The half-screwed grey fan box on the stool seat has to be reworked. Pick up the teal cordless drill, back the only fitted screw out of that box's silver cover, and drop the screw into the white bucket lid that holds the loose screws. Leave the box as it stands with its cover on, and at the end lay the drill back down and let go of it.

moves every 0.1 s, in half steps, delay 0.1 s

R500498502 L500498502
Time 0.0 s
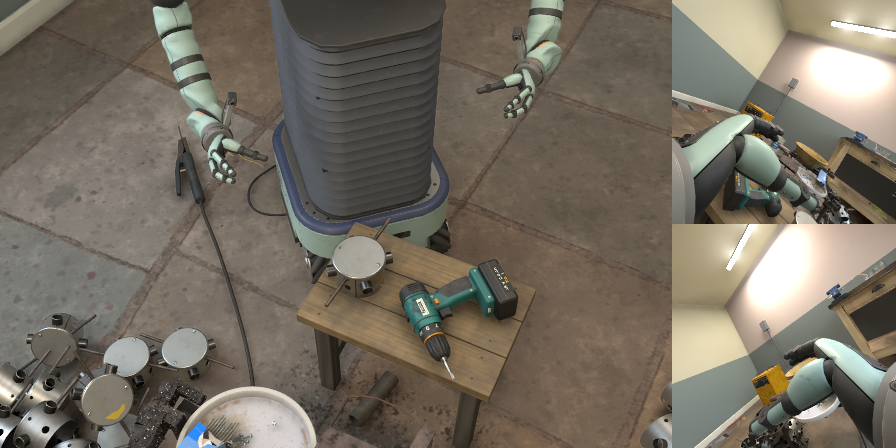C550 R446770513583504444449465421081t513490603i518589604m503590605e403728603 L568768552411506456458523588081t513510603i518411604m503411605e605723643

R500504502 L500504502
R500518502e495514493 L500518502e511512491
R500534502502500500500e491528491 L498534502502500500500e519526488
R500546500e491538489 L498546500e520536486
R498550500e495540487 L500548500e516540484
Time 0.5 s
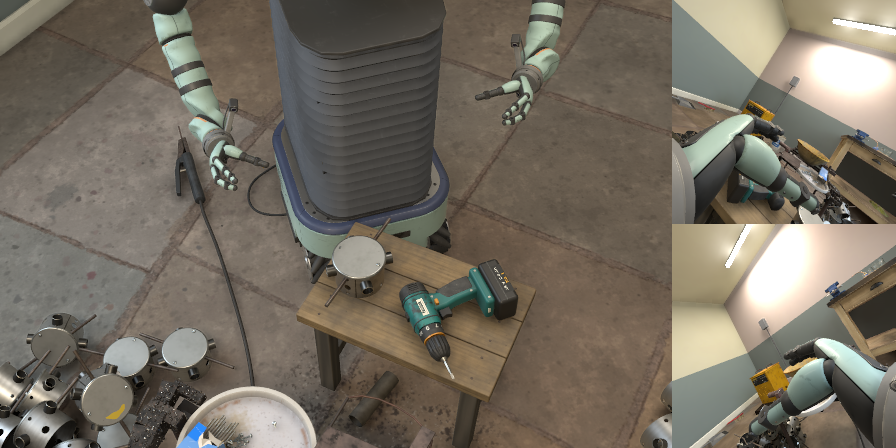C550 R446776514583505444449466421081t513490603i518589604m503590605e402731601 L568774553411507456458522588081t513510603i518411604m503411605e607726641

R498546502500500500500e497540488 L500544502500500500500e514538485
R500538504e495534491 L500538504e513536489
R500532502e495534493 L500534502e513534491
R500534500e495536491 L500534500e513536489
R500536500e495536491 L500534500e513536489
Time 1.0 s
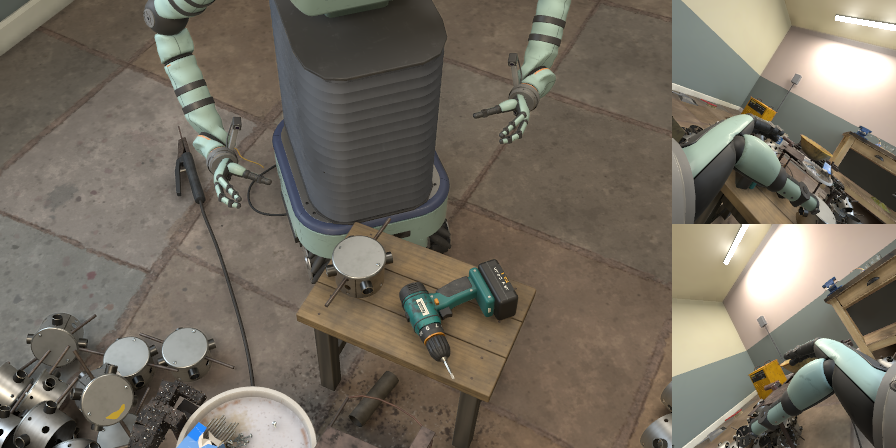C550 R446789514583505444449466421081t513490603i518589604m503590605e401742598 L568787553411507456458521588081t513510603i518411604m503411605e611736638

R500532500498500500500e495534491 L500530500498500500500e515534490
R500520500e491528493 L500522500e519528490
R500504500496500498500e491516495 L500506500498500500500e517516492
L500496500e509504495
L500494502498500500500e500502496
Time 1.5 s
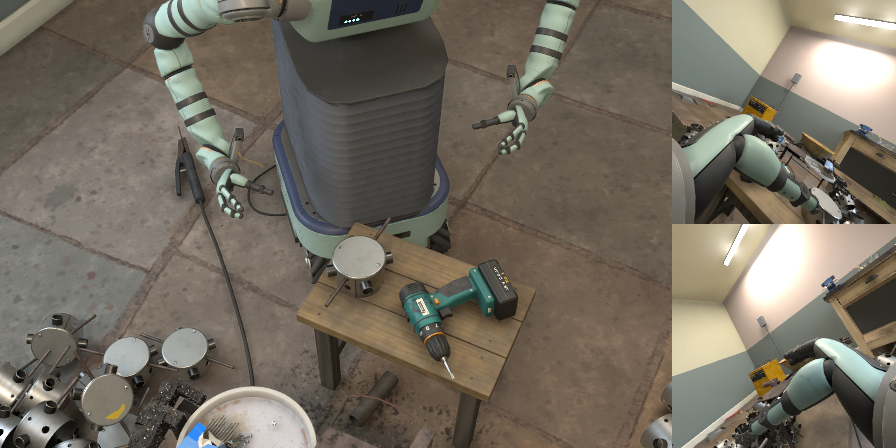C550 R446795513583504444449465421081t513490603i518589604m503590605e398749597 L568793552411507456458522588081t513510603i518411604m503411605e615743636

Le498504496
hold
R500500498
R502500496 L500500500
R513506491504496498500
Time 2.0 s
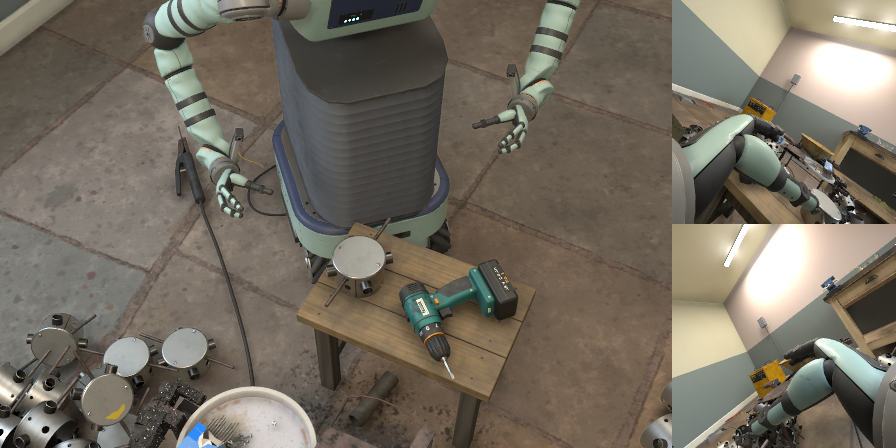C550 R446795513583503444449465421081t513490603i518589604m503590605e399749596 L568792552411507456458523588081t513510603i518411604m503411605e616743636

R535518478508490497500
R557528462515484496500e509534461
R576536448521478496500e514544447
R597542441525474497500e516548429
R616542433530468497500e520552410
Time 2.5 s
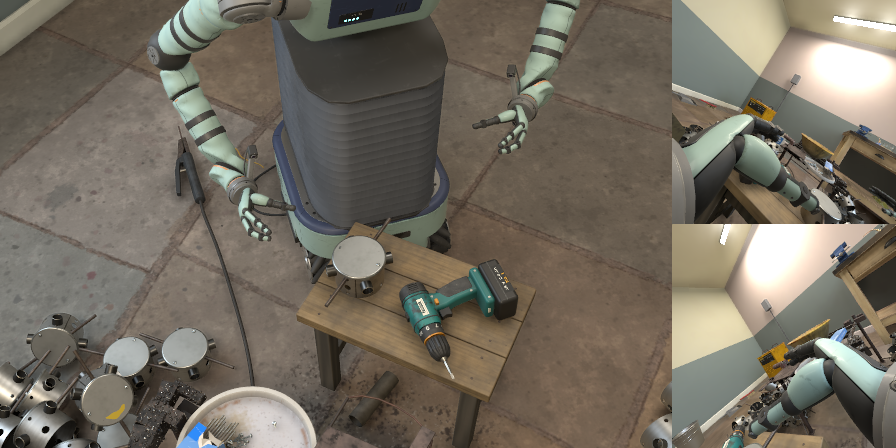C550 R461802504590506457459477411081t513490603i518589604m503590605e400757588 L568793552411507456458523588081t513510603i518411604m503411605e616743636

R631542427536464502500e528550397
R641538426539462509500e536546381
R645530428541462515500e541538368
R645522432540462523500e550526359
R637514433537466532500
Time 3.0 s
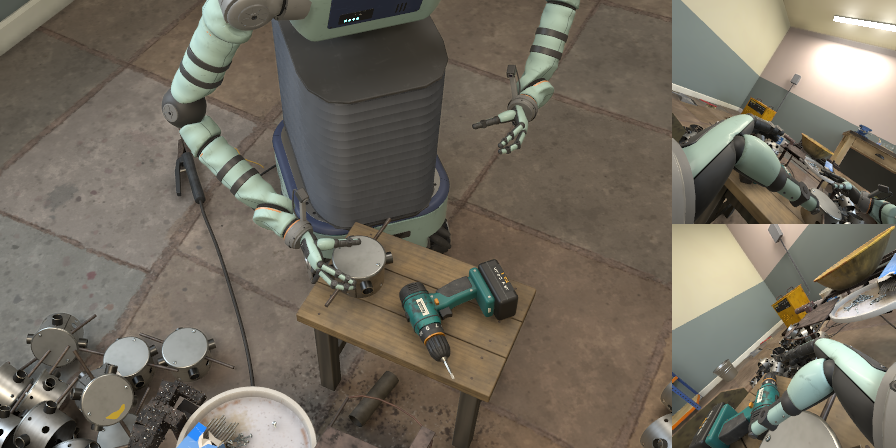C550 R499814485598519494492509401081t513490603i518589604m503590605e409770558 L568793552411507456458523588081t513510603i518411604m503411605e616743636

R624504440529468542500
R618496457518466550500e573478353
R613488483505464561500e582466364
R600482503490460567500e589454377
R576478507478460568500e587444391
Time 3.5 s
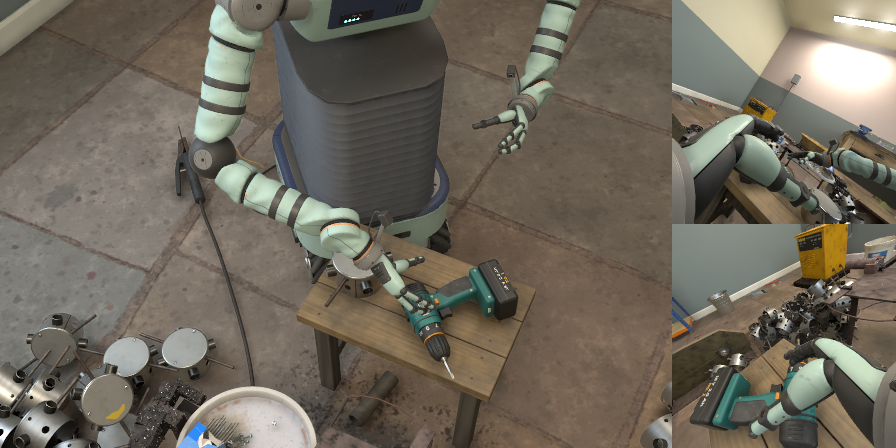C550 R532815475576559528514528405081t513490603i518589604m503590605e428768520 L568793552411507456458523588081t513510603i518411604m503411605e616743636

R549474496468464565500e583438405
R528468483465470560500e578434420
R513462471464478554500e570436436
R506458466464484546500e560440451
R502460468467490539500e549450463
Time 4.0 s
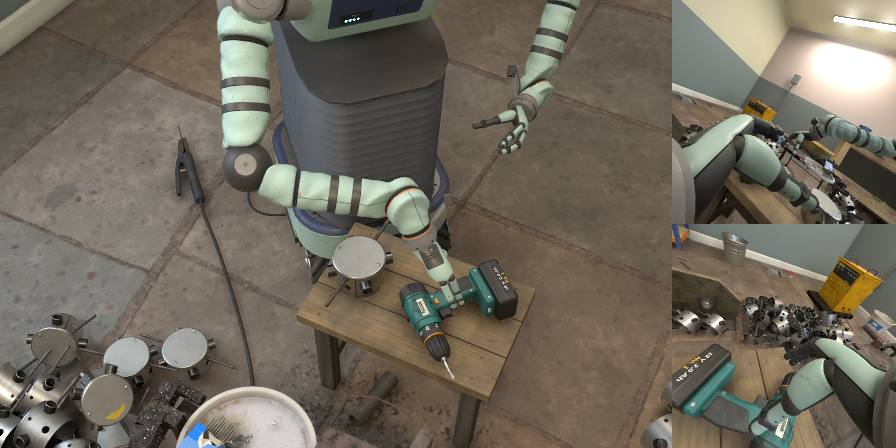C550 R541809471524595518529511405081t513490603i518589604m503590605e449751496 L568793552411506456458523588081t513510603i518411604m503411605e615743636

R497464473474494529500e537460476
R496472481482496518500e522474486
R499484492e513486493
R498494500498498502500e506498499
hold
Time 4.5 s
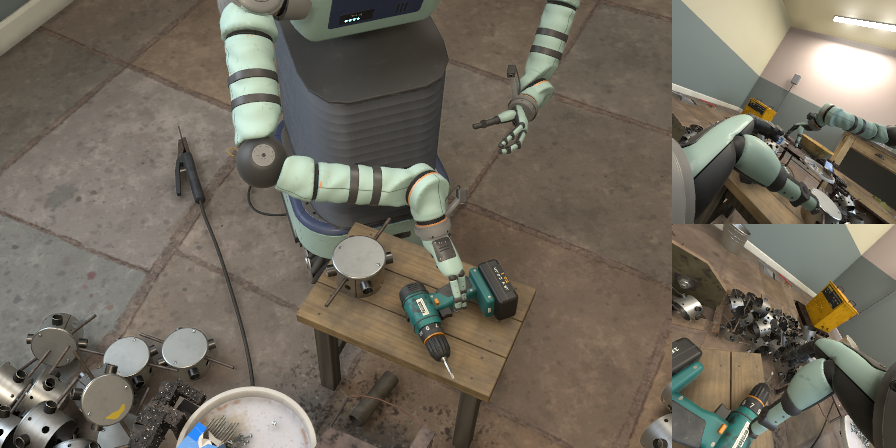C550 R540803465505600502532500405081t513490603i518589604m503590605e457742490 L568793552411507456458523588081t513510603i518411604m503411605e615743636

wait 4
R498494502
hold
R498496502
hold
hold
R498516502t500505501i500495501m500495500
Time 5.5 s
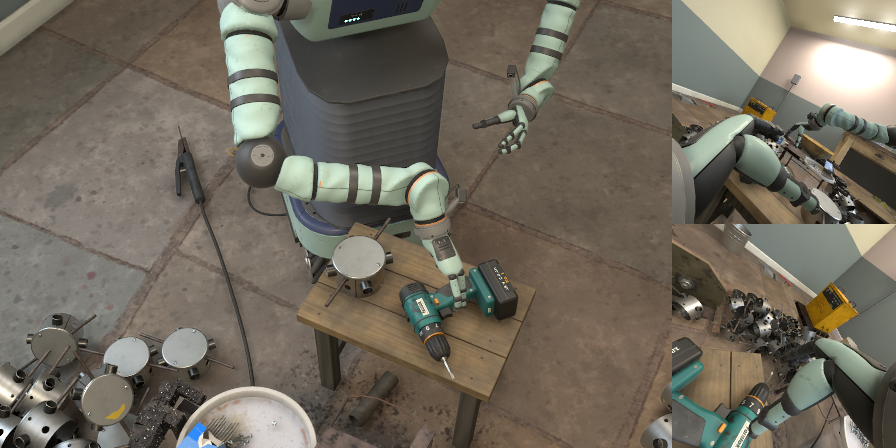C550 R540802465505600501533500406081t513490603i518589604m503590605e457742490 L568793552411507456458523588081t513510603i518411604m503411605e615743636

R498536502
R500552500i500495501m500495500
R500560500t500505500i500496500m500495500
R498556502500500500500t500505501i500497501m500499500e518520514
R498542502t500518501i500489501m500495500
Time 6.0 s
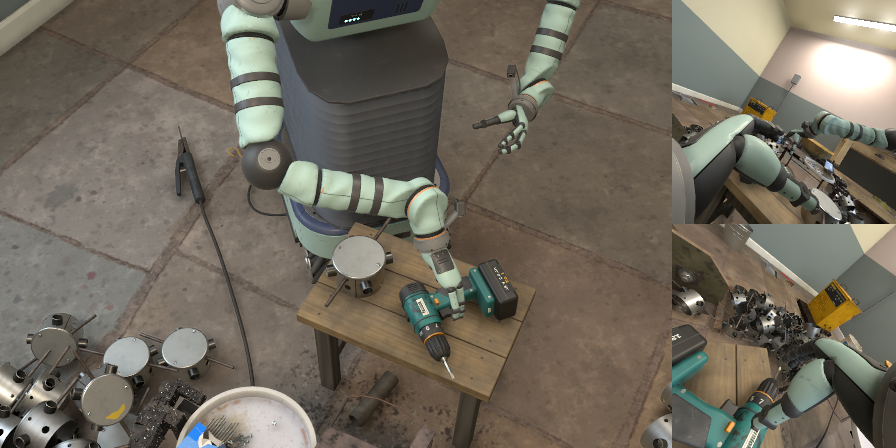C550 R540814465504600502533500406075t513495604i518582606m503584605e459747494 L568793552411507456458523588081t513510603i518411604m503411605e615743636

R498520502t500503500i500499500m500499500
Rt500512500i500493500m500495500
Rt500492499i500505499m499500500
Rm500501500
R498500502
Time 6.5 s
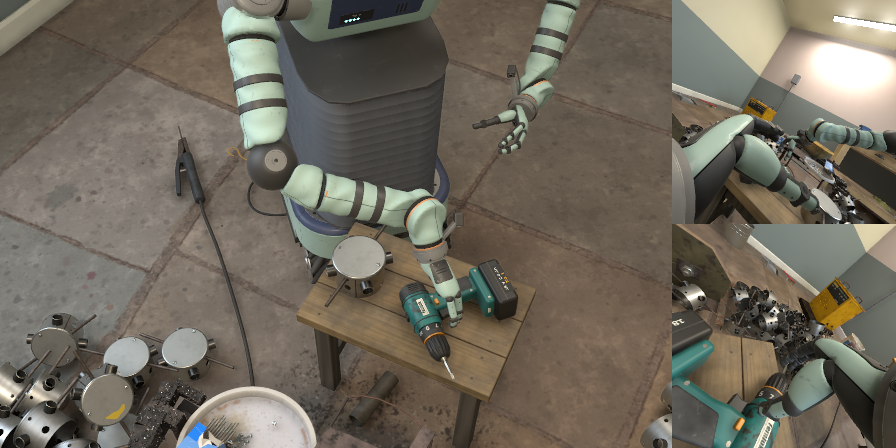C550 R540820465504600502533500406058t513507605i518576606m503579605e461749495 L568793552411507456458523588081t513510603i518411604m503411605e615743636

R498510504m500501500
R497520508
R497526510
R495528509
R495522507
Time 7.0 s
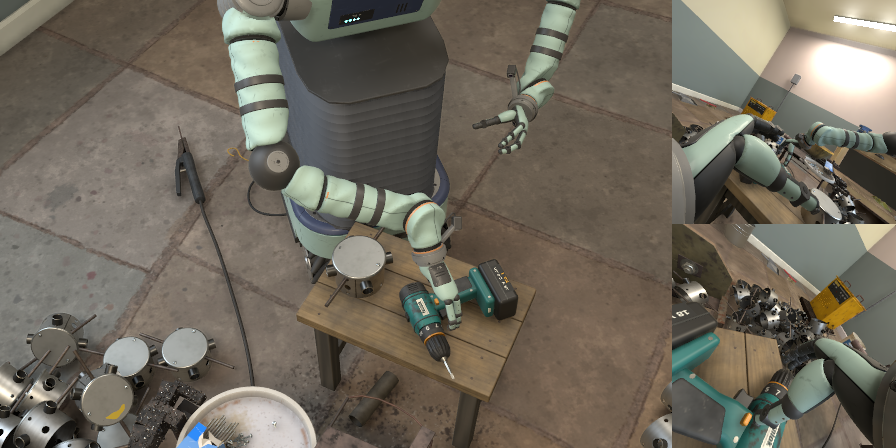C550 R540825466504600502533500405070t513498605i518581606m503581605e461751497 L568793552411507456458523588081t513510603i518411604m503411605e615743636

R498516504500502500500
R500510502
R498508502
R498510502
R498510500
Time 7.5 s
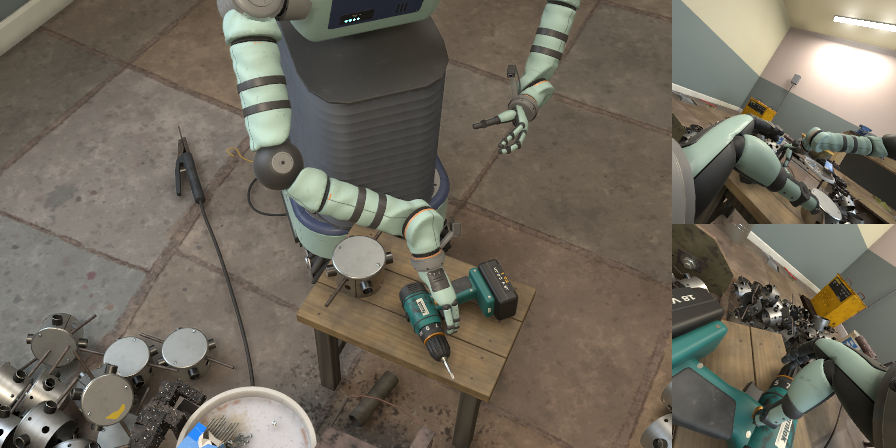C550 R539830467504600502532500405070t513498604i518581606m503581605e463753499 L568793552411507456458523588081t513510603i518411604m503411605e615743636

R498510500
R498504502
hold
hold
R501484508498498500500t500501500e499494494
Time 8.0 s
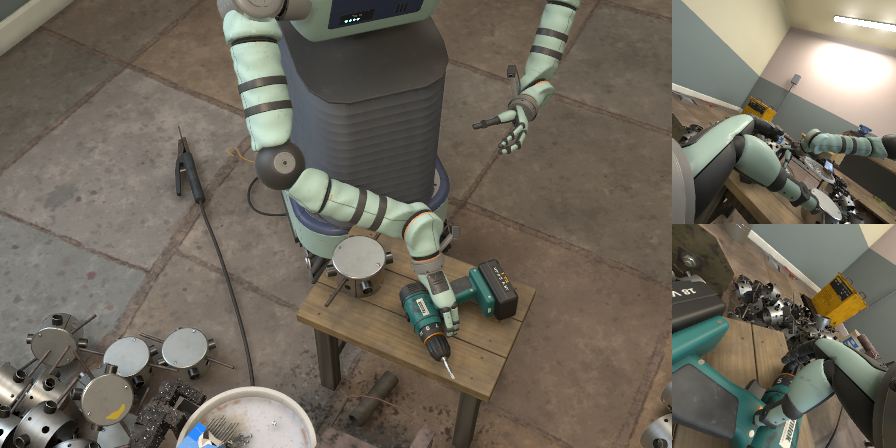C550 R539832467504600502532501405070t513498604i518581606m503581605e463754500 L568793552411507456458523588081t513510603i518411604m503411605e615743636

R504472519t500505501i500498500m500498500e495492493
R512478538t500510501i500494501m500497500e500504504
R518490556t499500500i500499500m500499500e508514515
R519500565e514520522
R519508561i500503499e517520524
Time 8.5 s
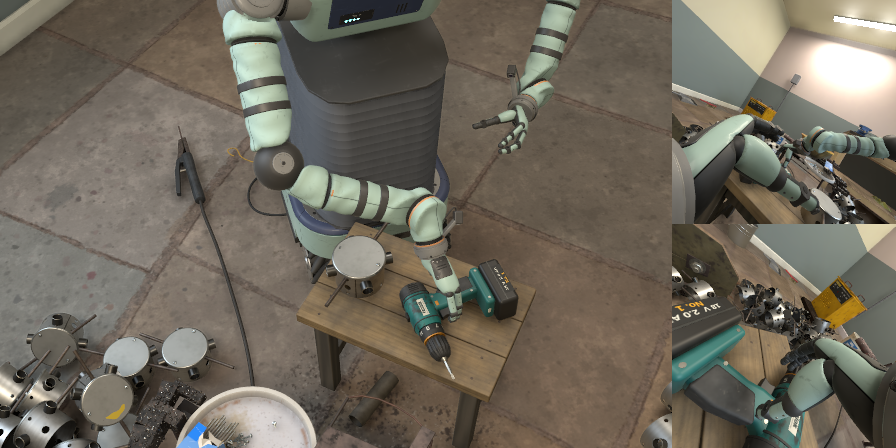C550 R542828475504600501533500406061t513504605i518577606m503579605e463755500 L568793552411507456458523588081t513510603i518411604m503411605e615743636

R512524540e520518522
R504540517t500499500e520516520
R502542504e520512518
R500540502e518510518
R498532502e516508516
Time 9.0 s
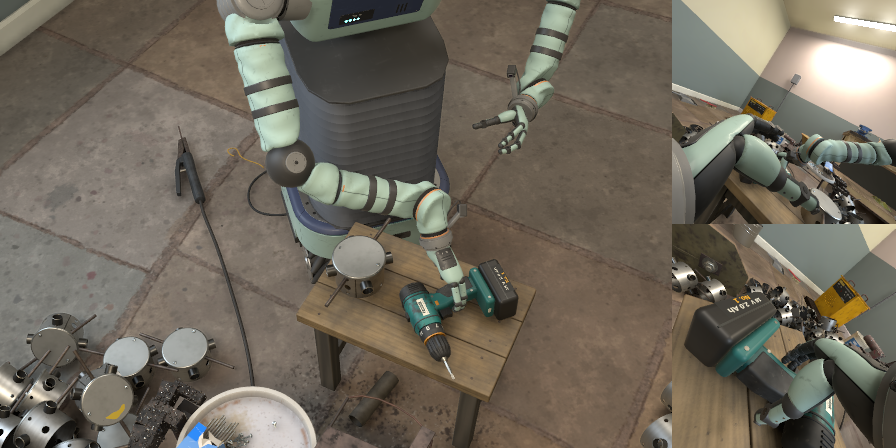C550 R545836484504600501533500406068t512499605i518580605m503579605e468759506 L568793552411507456458523588081t513510603i518411604m503411605e616743636

R498522502e513506512
R500510502498500498500e509502505
R498500500e504500502
R498496500500500500500
hold
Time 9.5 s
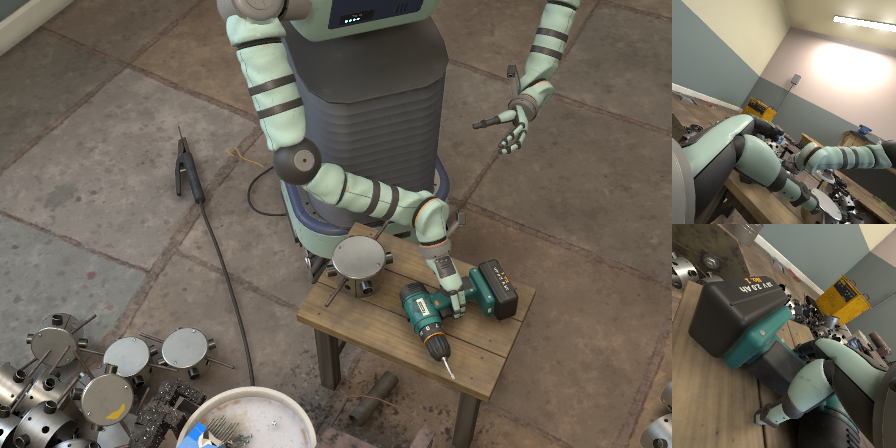C550 R545842484505600501533499406068t512499605i518580605m503579605e470761508 L568793552411507456458523588081t513510603i518411604m503411605e615743636

hold
Rt500501500i500496500m500497500
Rt500504500i500494500m500495500
Ri500494500m500495500
Ri500494500m500495500
Rt500503500i500494500m500495500
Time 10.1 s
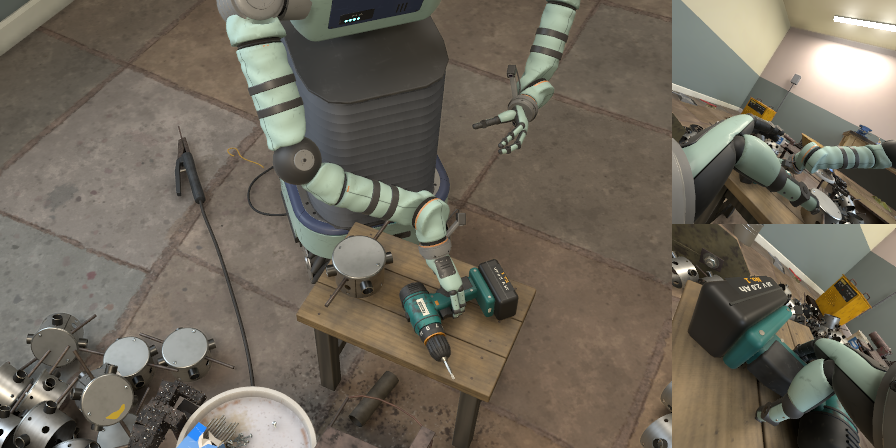C550 R545842484504600501533499406059t513503605i518574605m503575605e470761509 L568793552411507456458523588081t513510603i518411604m503411605e615743636

Rt500503500i500494500m500495500
Rt500503500i500499500m500495500
Rt500503500i500501500m500495500
Rt500503500m500501500
Rt500503500m500501500
Rt500504500
hold
Rt500504500
Rt500504500
Rt500504500
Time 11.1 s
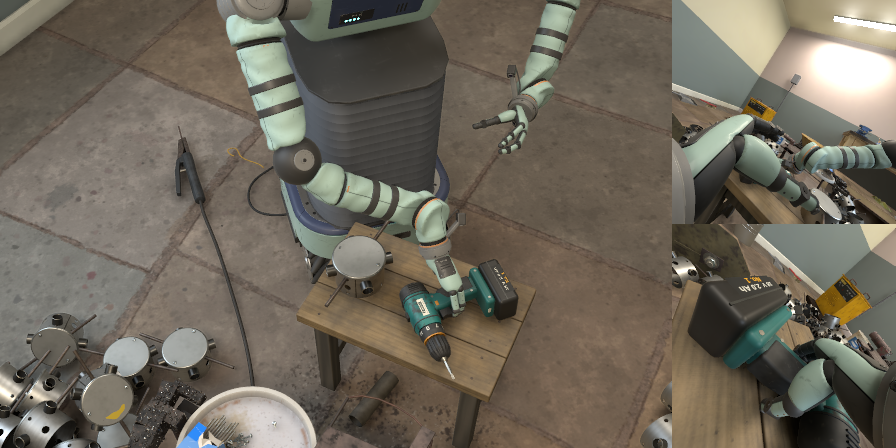C550 R545842484504600501533500406047t513512605i518572605m503571605e470761509 L568793552411507456458523588081t513510603i518411604m503411605e615743636

Rt500504500
Rt500504500
Rt500504500
Rt500504500
Rt500504500
Rt500504500
Rt500504500
Rt500506498i500495500m500497499
Rt502520494i500485499m500492499
Rt503531486i499476496m500487497
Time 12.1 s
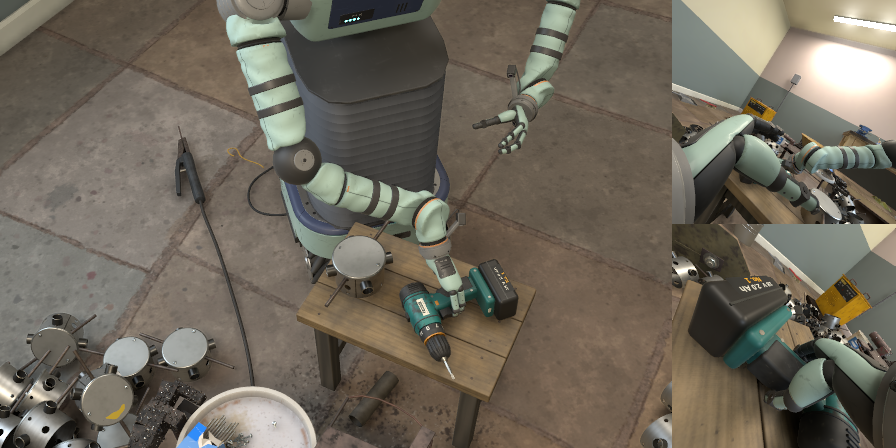C550 R545842484504600501533500406037t513521605i518570605m503570605e470761509 L568793552411507456458523588081t513510603i518411604m503411605e615743636

Rt504533484i499476495m500487497
Rt504534484i499475494m501487497
hold
Ri499477495m500489498
Rm500490498
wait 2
R498472500
R498452500
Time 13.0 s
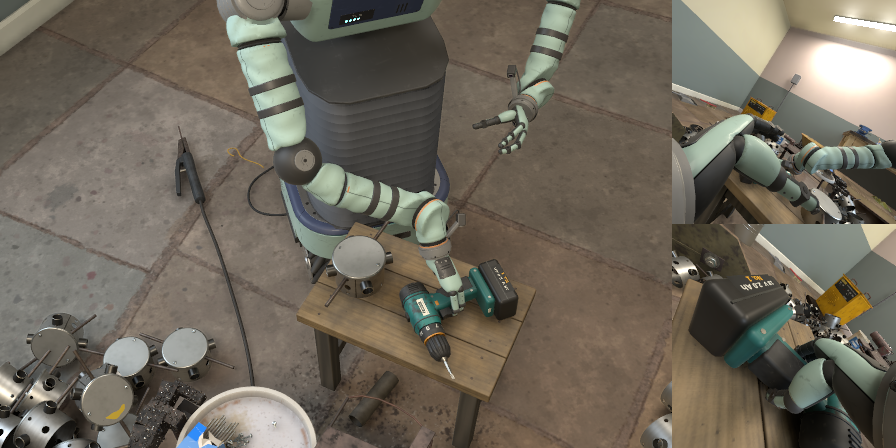C550 R545843484504600501533500406031t513523604i517567605m503566605e470761509 L568793552411507456458523588081t513510603i518411604m503411605e615743636

R498434498500502498500
R494412497505506494500e471482473
R491402493511512491500e465476468
R485404490517516488500e463476470
R481412488522518486500e463480474
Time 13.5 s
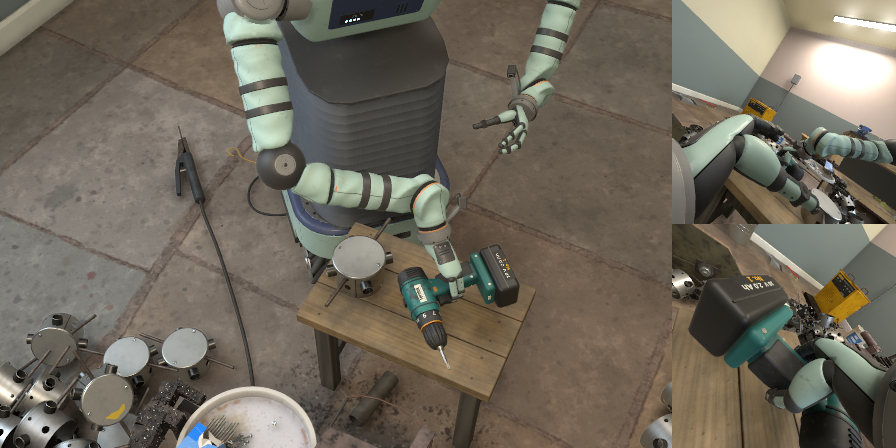C550 R544826483508599507528505404031t513523604i517567605m503566605e462757502 L568793552411506456458523588081t513510603i518411604m503411605e615743636

R480414486522522486500e463478476
R478414485524522485500e465476476
R478414485524522485500e466474478
R480418486524522485500e468474480
R479418488524522485500e470472482
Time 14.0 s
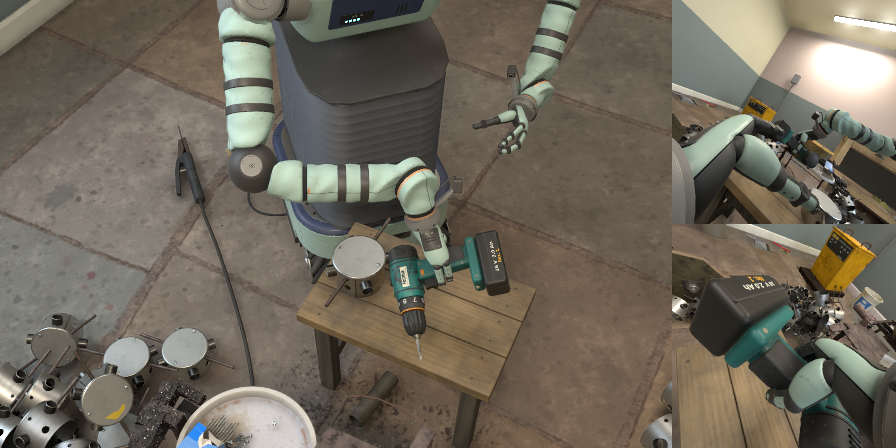C550 R539806480524593527511526404031t513523604i517567605m503566605e451751496 L568793552411506456458523588081t513510603i518411604m503411605e615743636

R477418487524522487500e470472482
R477420487524522487500e470470482
R477426487524522485500e470472484
R477430489524522485500e471474489
R479438492524522487500e471478493
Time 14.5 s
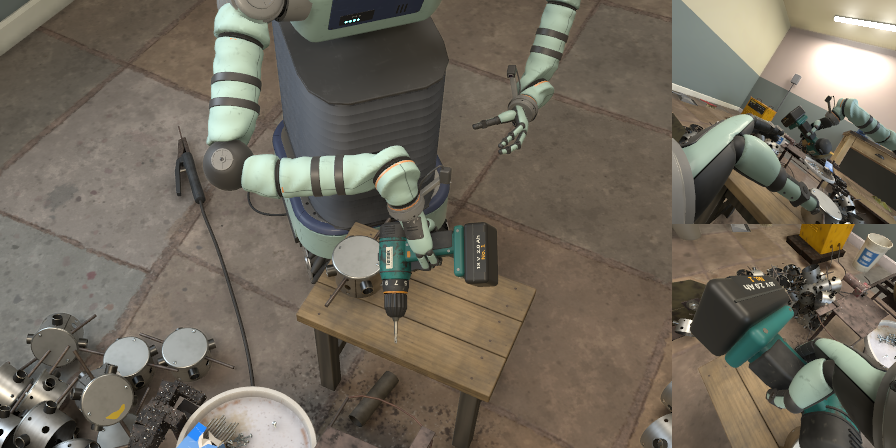C550 R534787477543580542497548413031t512523604i517568605m503566605e441744492 L568793552411507456458523588081t513510603i518411604m503411605e616743636

R479446494524522487500e472482497 L498496502
R478456495524524487500e472488501
R476466497524524487500e469492505
R478476501524522487500e471496509
R478480501524520487500e473500511
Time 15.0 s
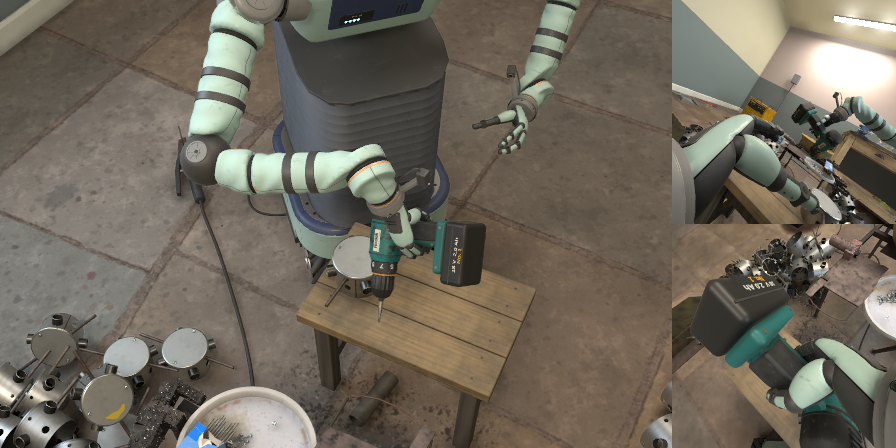C550 R529776476563560549487570430031t512524604i517568604m503566605e432740492 L568793552411507456458523588081t513510603i518411604m503411605e615743636

R478484501524520487500e472504513
R477486503524522487500t505532485m500489497e472506513
R477486503523522489500e472506515
R479486504523522489500e474506517
R479488506523522489500e474506519
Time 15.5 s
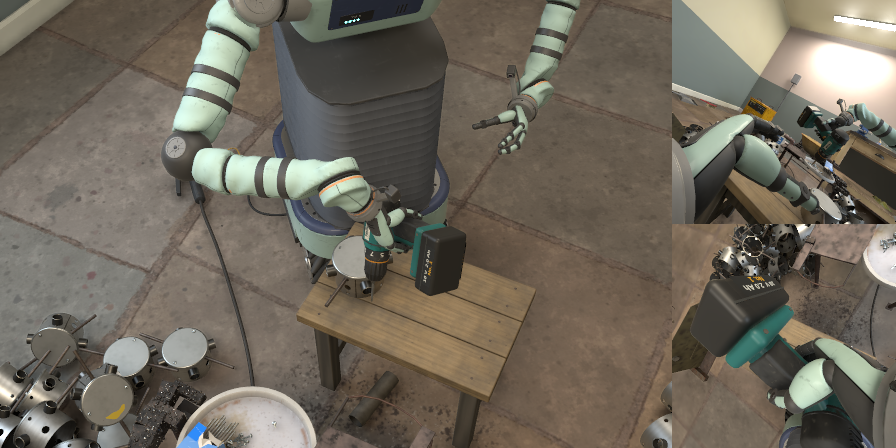C550 R524773476580538547486587453031t512524603i517568604m503566605e423742497 L568793552411507456458523588081t513510603i518411604m503411605e615743636

R479488506524522487500e474506519
R479488506524522487500
R479488506523520489500
R479486506525520489500
R479488506525522489500
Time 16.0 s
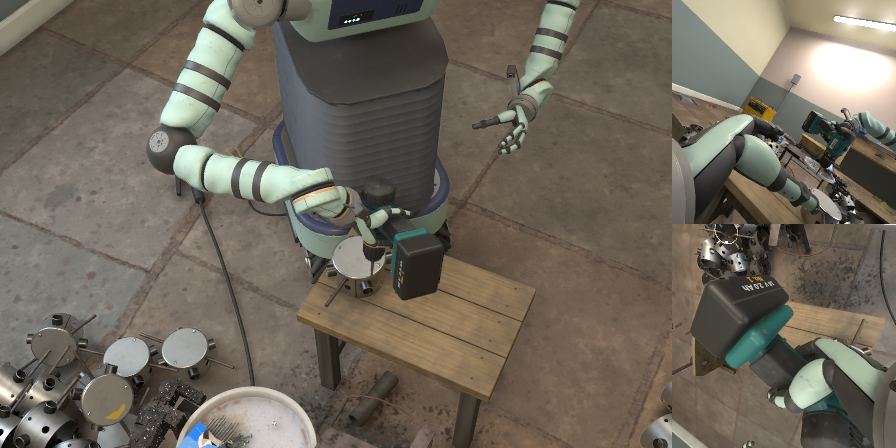C550 R519771477592516535492597478030t512524603i517568604m503566605e415744503 L568793552411507456458523588081t513510603i518411604m503411605e615743636

R481496508523520489500
R485506506519518490500
R491516505513512493500
R496522504
R498512504t505531486
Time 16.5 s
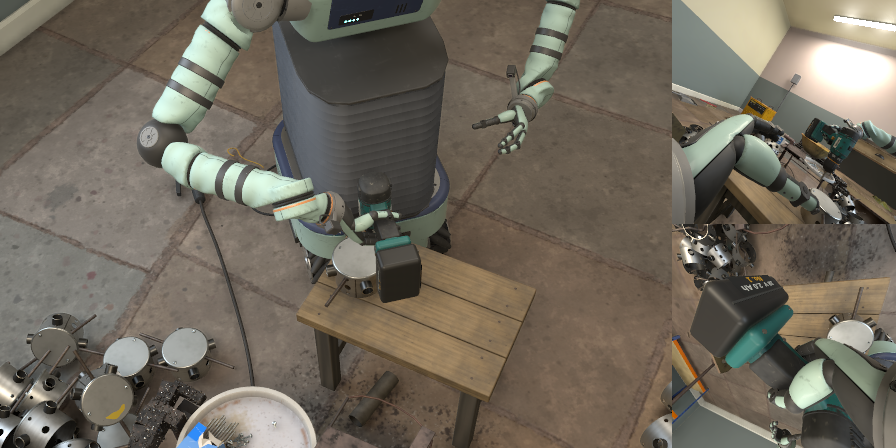C550 R515772477598499520501600499030t512524603i517568604m503566605e410748510 L568793552411507456458523588081t513510603i518411604m503411605e615743636

R498500502500500504500
R500492502
hold
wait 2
R500490502
hold
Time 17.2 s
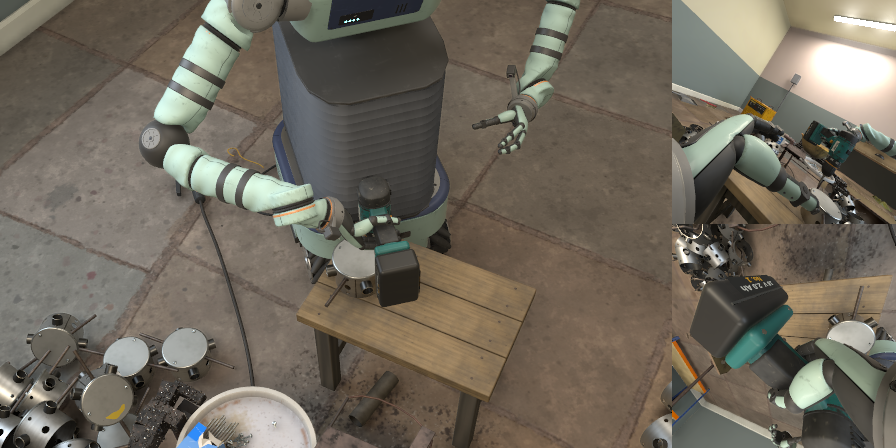C550 R515775477598500520500600500030t511525603i517568604m503566605e410749511 L568793552411507456458523588081t513510603i518411604m503411605e615743636

hold
hold
L498496502496500498500
L488494497489506489500
L475490487475514473500
Rt506530486 L458486479455520453500
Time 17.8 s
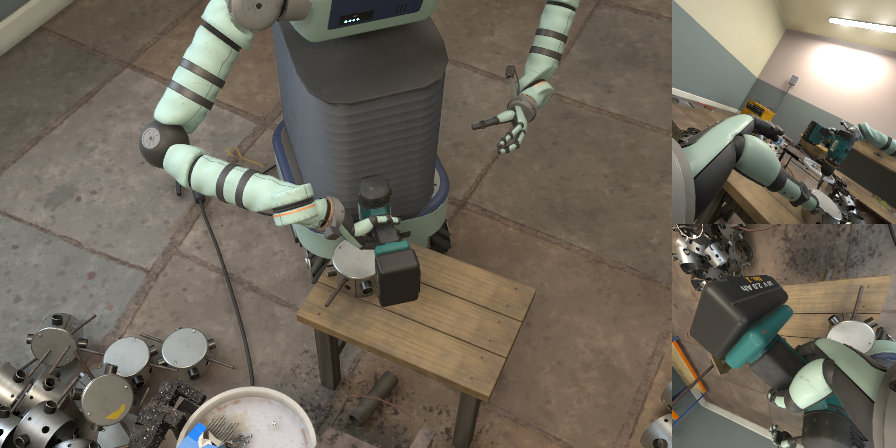C550 R515775477598500520500600500030t511525603i517568604m503566605e410749511 L567792552410508457461527588081t513510603i518411604m503411605e615744635

L445484474433526434500e509532455
L437486469411532419500e513536439
L434490462390534409500e512538427
R500490502 L437494454368534402500
L444498445350534402500
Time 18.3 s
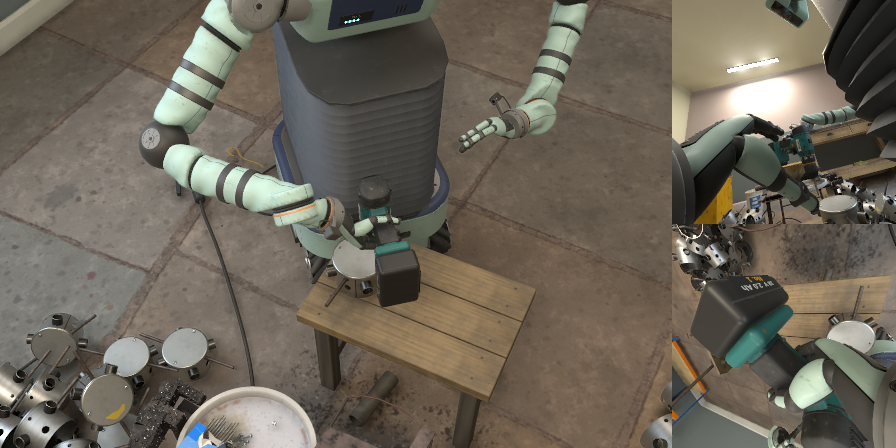C550 R515775477598500520500600500030t512524603i517568604m503566605e410749511 L552791543416539461519587546081t513510603i518411604m503411605e617752623

L451498434336536405500
L460494425327540410500e508522392
L469488418326544418500e506516394
L476480413330548424500e502508396
L482474411341550431500e500500399
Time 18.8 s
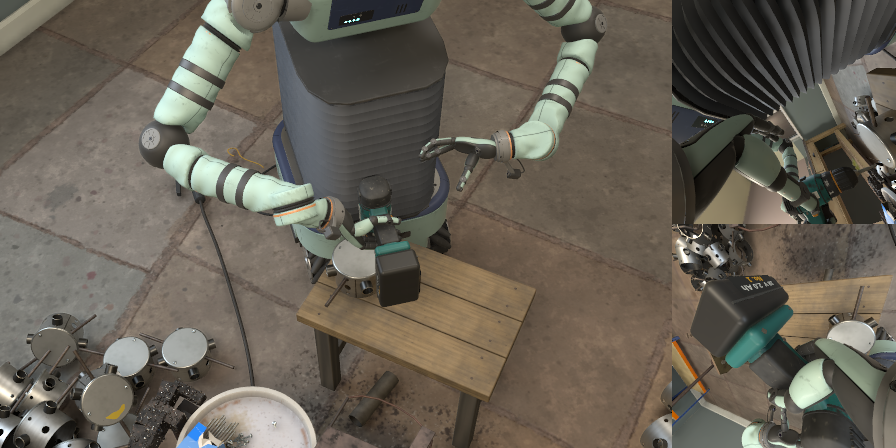C550 R515775477598500520500600500030t512524603i517568604m503566605e410749511 L540790523427516433568505427081t513510603i518411604m503410605e619759597

L487470418358548439500e498492409
R500492504 L492468427377544446500e497490423
L495468437399538454500e495490437
L495472453424530463500e496492451
L497478471452520476500e496494467
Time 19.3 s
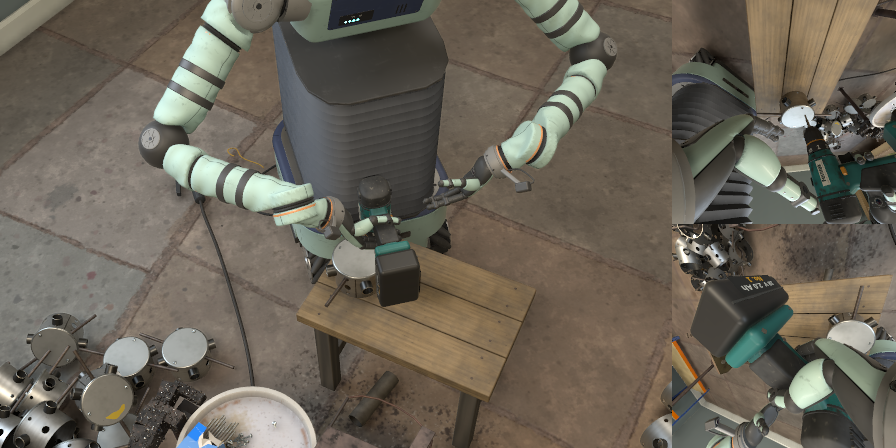C550 R515775478598499520501600500030t512524603i517568604m503566605e410749511 L536782502405495470512403478081t513510603i518411604m503410605e619758574

L500486486477508489500e496498483
L500494498493502495500
hold
hold
L500496502
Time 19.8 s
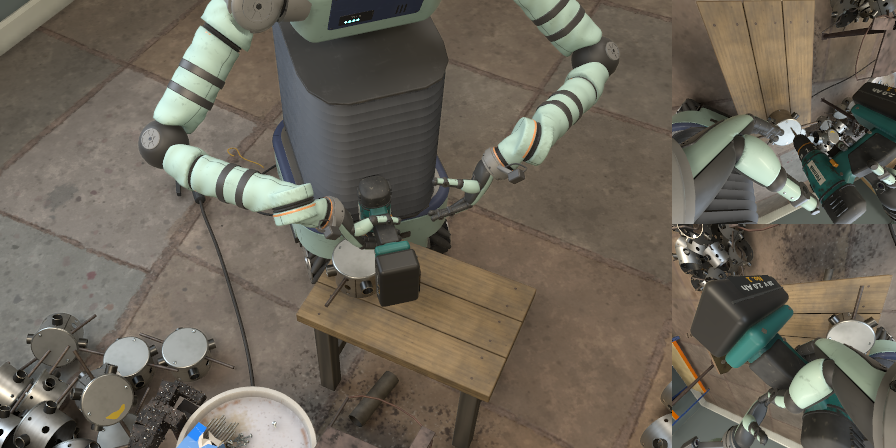C550 R515775478598500520501600500030t512524603i517568604m503566605e410749511 L535780498402501480499400500081t513510603i518411604m503410605e619756570

hold
L500494502
L500492504
hold
L500494504
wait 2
R504494504 L489498489504500502500t500499500
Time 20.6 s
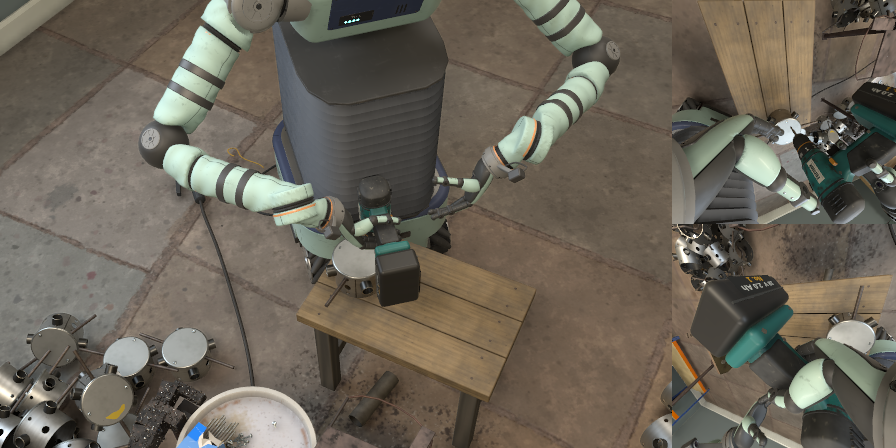C550 R515775478598499520501600500030t512524603i517568604m503566605e410749511 L535780499402501480499400500081t513510603i518411604m503410605e619756570

R506496505 L479500475509500505500t500492502i500505501m500503500
R507498505 L470502464513498506500t500499501i500502501m500502500
R507498505t506530487i500475495 L464504460515498506500
L462502461514500504500
L461500467512500503500
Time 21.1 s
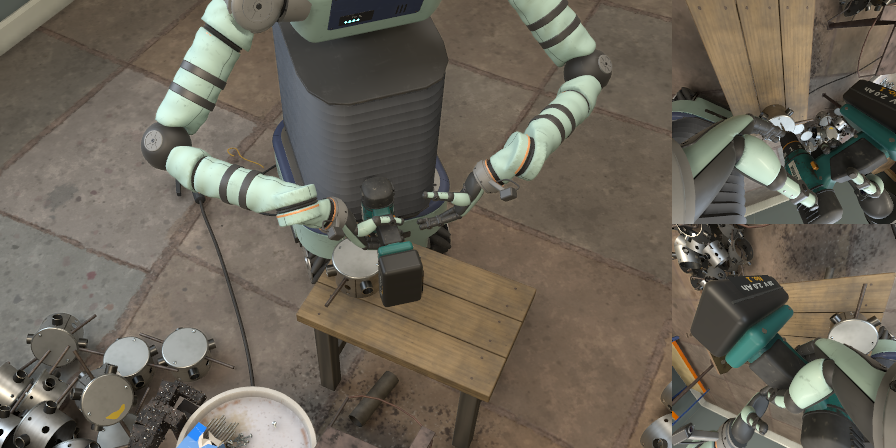C550 R517776478598500520500600500030t512524603i517568604m503566605e411750511 L529781491402498480504401490081t513508604i518413605m503412605e613758561

L460498477508498503500
R500492504 L461496485504498500500
L463494492
L462494494
L464496494
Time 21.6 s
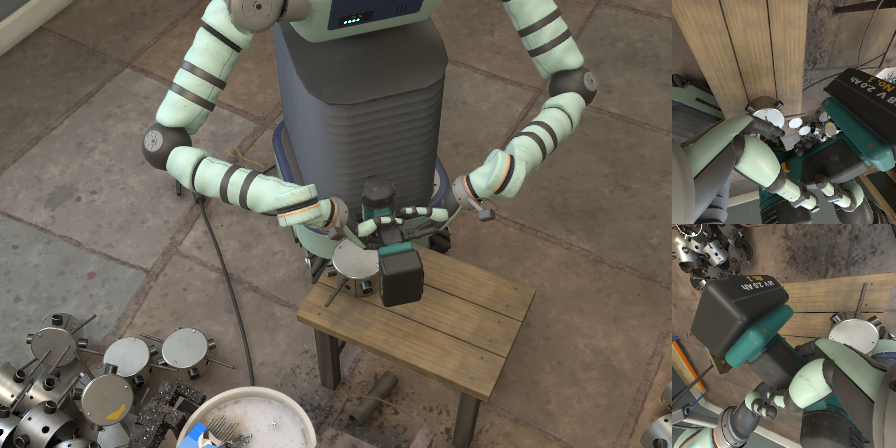C550 R517776478598500520500600500030t513524603i518568604m503566605e411750511 L518781484402498479506402483081t513509604i518413605m503412605e604759552

L468496496
L482494500
hold
hold
hold
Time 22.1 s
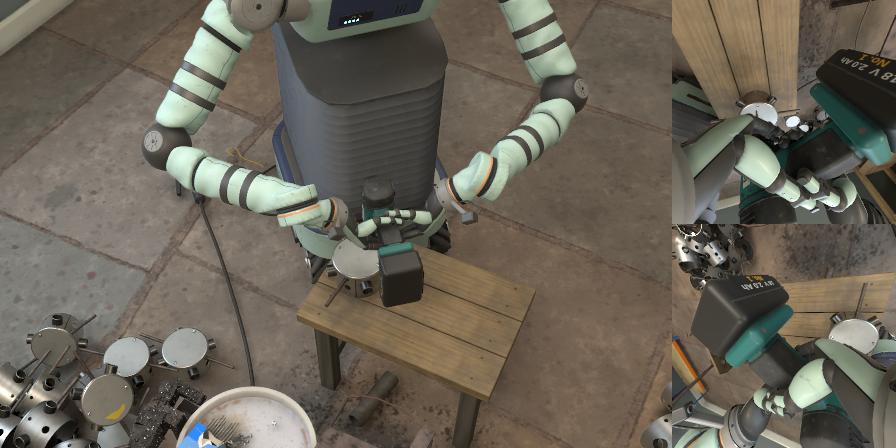C550 R517776478598499520501600500030t513524603i518568604m503566605e411750511 L512781483402498479505402483081t513509604i518413605m503412605e600760548

hold
Lt500494501i500503500m500503500
Lt500492501i500505500m500505500
Li500505500m500505500
Lt500495500i500505500m500505500
Lt500502500i500505500m500505500
Li500505500m500505500
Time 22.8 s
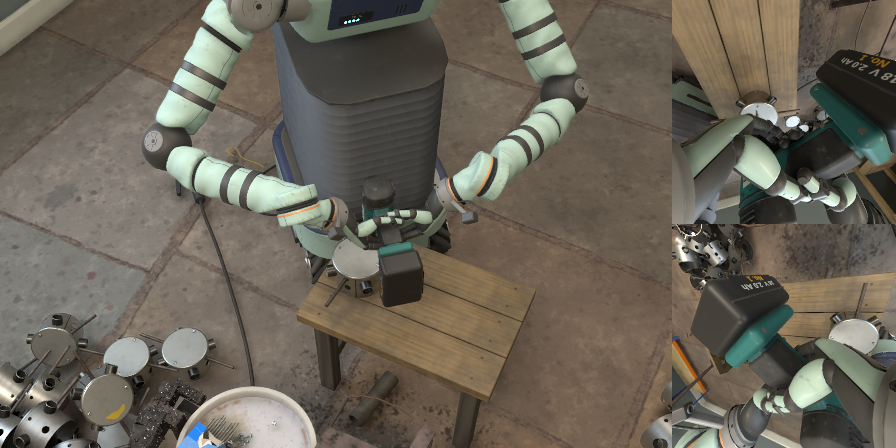C550 R517776478598499520501600500030t513524603i518568604m503566605e411750511 L512781483402498479505402483070t512502605i518419605m504418605e600760549

Li500505500m500505500
Li500505500m500505500
Li500505500m500499500
Lt500493501m500502500
Rt504530487 Lt501476502i500513500m500507500
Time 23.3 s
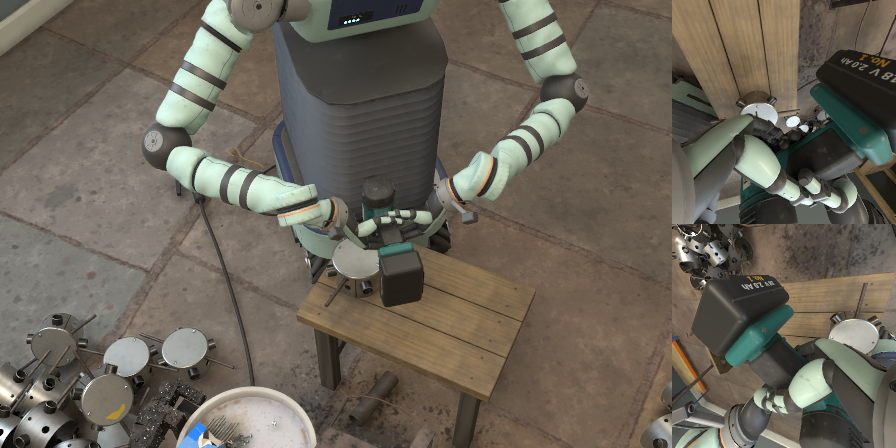C550 R517776478598499520501600500030t513524603i518568604m503566604e411750511 L512781483402498479505402483068t512505604i518426605m504423605e600760549

Lt502462498i499522498m500513499
Lt502461496i499525496m500514498
Rt504531485 Lt503463494i499525495m500514498
Lt504464493m500513498
hold
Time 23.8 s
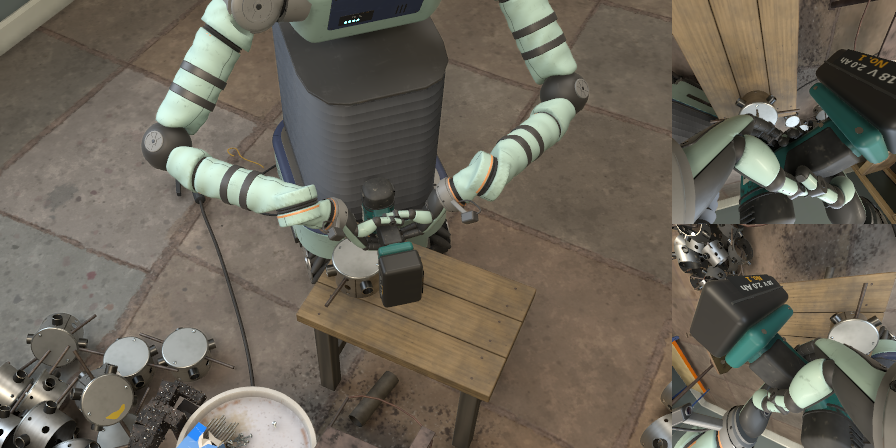C550 R517777478598499520501600500030t512525603i518569604m503566604e411750511 L512781483402498479505401484054t511496606i517431605m503428605e600760548

hold
hold
hold
hold
hold
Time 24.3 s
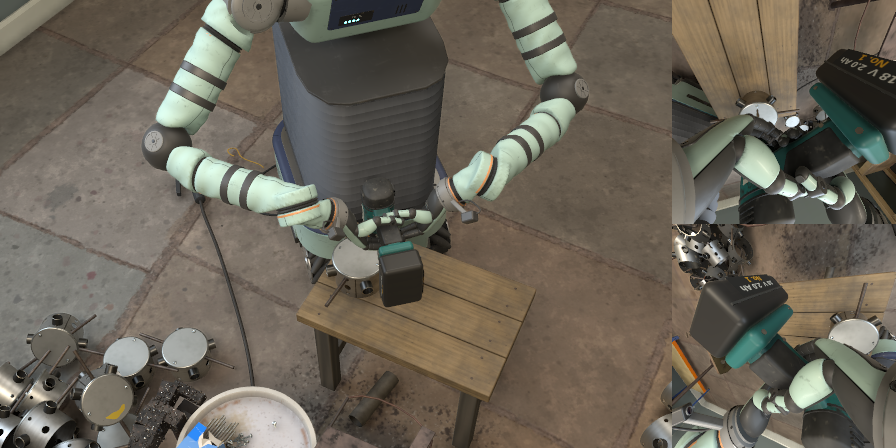C550 R517776478598499520501600500030t512525603i518569604m503566604e411750511 L512781483402498479505401484054t511496605i517432605m503428605e600760548

hold
hold
hold
hold
Lt506464494
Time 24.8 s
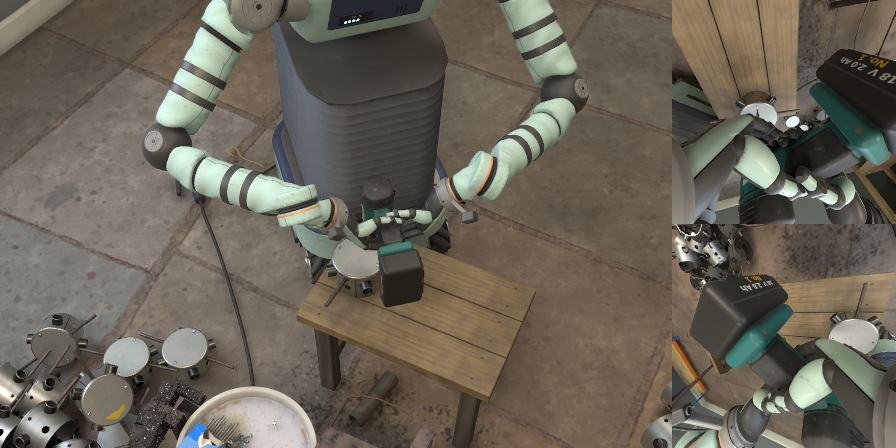C550 R517776478598499520501600500030t511525603i518569604m503566604e411750511 L512781483402498479505401484054t511496605i517432605m503428605e600760548

hold
hold
hold
hold
hold
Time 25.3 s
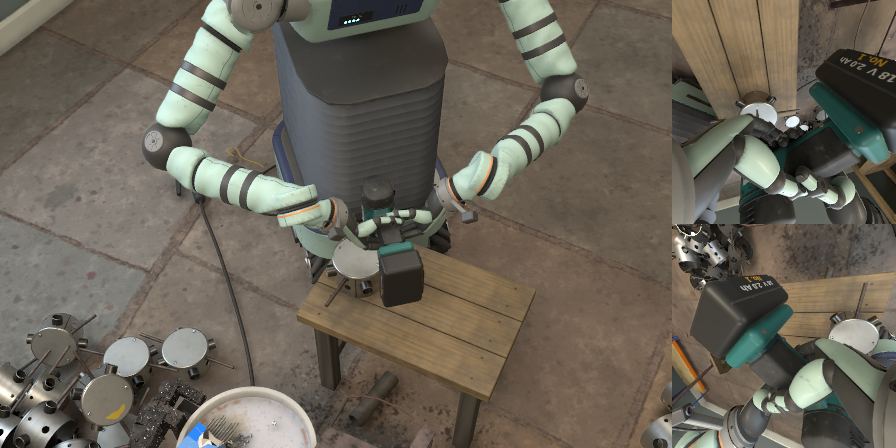C550 R517776478598499520501600500030t512525603i518569604m503566604e411750511 L512781483402498479505401484054t512496605i517432605m503428605e600760548

hold
hold
hold
hold
hold
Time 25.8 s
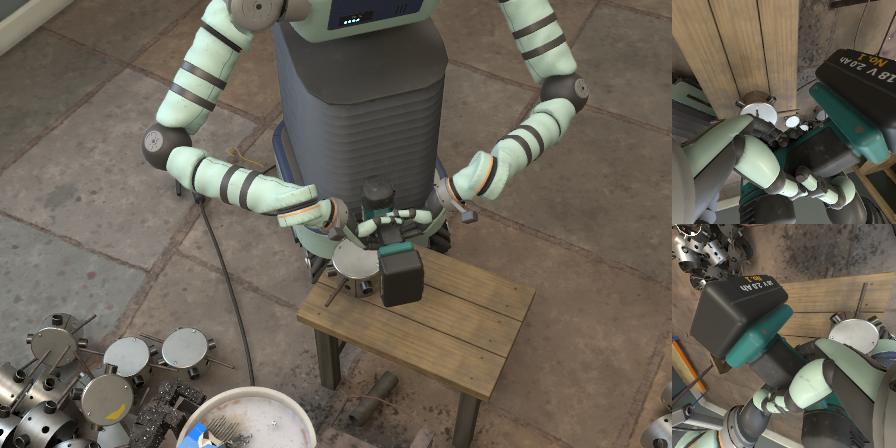C550 R517776478598499520501600500030t512525603i518569604m503566604e411750511 L512781483402498479505401484054t512496605i517432605m503428605e600760548

hold
hold
hold
hold
hold
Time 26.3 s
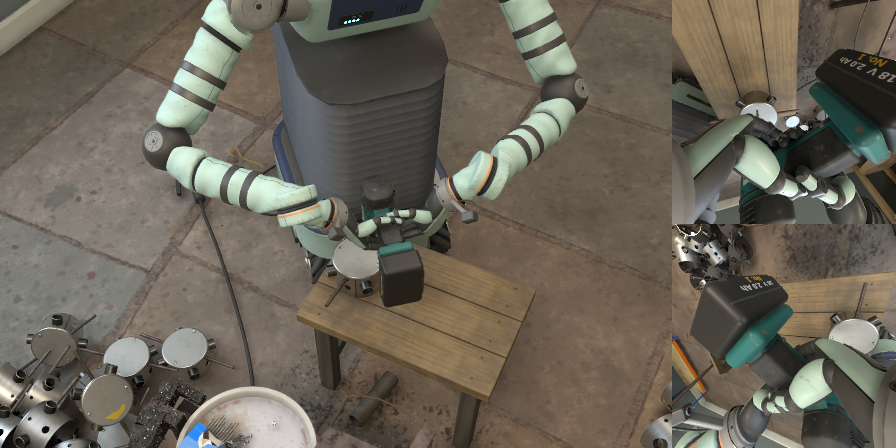C550 R517776478598499520501600500030t512525603i518569604m503566604e411750511 L512781483402498479505401484054t512496605i517432605m503428605e600760548

hold
hold
hold
hold
hold
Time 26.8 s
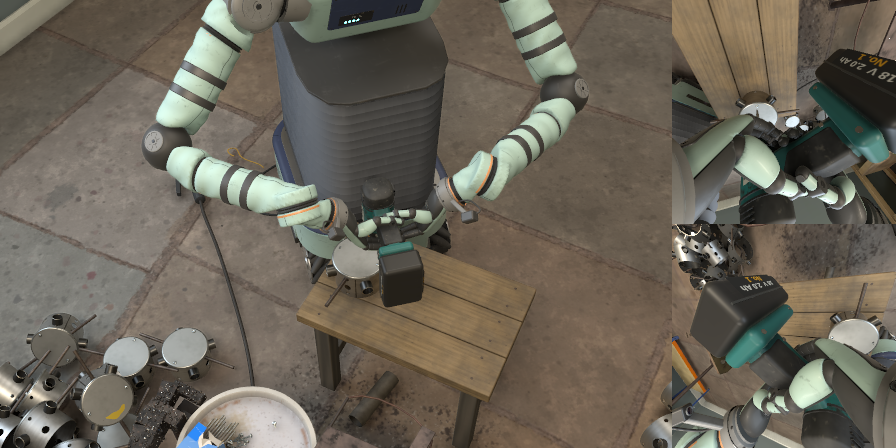C550 R517776478598499520501600500030t512525603i518569604m503566604e411750511 L512781483402498479505401484054t512496605i517432605m503428605e600760548

hold
Rt506531485
hold
hold
hold
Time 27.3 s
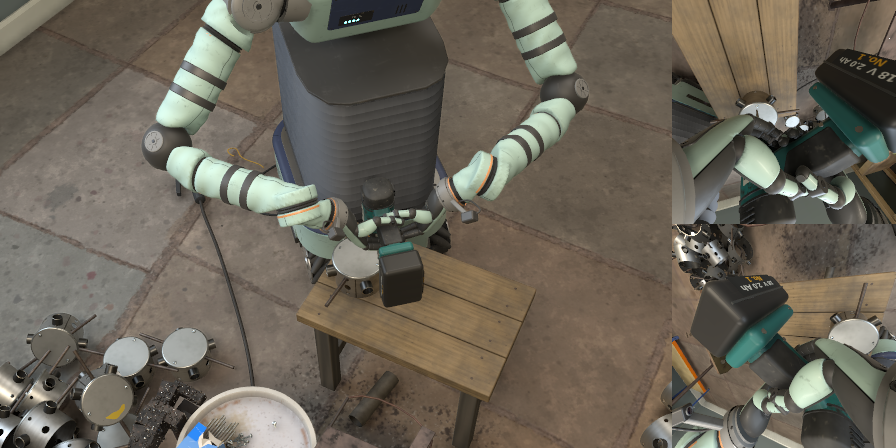C550 R517776478598499520501600500030t512525603i518569604m503566604e411750511 L512781483402498479505401484054t512496605i517432605m503428605e600760548

hold
hold
R500492502 L500500502
R500494500 L500504500
R500496500 L500504500
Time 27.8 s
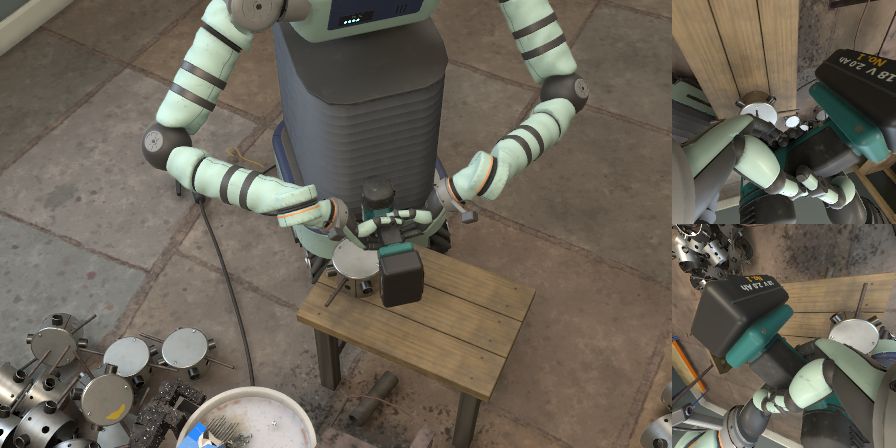C550 R517777478598499520501600500030t512525603i518569604m503566604e411750511 L512781483402498479505401484054t512496605i517432605m503428605e600760548

R500496500 L500504500
L500502502
hold
R500490502
hold
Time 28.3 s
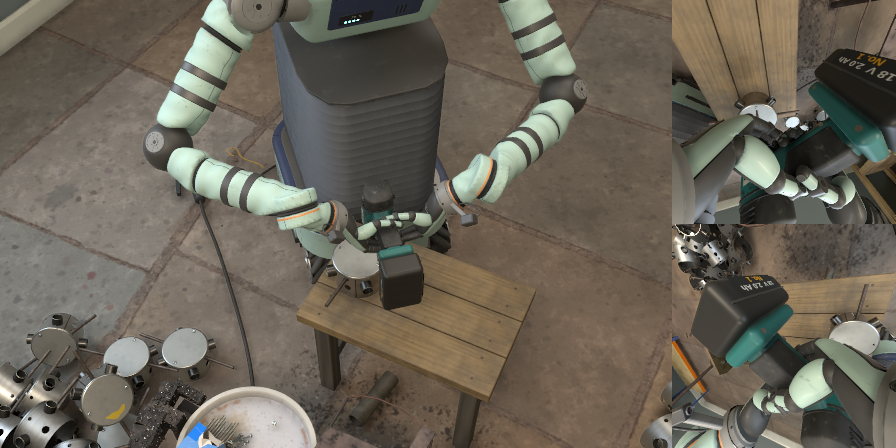C550 R517778478598499520501600500030t512525603i518569604m503566604e412751511 L512782482402498479505401484054t512496605i517432605m503428605e600760548

hold
hold
hold
hold
hold
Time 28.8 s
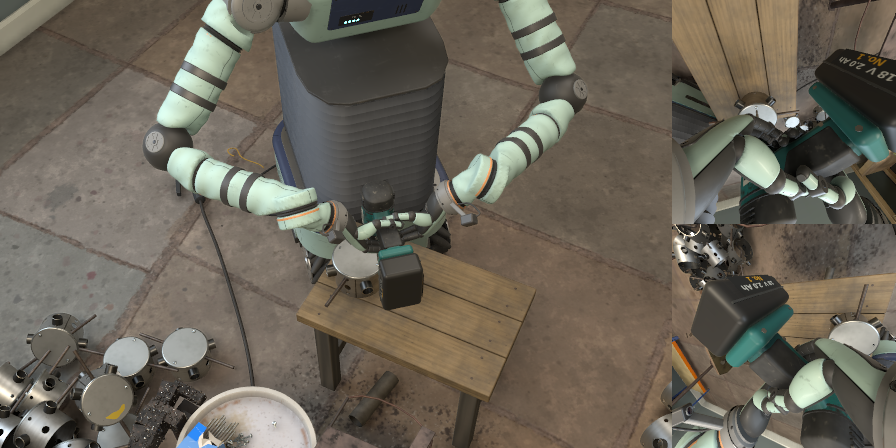C550 R516778478598499520501600500030t512525603i518569604m503566604e412751511 L512782482402498479505401484054t512496605i517432605m503428605e600760548

hold
hold
hold
hold
hold
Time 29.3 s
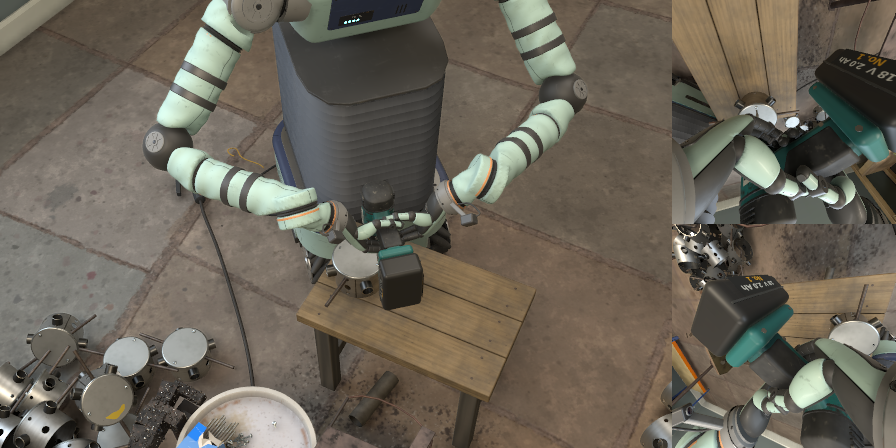C550 R516778478598499520501600500030t512525603i518569604m503566604e412751511 L512782482402498479505401484054t512496605i517432605m503428605e600760548

hold
hold
hold
hold
hold
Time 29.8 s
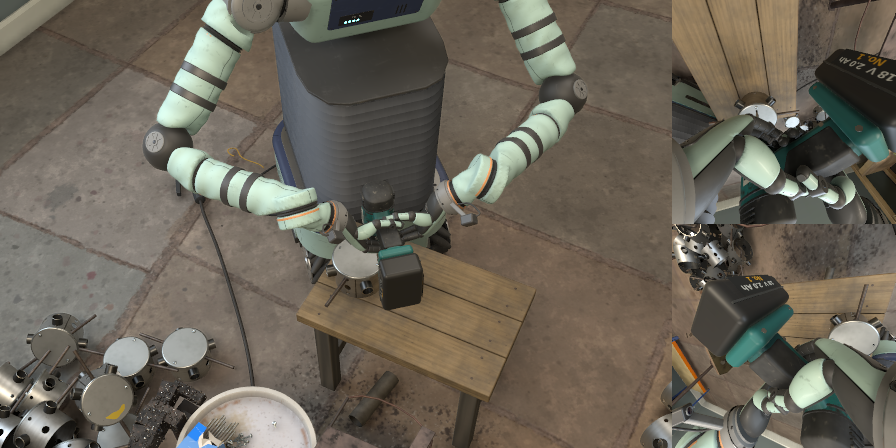C550 R516778478598499520501600500030t512525603i518569604m503566604e412751511 L512782482402498479505401484054t512496605i517432605m503428605e600760548

hold
hold
hold
hold
hold
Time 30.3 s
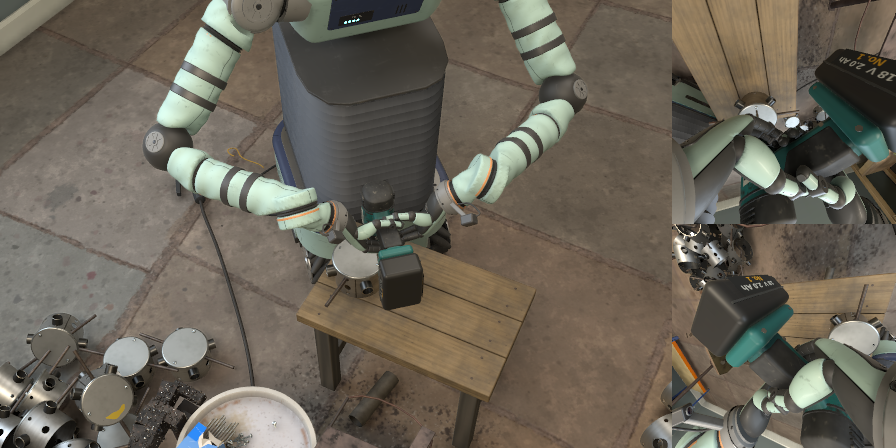C550 R516778478598499520501600500030t512525603i518569604m503566604e412751511 L512782482402498479505401484054t512496605i517432605m503428605e600760548

hold
hold
hold
hold
hold
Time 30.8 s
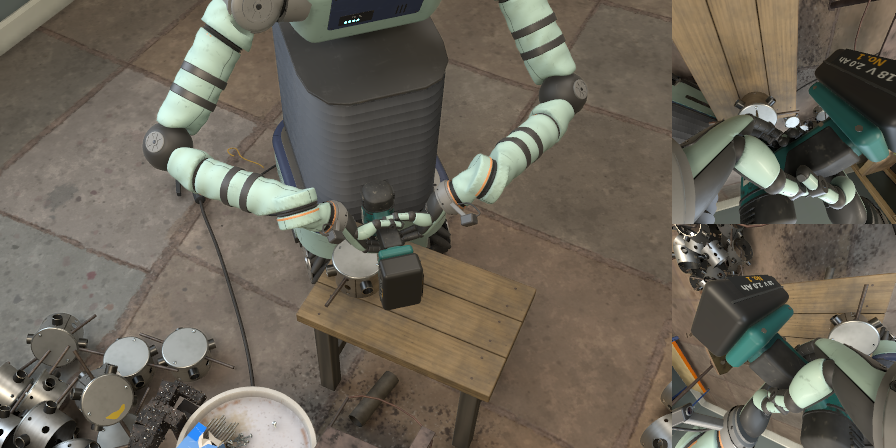C550 R516778478598499520501600500030t512525603i518569604m503566604e412751511 L512782482402498479505401484054t512496605i517432605m503428605e600760548

hold
hold
hold
hold
hold
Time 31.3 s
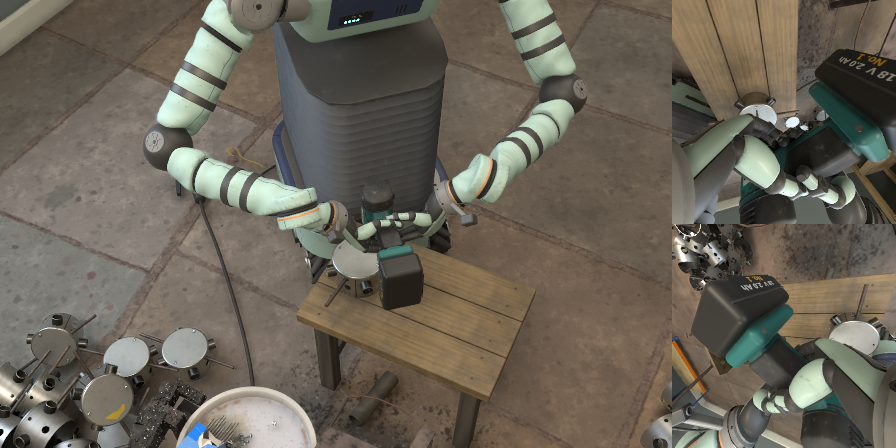C550 R516778478598499520501600500030t512525603i518569604m503566604e412751511 L512782482402498479505401484054t512496605i517432605m503428605e600760548

hold
R500492502 L500500502
hold
R502492502 L502500502
L502500502
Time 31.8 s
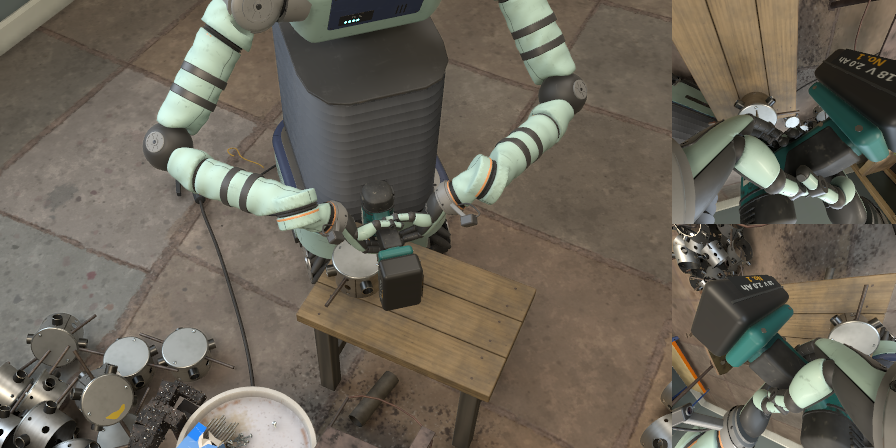C550 R516778477598499520501600500030t512525603i518569604m503566604e412751511 L512782482402498479505401484054t512496605i517432605m503428605e599760548

hold
R500490502
hold
hold
hold
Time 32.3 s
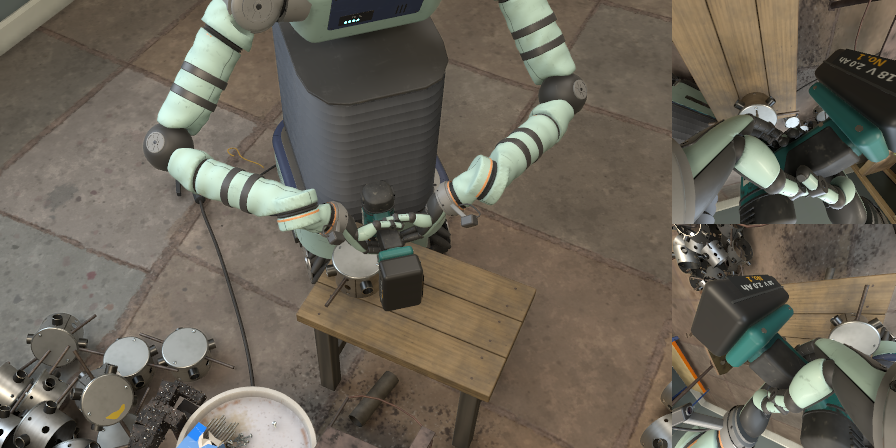C550 R517778477598499520501600500030t512525603i518569604m503566604e412751511 L512783482402498479505401484054t512496605i517432605m503428605e599760548

hold
hold
hold
R500494502 L500502504
R500510502 L500518504
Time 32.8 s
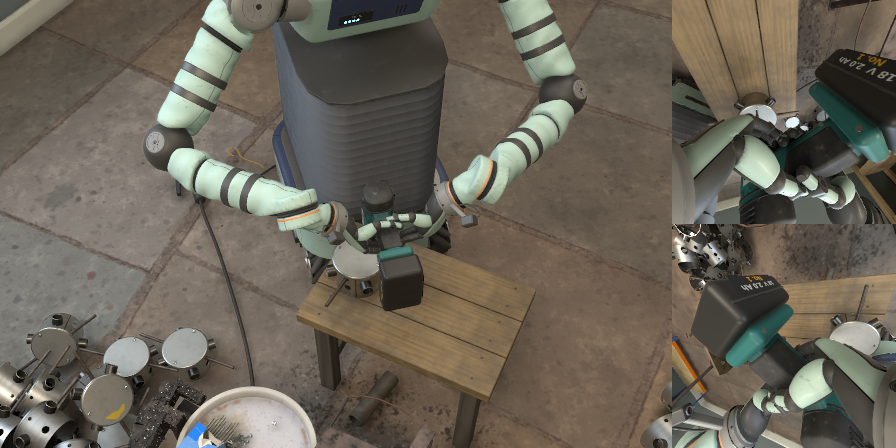C550 R517778477598499520501600500030t512525603i518569604m503566604e412751511 L512783482402498479505401484054t512496605i517432605m503428605e599760548

R500524502 L500532504t503464493i500523495m500511498e483516508
R502516502 L502526504
L502510504
R500488502 L502496502t500462493i500520495m500508498
R500482502 L502492502
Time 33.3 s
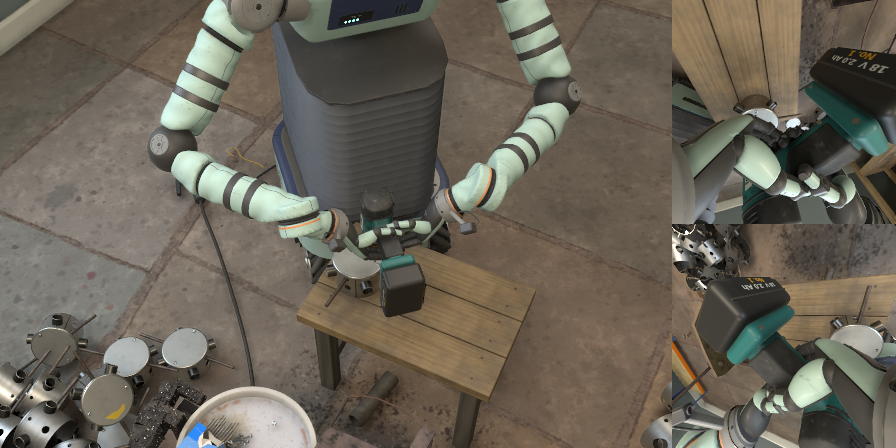C550 R517783477598499520501600500029t515525603i517569604m503565604e413753512 L511787482402498479506402484053t515498605i517434605m503431605e597762550

R500482502 L502492502
L502494502
R500486502
L502496502
L502496502
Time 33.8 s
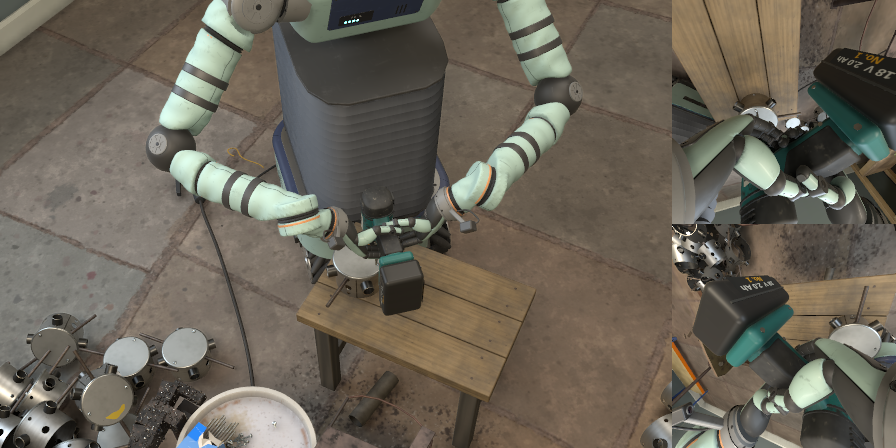C550 R516782477598500520500600500029t513525603i517569604m503565604e412752512 L511786482402498479506402484053t512497605i518433605m503429605e598762549

R502488502 L502496502
L504494504
R500488502 L502494504
R500488502
R500488502 L502496502
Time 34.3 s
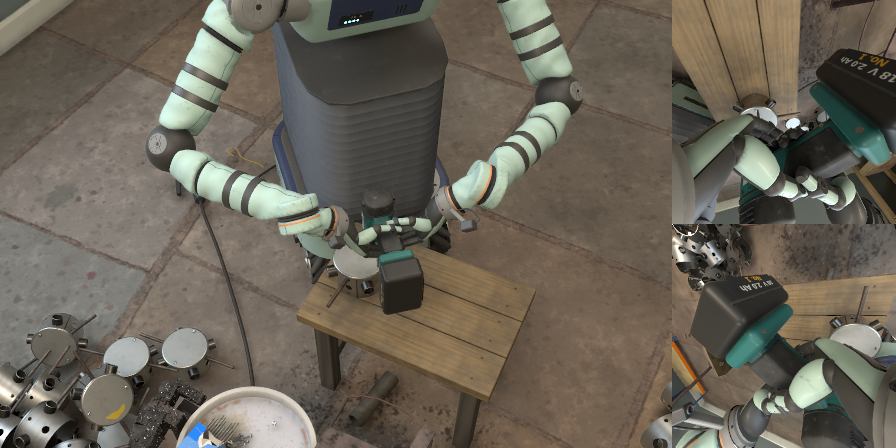C550 R517781477598499520501600500029t512525603i518569604m503566604e412752512 L512786482402498479505401484054t511497605i518432605m503429605e598762549

L502494502
R500488502
hold
R500488502 L502496504
L502494504
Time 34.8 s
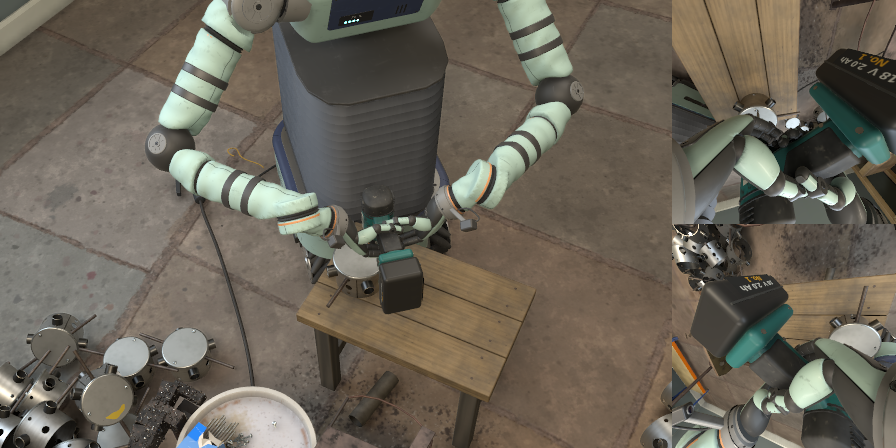C550 R517780477598499520501600500029t512525603i518569604m503566604e412752512 L512785482402498479505401484054t511497605i518432605m503429605e598761549

R500488502
R500488502 L502496502
R500488502 L502496502
L502494502
R500488502
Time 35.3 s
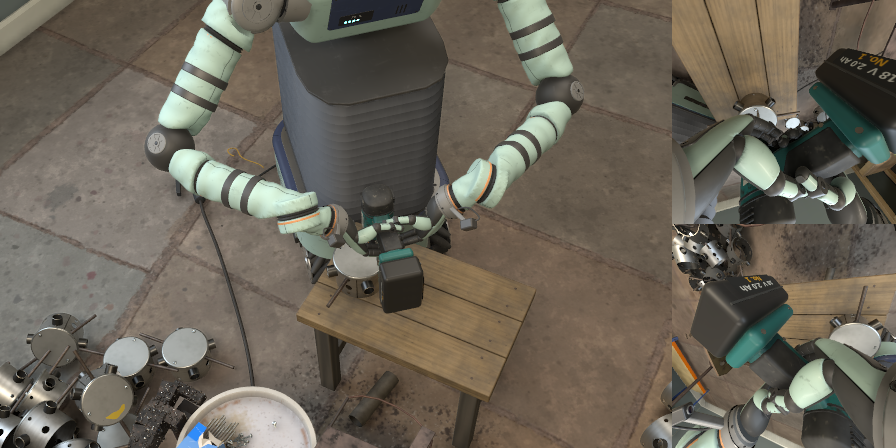C550 R517780477598499520501600500029t512525603i518569604m503566604e412752512 L512785482402498479505401484054t511497605i518432605m503429605e598761549

Lt505463494i499522496m500511499
R500488504 L502496504
L502494504
R500488502
hold
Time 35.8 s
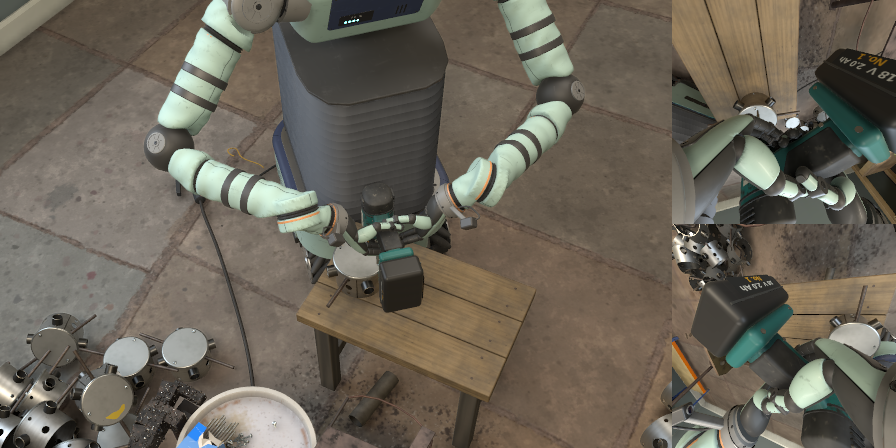C550 R517779477598499520501600500029t512525603i518569604m503566604e412751512 L512784482402498479505401484054t512497605i518432606m503429606e598761549

hold
hold
hold
hold
hold
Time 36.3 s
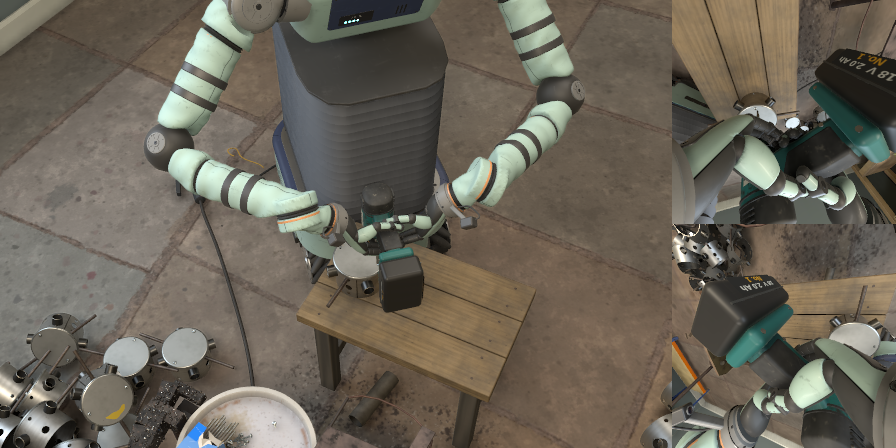C550 R517779477598499520501600500029t512525603i518569604m503566604e412751511 L512784482402498479505401484054t512497605i518432606m503429606e599761549

hold
hold
hold
hold
hold
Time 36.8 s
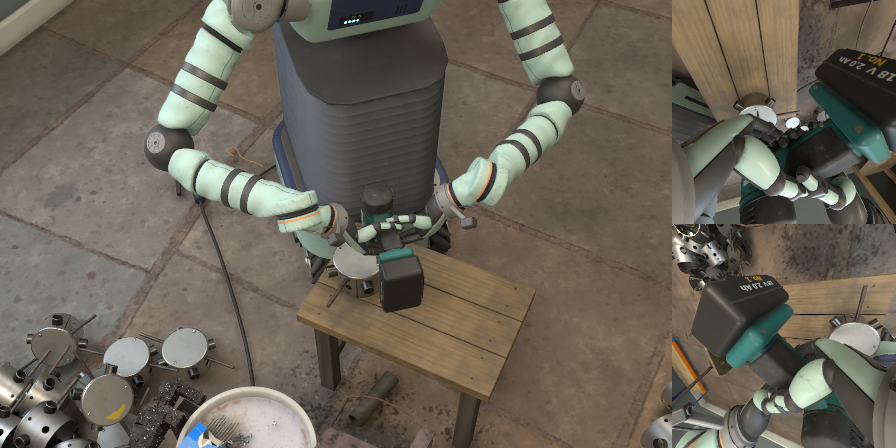C550 R517779477598499520501600500029t512525603i518569604m503566604e412751511 L512784482402498479505401484054t512497605i518432606m503429606e599761549

hold
hold
hold
hold
hold
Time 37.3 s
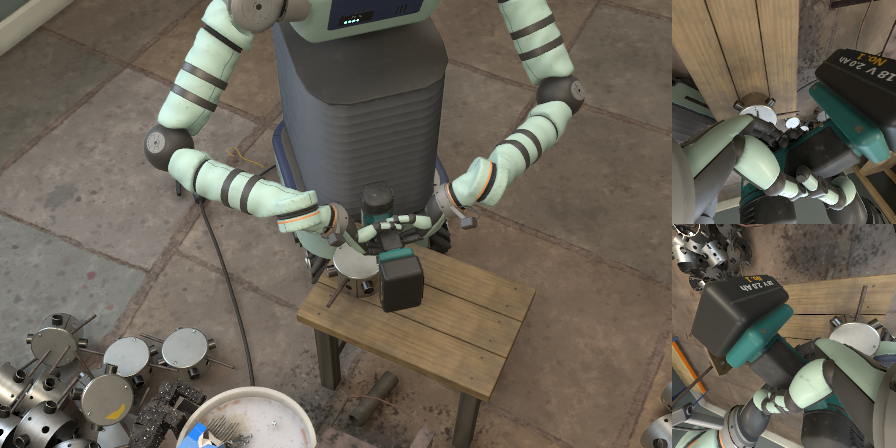C550 R517779477598499520501600500029t512525603i518569604m503566604e412751511 L512784482402498479505401484054t512497605i518432606m503429606e599761549

hold
hold
hold
hold
hold
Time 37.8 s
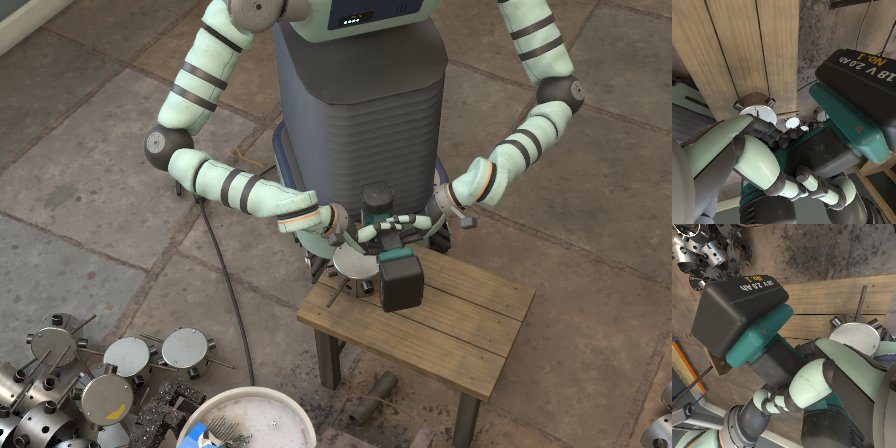C550 R517779477598499520501600500029t512525603i518569604m503566604e412751511 L512784482402498479505401484054t512497605i518432606m503429606e599761549

hold
hold
hold
hold
hold
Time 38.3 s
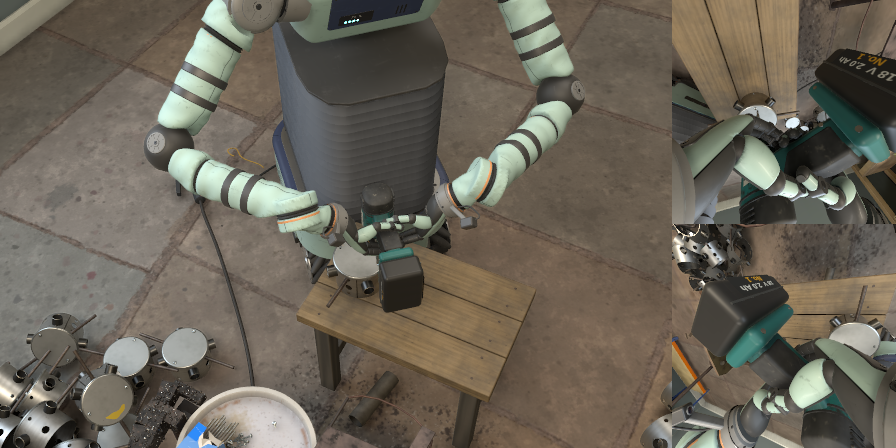C550 R517779477598499520501600500029t512525603i518569604m503566604e412751511 L512784482402498479505401484054t512497605i518432606m503429606e599761549

Rt504531486m501490498
hold
hold
hold
hold
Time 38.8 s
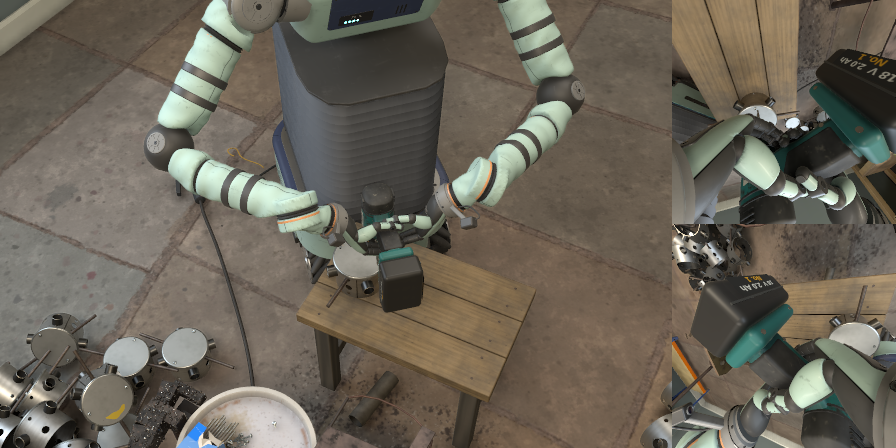C550 R517779477598499520501600500030t512525603i518569604m504566605e412751511 L512784482402498479505401484054t512497605i518432606m503429606e599761549

Lt506463494i499522495m500511498
hold
hold
hold
hold
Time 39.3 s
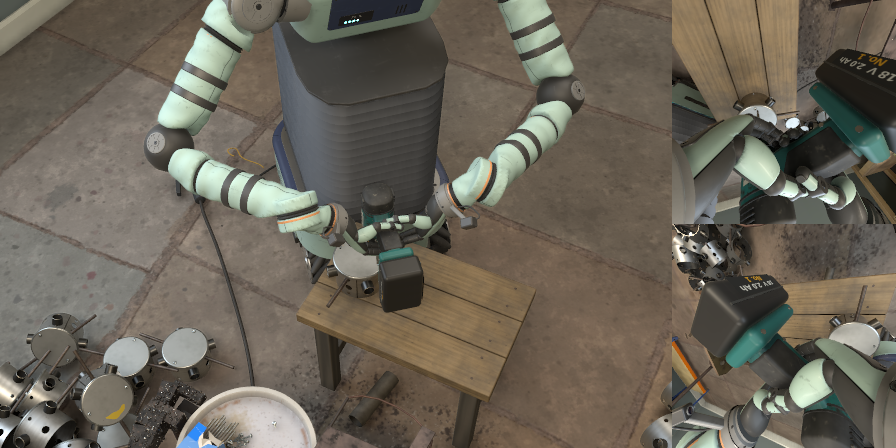C550 R517779477598499520501600500030t512525603i518569604m504566605e412751511 L512784482402498479505401484054t512497605i518432606m503429606e599761549

hold
hold
hold
hold
hold
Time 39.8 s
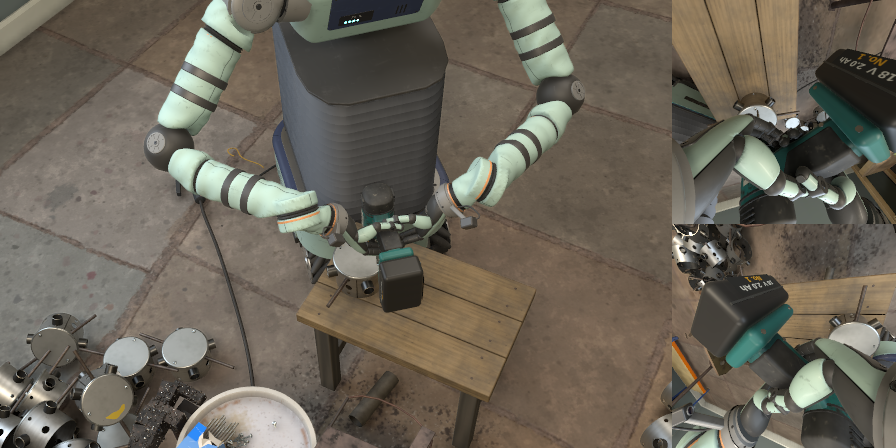C550 R517779477598499520501600500030t512525603i518569604m504566605e412751511 L512784482402498479505401484054t512497605i518432606m503429606e599761549

hold
hold
hold
Rt505531485
L502496502
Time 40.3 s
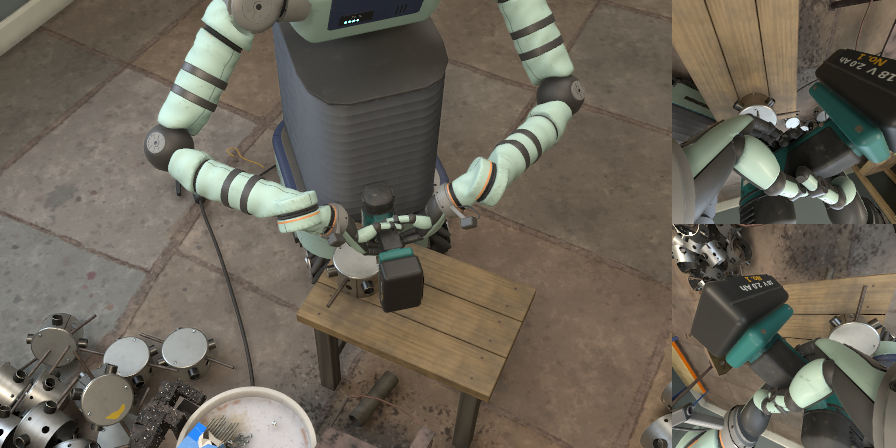C550 R517779477598499520501600500030t512525603i518569604m504566605e412751511 L512784482402498479505401484054t512497605i518432606m503429606e599761549

R504486504 L504494502
R506482505 L506490505
R506482505 L507488505
R506484505 L506490505
hold
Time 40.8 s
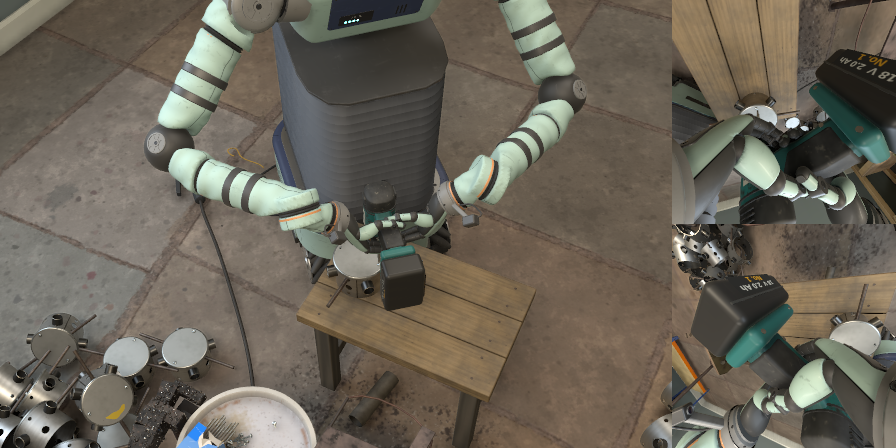C550 R517778478598499520501600500030t512525603i518569604m504566605e412751511 L513783482402498479505401484054t512497605i517433606m503429606e600760549

R500492502 L502498504
L502500502
hold
hold
R500490504
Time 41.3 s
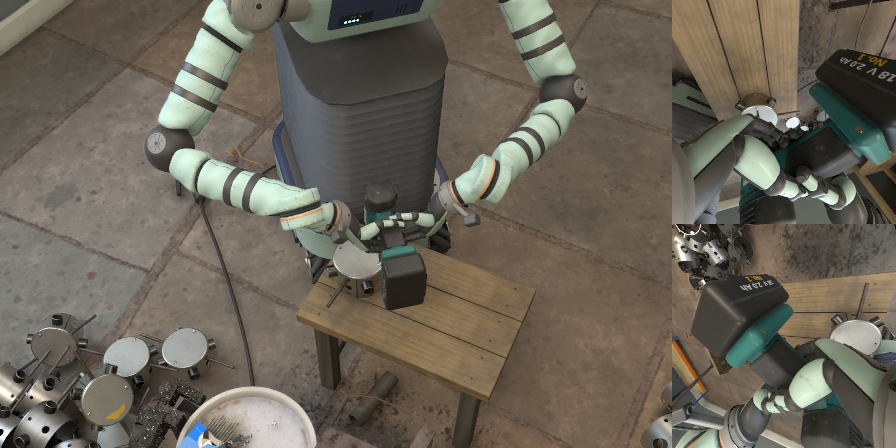C550 R518778478598499520501600500030t512525603i518569604m504566605e412751511 L513783482402498479505401484054t512497605i517433606m503429606e600760549

hold
hold
hold
hold
hold
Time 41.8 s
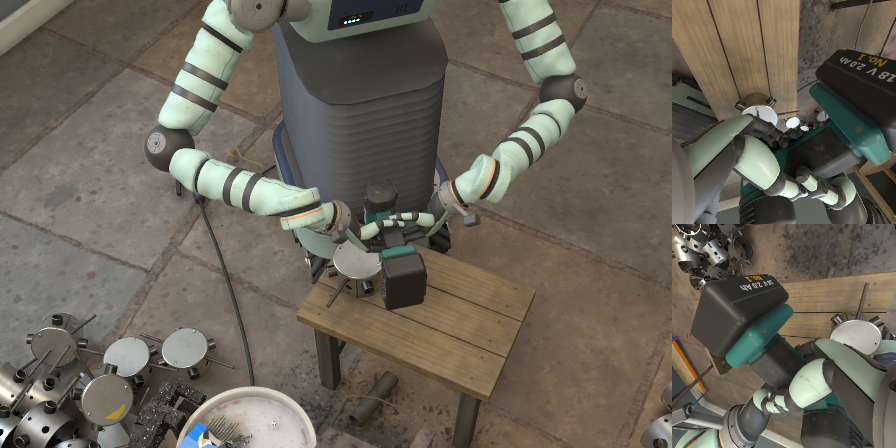C550 R518778478598499520501600500030t512525603i518569604m504566605e412751511 L513783482402498479505401484054t512497605i517433606m503429606e600760549

hold
hold
hold
hold
hold
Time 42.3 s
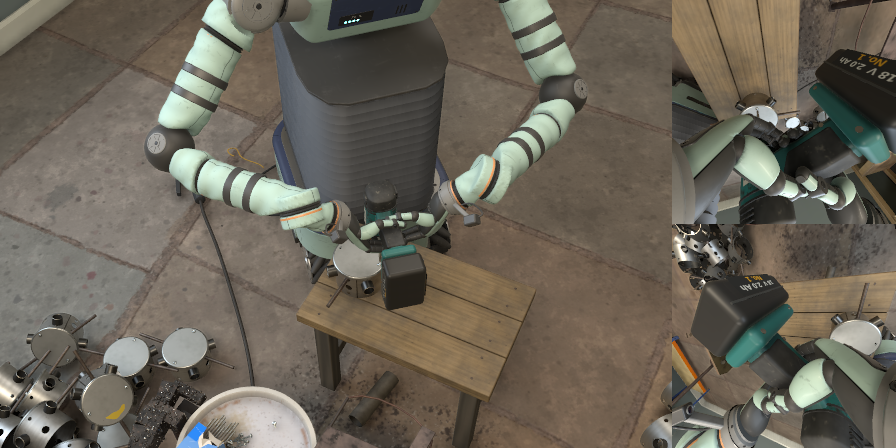C550 R518778478598499520501600500030t512525603i518569604m504566605e412751511 L513783482402498479505401484054t512497605i517433606m503429606e600760549

hold
hold
hold
hold
hold
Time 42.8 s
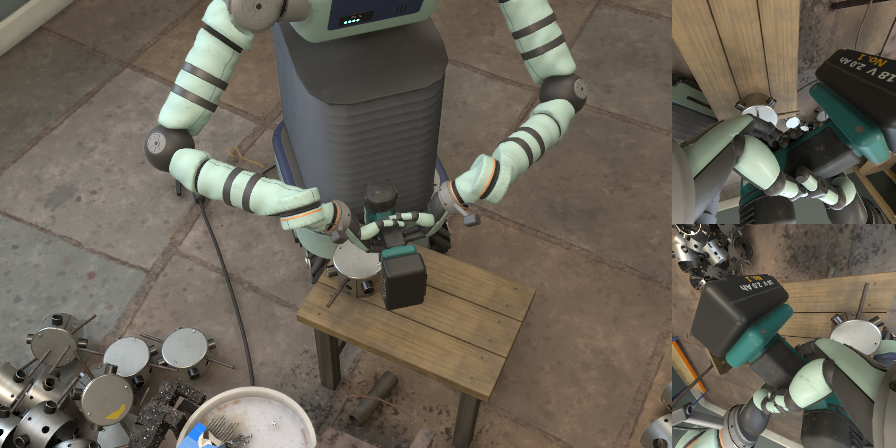C550 R518778478598499520501600500030t512525603i518569604m504566605e412751511 L513783482402498479505401484054t512497605i517433606m503429606e600760549

hold
hold
hold
hold
hold
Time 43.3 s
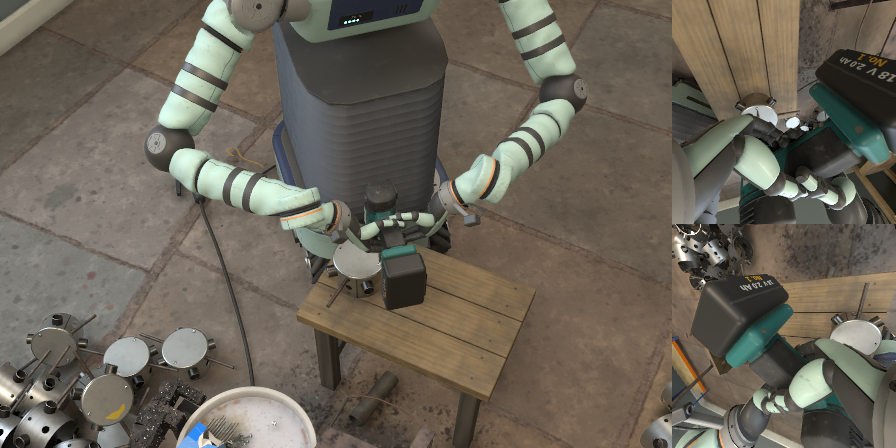C550 R518778478598499520501600500030t512525603i518569604m504566605e412751511 L513783482402498479505401484054t512497605i517433606m503429606e600760549

hold
hold
hold
hold
hold
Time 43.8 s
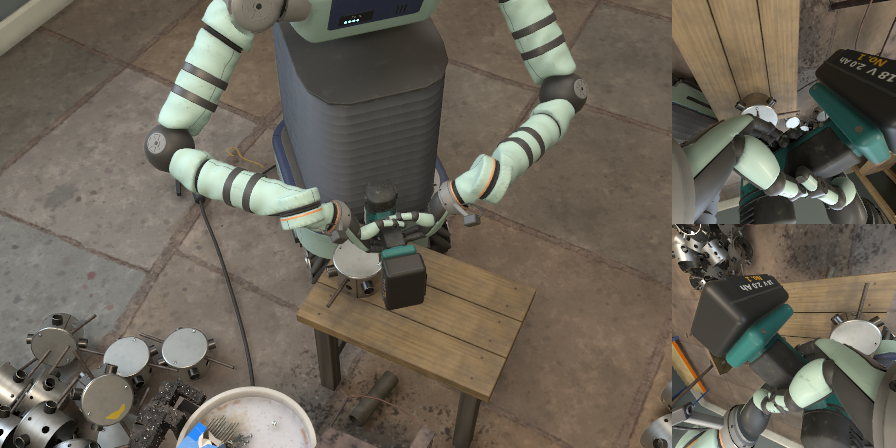C550 R518778478598499520501600500030t512525603i518569604m504566605e412751511 L513783482402498479505401484054t512497605i517433606m503429606e600760549

hold
hold
hold
hold
L502498504
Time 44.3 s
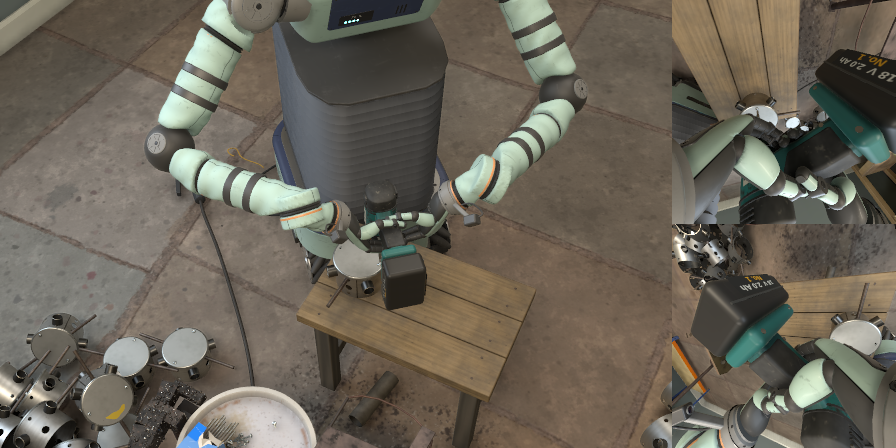C550 R518778478598499520501600500030t512525603i518569604m504566605e412751511 L513783482402498479505401484054t512497605i517433606m503429606e600760549

R500492504 L500498504
hold
L500498504
hold
hold
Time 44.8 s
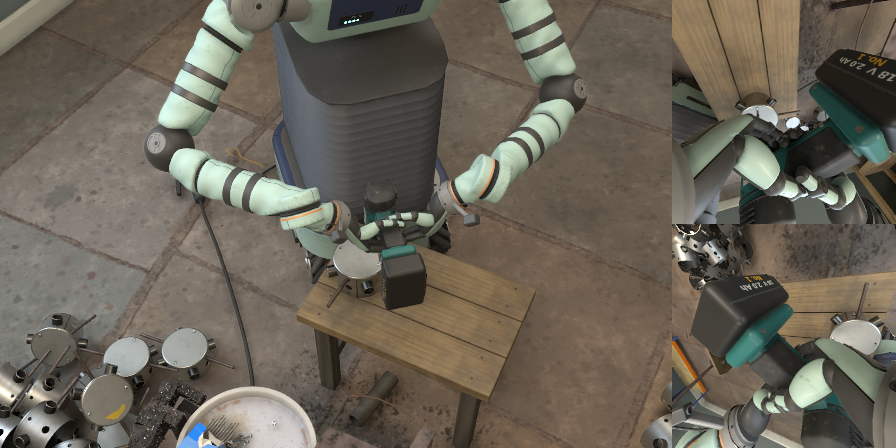C550 R518778478598499520501600500030t512525603i518569604m504566605e412751511 L513783483402498479505401484054t512497605i517433606m503429606e600761549

hold
hold
hold
hold
hold
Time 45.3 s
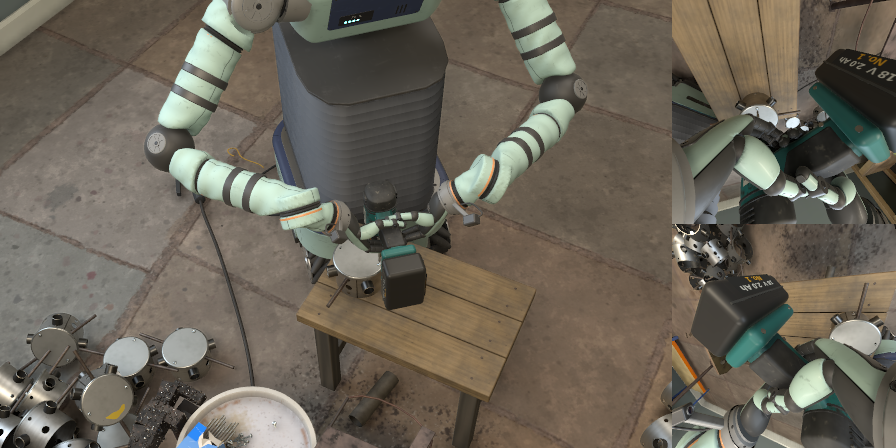C550 R518778478598499520501600500030t512525603i518569604m504566605e412751511 L513783483402498479505401484054t512497605i517433606m503429606e600761549

R500510504 L500518504
R500528504 L500534504
R500520502 L502526502
L502510502m501508498
R500490504 L502500502
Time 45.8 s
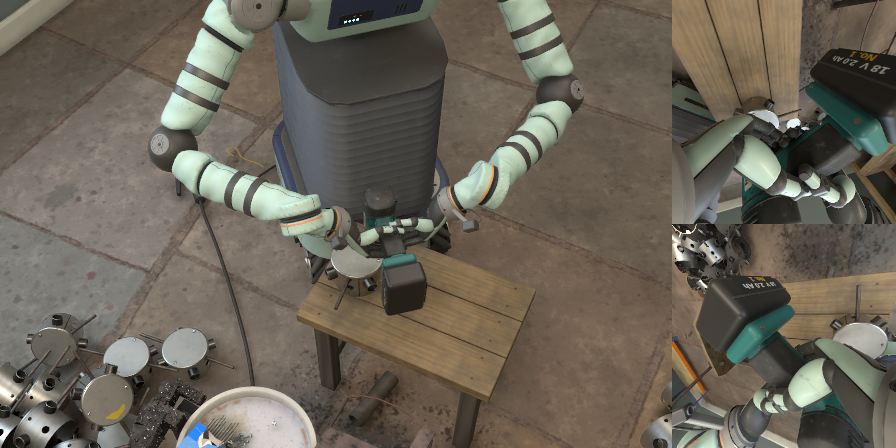C550 R518783478598499520501600500029t516525604i517569604m503564605e413753512 L513787483402498479506401484053t517499605i517434605m503432605e598762550

R500482502 L502492502
R500482502t499531485 L502492502t499461493i500520495m501506499
R500484502t501531485
R500486502 L502496502
Lt499461494
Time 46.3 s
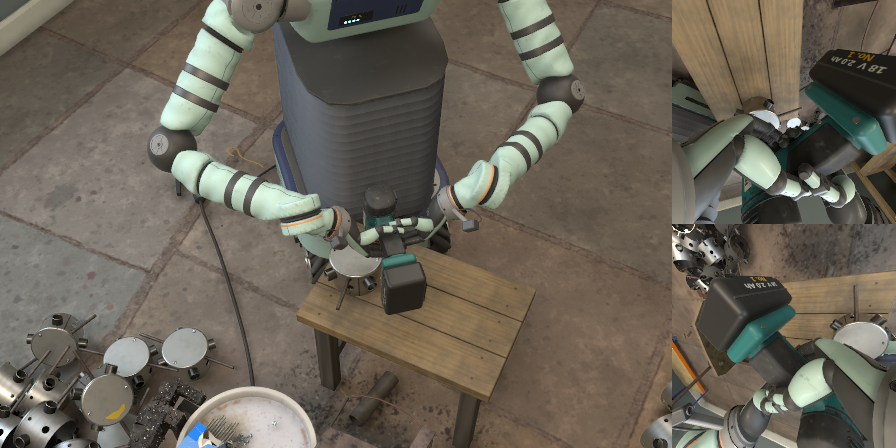C550 R518782478598499520501600501029t515525603i517569604m503564604e413753512 L513786483402498479506402483053t516498605i516434605m503431605e599762550

R500488502 L502498502
R500488502 L502498502
R500488502 L502498502
Re506506501 L502498502
R500488502 L502498502t499461494
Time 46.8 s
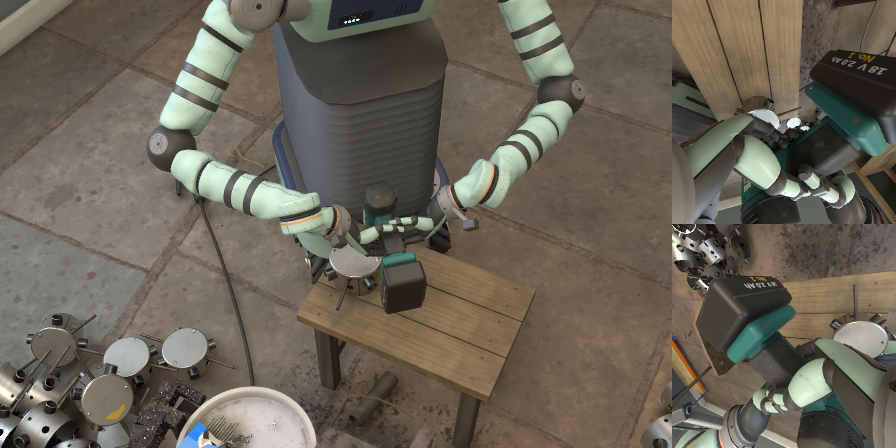C550 R518781478598499520501600501029t515525603i517569604m503565604e413752512 L513786483402498479506402483053t515498605i516434605m503431605e599761550

L502498502
R500488502 L502498502t498461494i501520496
L502498502
R500488500 L502498502
L502498502
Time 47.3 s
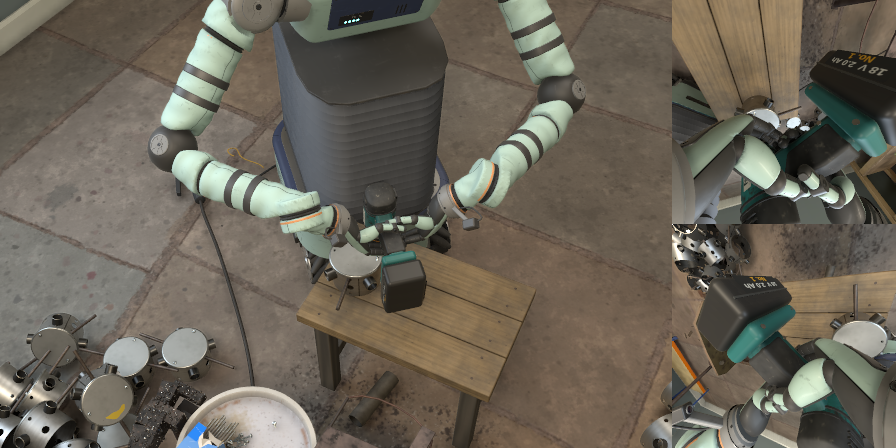C550 R518780478598499520501600501029t515525603i517569604m503565604e413753512 L513785483402498479506402483053t514498605i516434605m503431605e599761549

L502498502
R500488502 L502498502t497461493
R500488502 L502498502
L502498502
R500488502 L502498502
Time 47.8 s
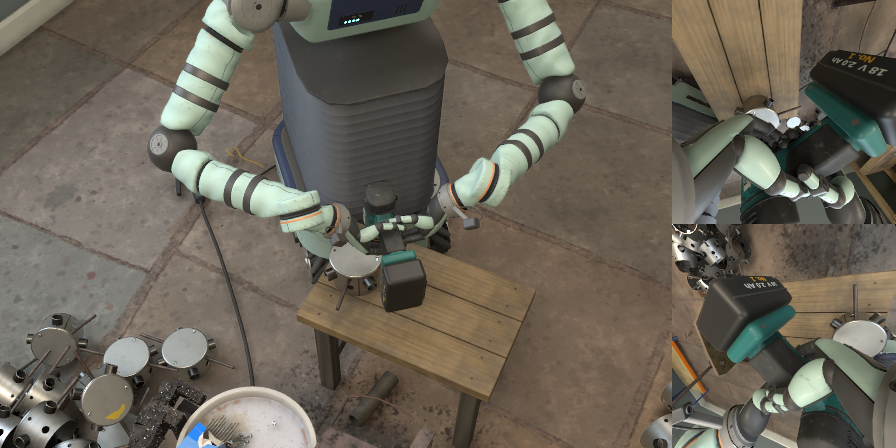C550 R518780478598499520501600501029t515525603i517569604m503565604e413753512 L513784483402498479506402483053t514498605i516433605m504431605e599761549

L502498502
L502498502
R500488502 L502498502
L502498502
L502498502t496462493
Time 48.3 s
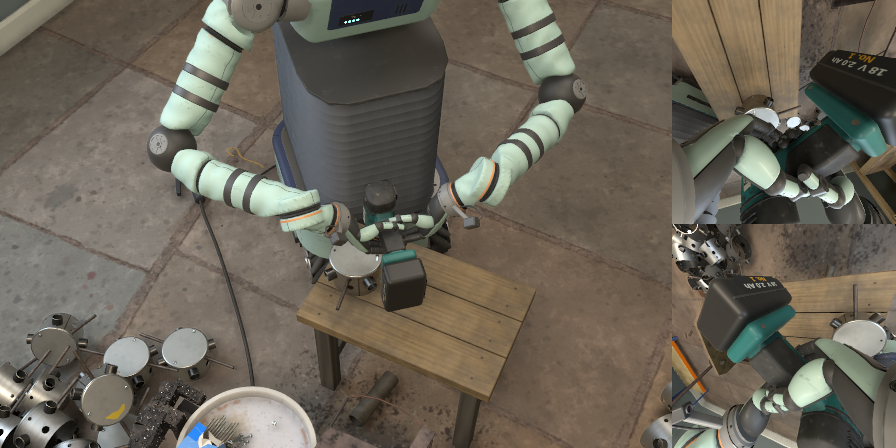C550 R518779478598499520501600501029t515525603i517569604m503565604e413753512 L513784483402498479506402483053t513498605i516433605m504431605e599761549

R500490500
hold
hold
R500490502
hold
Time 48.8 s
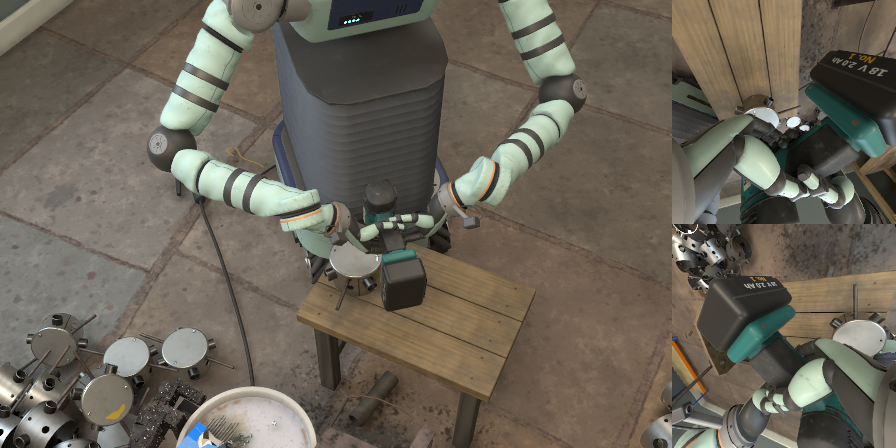C550 R518779478598499520501600501029t515525603i517569604m503565604e413753512 L513784483402498479506402483053t513498605i516433605m504431605e599761549

hold
hold
hold
hold
hold
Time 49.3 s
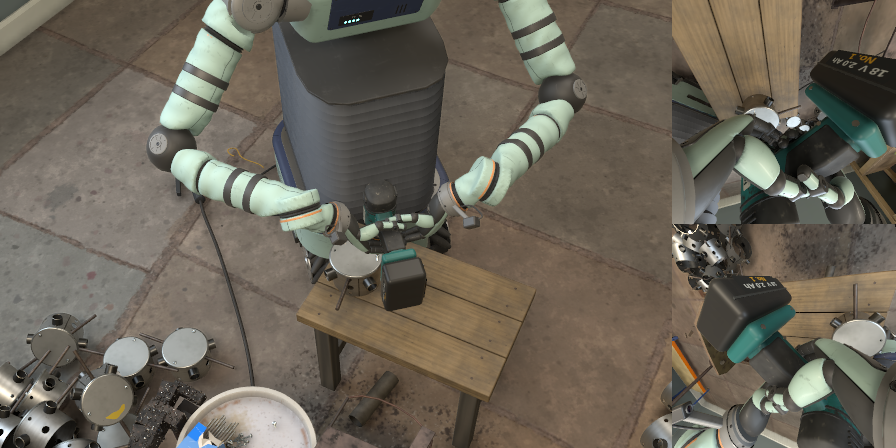C550 R518779478598499520501600501029t515525603i517569604m503565604e413753512 L513784483402498479506402483053t513498605i516433605m504431605e599761549

hold
L500496502500500500500
Lt495462493i502521495
hold
hold
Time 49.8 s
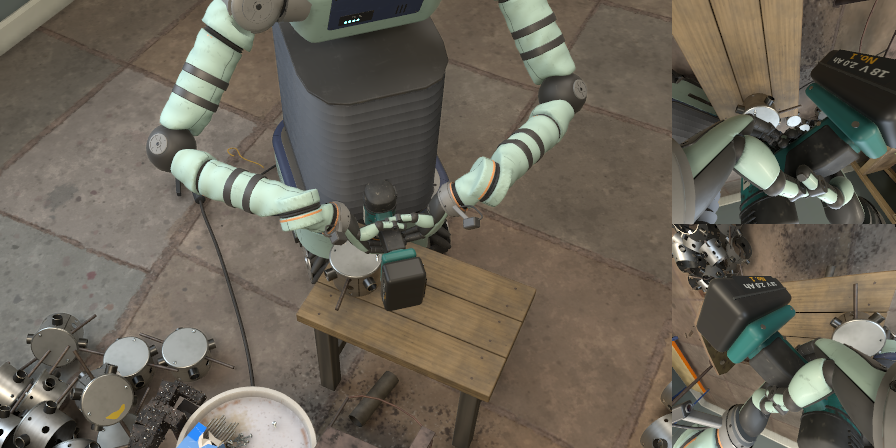C550 R517779478598499520501600501029t515525603i517569604m503565604e413752512 L513783483402498479506402481053t512497605i517433605m504430605e599761549

L500496502500500500500
hold
hold
hold
L500496502500500500500
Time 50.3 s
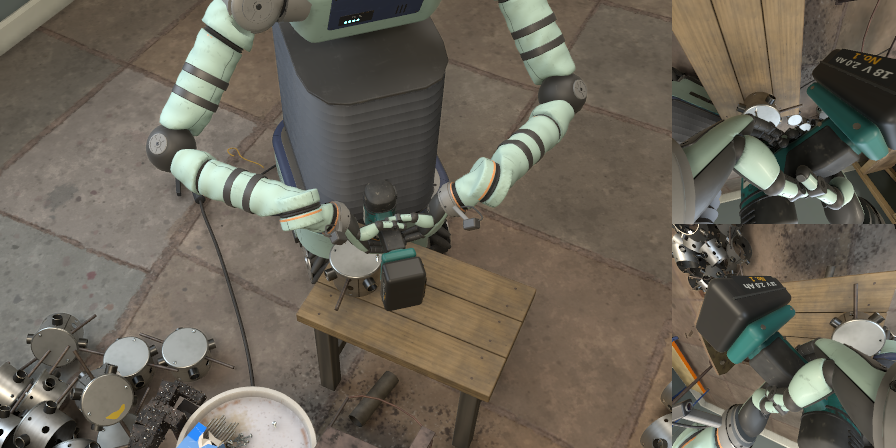C550 R517779478598499520501600501029t515525603i517569604m503565604e413752512 L513783483402498480506402480053t511497605i518433605m504430605e599760548

hold
Lt498463493i499521495m500509498
hold
hold
Lt499479498i500512498m500505499
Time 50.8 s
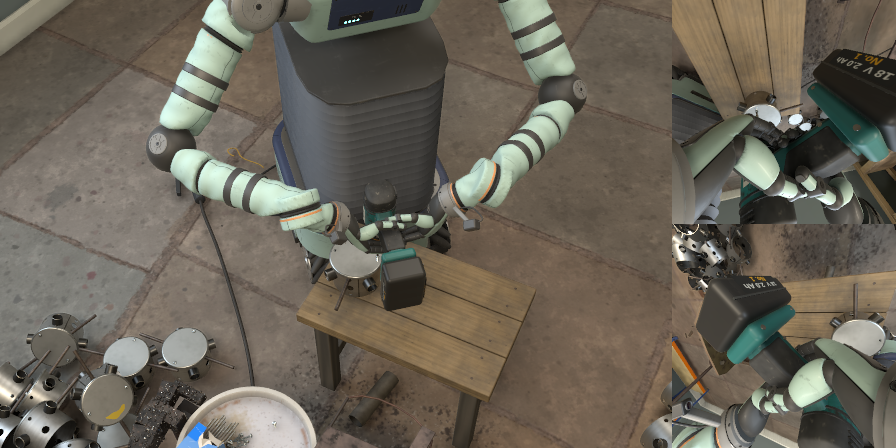C550 R517779478598499520500600501029t515525603i517569604m503565604e413752512 L513783482402498480507403479053t511497605i518433605m504429605e599760548

Lt500498500i501501500m500501500
Lt500501500i501500500m500499500
Lt499501500i501500500m500499500
Lt499500500i500501500m500501500
Lt499500500i500501500m499500500
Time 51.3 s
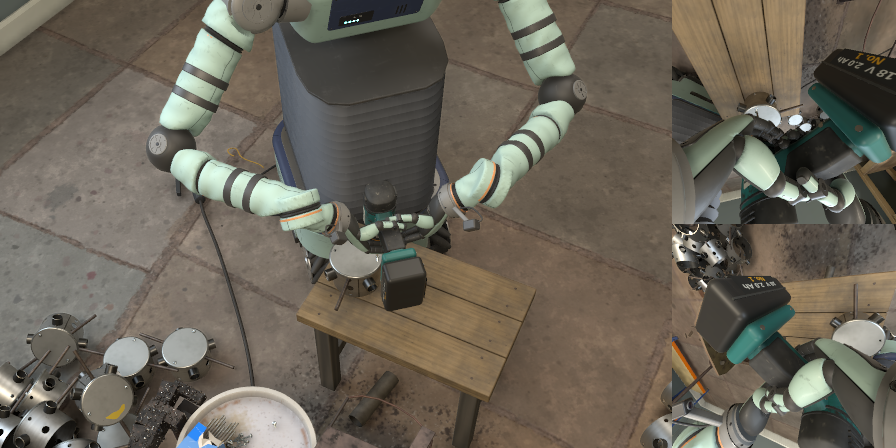C550 R517779478598500520500600500029t515525603i517569604m503565604e413752512 L513784482402498480506402479062t511501604i518428605m505425605e599760548

Lt500506500i500492500m499493500
Lt501510498i499486499m499488499
Lt502508499i499486499m499488499
Lt501502500i499494500m500495500
Lt501498501m500501500
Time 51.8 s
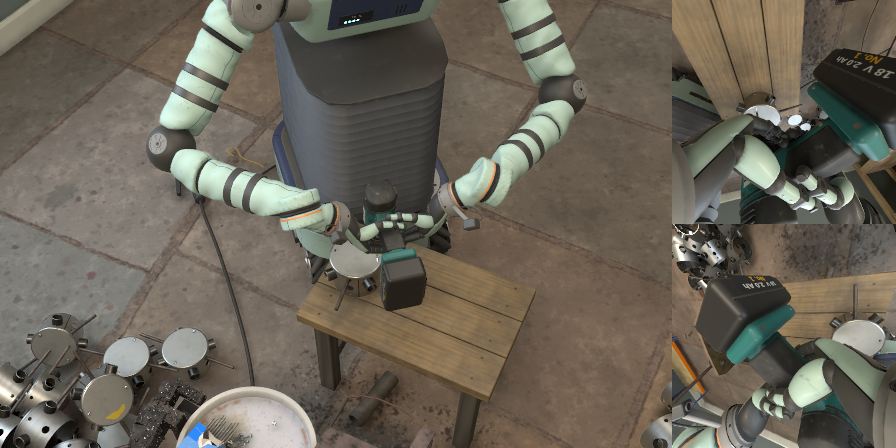C550 R517779478598500520500600500029t515525603i517569604m504565604e413752512 L512783482402498480506402480081t512510603i518414605m504413605e599760548

Li500503501
hold
hold
Lt500498500
Rt504531485
Lt501499500
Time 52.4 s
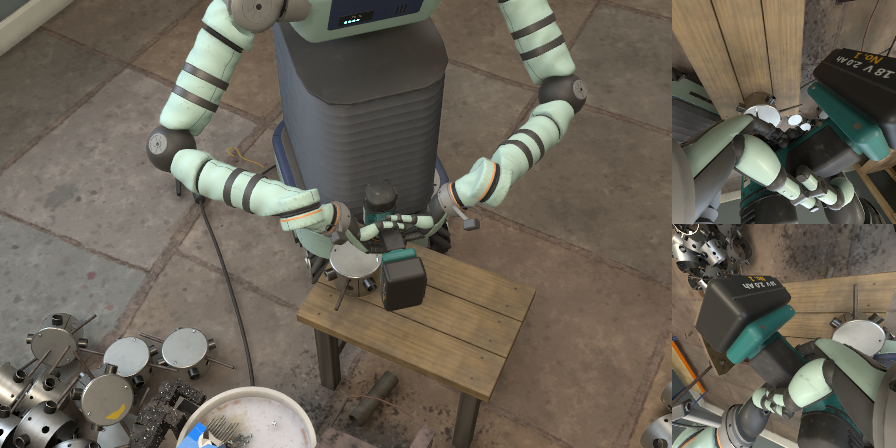C550 R517779478598500520500600500029t515525603i517569604m504565604e413752512 L512783483402498480506402480080t512508604i517416606m504414605e599760548

hold
R500492504 L500496504498500500500
R497490508 L499498508494500499500
R497490510 L499498510492498497500
R497490510 L497494512
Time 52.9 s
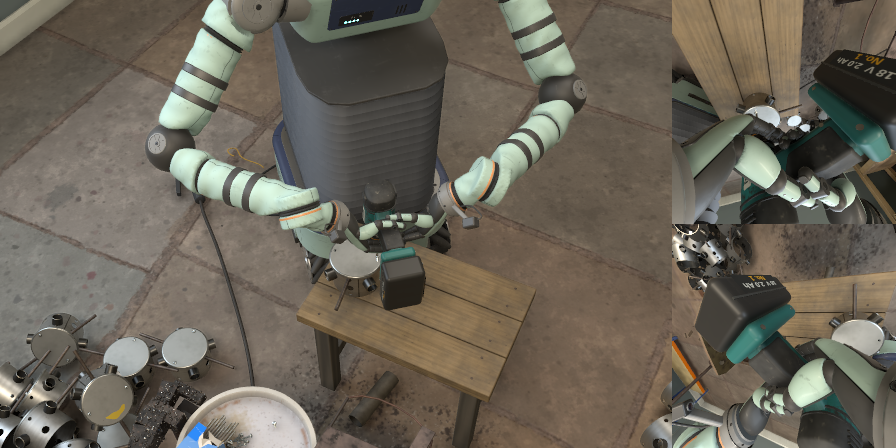C550 R517779479598500520500600500029t516525604i518569604m504565604e412752512 L512784483402498479506402482079t513507604i517416606m504414605e599761549

R497488512 L497494512498500500500
R495488511 L497494512
R495488509 L497492510
hold
hold
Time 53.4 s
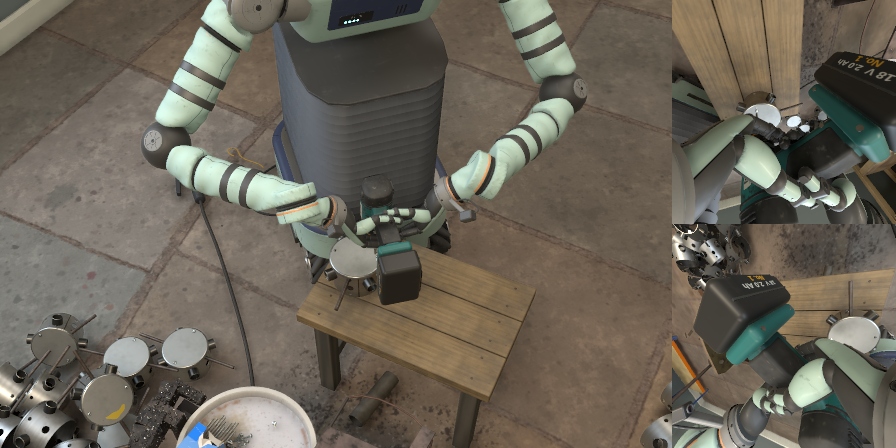C550 R516778481598500520500600500029t515525603i518569604m504565605e410752513 L511783485402498479505401484079t513507604i517416606m504414605e600761550

R502488502 L500492502
R502484502 L500488504
R500480502 L502486504
R500480502 L502484502
R500478502 L500482502
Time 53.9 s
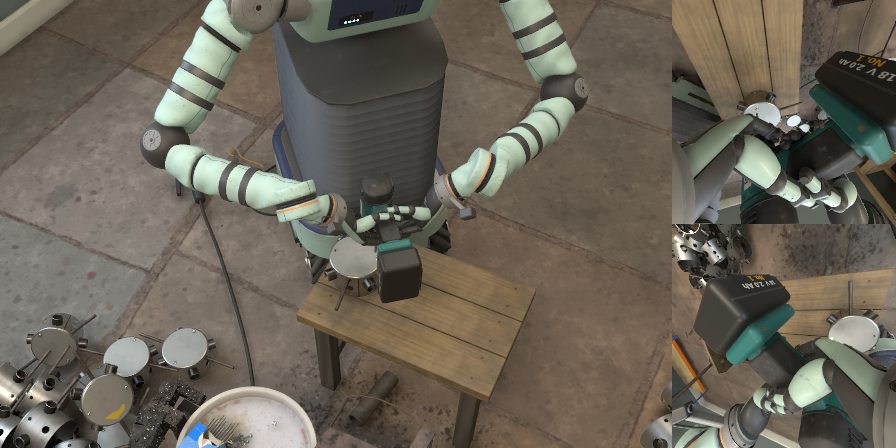C550 R516776481598499520501600500029t515525603i518569604m504565605e410751513 L511781485402498479505402484079t513507604i517416606m504414605e601761550

R502478502 L507484505
R502480502 L525486509
R500482504 L543488513
R500482504 L554490516
R500484502 L561490527
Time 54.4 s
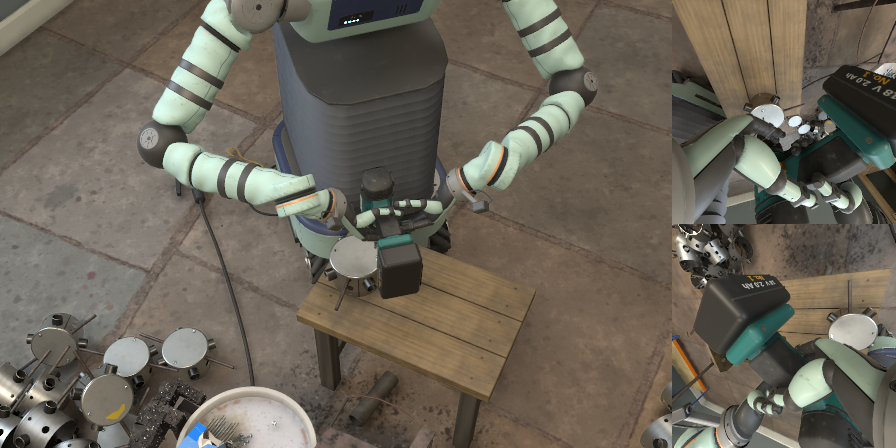C550 R516773481598499520501600500029t515525603i518569604m504565605e409749512 L517779487402498479505402484079t513507604i517416606m504414605e605759552

L568490542
Rt506531484 L561490549
L547492544
L531494530
hold
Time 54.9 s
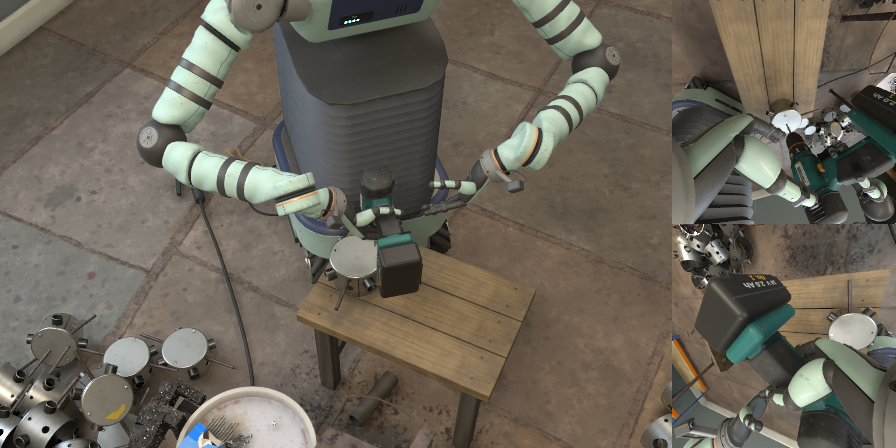C550 R516772481598499520501600500029t516525603i518569604m504565605e409749511 L534777497402498479505401484079t513507604i517416606m504414605e617755565

L502496504
hold
hold
R496498500496502498500
R492506497495504493500
R492508497497502494500
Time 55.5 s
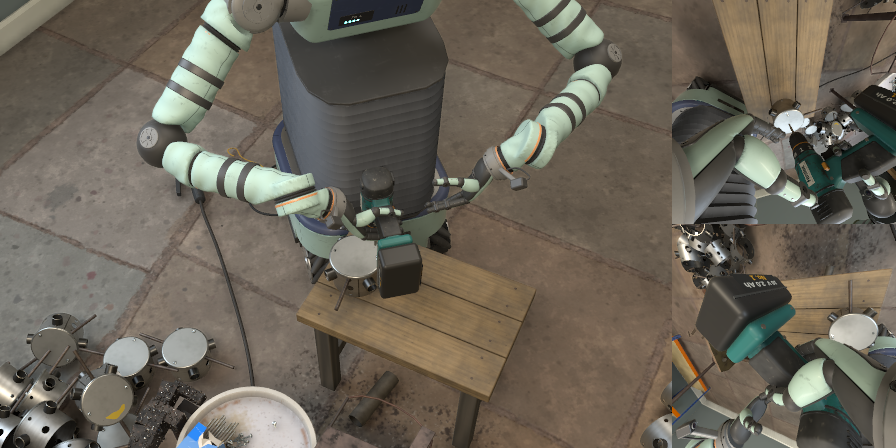C550 R516773481598498520502600499029t516525603i518569604m504565605e409749512 L534777498402498479506402484079t513507604i517416606m504414605e619755566

R496506500496502498500
hold
R500494502
hold
hold
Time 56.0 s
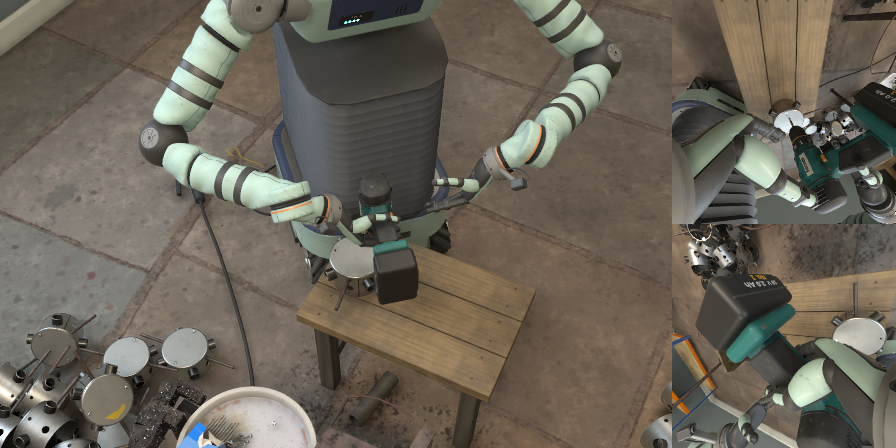C550 R515775480598495518506600497029t516525603i518569604m504565605e409752515 L534777498402498479506402484079t513507604i517416606m504414605e619755566

R500498502
R500502502
R502502502
R502498502
R500496502
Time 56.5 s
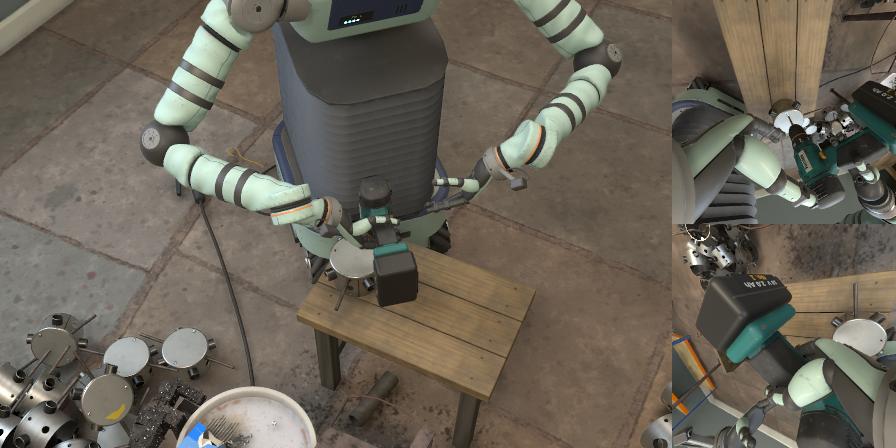C550 R515777480598495518506600497029t516525603i518569604m504565605e409753516 L534777498402498479506402483079t513507604i517416606m504414605e619755566

R500496502
R500494502t503531485m500490497
hold
R500488502
R500486504
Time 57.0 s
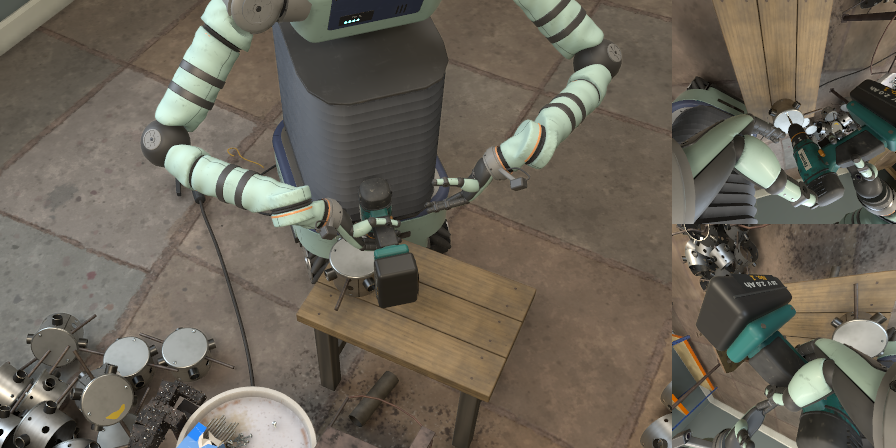C550 R515778479598495518506600497029t516525603i518569604m504564604e409753516 L534777498402498479506402483079t513507604i517416606m504414605e619755566

R500480504
R500476502
R500472502
R500472502
R500478502
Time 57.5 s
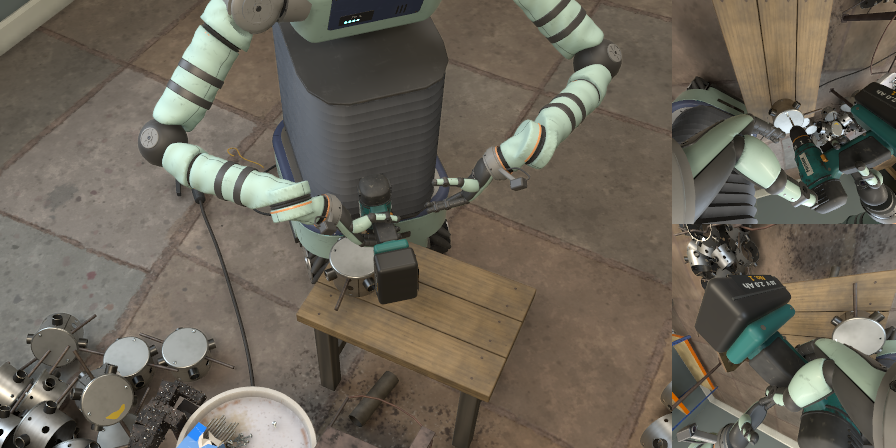C550 R515775480598495518506600497029t515525603i518569604m504565604e408751515 L534777498402498479506402483079t513507604i517416606m504414605e619755566

hold
hold
hold
R502496504
R501502506
R501504506
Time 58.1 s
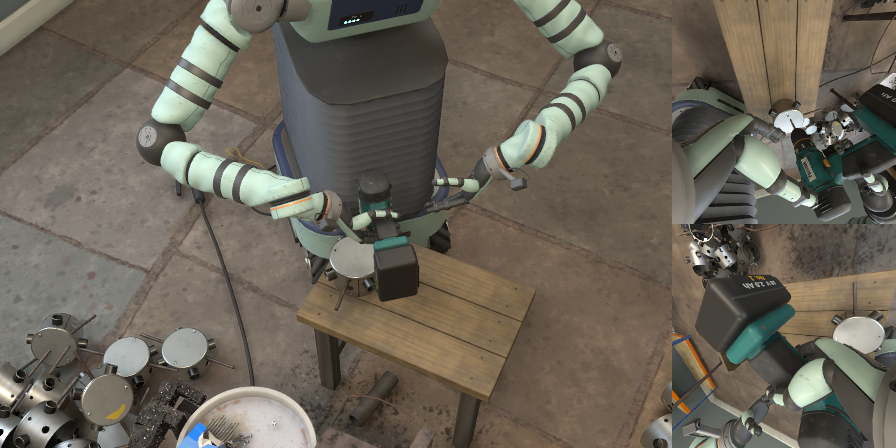C550 R515773480598495518506600497029t515525603i518569604m504565604e408751514 L534777498402498479506402483079t513507604i517416606m504414605e619755566

R502502504
R502500502
R502498502
hold
hold
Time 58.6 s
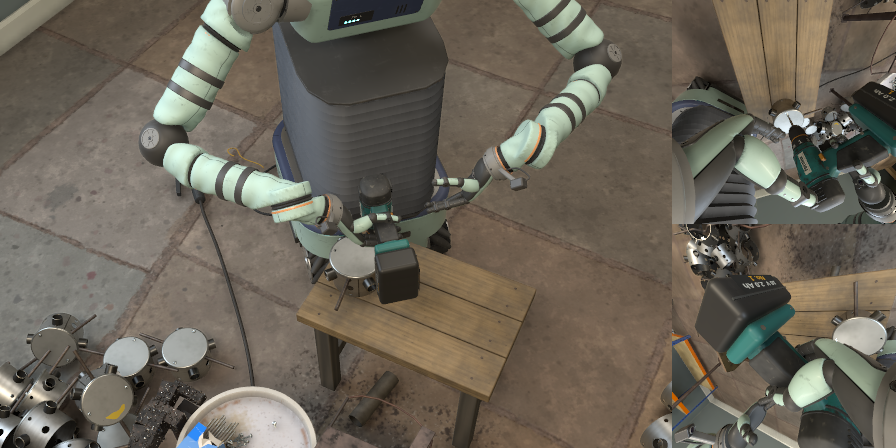C550 R515776480598495518506600497029t515525603i518569604m504565604e409752515 L534777498402498479506402483079t513507604i517416606m504414605e619755566

hold
R498494504
R498496504
R498496502
R500496502
R500496502
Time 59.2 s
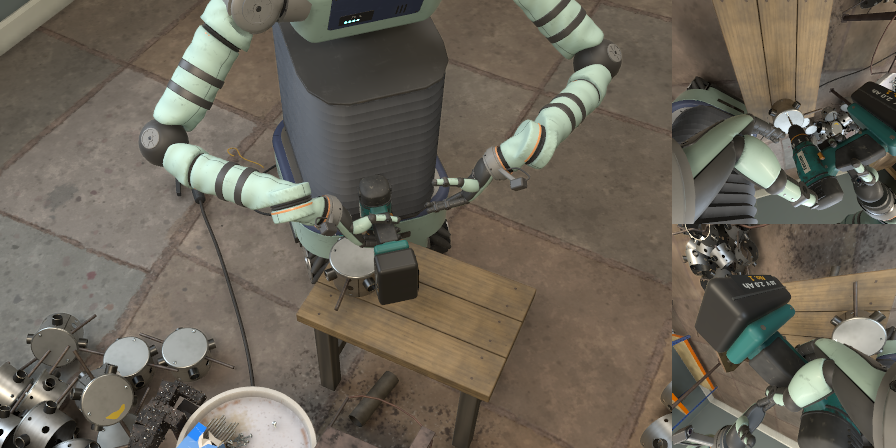C550 R515777480598495518506600497029t515525603i518569604m504565604e409752515 L534777498402498479506402483079t513507604i517416606m504414605e619755566

R500496502
R500496502
R500496502
hold
hold
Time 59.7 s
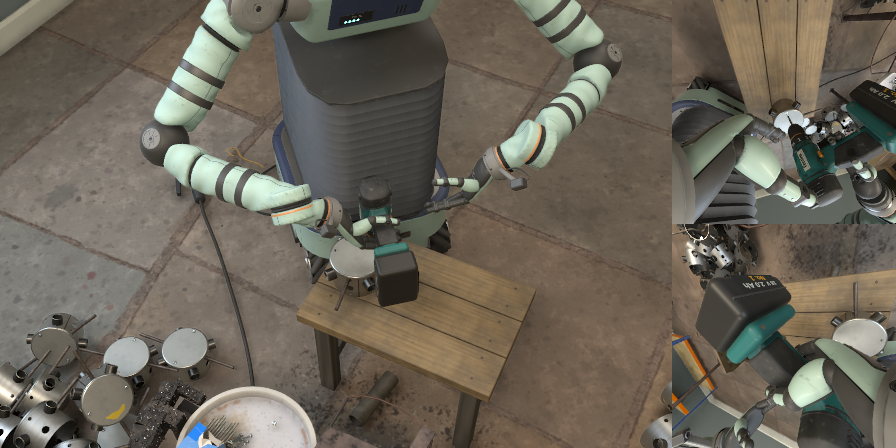C550 R515778480598495518506600497029t516525603i518569604m504564604e409753516 L534777498402498479506402484079t513507604i517416606m504414605e619755566

hold
hold
hold
R502492500
Re510510501
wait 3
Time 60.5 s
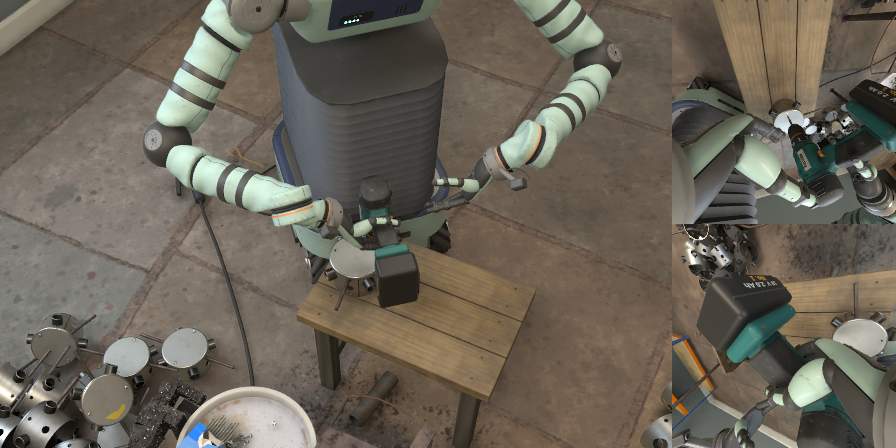C550 R515778480598495518506600497029t516525603i517569604m503564604e410754516 L534777498402498479506402483079t513507604i517416606m504414605e619755566

R500490502
R500488504
hold
R500488504
hold
hold
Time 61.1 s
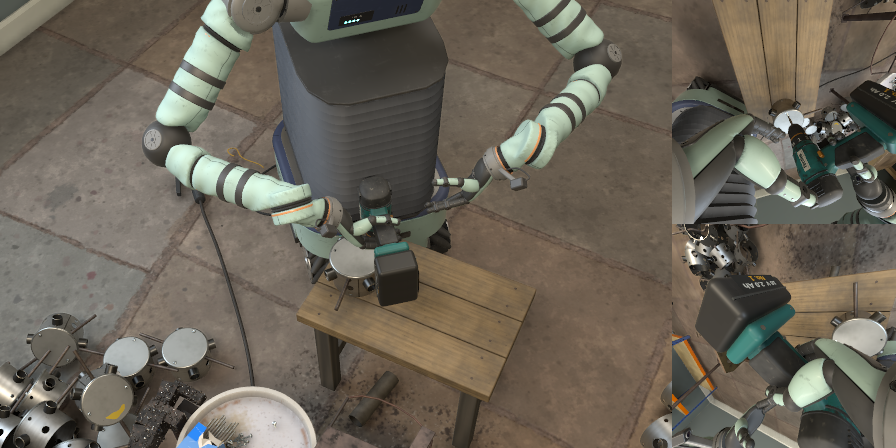C550 R515777480598495518506600497029t515525603i518569604m504564604e409754516 L534777498402498479506402483079t513507604i517416606m504414605e619755566

R500492504
hold
hold
hold
R500490502
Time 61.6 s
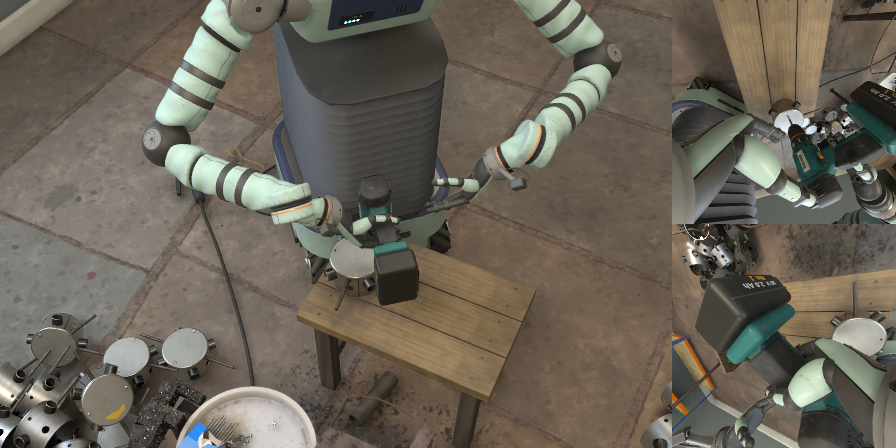C550 R515777480598495518506600497029t515525603i518569604m504564604e409754517 L534777498402498479506402483079t513507604i517416606m504414605e619755566

R500488502
R500484502
R500480502
R500476502
R500474502
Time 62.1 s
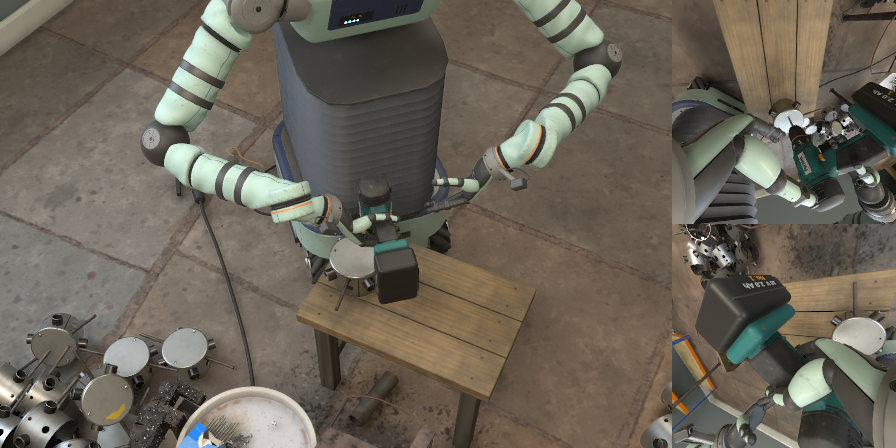C550 R515776480598495518506600497029t515525603i518569604m504564604e409753516 L534777498402498479506402483079t513507604i517416606m504414605e619755566

R500474502
R502474502
R502480502
Rt505531484m500491498
hold
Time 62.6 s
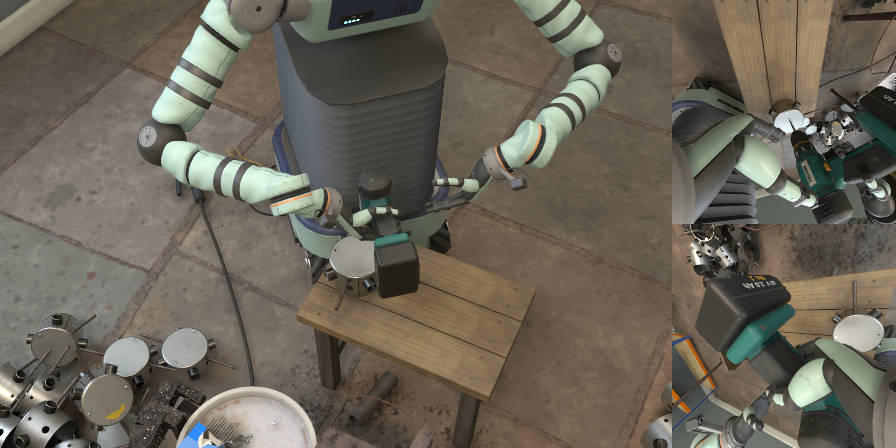C550 R515771480598495518506600497029t515525603i518569604m504564604e408751514 L534777498402498479506402483079t513507604i517416606m504414605e619755566

hold
R489488487498502502500 L521494508500500498500e505496507
R479484469496508502500 L545492513501502494500e520484518
R466480448494514503500 L570490520501502490500e535468526
R457478433492518503500 L590488526501502488500
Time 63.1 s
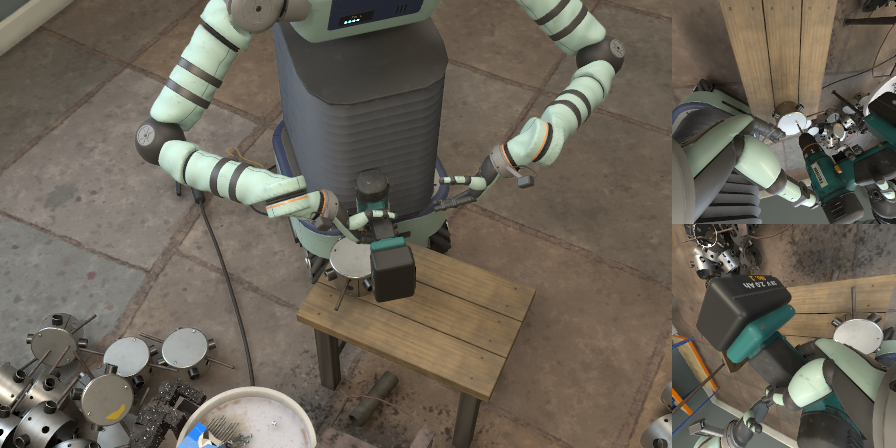C550 R513770476599495515506600495029t516525603i517569604m503565604e407750515 L539777499402500479503401483079t513507604i517416606m504414605e621753569

R452476424492520503500 L599488530501502488500
R451474420492522503500 L603488528503504488500
R449476420490522503500 L603488528503504488500
R449480420490522503500 L603488528503502488500
R451484420489522505500 L603488530502502486500
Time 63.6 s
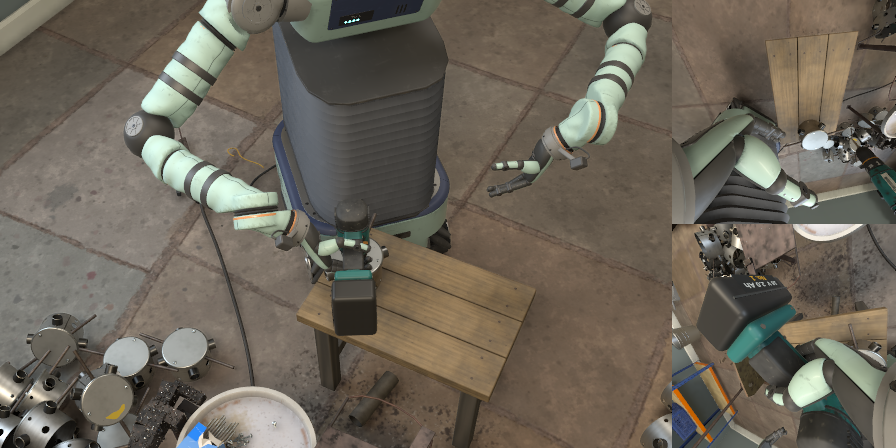C550 R500767455600497497503599487029t516525603i517569604m503565604e404745514 L566775506402512482492402481079t513507604i517416606m504414605e634738580

R451488420489522505500 L603488530502504486500
R449492420492522503500 L601488530503504488500
R449496420492522503500 L598488527503502488500
R451500420489524505500 L578490521501502490500
R451504420489524505500 L553492516501502492500t499500500
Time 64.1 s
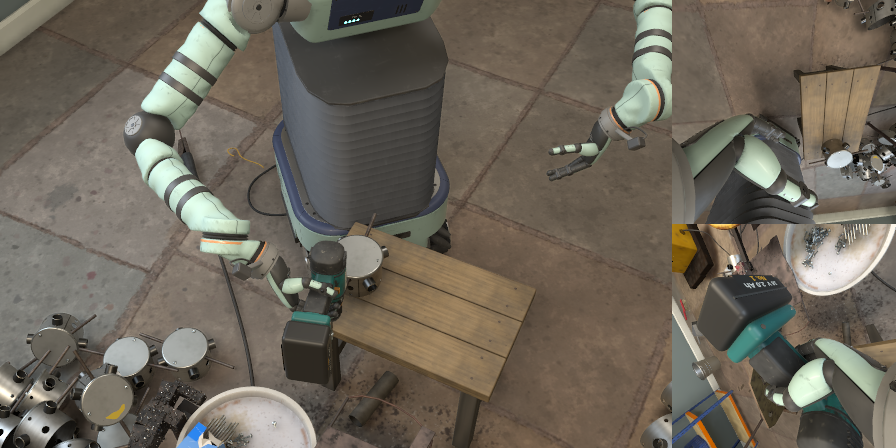C550 R486766431597497478498598479029t516525603i517569604m503564604e405743511 L594773513404524484480404478079t513507604i517416606m504414605e640721589

R451504420492522503500 L527494511
R453506422492522503500
R461512433492520503500
R469518450493516505500
R481524470
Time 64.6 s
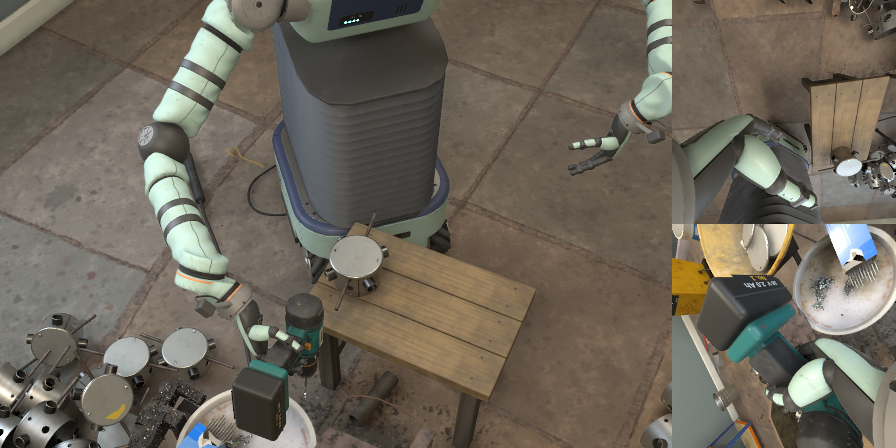C550 R474770411592495461493596472029t516525603i517569604m503564604e413745506 L602772515405527485476405478079t512507604i517416606m504414605e641717590

R491526487498506504500
R498526496
R500522500500502502500
R502508502
hold
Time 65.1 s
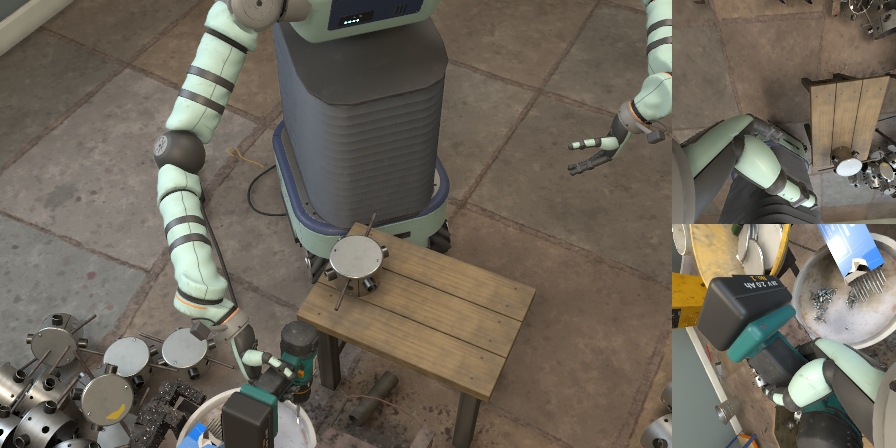C550 R470780404589495455490595470029t516525603i517569604m503564604e419749504 L601772515405527485476405478079t512507604i517416606m504414605e641717590

L502496504
Rt503531484
R500490504
R492496503
R485502504
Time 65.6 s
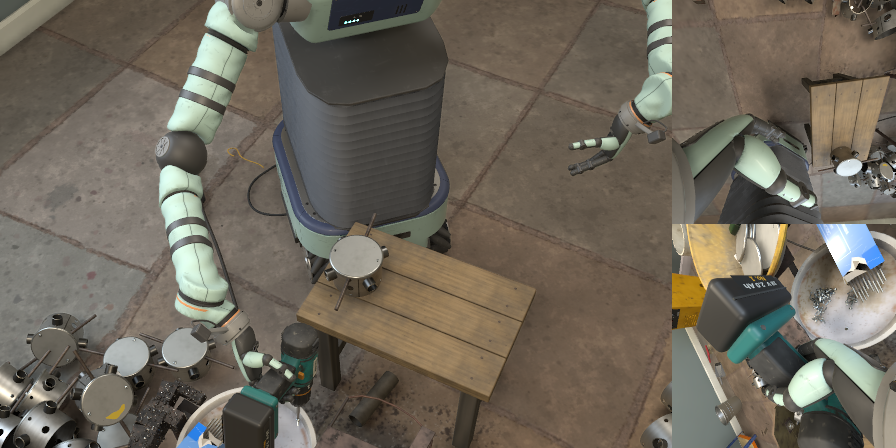C550 R470781404589495455490595471029t515525603i517569604m503565604e419749504 L602772515405527485476405478079t512507604i517416606m504414605e641717590

R483506506
R483506508
R484506512 L500496504
R488506515
R488514517
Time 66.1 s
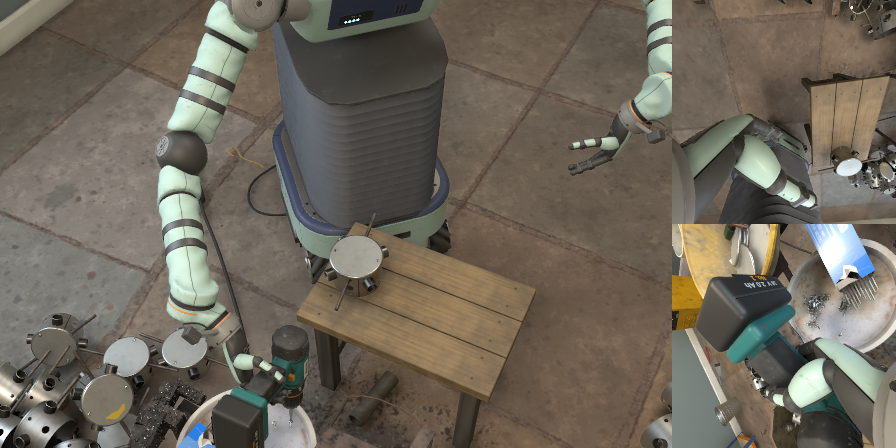C550 R465785405589495455490595470029t515525603i517568604m503564604e419750505 L602772515405527485476405478079t512507604i517416606m504414605e641717590

R486518517
R486508515
R486502517t503532485i499477496m501494499
R484500518
R484498516
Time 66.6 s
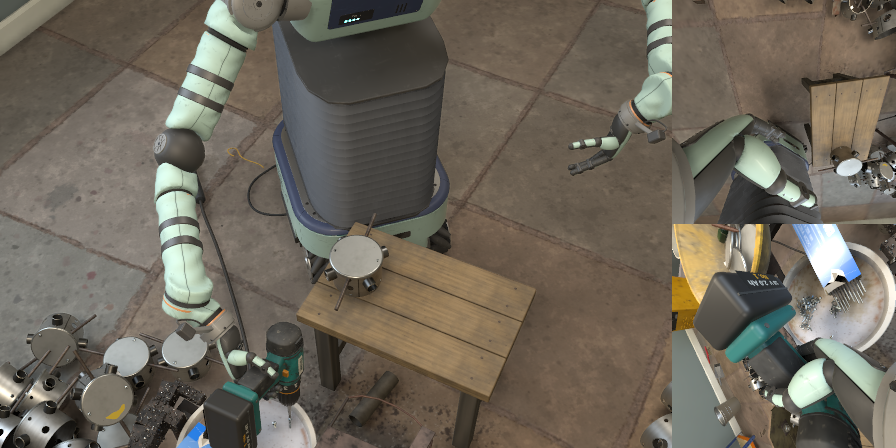C550 R462788409589494455491595470029t517523603i517567604m504563605e417752509 L602772515405527485476405478079t512507604i517416606m504414605e641717590

R488486513
R493472509
R497460508
R499454506
R501468506
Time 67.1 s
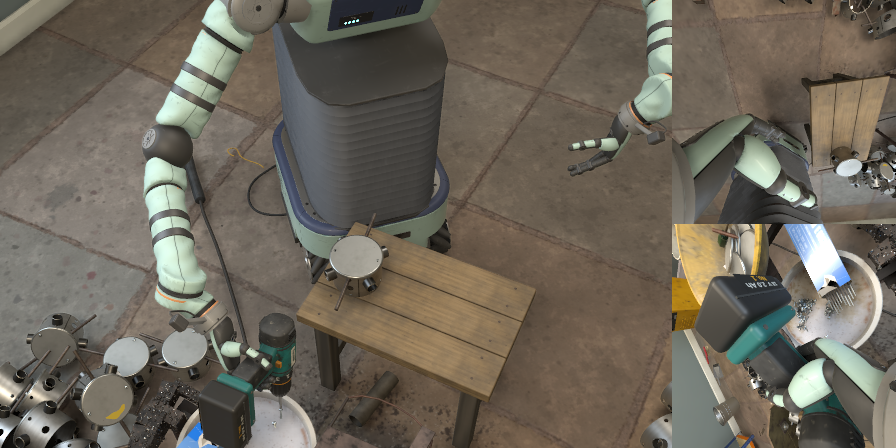C550 R460784411589495455490595471028t515525603i516567604m504563605e411751512 L601772515405527485476405478079t512507604i517416606m504414605e641717590

R502482502
hold
hold
hold
hold
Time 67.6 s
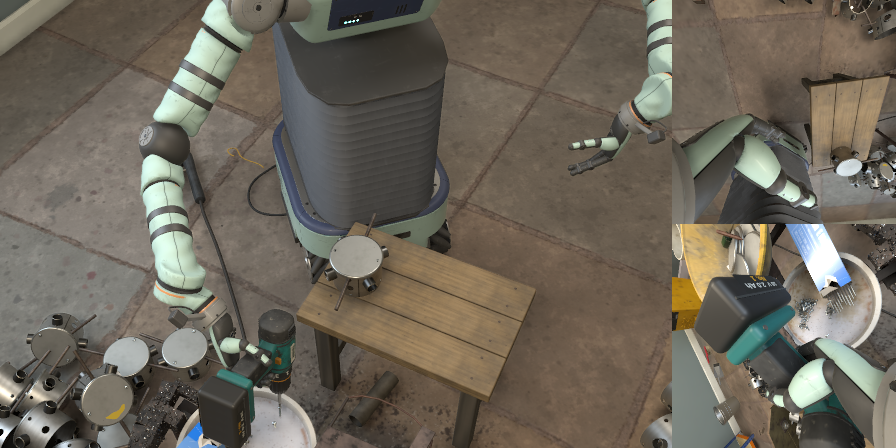C550 R460782411589495455490595471028t515525603i516567604m504563605e410750512 L602772515405527485476405478079t512507604i517416606m504414605e641717590

R500488504
Rt505532485m500493498
R502488504
hold
hold
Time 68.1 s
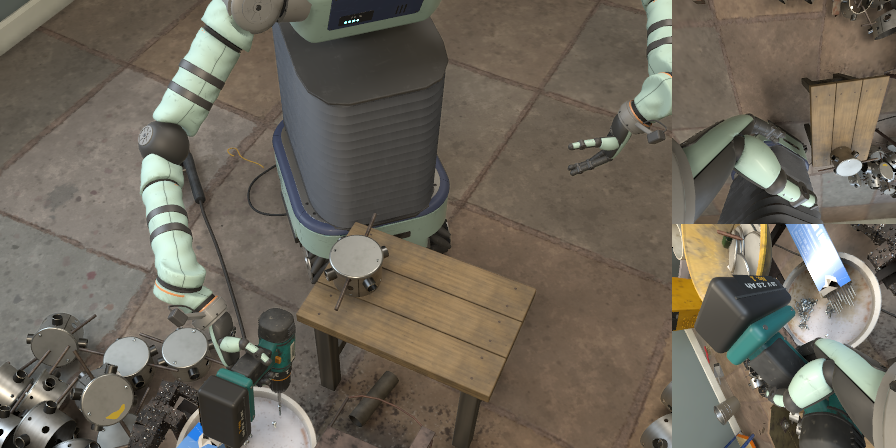C550 R460782411589495455490595471028t515525603i516567604m504563605e410750512 L602772515405527485476405478079t512507604i517416606m504414605e641717590

hold
R500494504
R502498504
R503498506
R505494507
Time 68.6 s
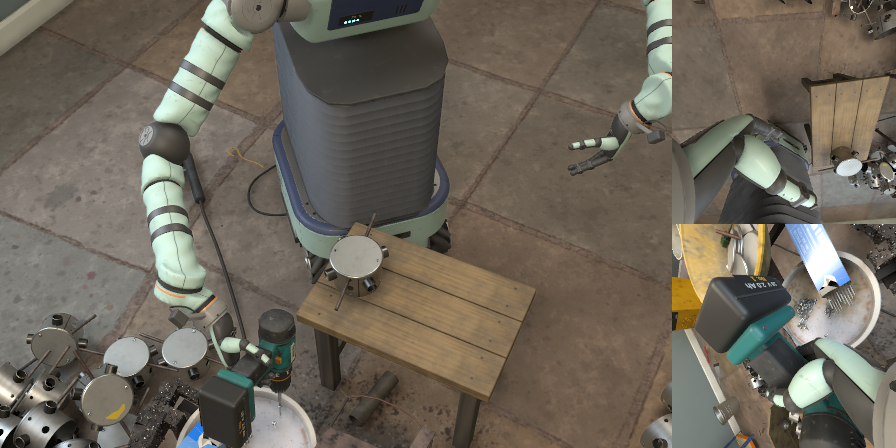C550 R460783412589495455490595471028t515525603i516567604m504563605e410750512 L602772515405527485476405478079t512507604i517416606m504414605e641717590

R503492506
hold
hold
hold
R509490513
R515490524
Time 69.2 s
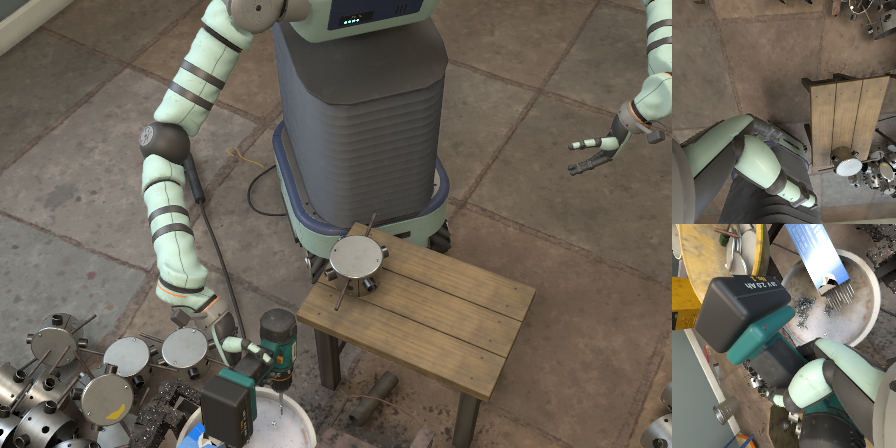C550 R460783412589495455490595471028t515525603i516567604m504563605e410751513 L602772515405527485476405478079t512507604i517416606m504414605e641717590

R519490530
R519486530
R515478526
R512470519
R507476513
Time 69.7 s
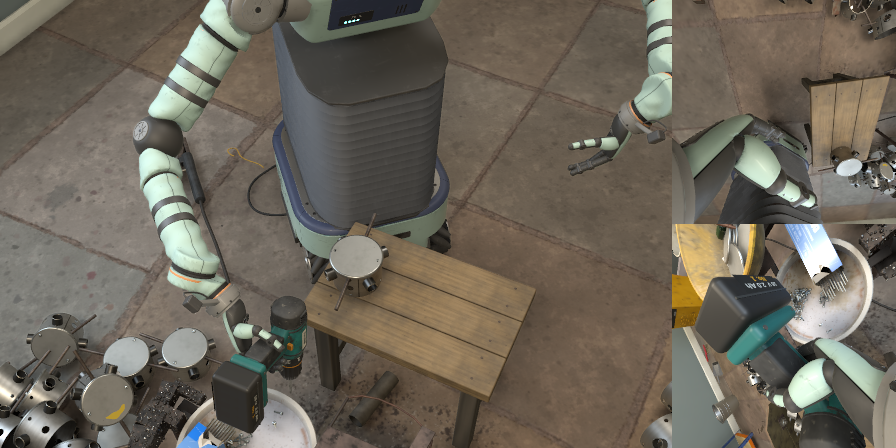C550 R465782419589495455490595471028t515525603i516567604m504563605e406751517 L602772515405527485476405478079t512507604i517416606m504414605e641717590

hold
hold
hold
hold
hold
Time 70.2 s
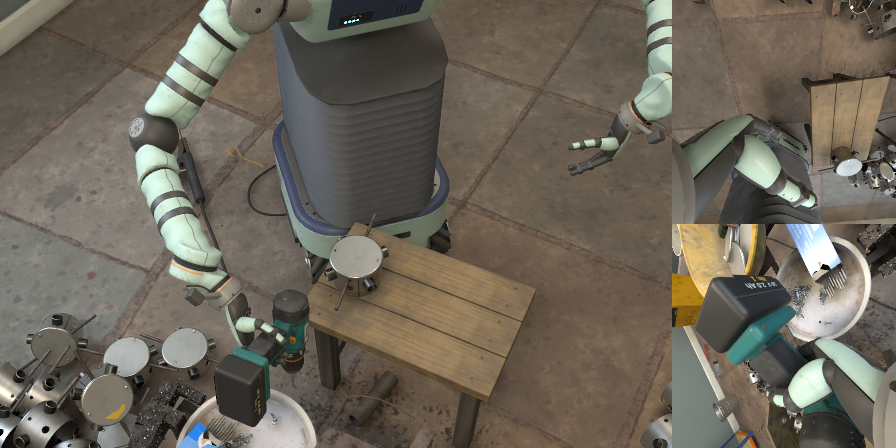C550 R466780420589495455490595471028t515525603i516567604m504563605e404750517 L602772515405527485476405478079t512507604i517416606m504414605e641717590

R502486504
R502470504500498504500
R505454507497496506500
R517454514492488513500
R528464521488480521500
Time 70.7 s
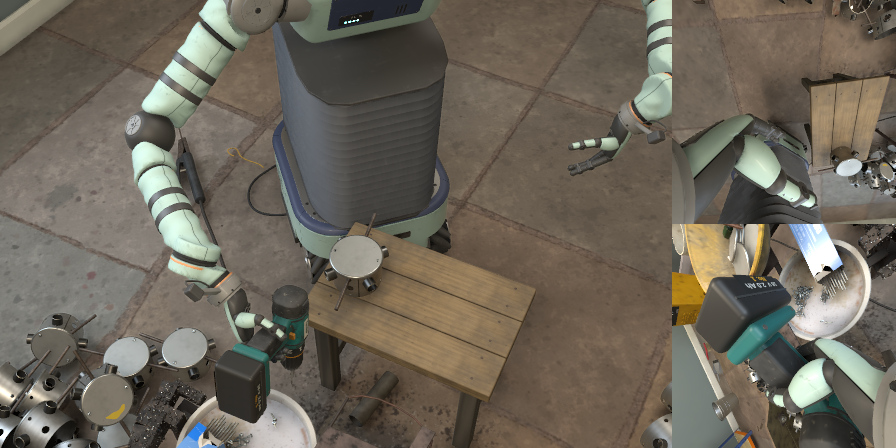C550 R466777420590496456490595470028t515525603i516567604m504563605e403747517 L602772515405527485476405478079t512507604i517416606m504414605e641717590

R533476524485478524500
R535486526483476524500
R533490526483476524500
R533490526485476524500
R533488526485476524500
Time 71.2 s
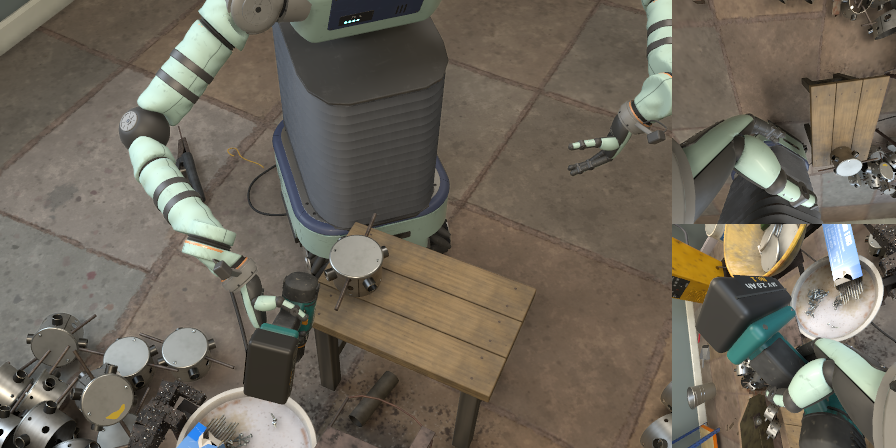C550 R475773427596510475479586454028t515525603i516567604m503563605e402744515 L602772515405527485476405478079t512507604i517416606m504414605e641717590

R533490526483476524500
R535490526483476526500
R535488526483476526500
R533488526483476524500
R533488526483476524500
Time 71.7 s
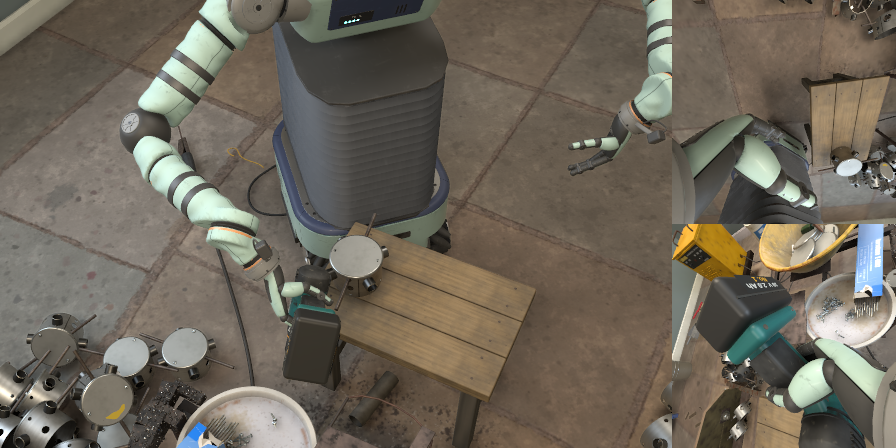C550 R485774434595529494474573437028t515524603i515567604m503563605e403742511 L602772515405527485476405478079t512507604i517416606m504414605e641717590

R533490526483476526500
R535488526483476526500
R535488528481476524500
R535490528481476524500
R535492528481476526500
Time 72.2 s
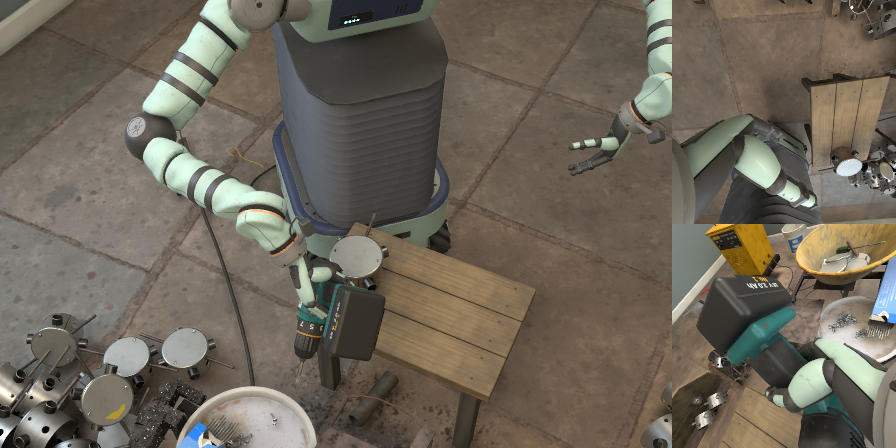C550 R495774441587549509476557421028t515524603i515567604m503563605e407741507 L602772515405527485476405478079t512507604i517416606m504414605e641717590

R537496528481476526500
R539502531481476524500
R541506533483476524500
R540510535483478526500
R542516537481478526500
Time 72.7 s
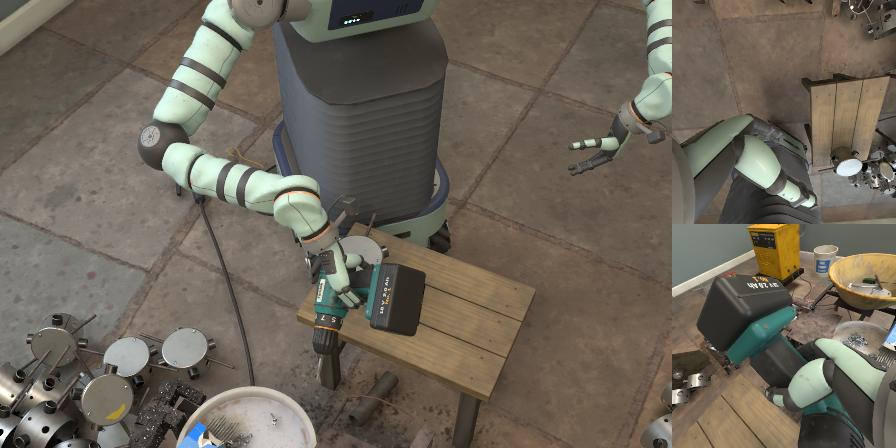C550 R505778449570569518485539409028t515524603i515567604m503562605e414742502 L602772515405527485476405478079t512507604i517416606m504414605e641717590

R546524539481476524500
R548532542481476524500
R549540544481476524500i502477496m499494498
R549544544481476524500
R551546546481476524500
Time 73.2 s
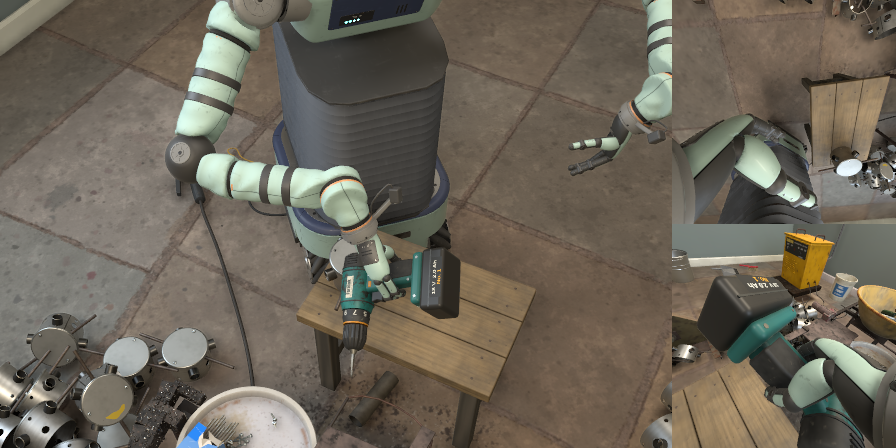C550 R518789460549585520499523403028t516524603i516567604m503562605e426748500 L602772515405527485476405478079t512507604i517416606m504414605e641717590

R551548548481478524500
R553548548481478522500
R553548548481476522500
R551546548481476522500
R551548548481476524500
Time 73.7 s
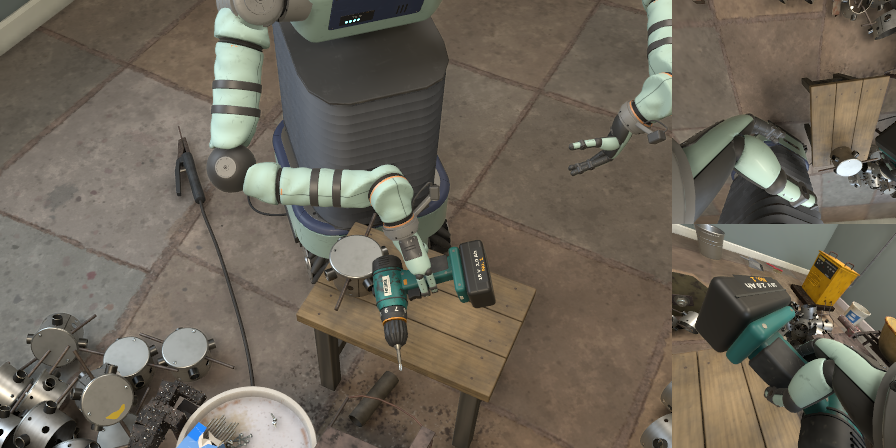C550 R532806472525596515518510402028t516524604i517567604m503562605e443757502 L602772515405527485476405478079t512507604i517416606m504414605e641717590

R549550546481478522500
R546552541484480518500
R533554532486486513500t501533485m501493498e554510518
R518554518491492507500e539508515
R505554509496496504500e528508515
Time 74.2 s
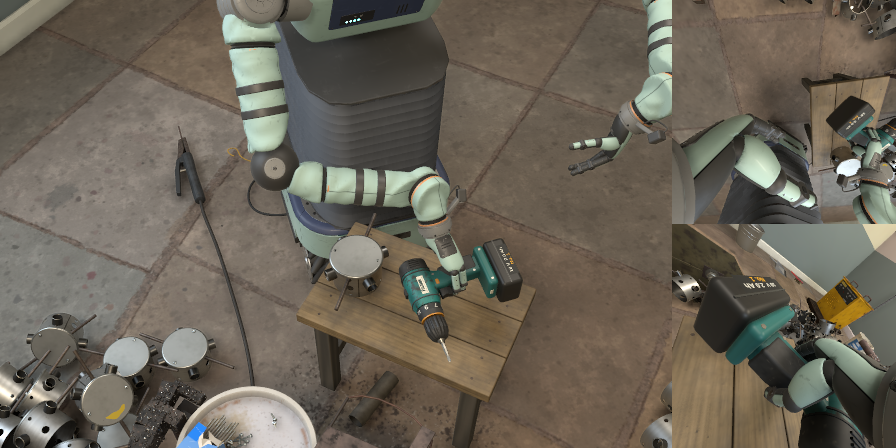C550 R545824483504600505536503407028t515523604i518566604m503562605e461762507 L602773515405527485476405478079t512507604i517416606m504414605e641717590

R500552504e522508517
R496536500496500498500e517506514
R496522500e511504509
R498512500e509502507
R498508502e509502505
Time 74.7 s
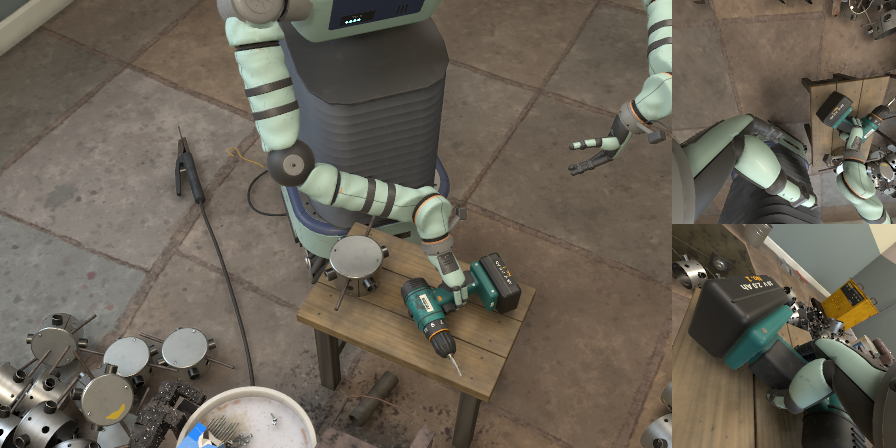C550 R545839484502600503538502407028t512523604i518566604m504563605e467764511 L602772515405527485476405478079t512507604i517416606m504414605e641717590

hold
hold
hold
R498496500498500498500t502518495i499489499m500496499
Rt501500500i500499500m500499500
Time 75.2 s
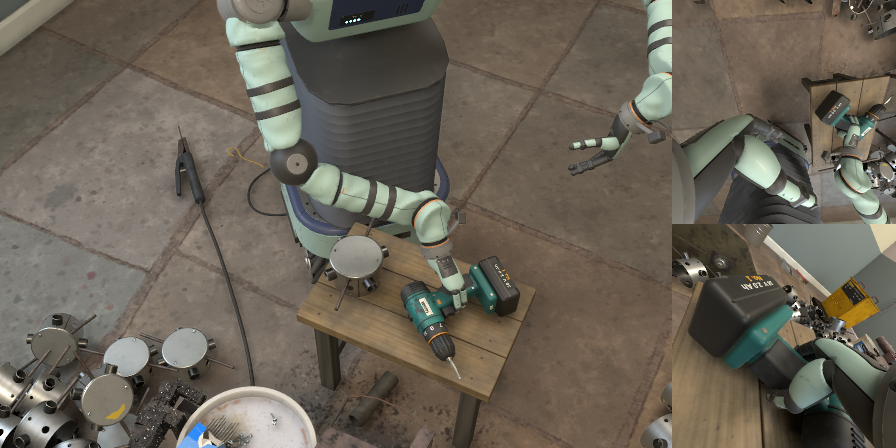C550 R545842484502600504537502407028t512523604i518566604m504563605e468764512 L602772515405527485476405478079t512507604i517416606m504414605e641717590

Rt500499500i500501500m500501500
Rt500500499i500501500m500501500
Rt500500499i500501500m500502499
Rt500499499i500502500m500503499
Rt500488500i500508500m500509499
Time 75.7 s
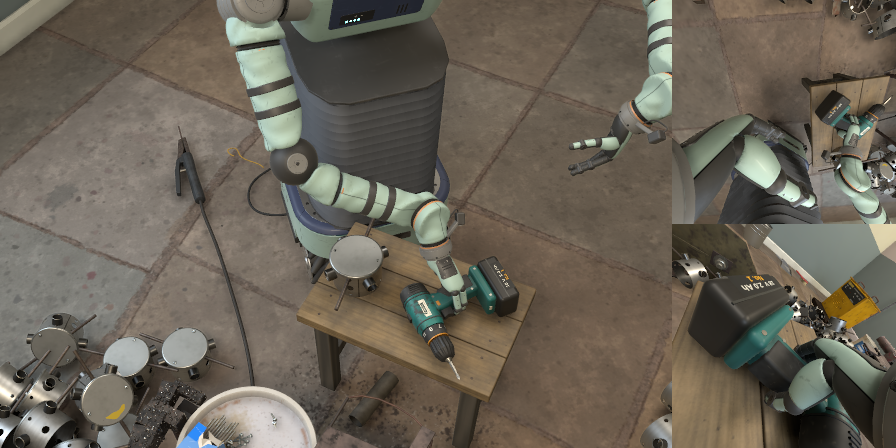C550 R545842484503600503538502407035t512519604i518569605m504565606e468764512 L602773515405527485476405478079t512507604i517416606m504414605e641717590

Rt500481500i500515500m499515499
Rt501481500i500512500m499515499
Rt500491500i500504500m499507500
Rt500499500i500497500m500498500
Ri500495500
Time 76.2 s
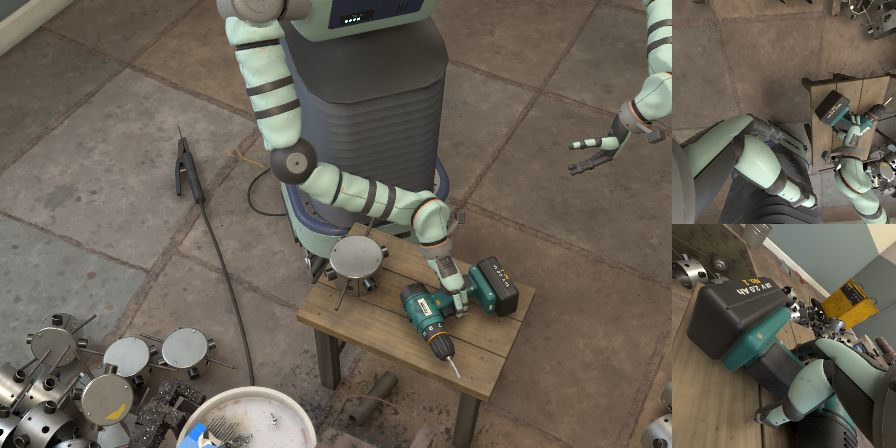C550 R545842484503600503538501407069t513501604i518582605m503581605e468764512 L602772515405527485476405478079t512507604i517416606m504414605e641717590

Ri500496500m500496500
hold
R498484500
R498468500
R498452502
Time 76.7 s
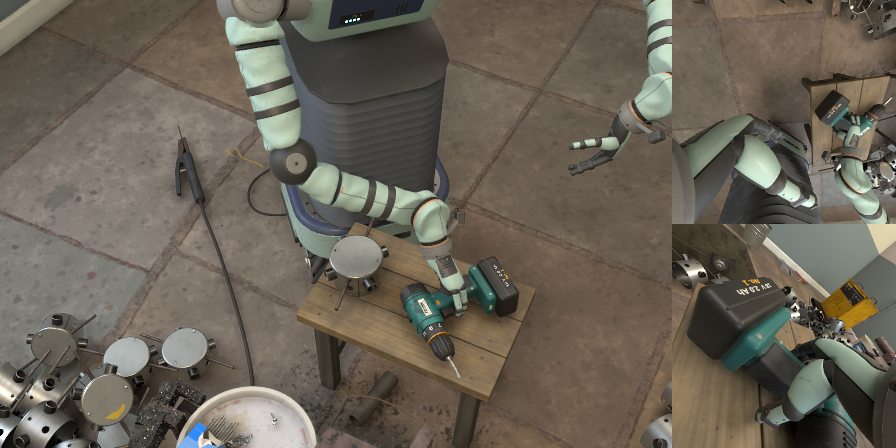C550 R545841484503600503537501407063t512501604i518577605m503577605e467764512 L602773515405527485476405478079t512507604i517416606m504414605e641717590

R498438504
R489430505e472490481
R479426510e464490480
R468424514e455494485
R457422521e447496490
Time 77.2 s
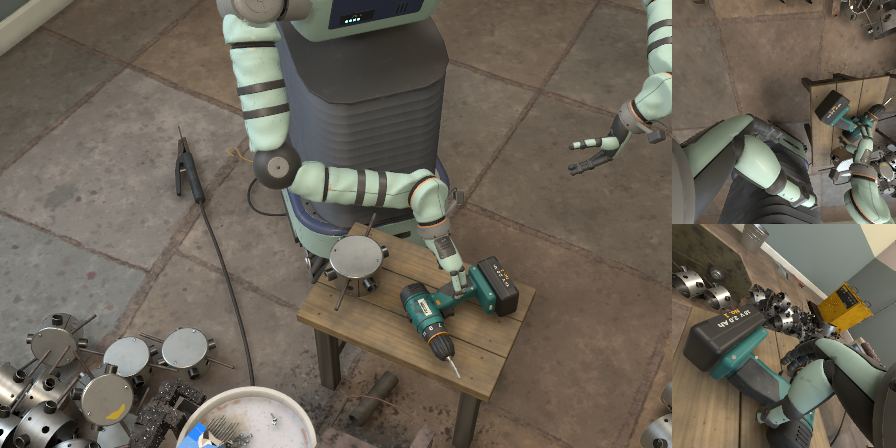C550 R543825485504600503537501407063t512501604i518577605m503577605e459763508 L602772515405527485477405478079t512507604i517416606m504414605e641717590

R457430521e453496493
R466448516e466496496
R479466510e480496498
R489484505
hold
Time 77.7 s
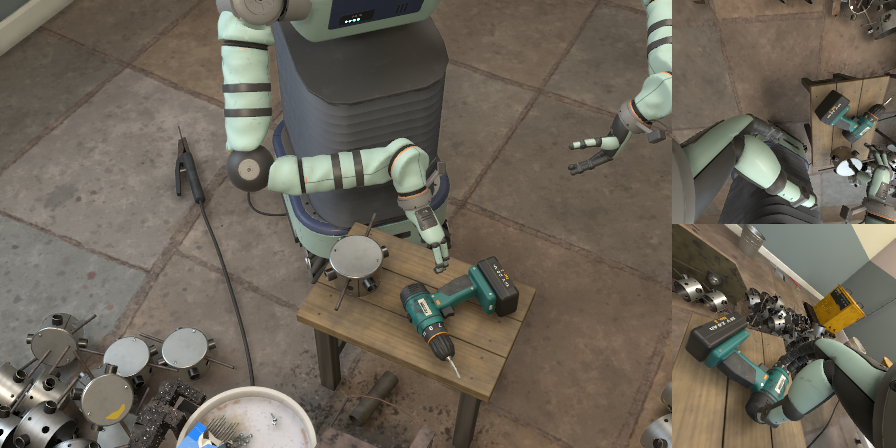C550 R534810490504600503538501407063t512501604i518577605m503577605e448762506 L602772515405527485476405478079t512507604i517416606m504414605e641717590

hold
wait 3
R498500500
hold
hold
hold
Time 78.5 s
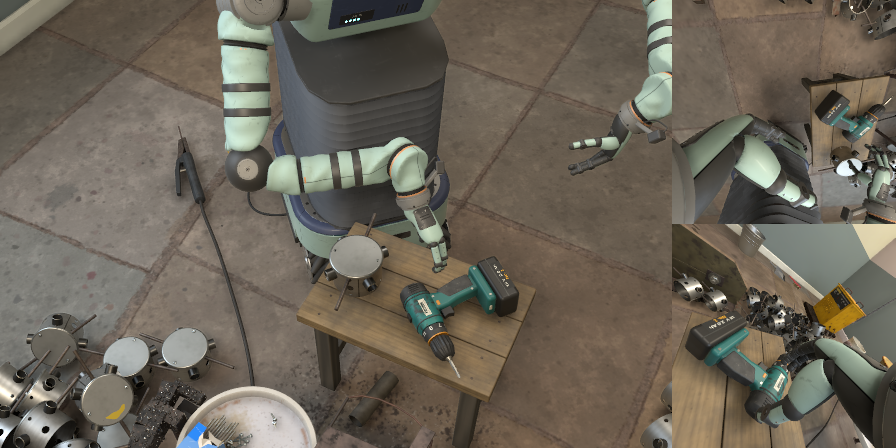C550 R534810490503600503538501407063t512501604i518577605m503577605e448762506 L602772515405527485476405478079t512507604i517416606m504414605e641717590

hold
hold
hold
hold
hold
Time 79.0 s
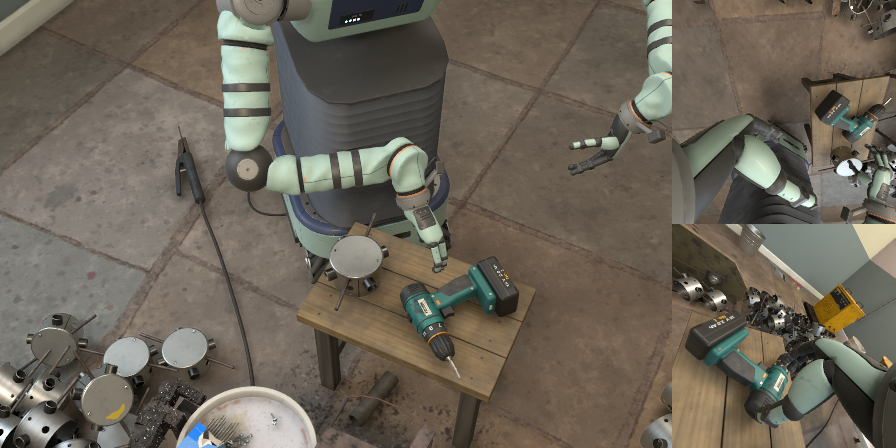C550 R533810489503600503537501407063t512501604i518577605m503577605e448762506 L602772515405527485476405478079t512507604i517416606m504414605e641717590

hold
hold
hold
hold
hold
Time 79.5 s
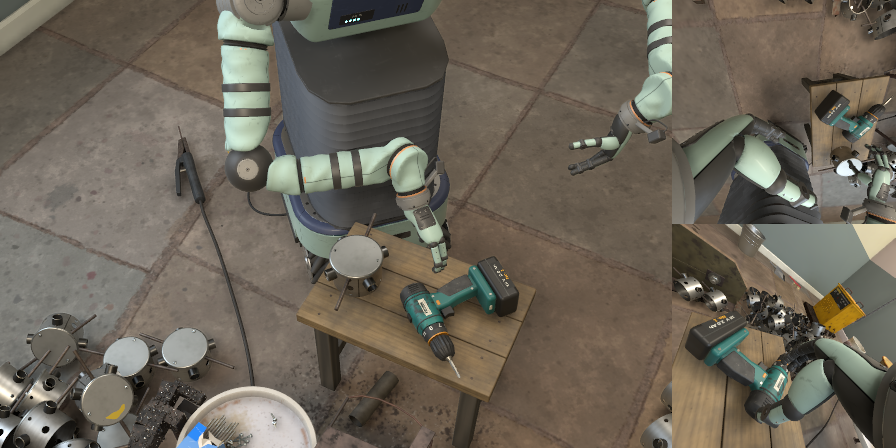C550 R533810489503600503537501407063t512501604i518577605m503577605e448762506 L602772515405527485476405478079t512507604i517416606m504414605e641717590

done
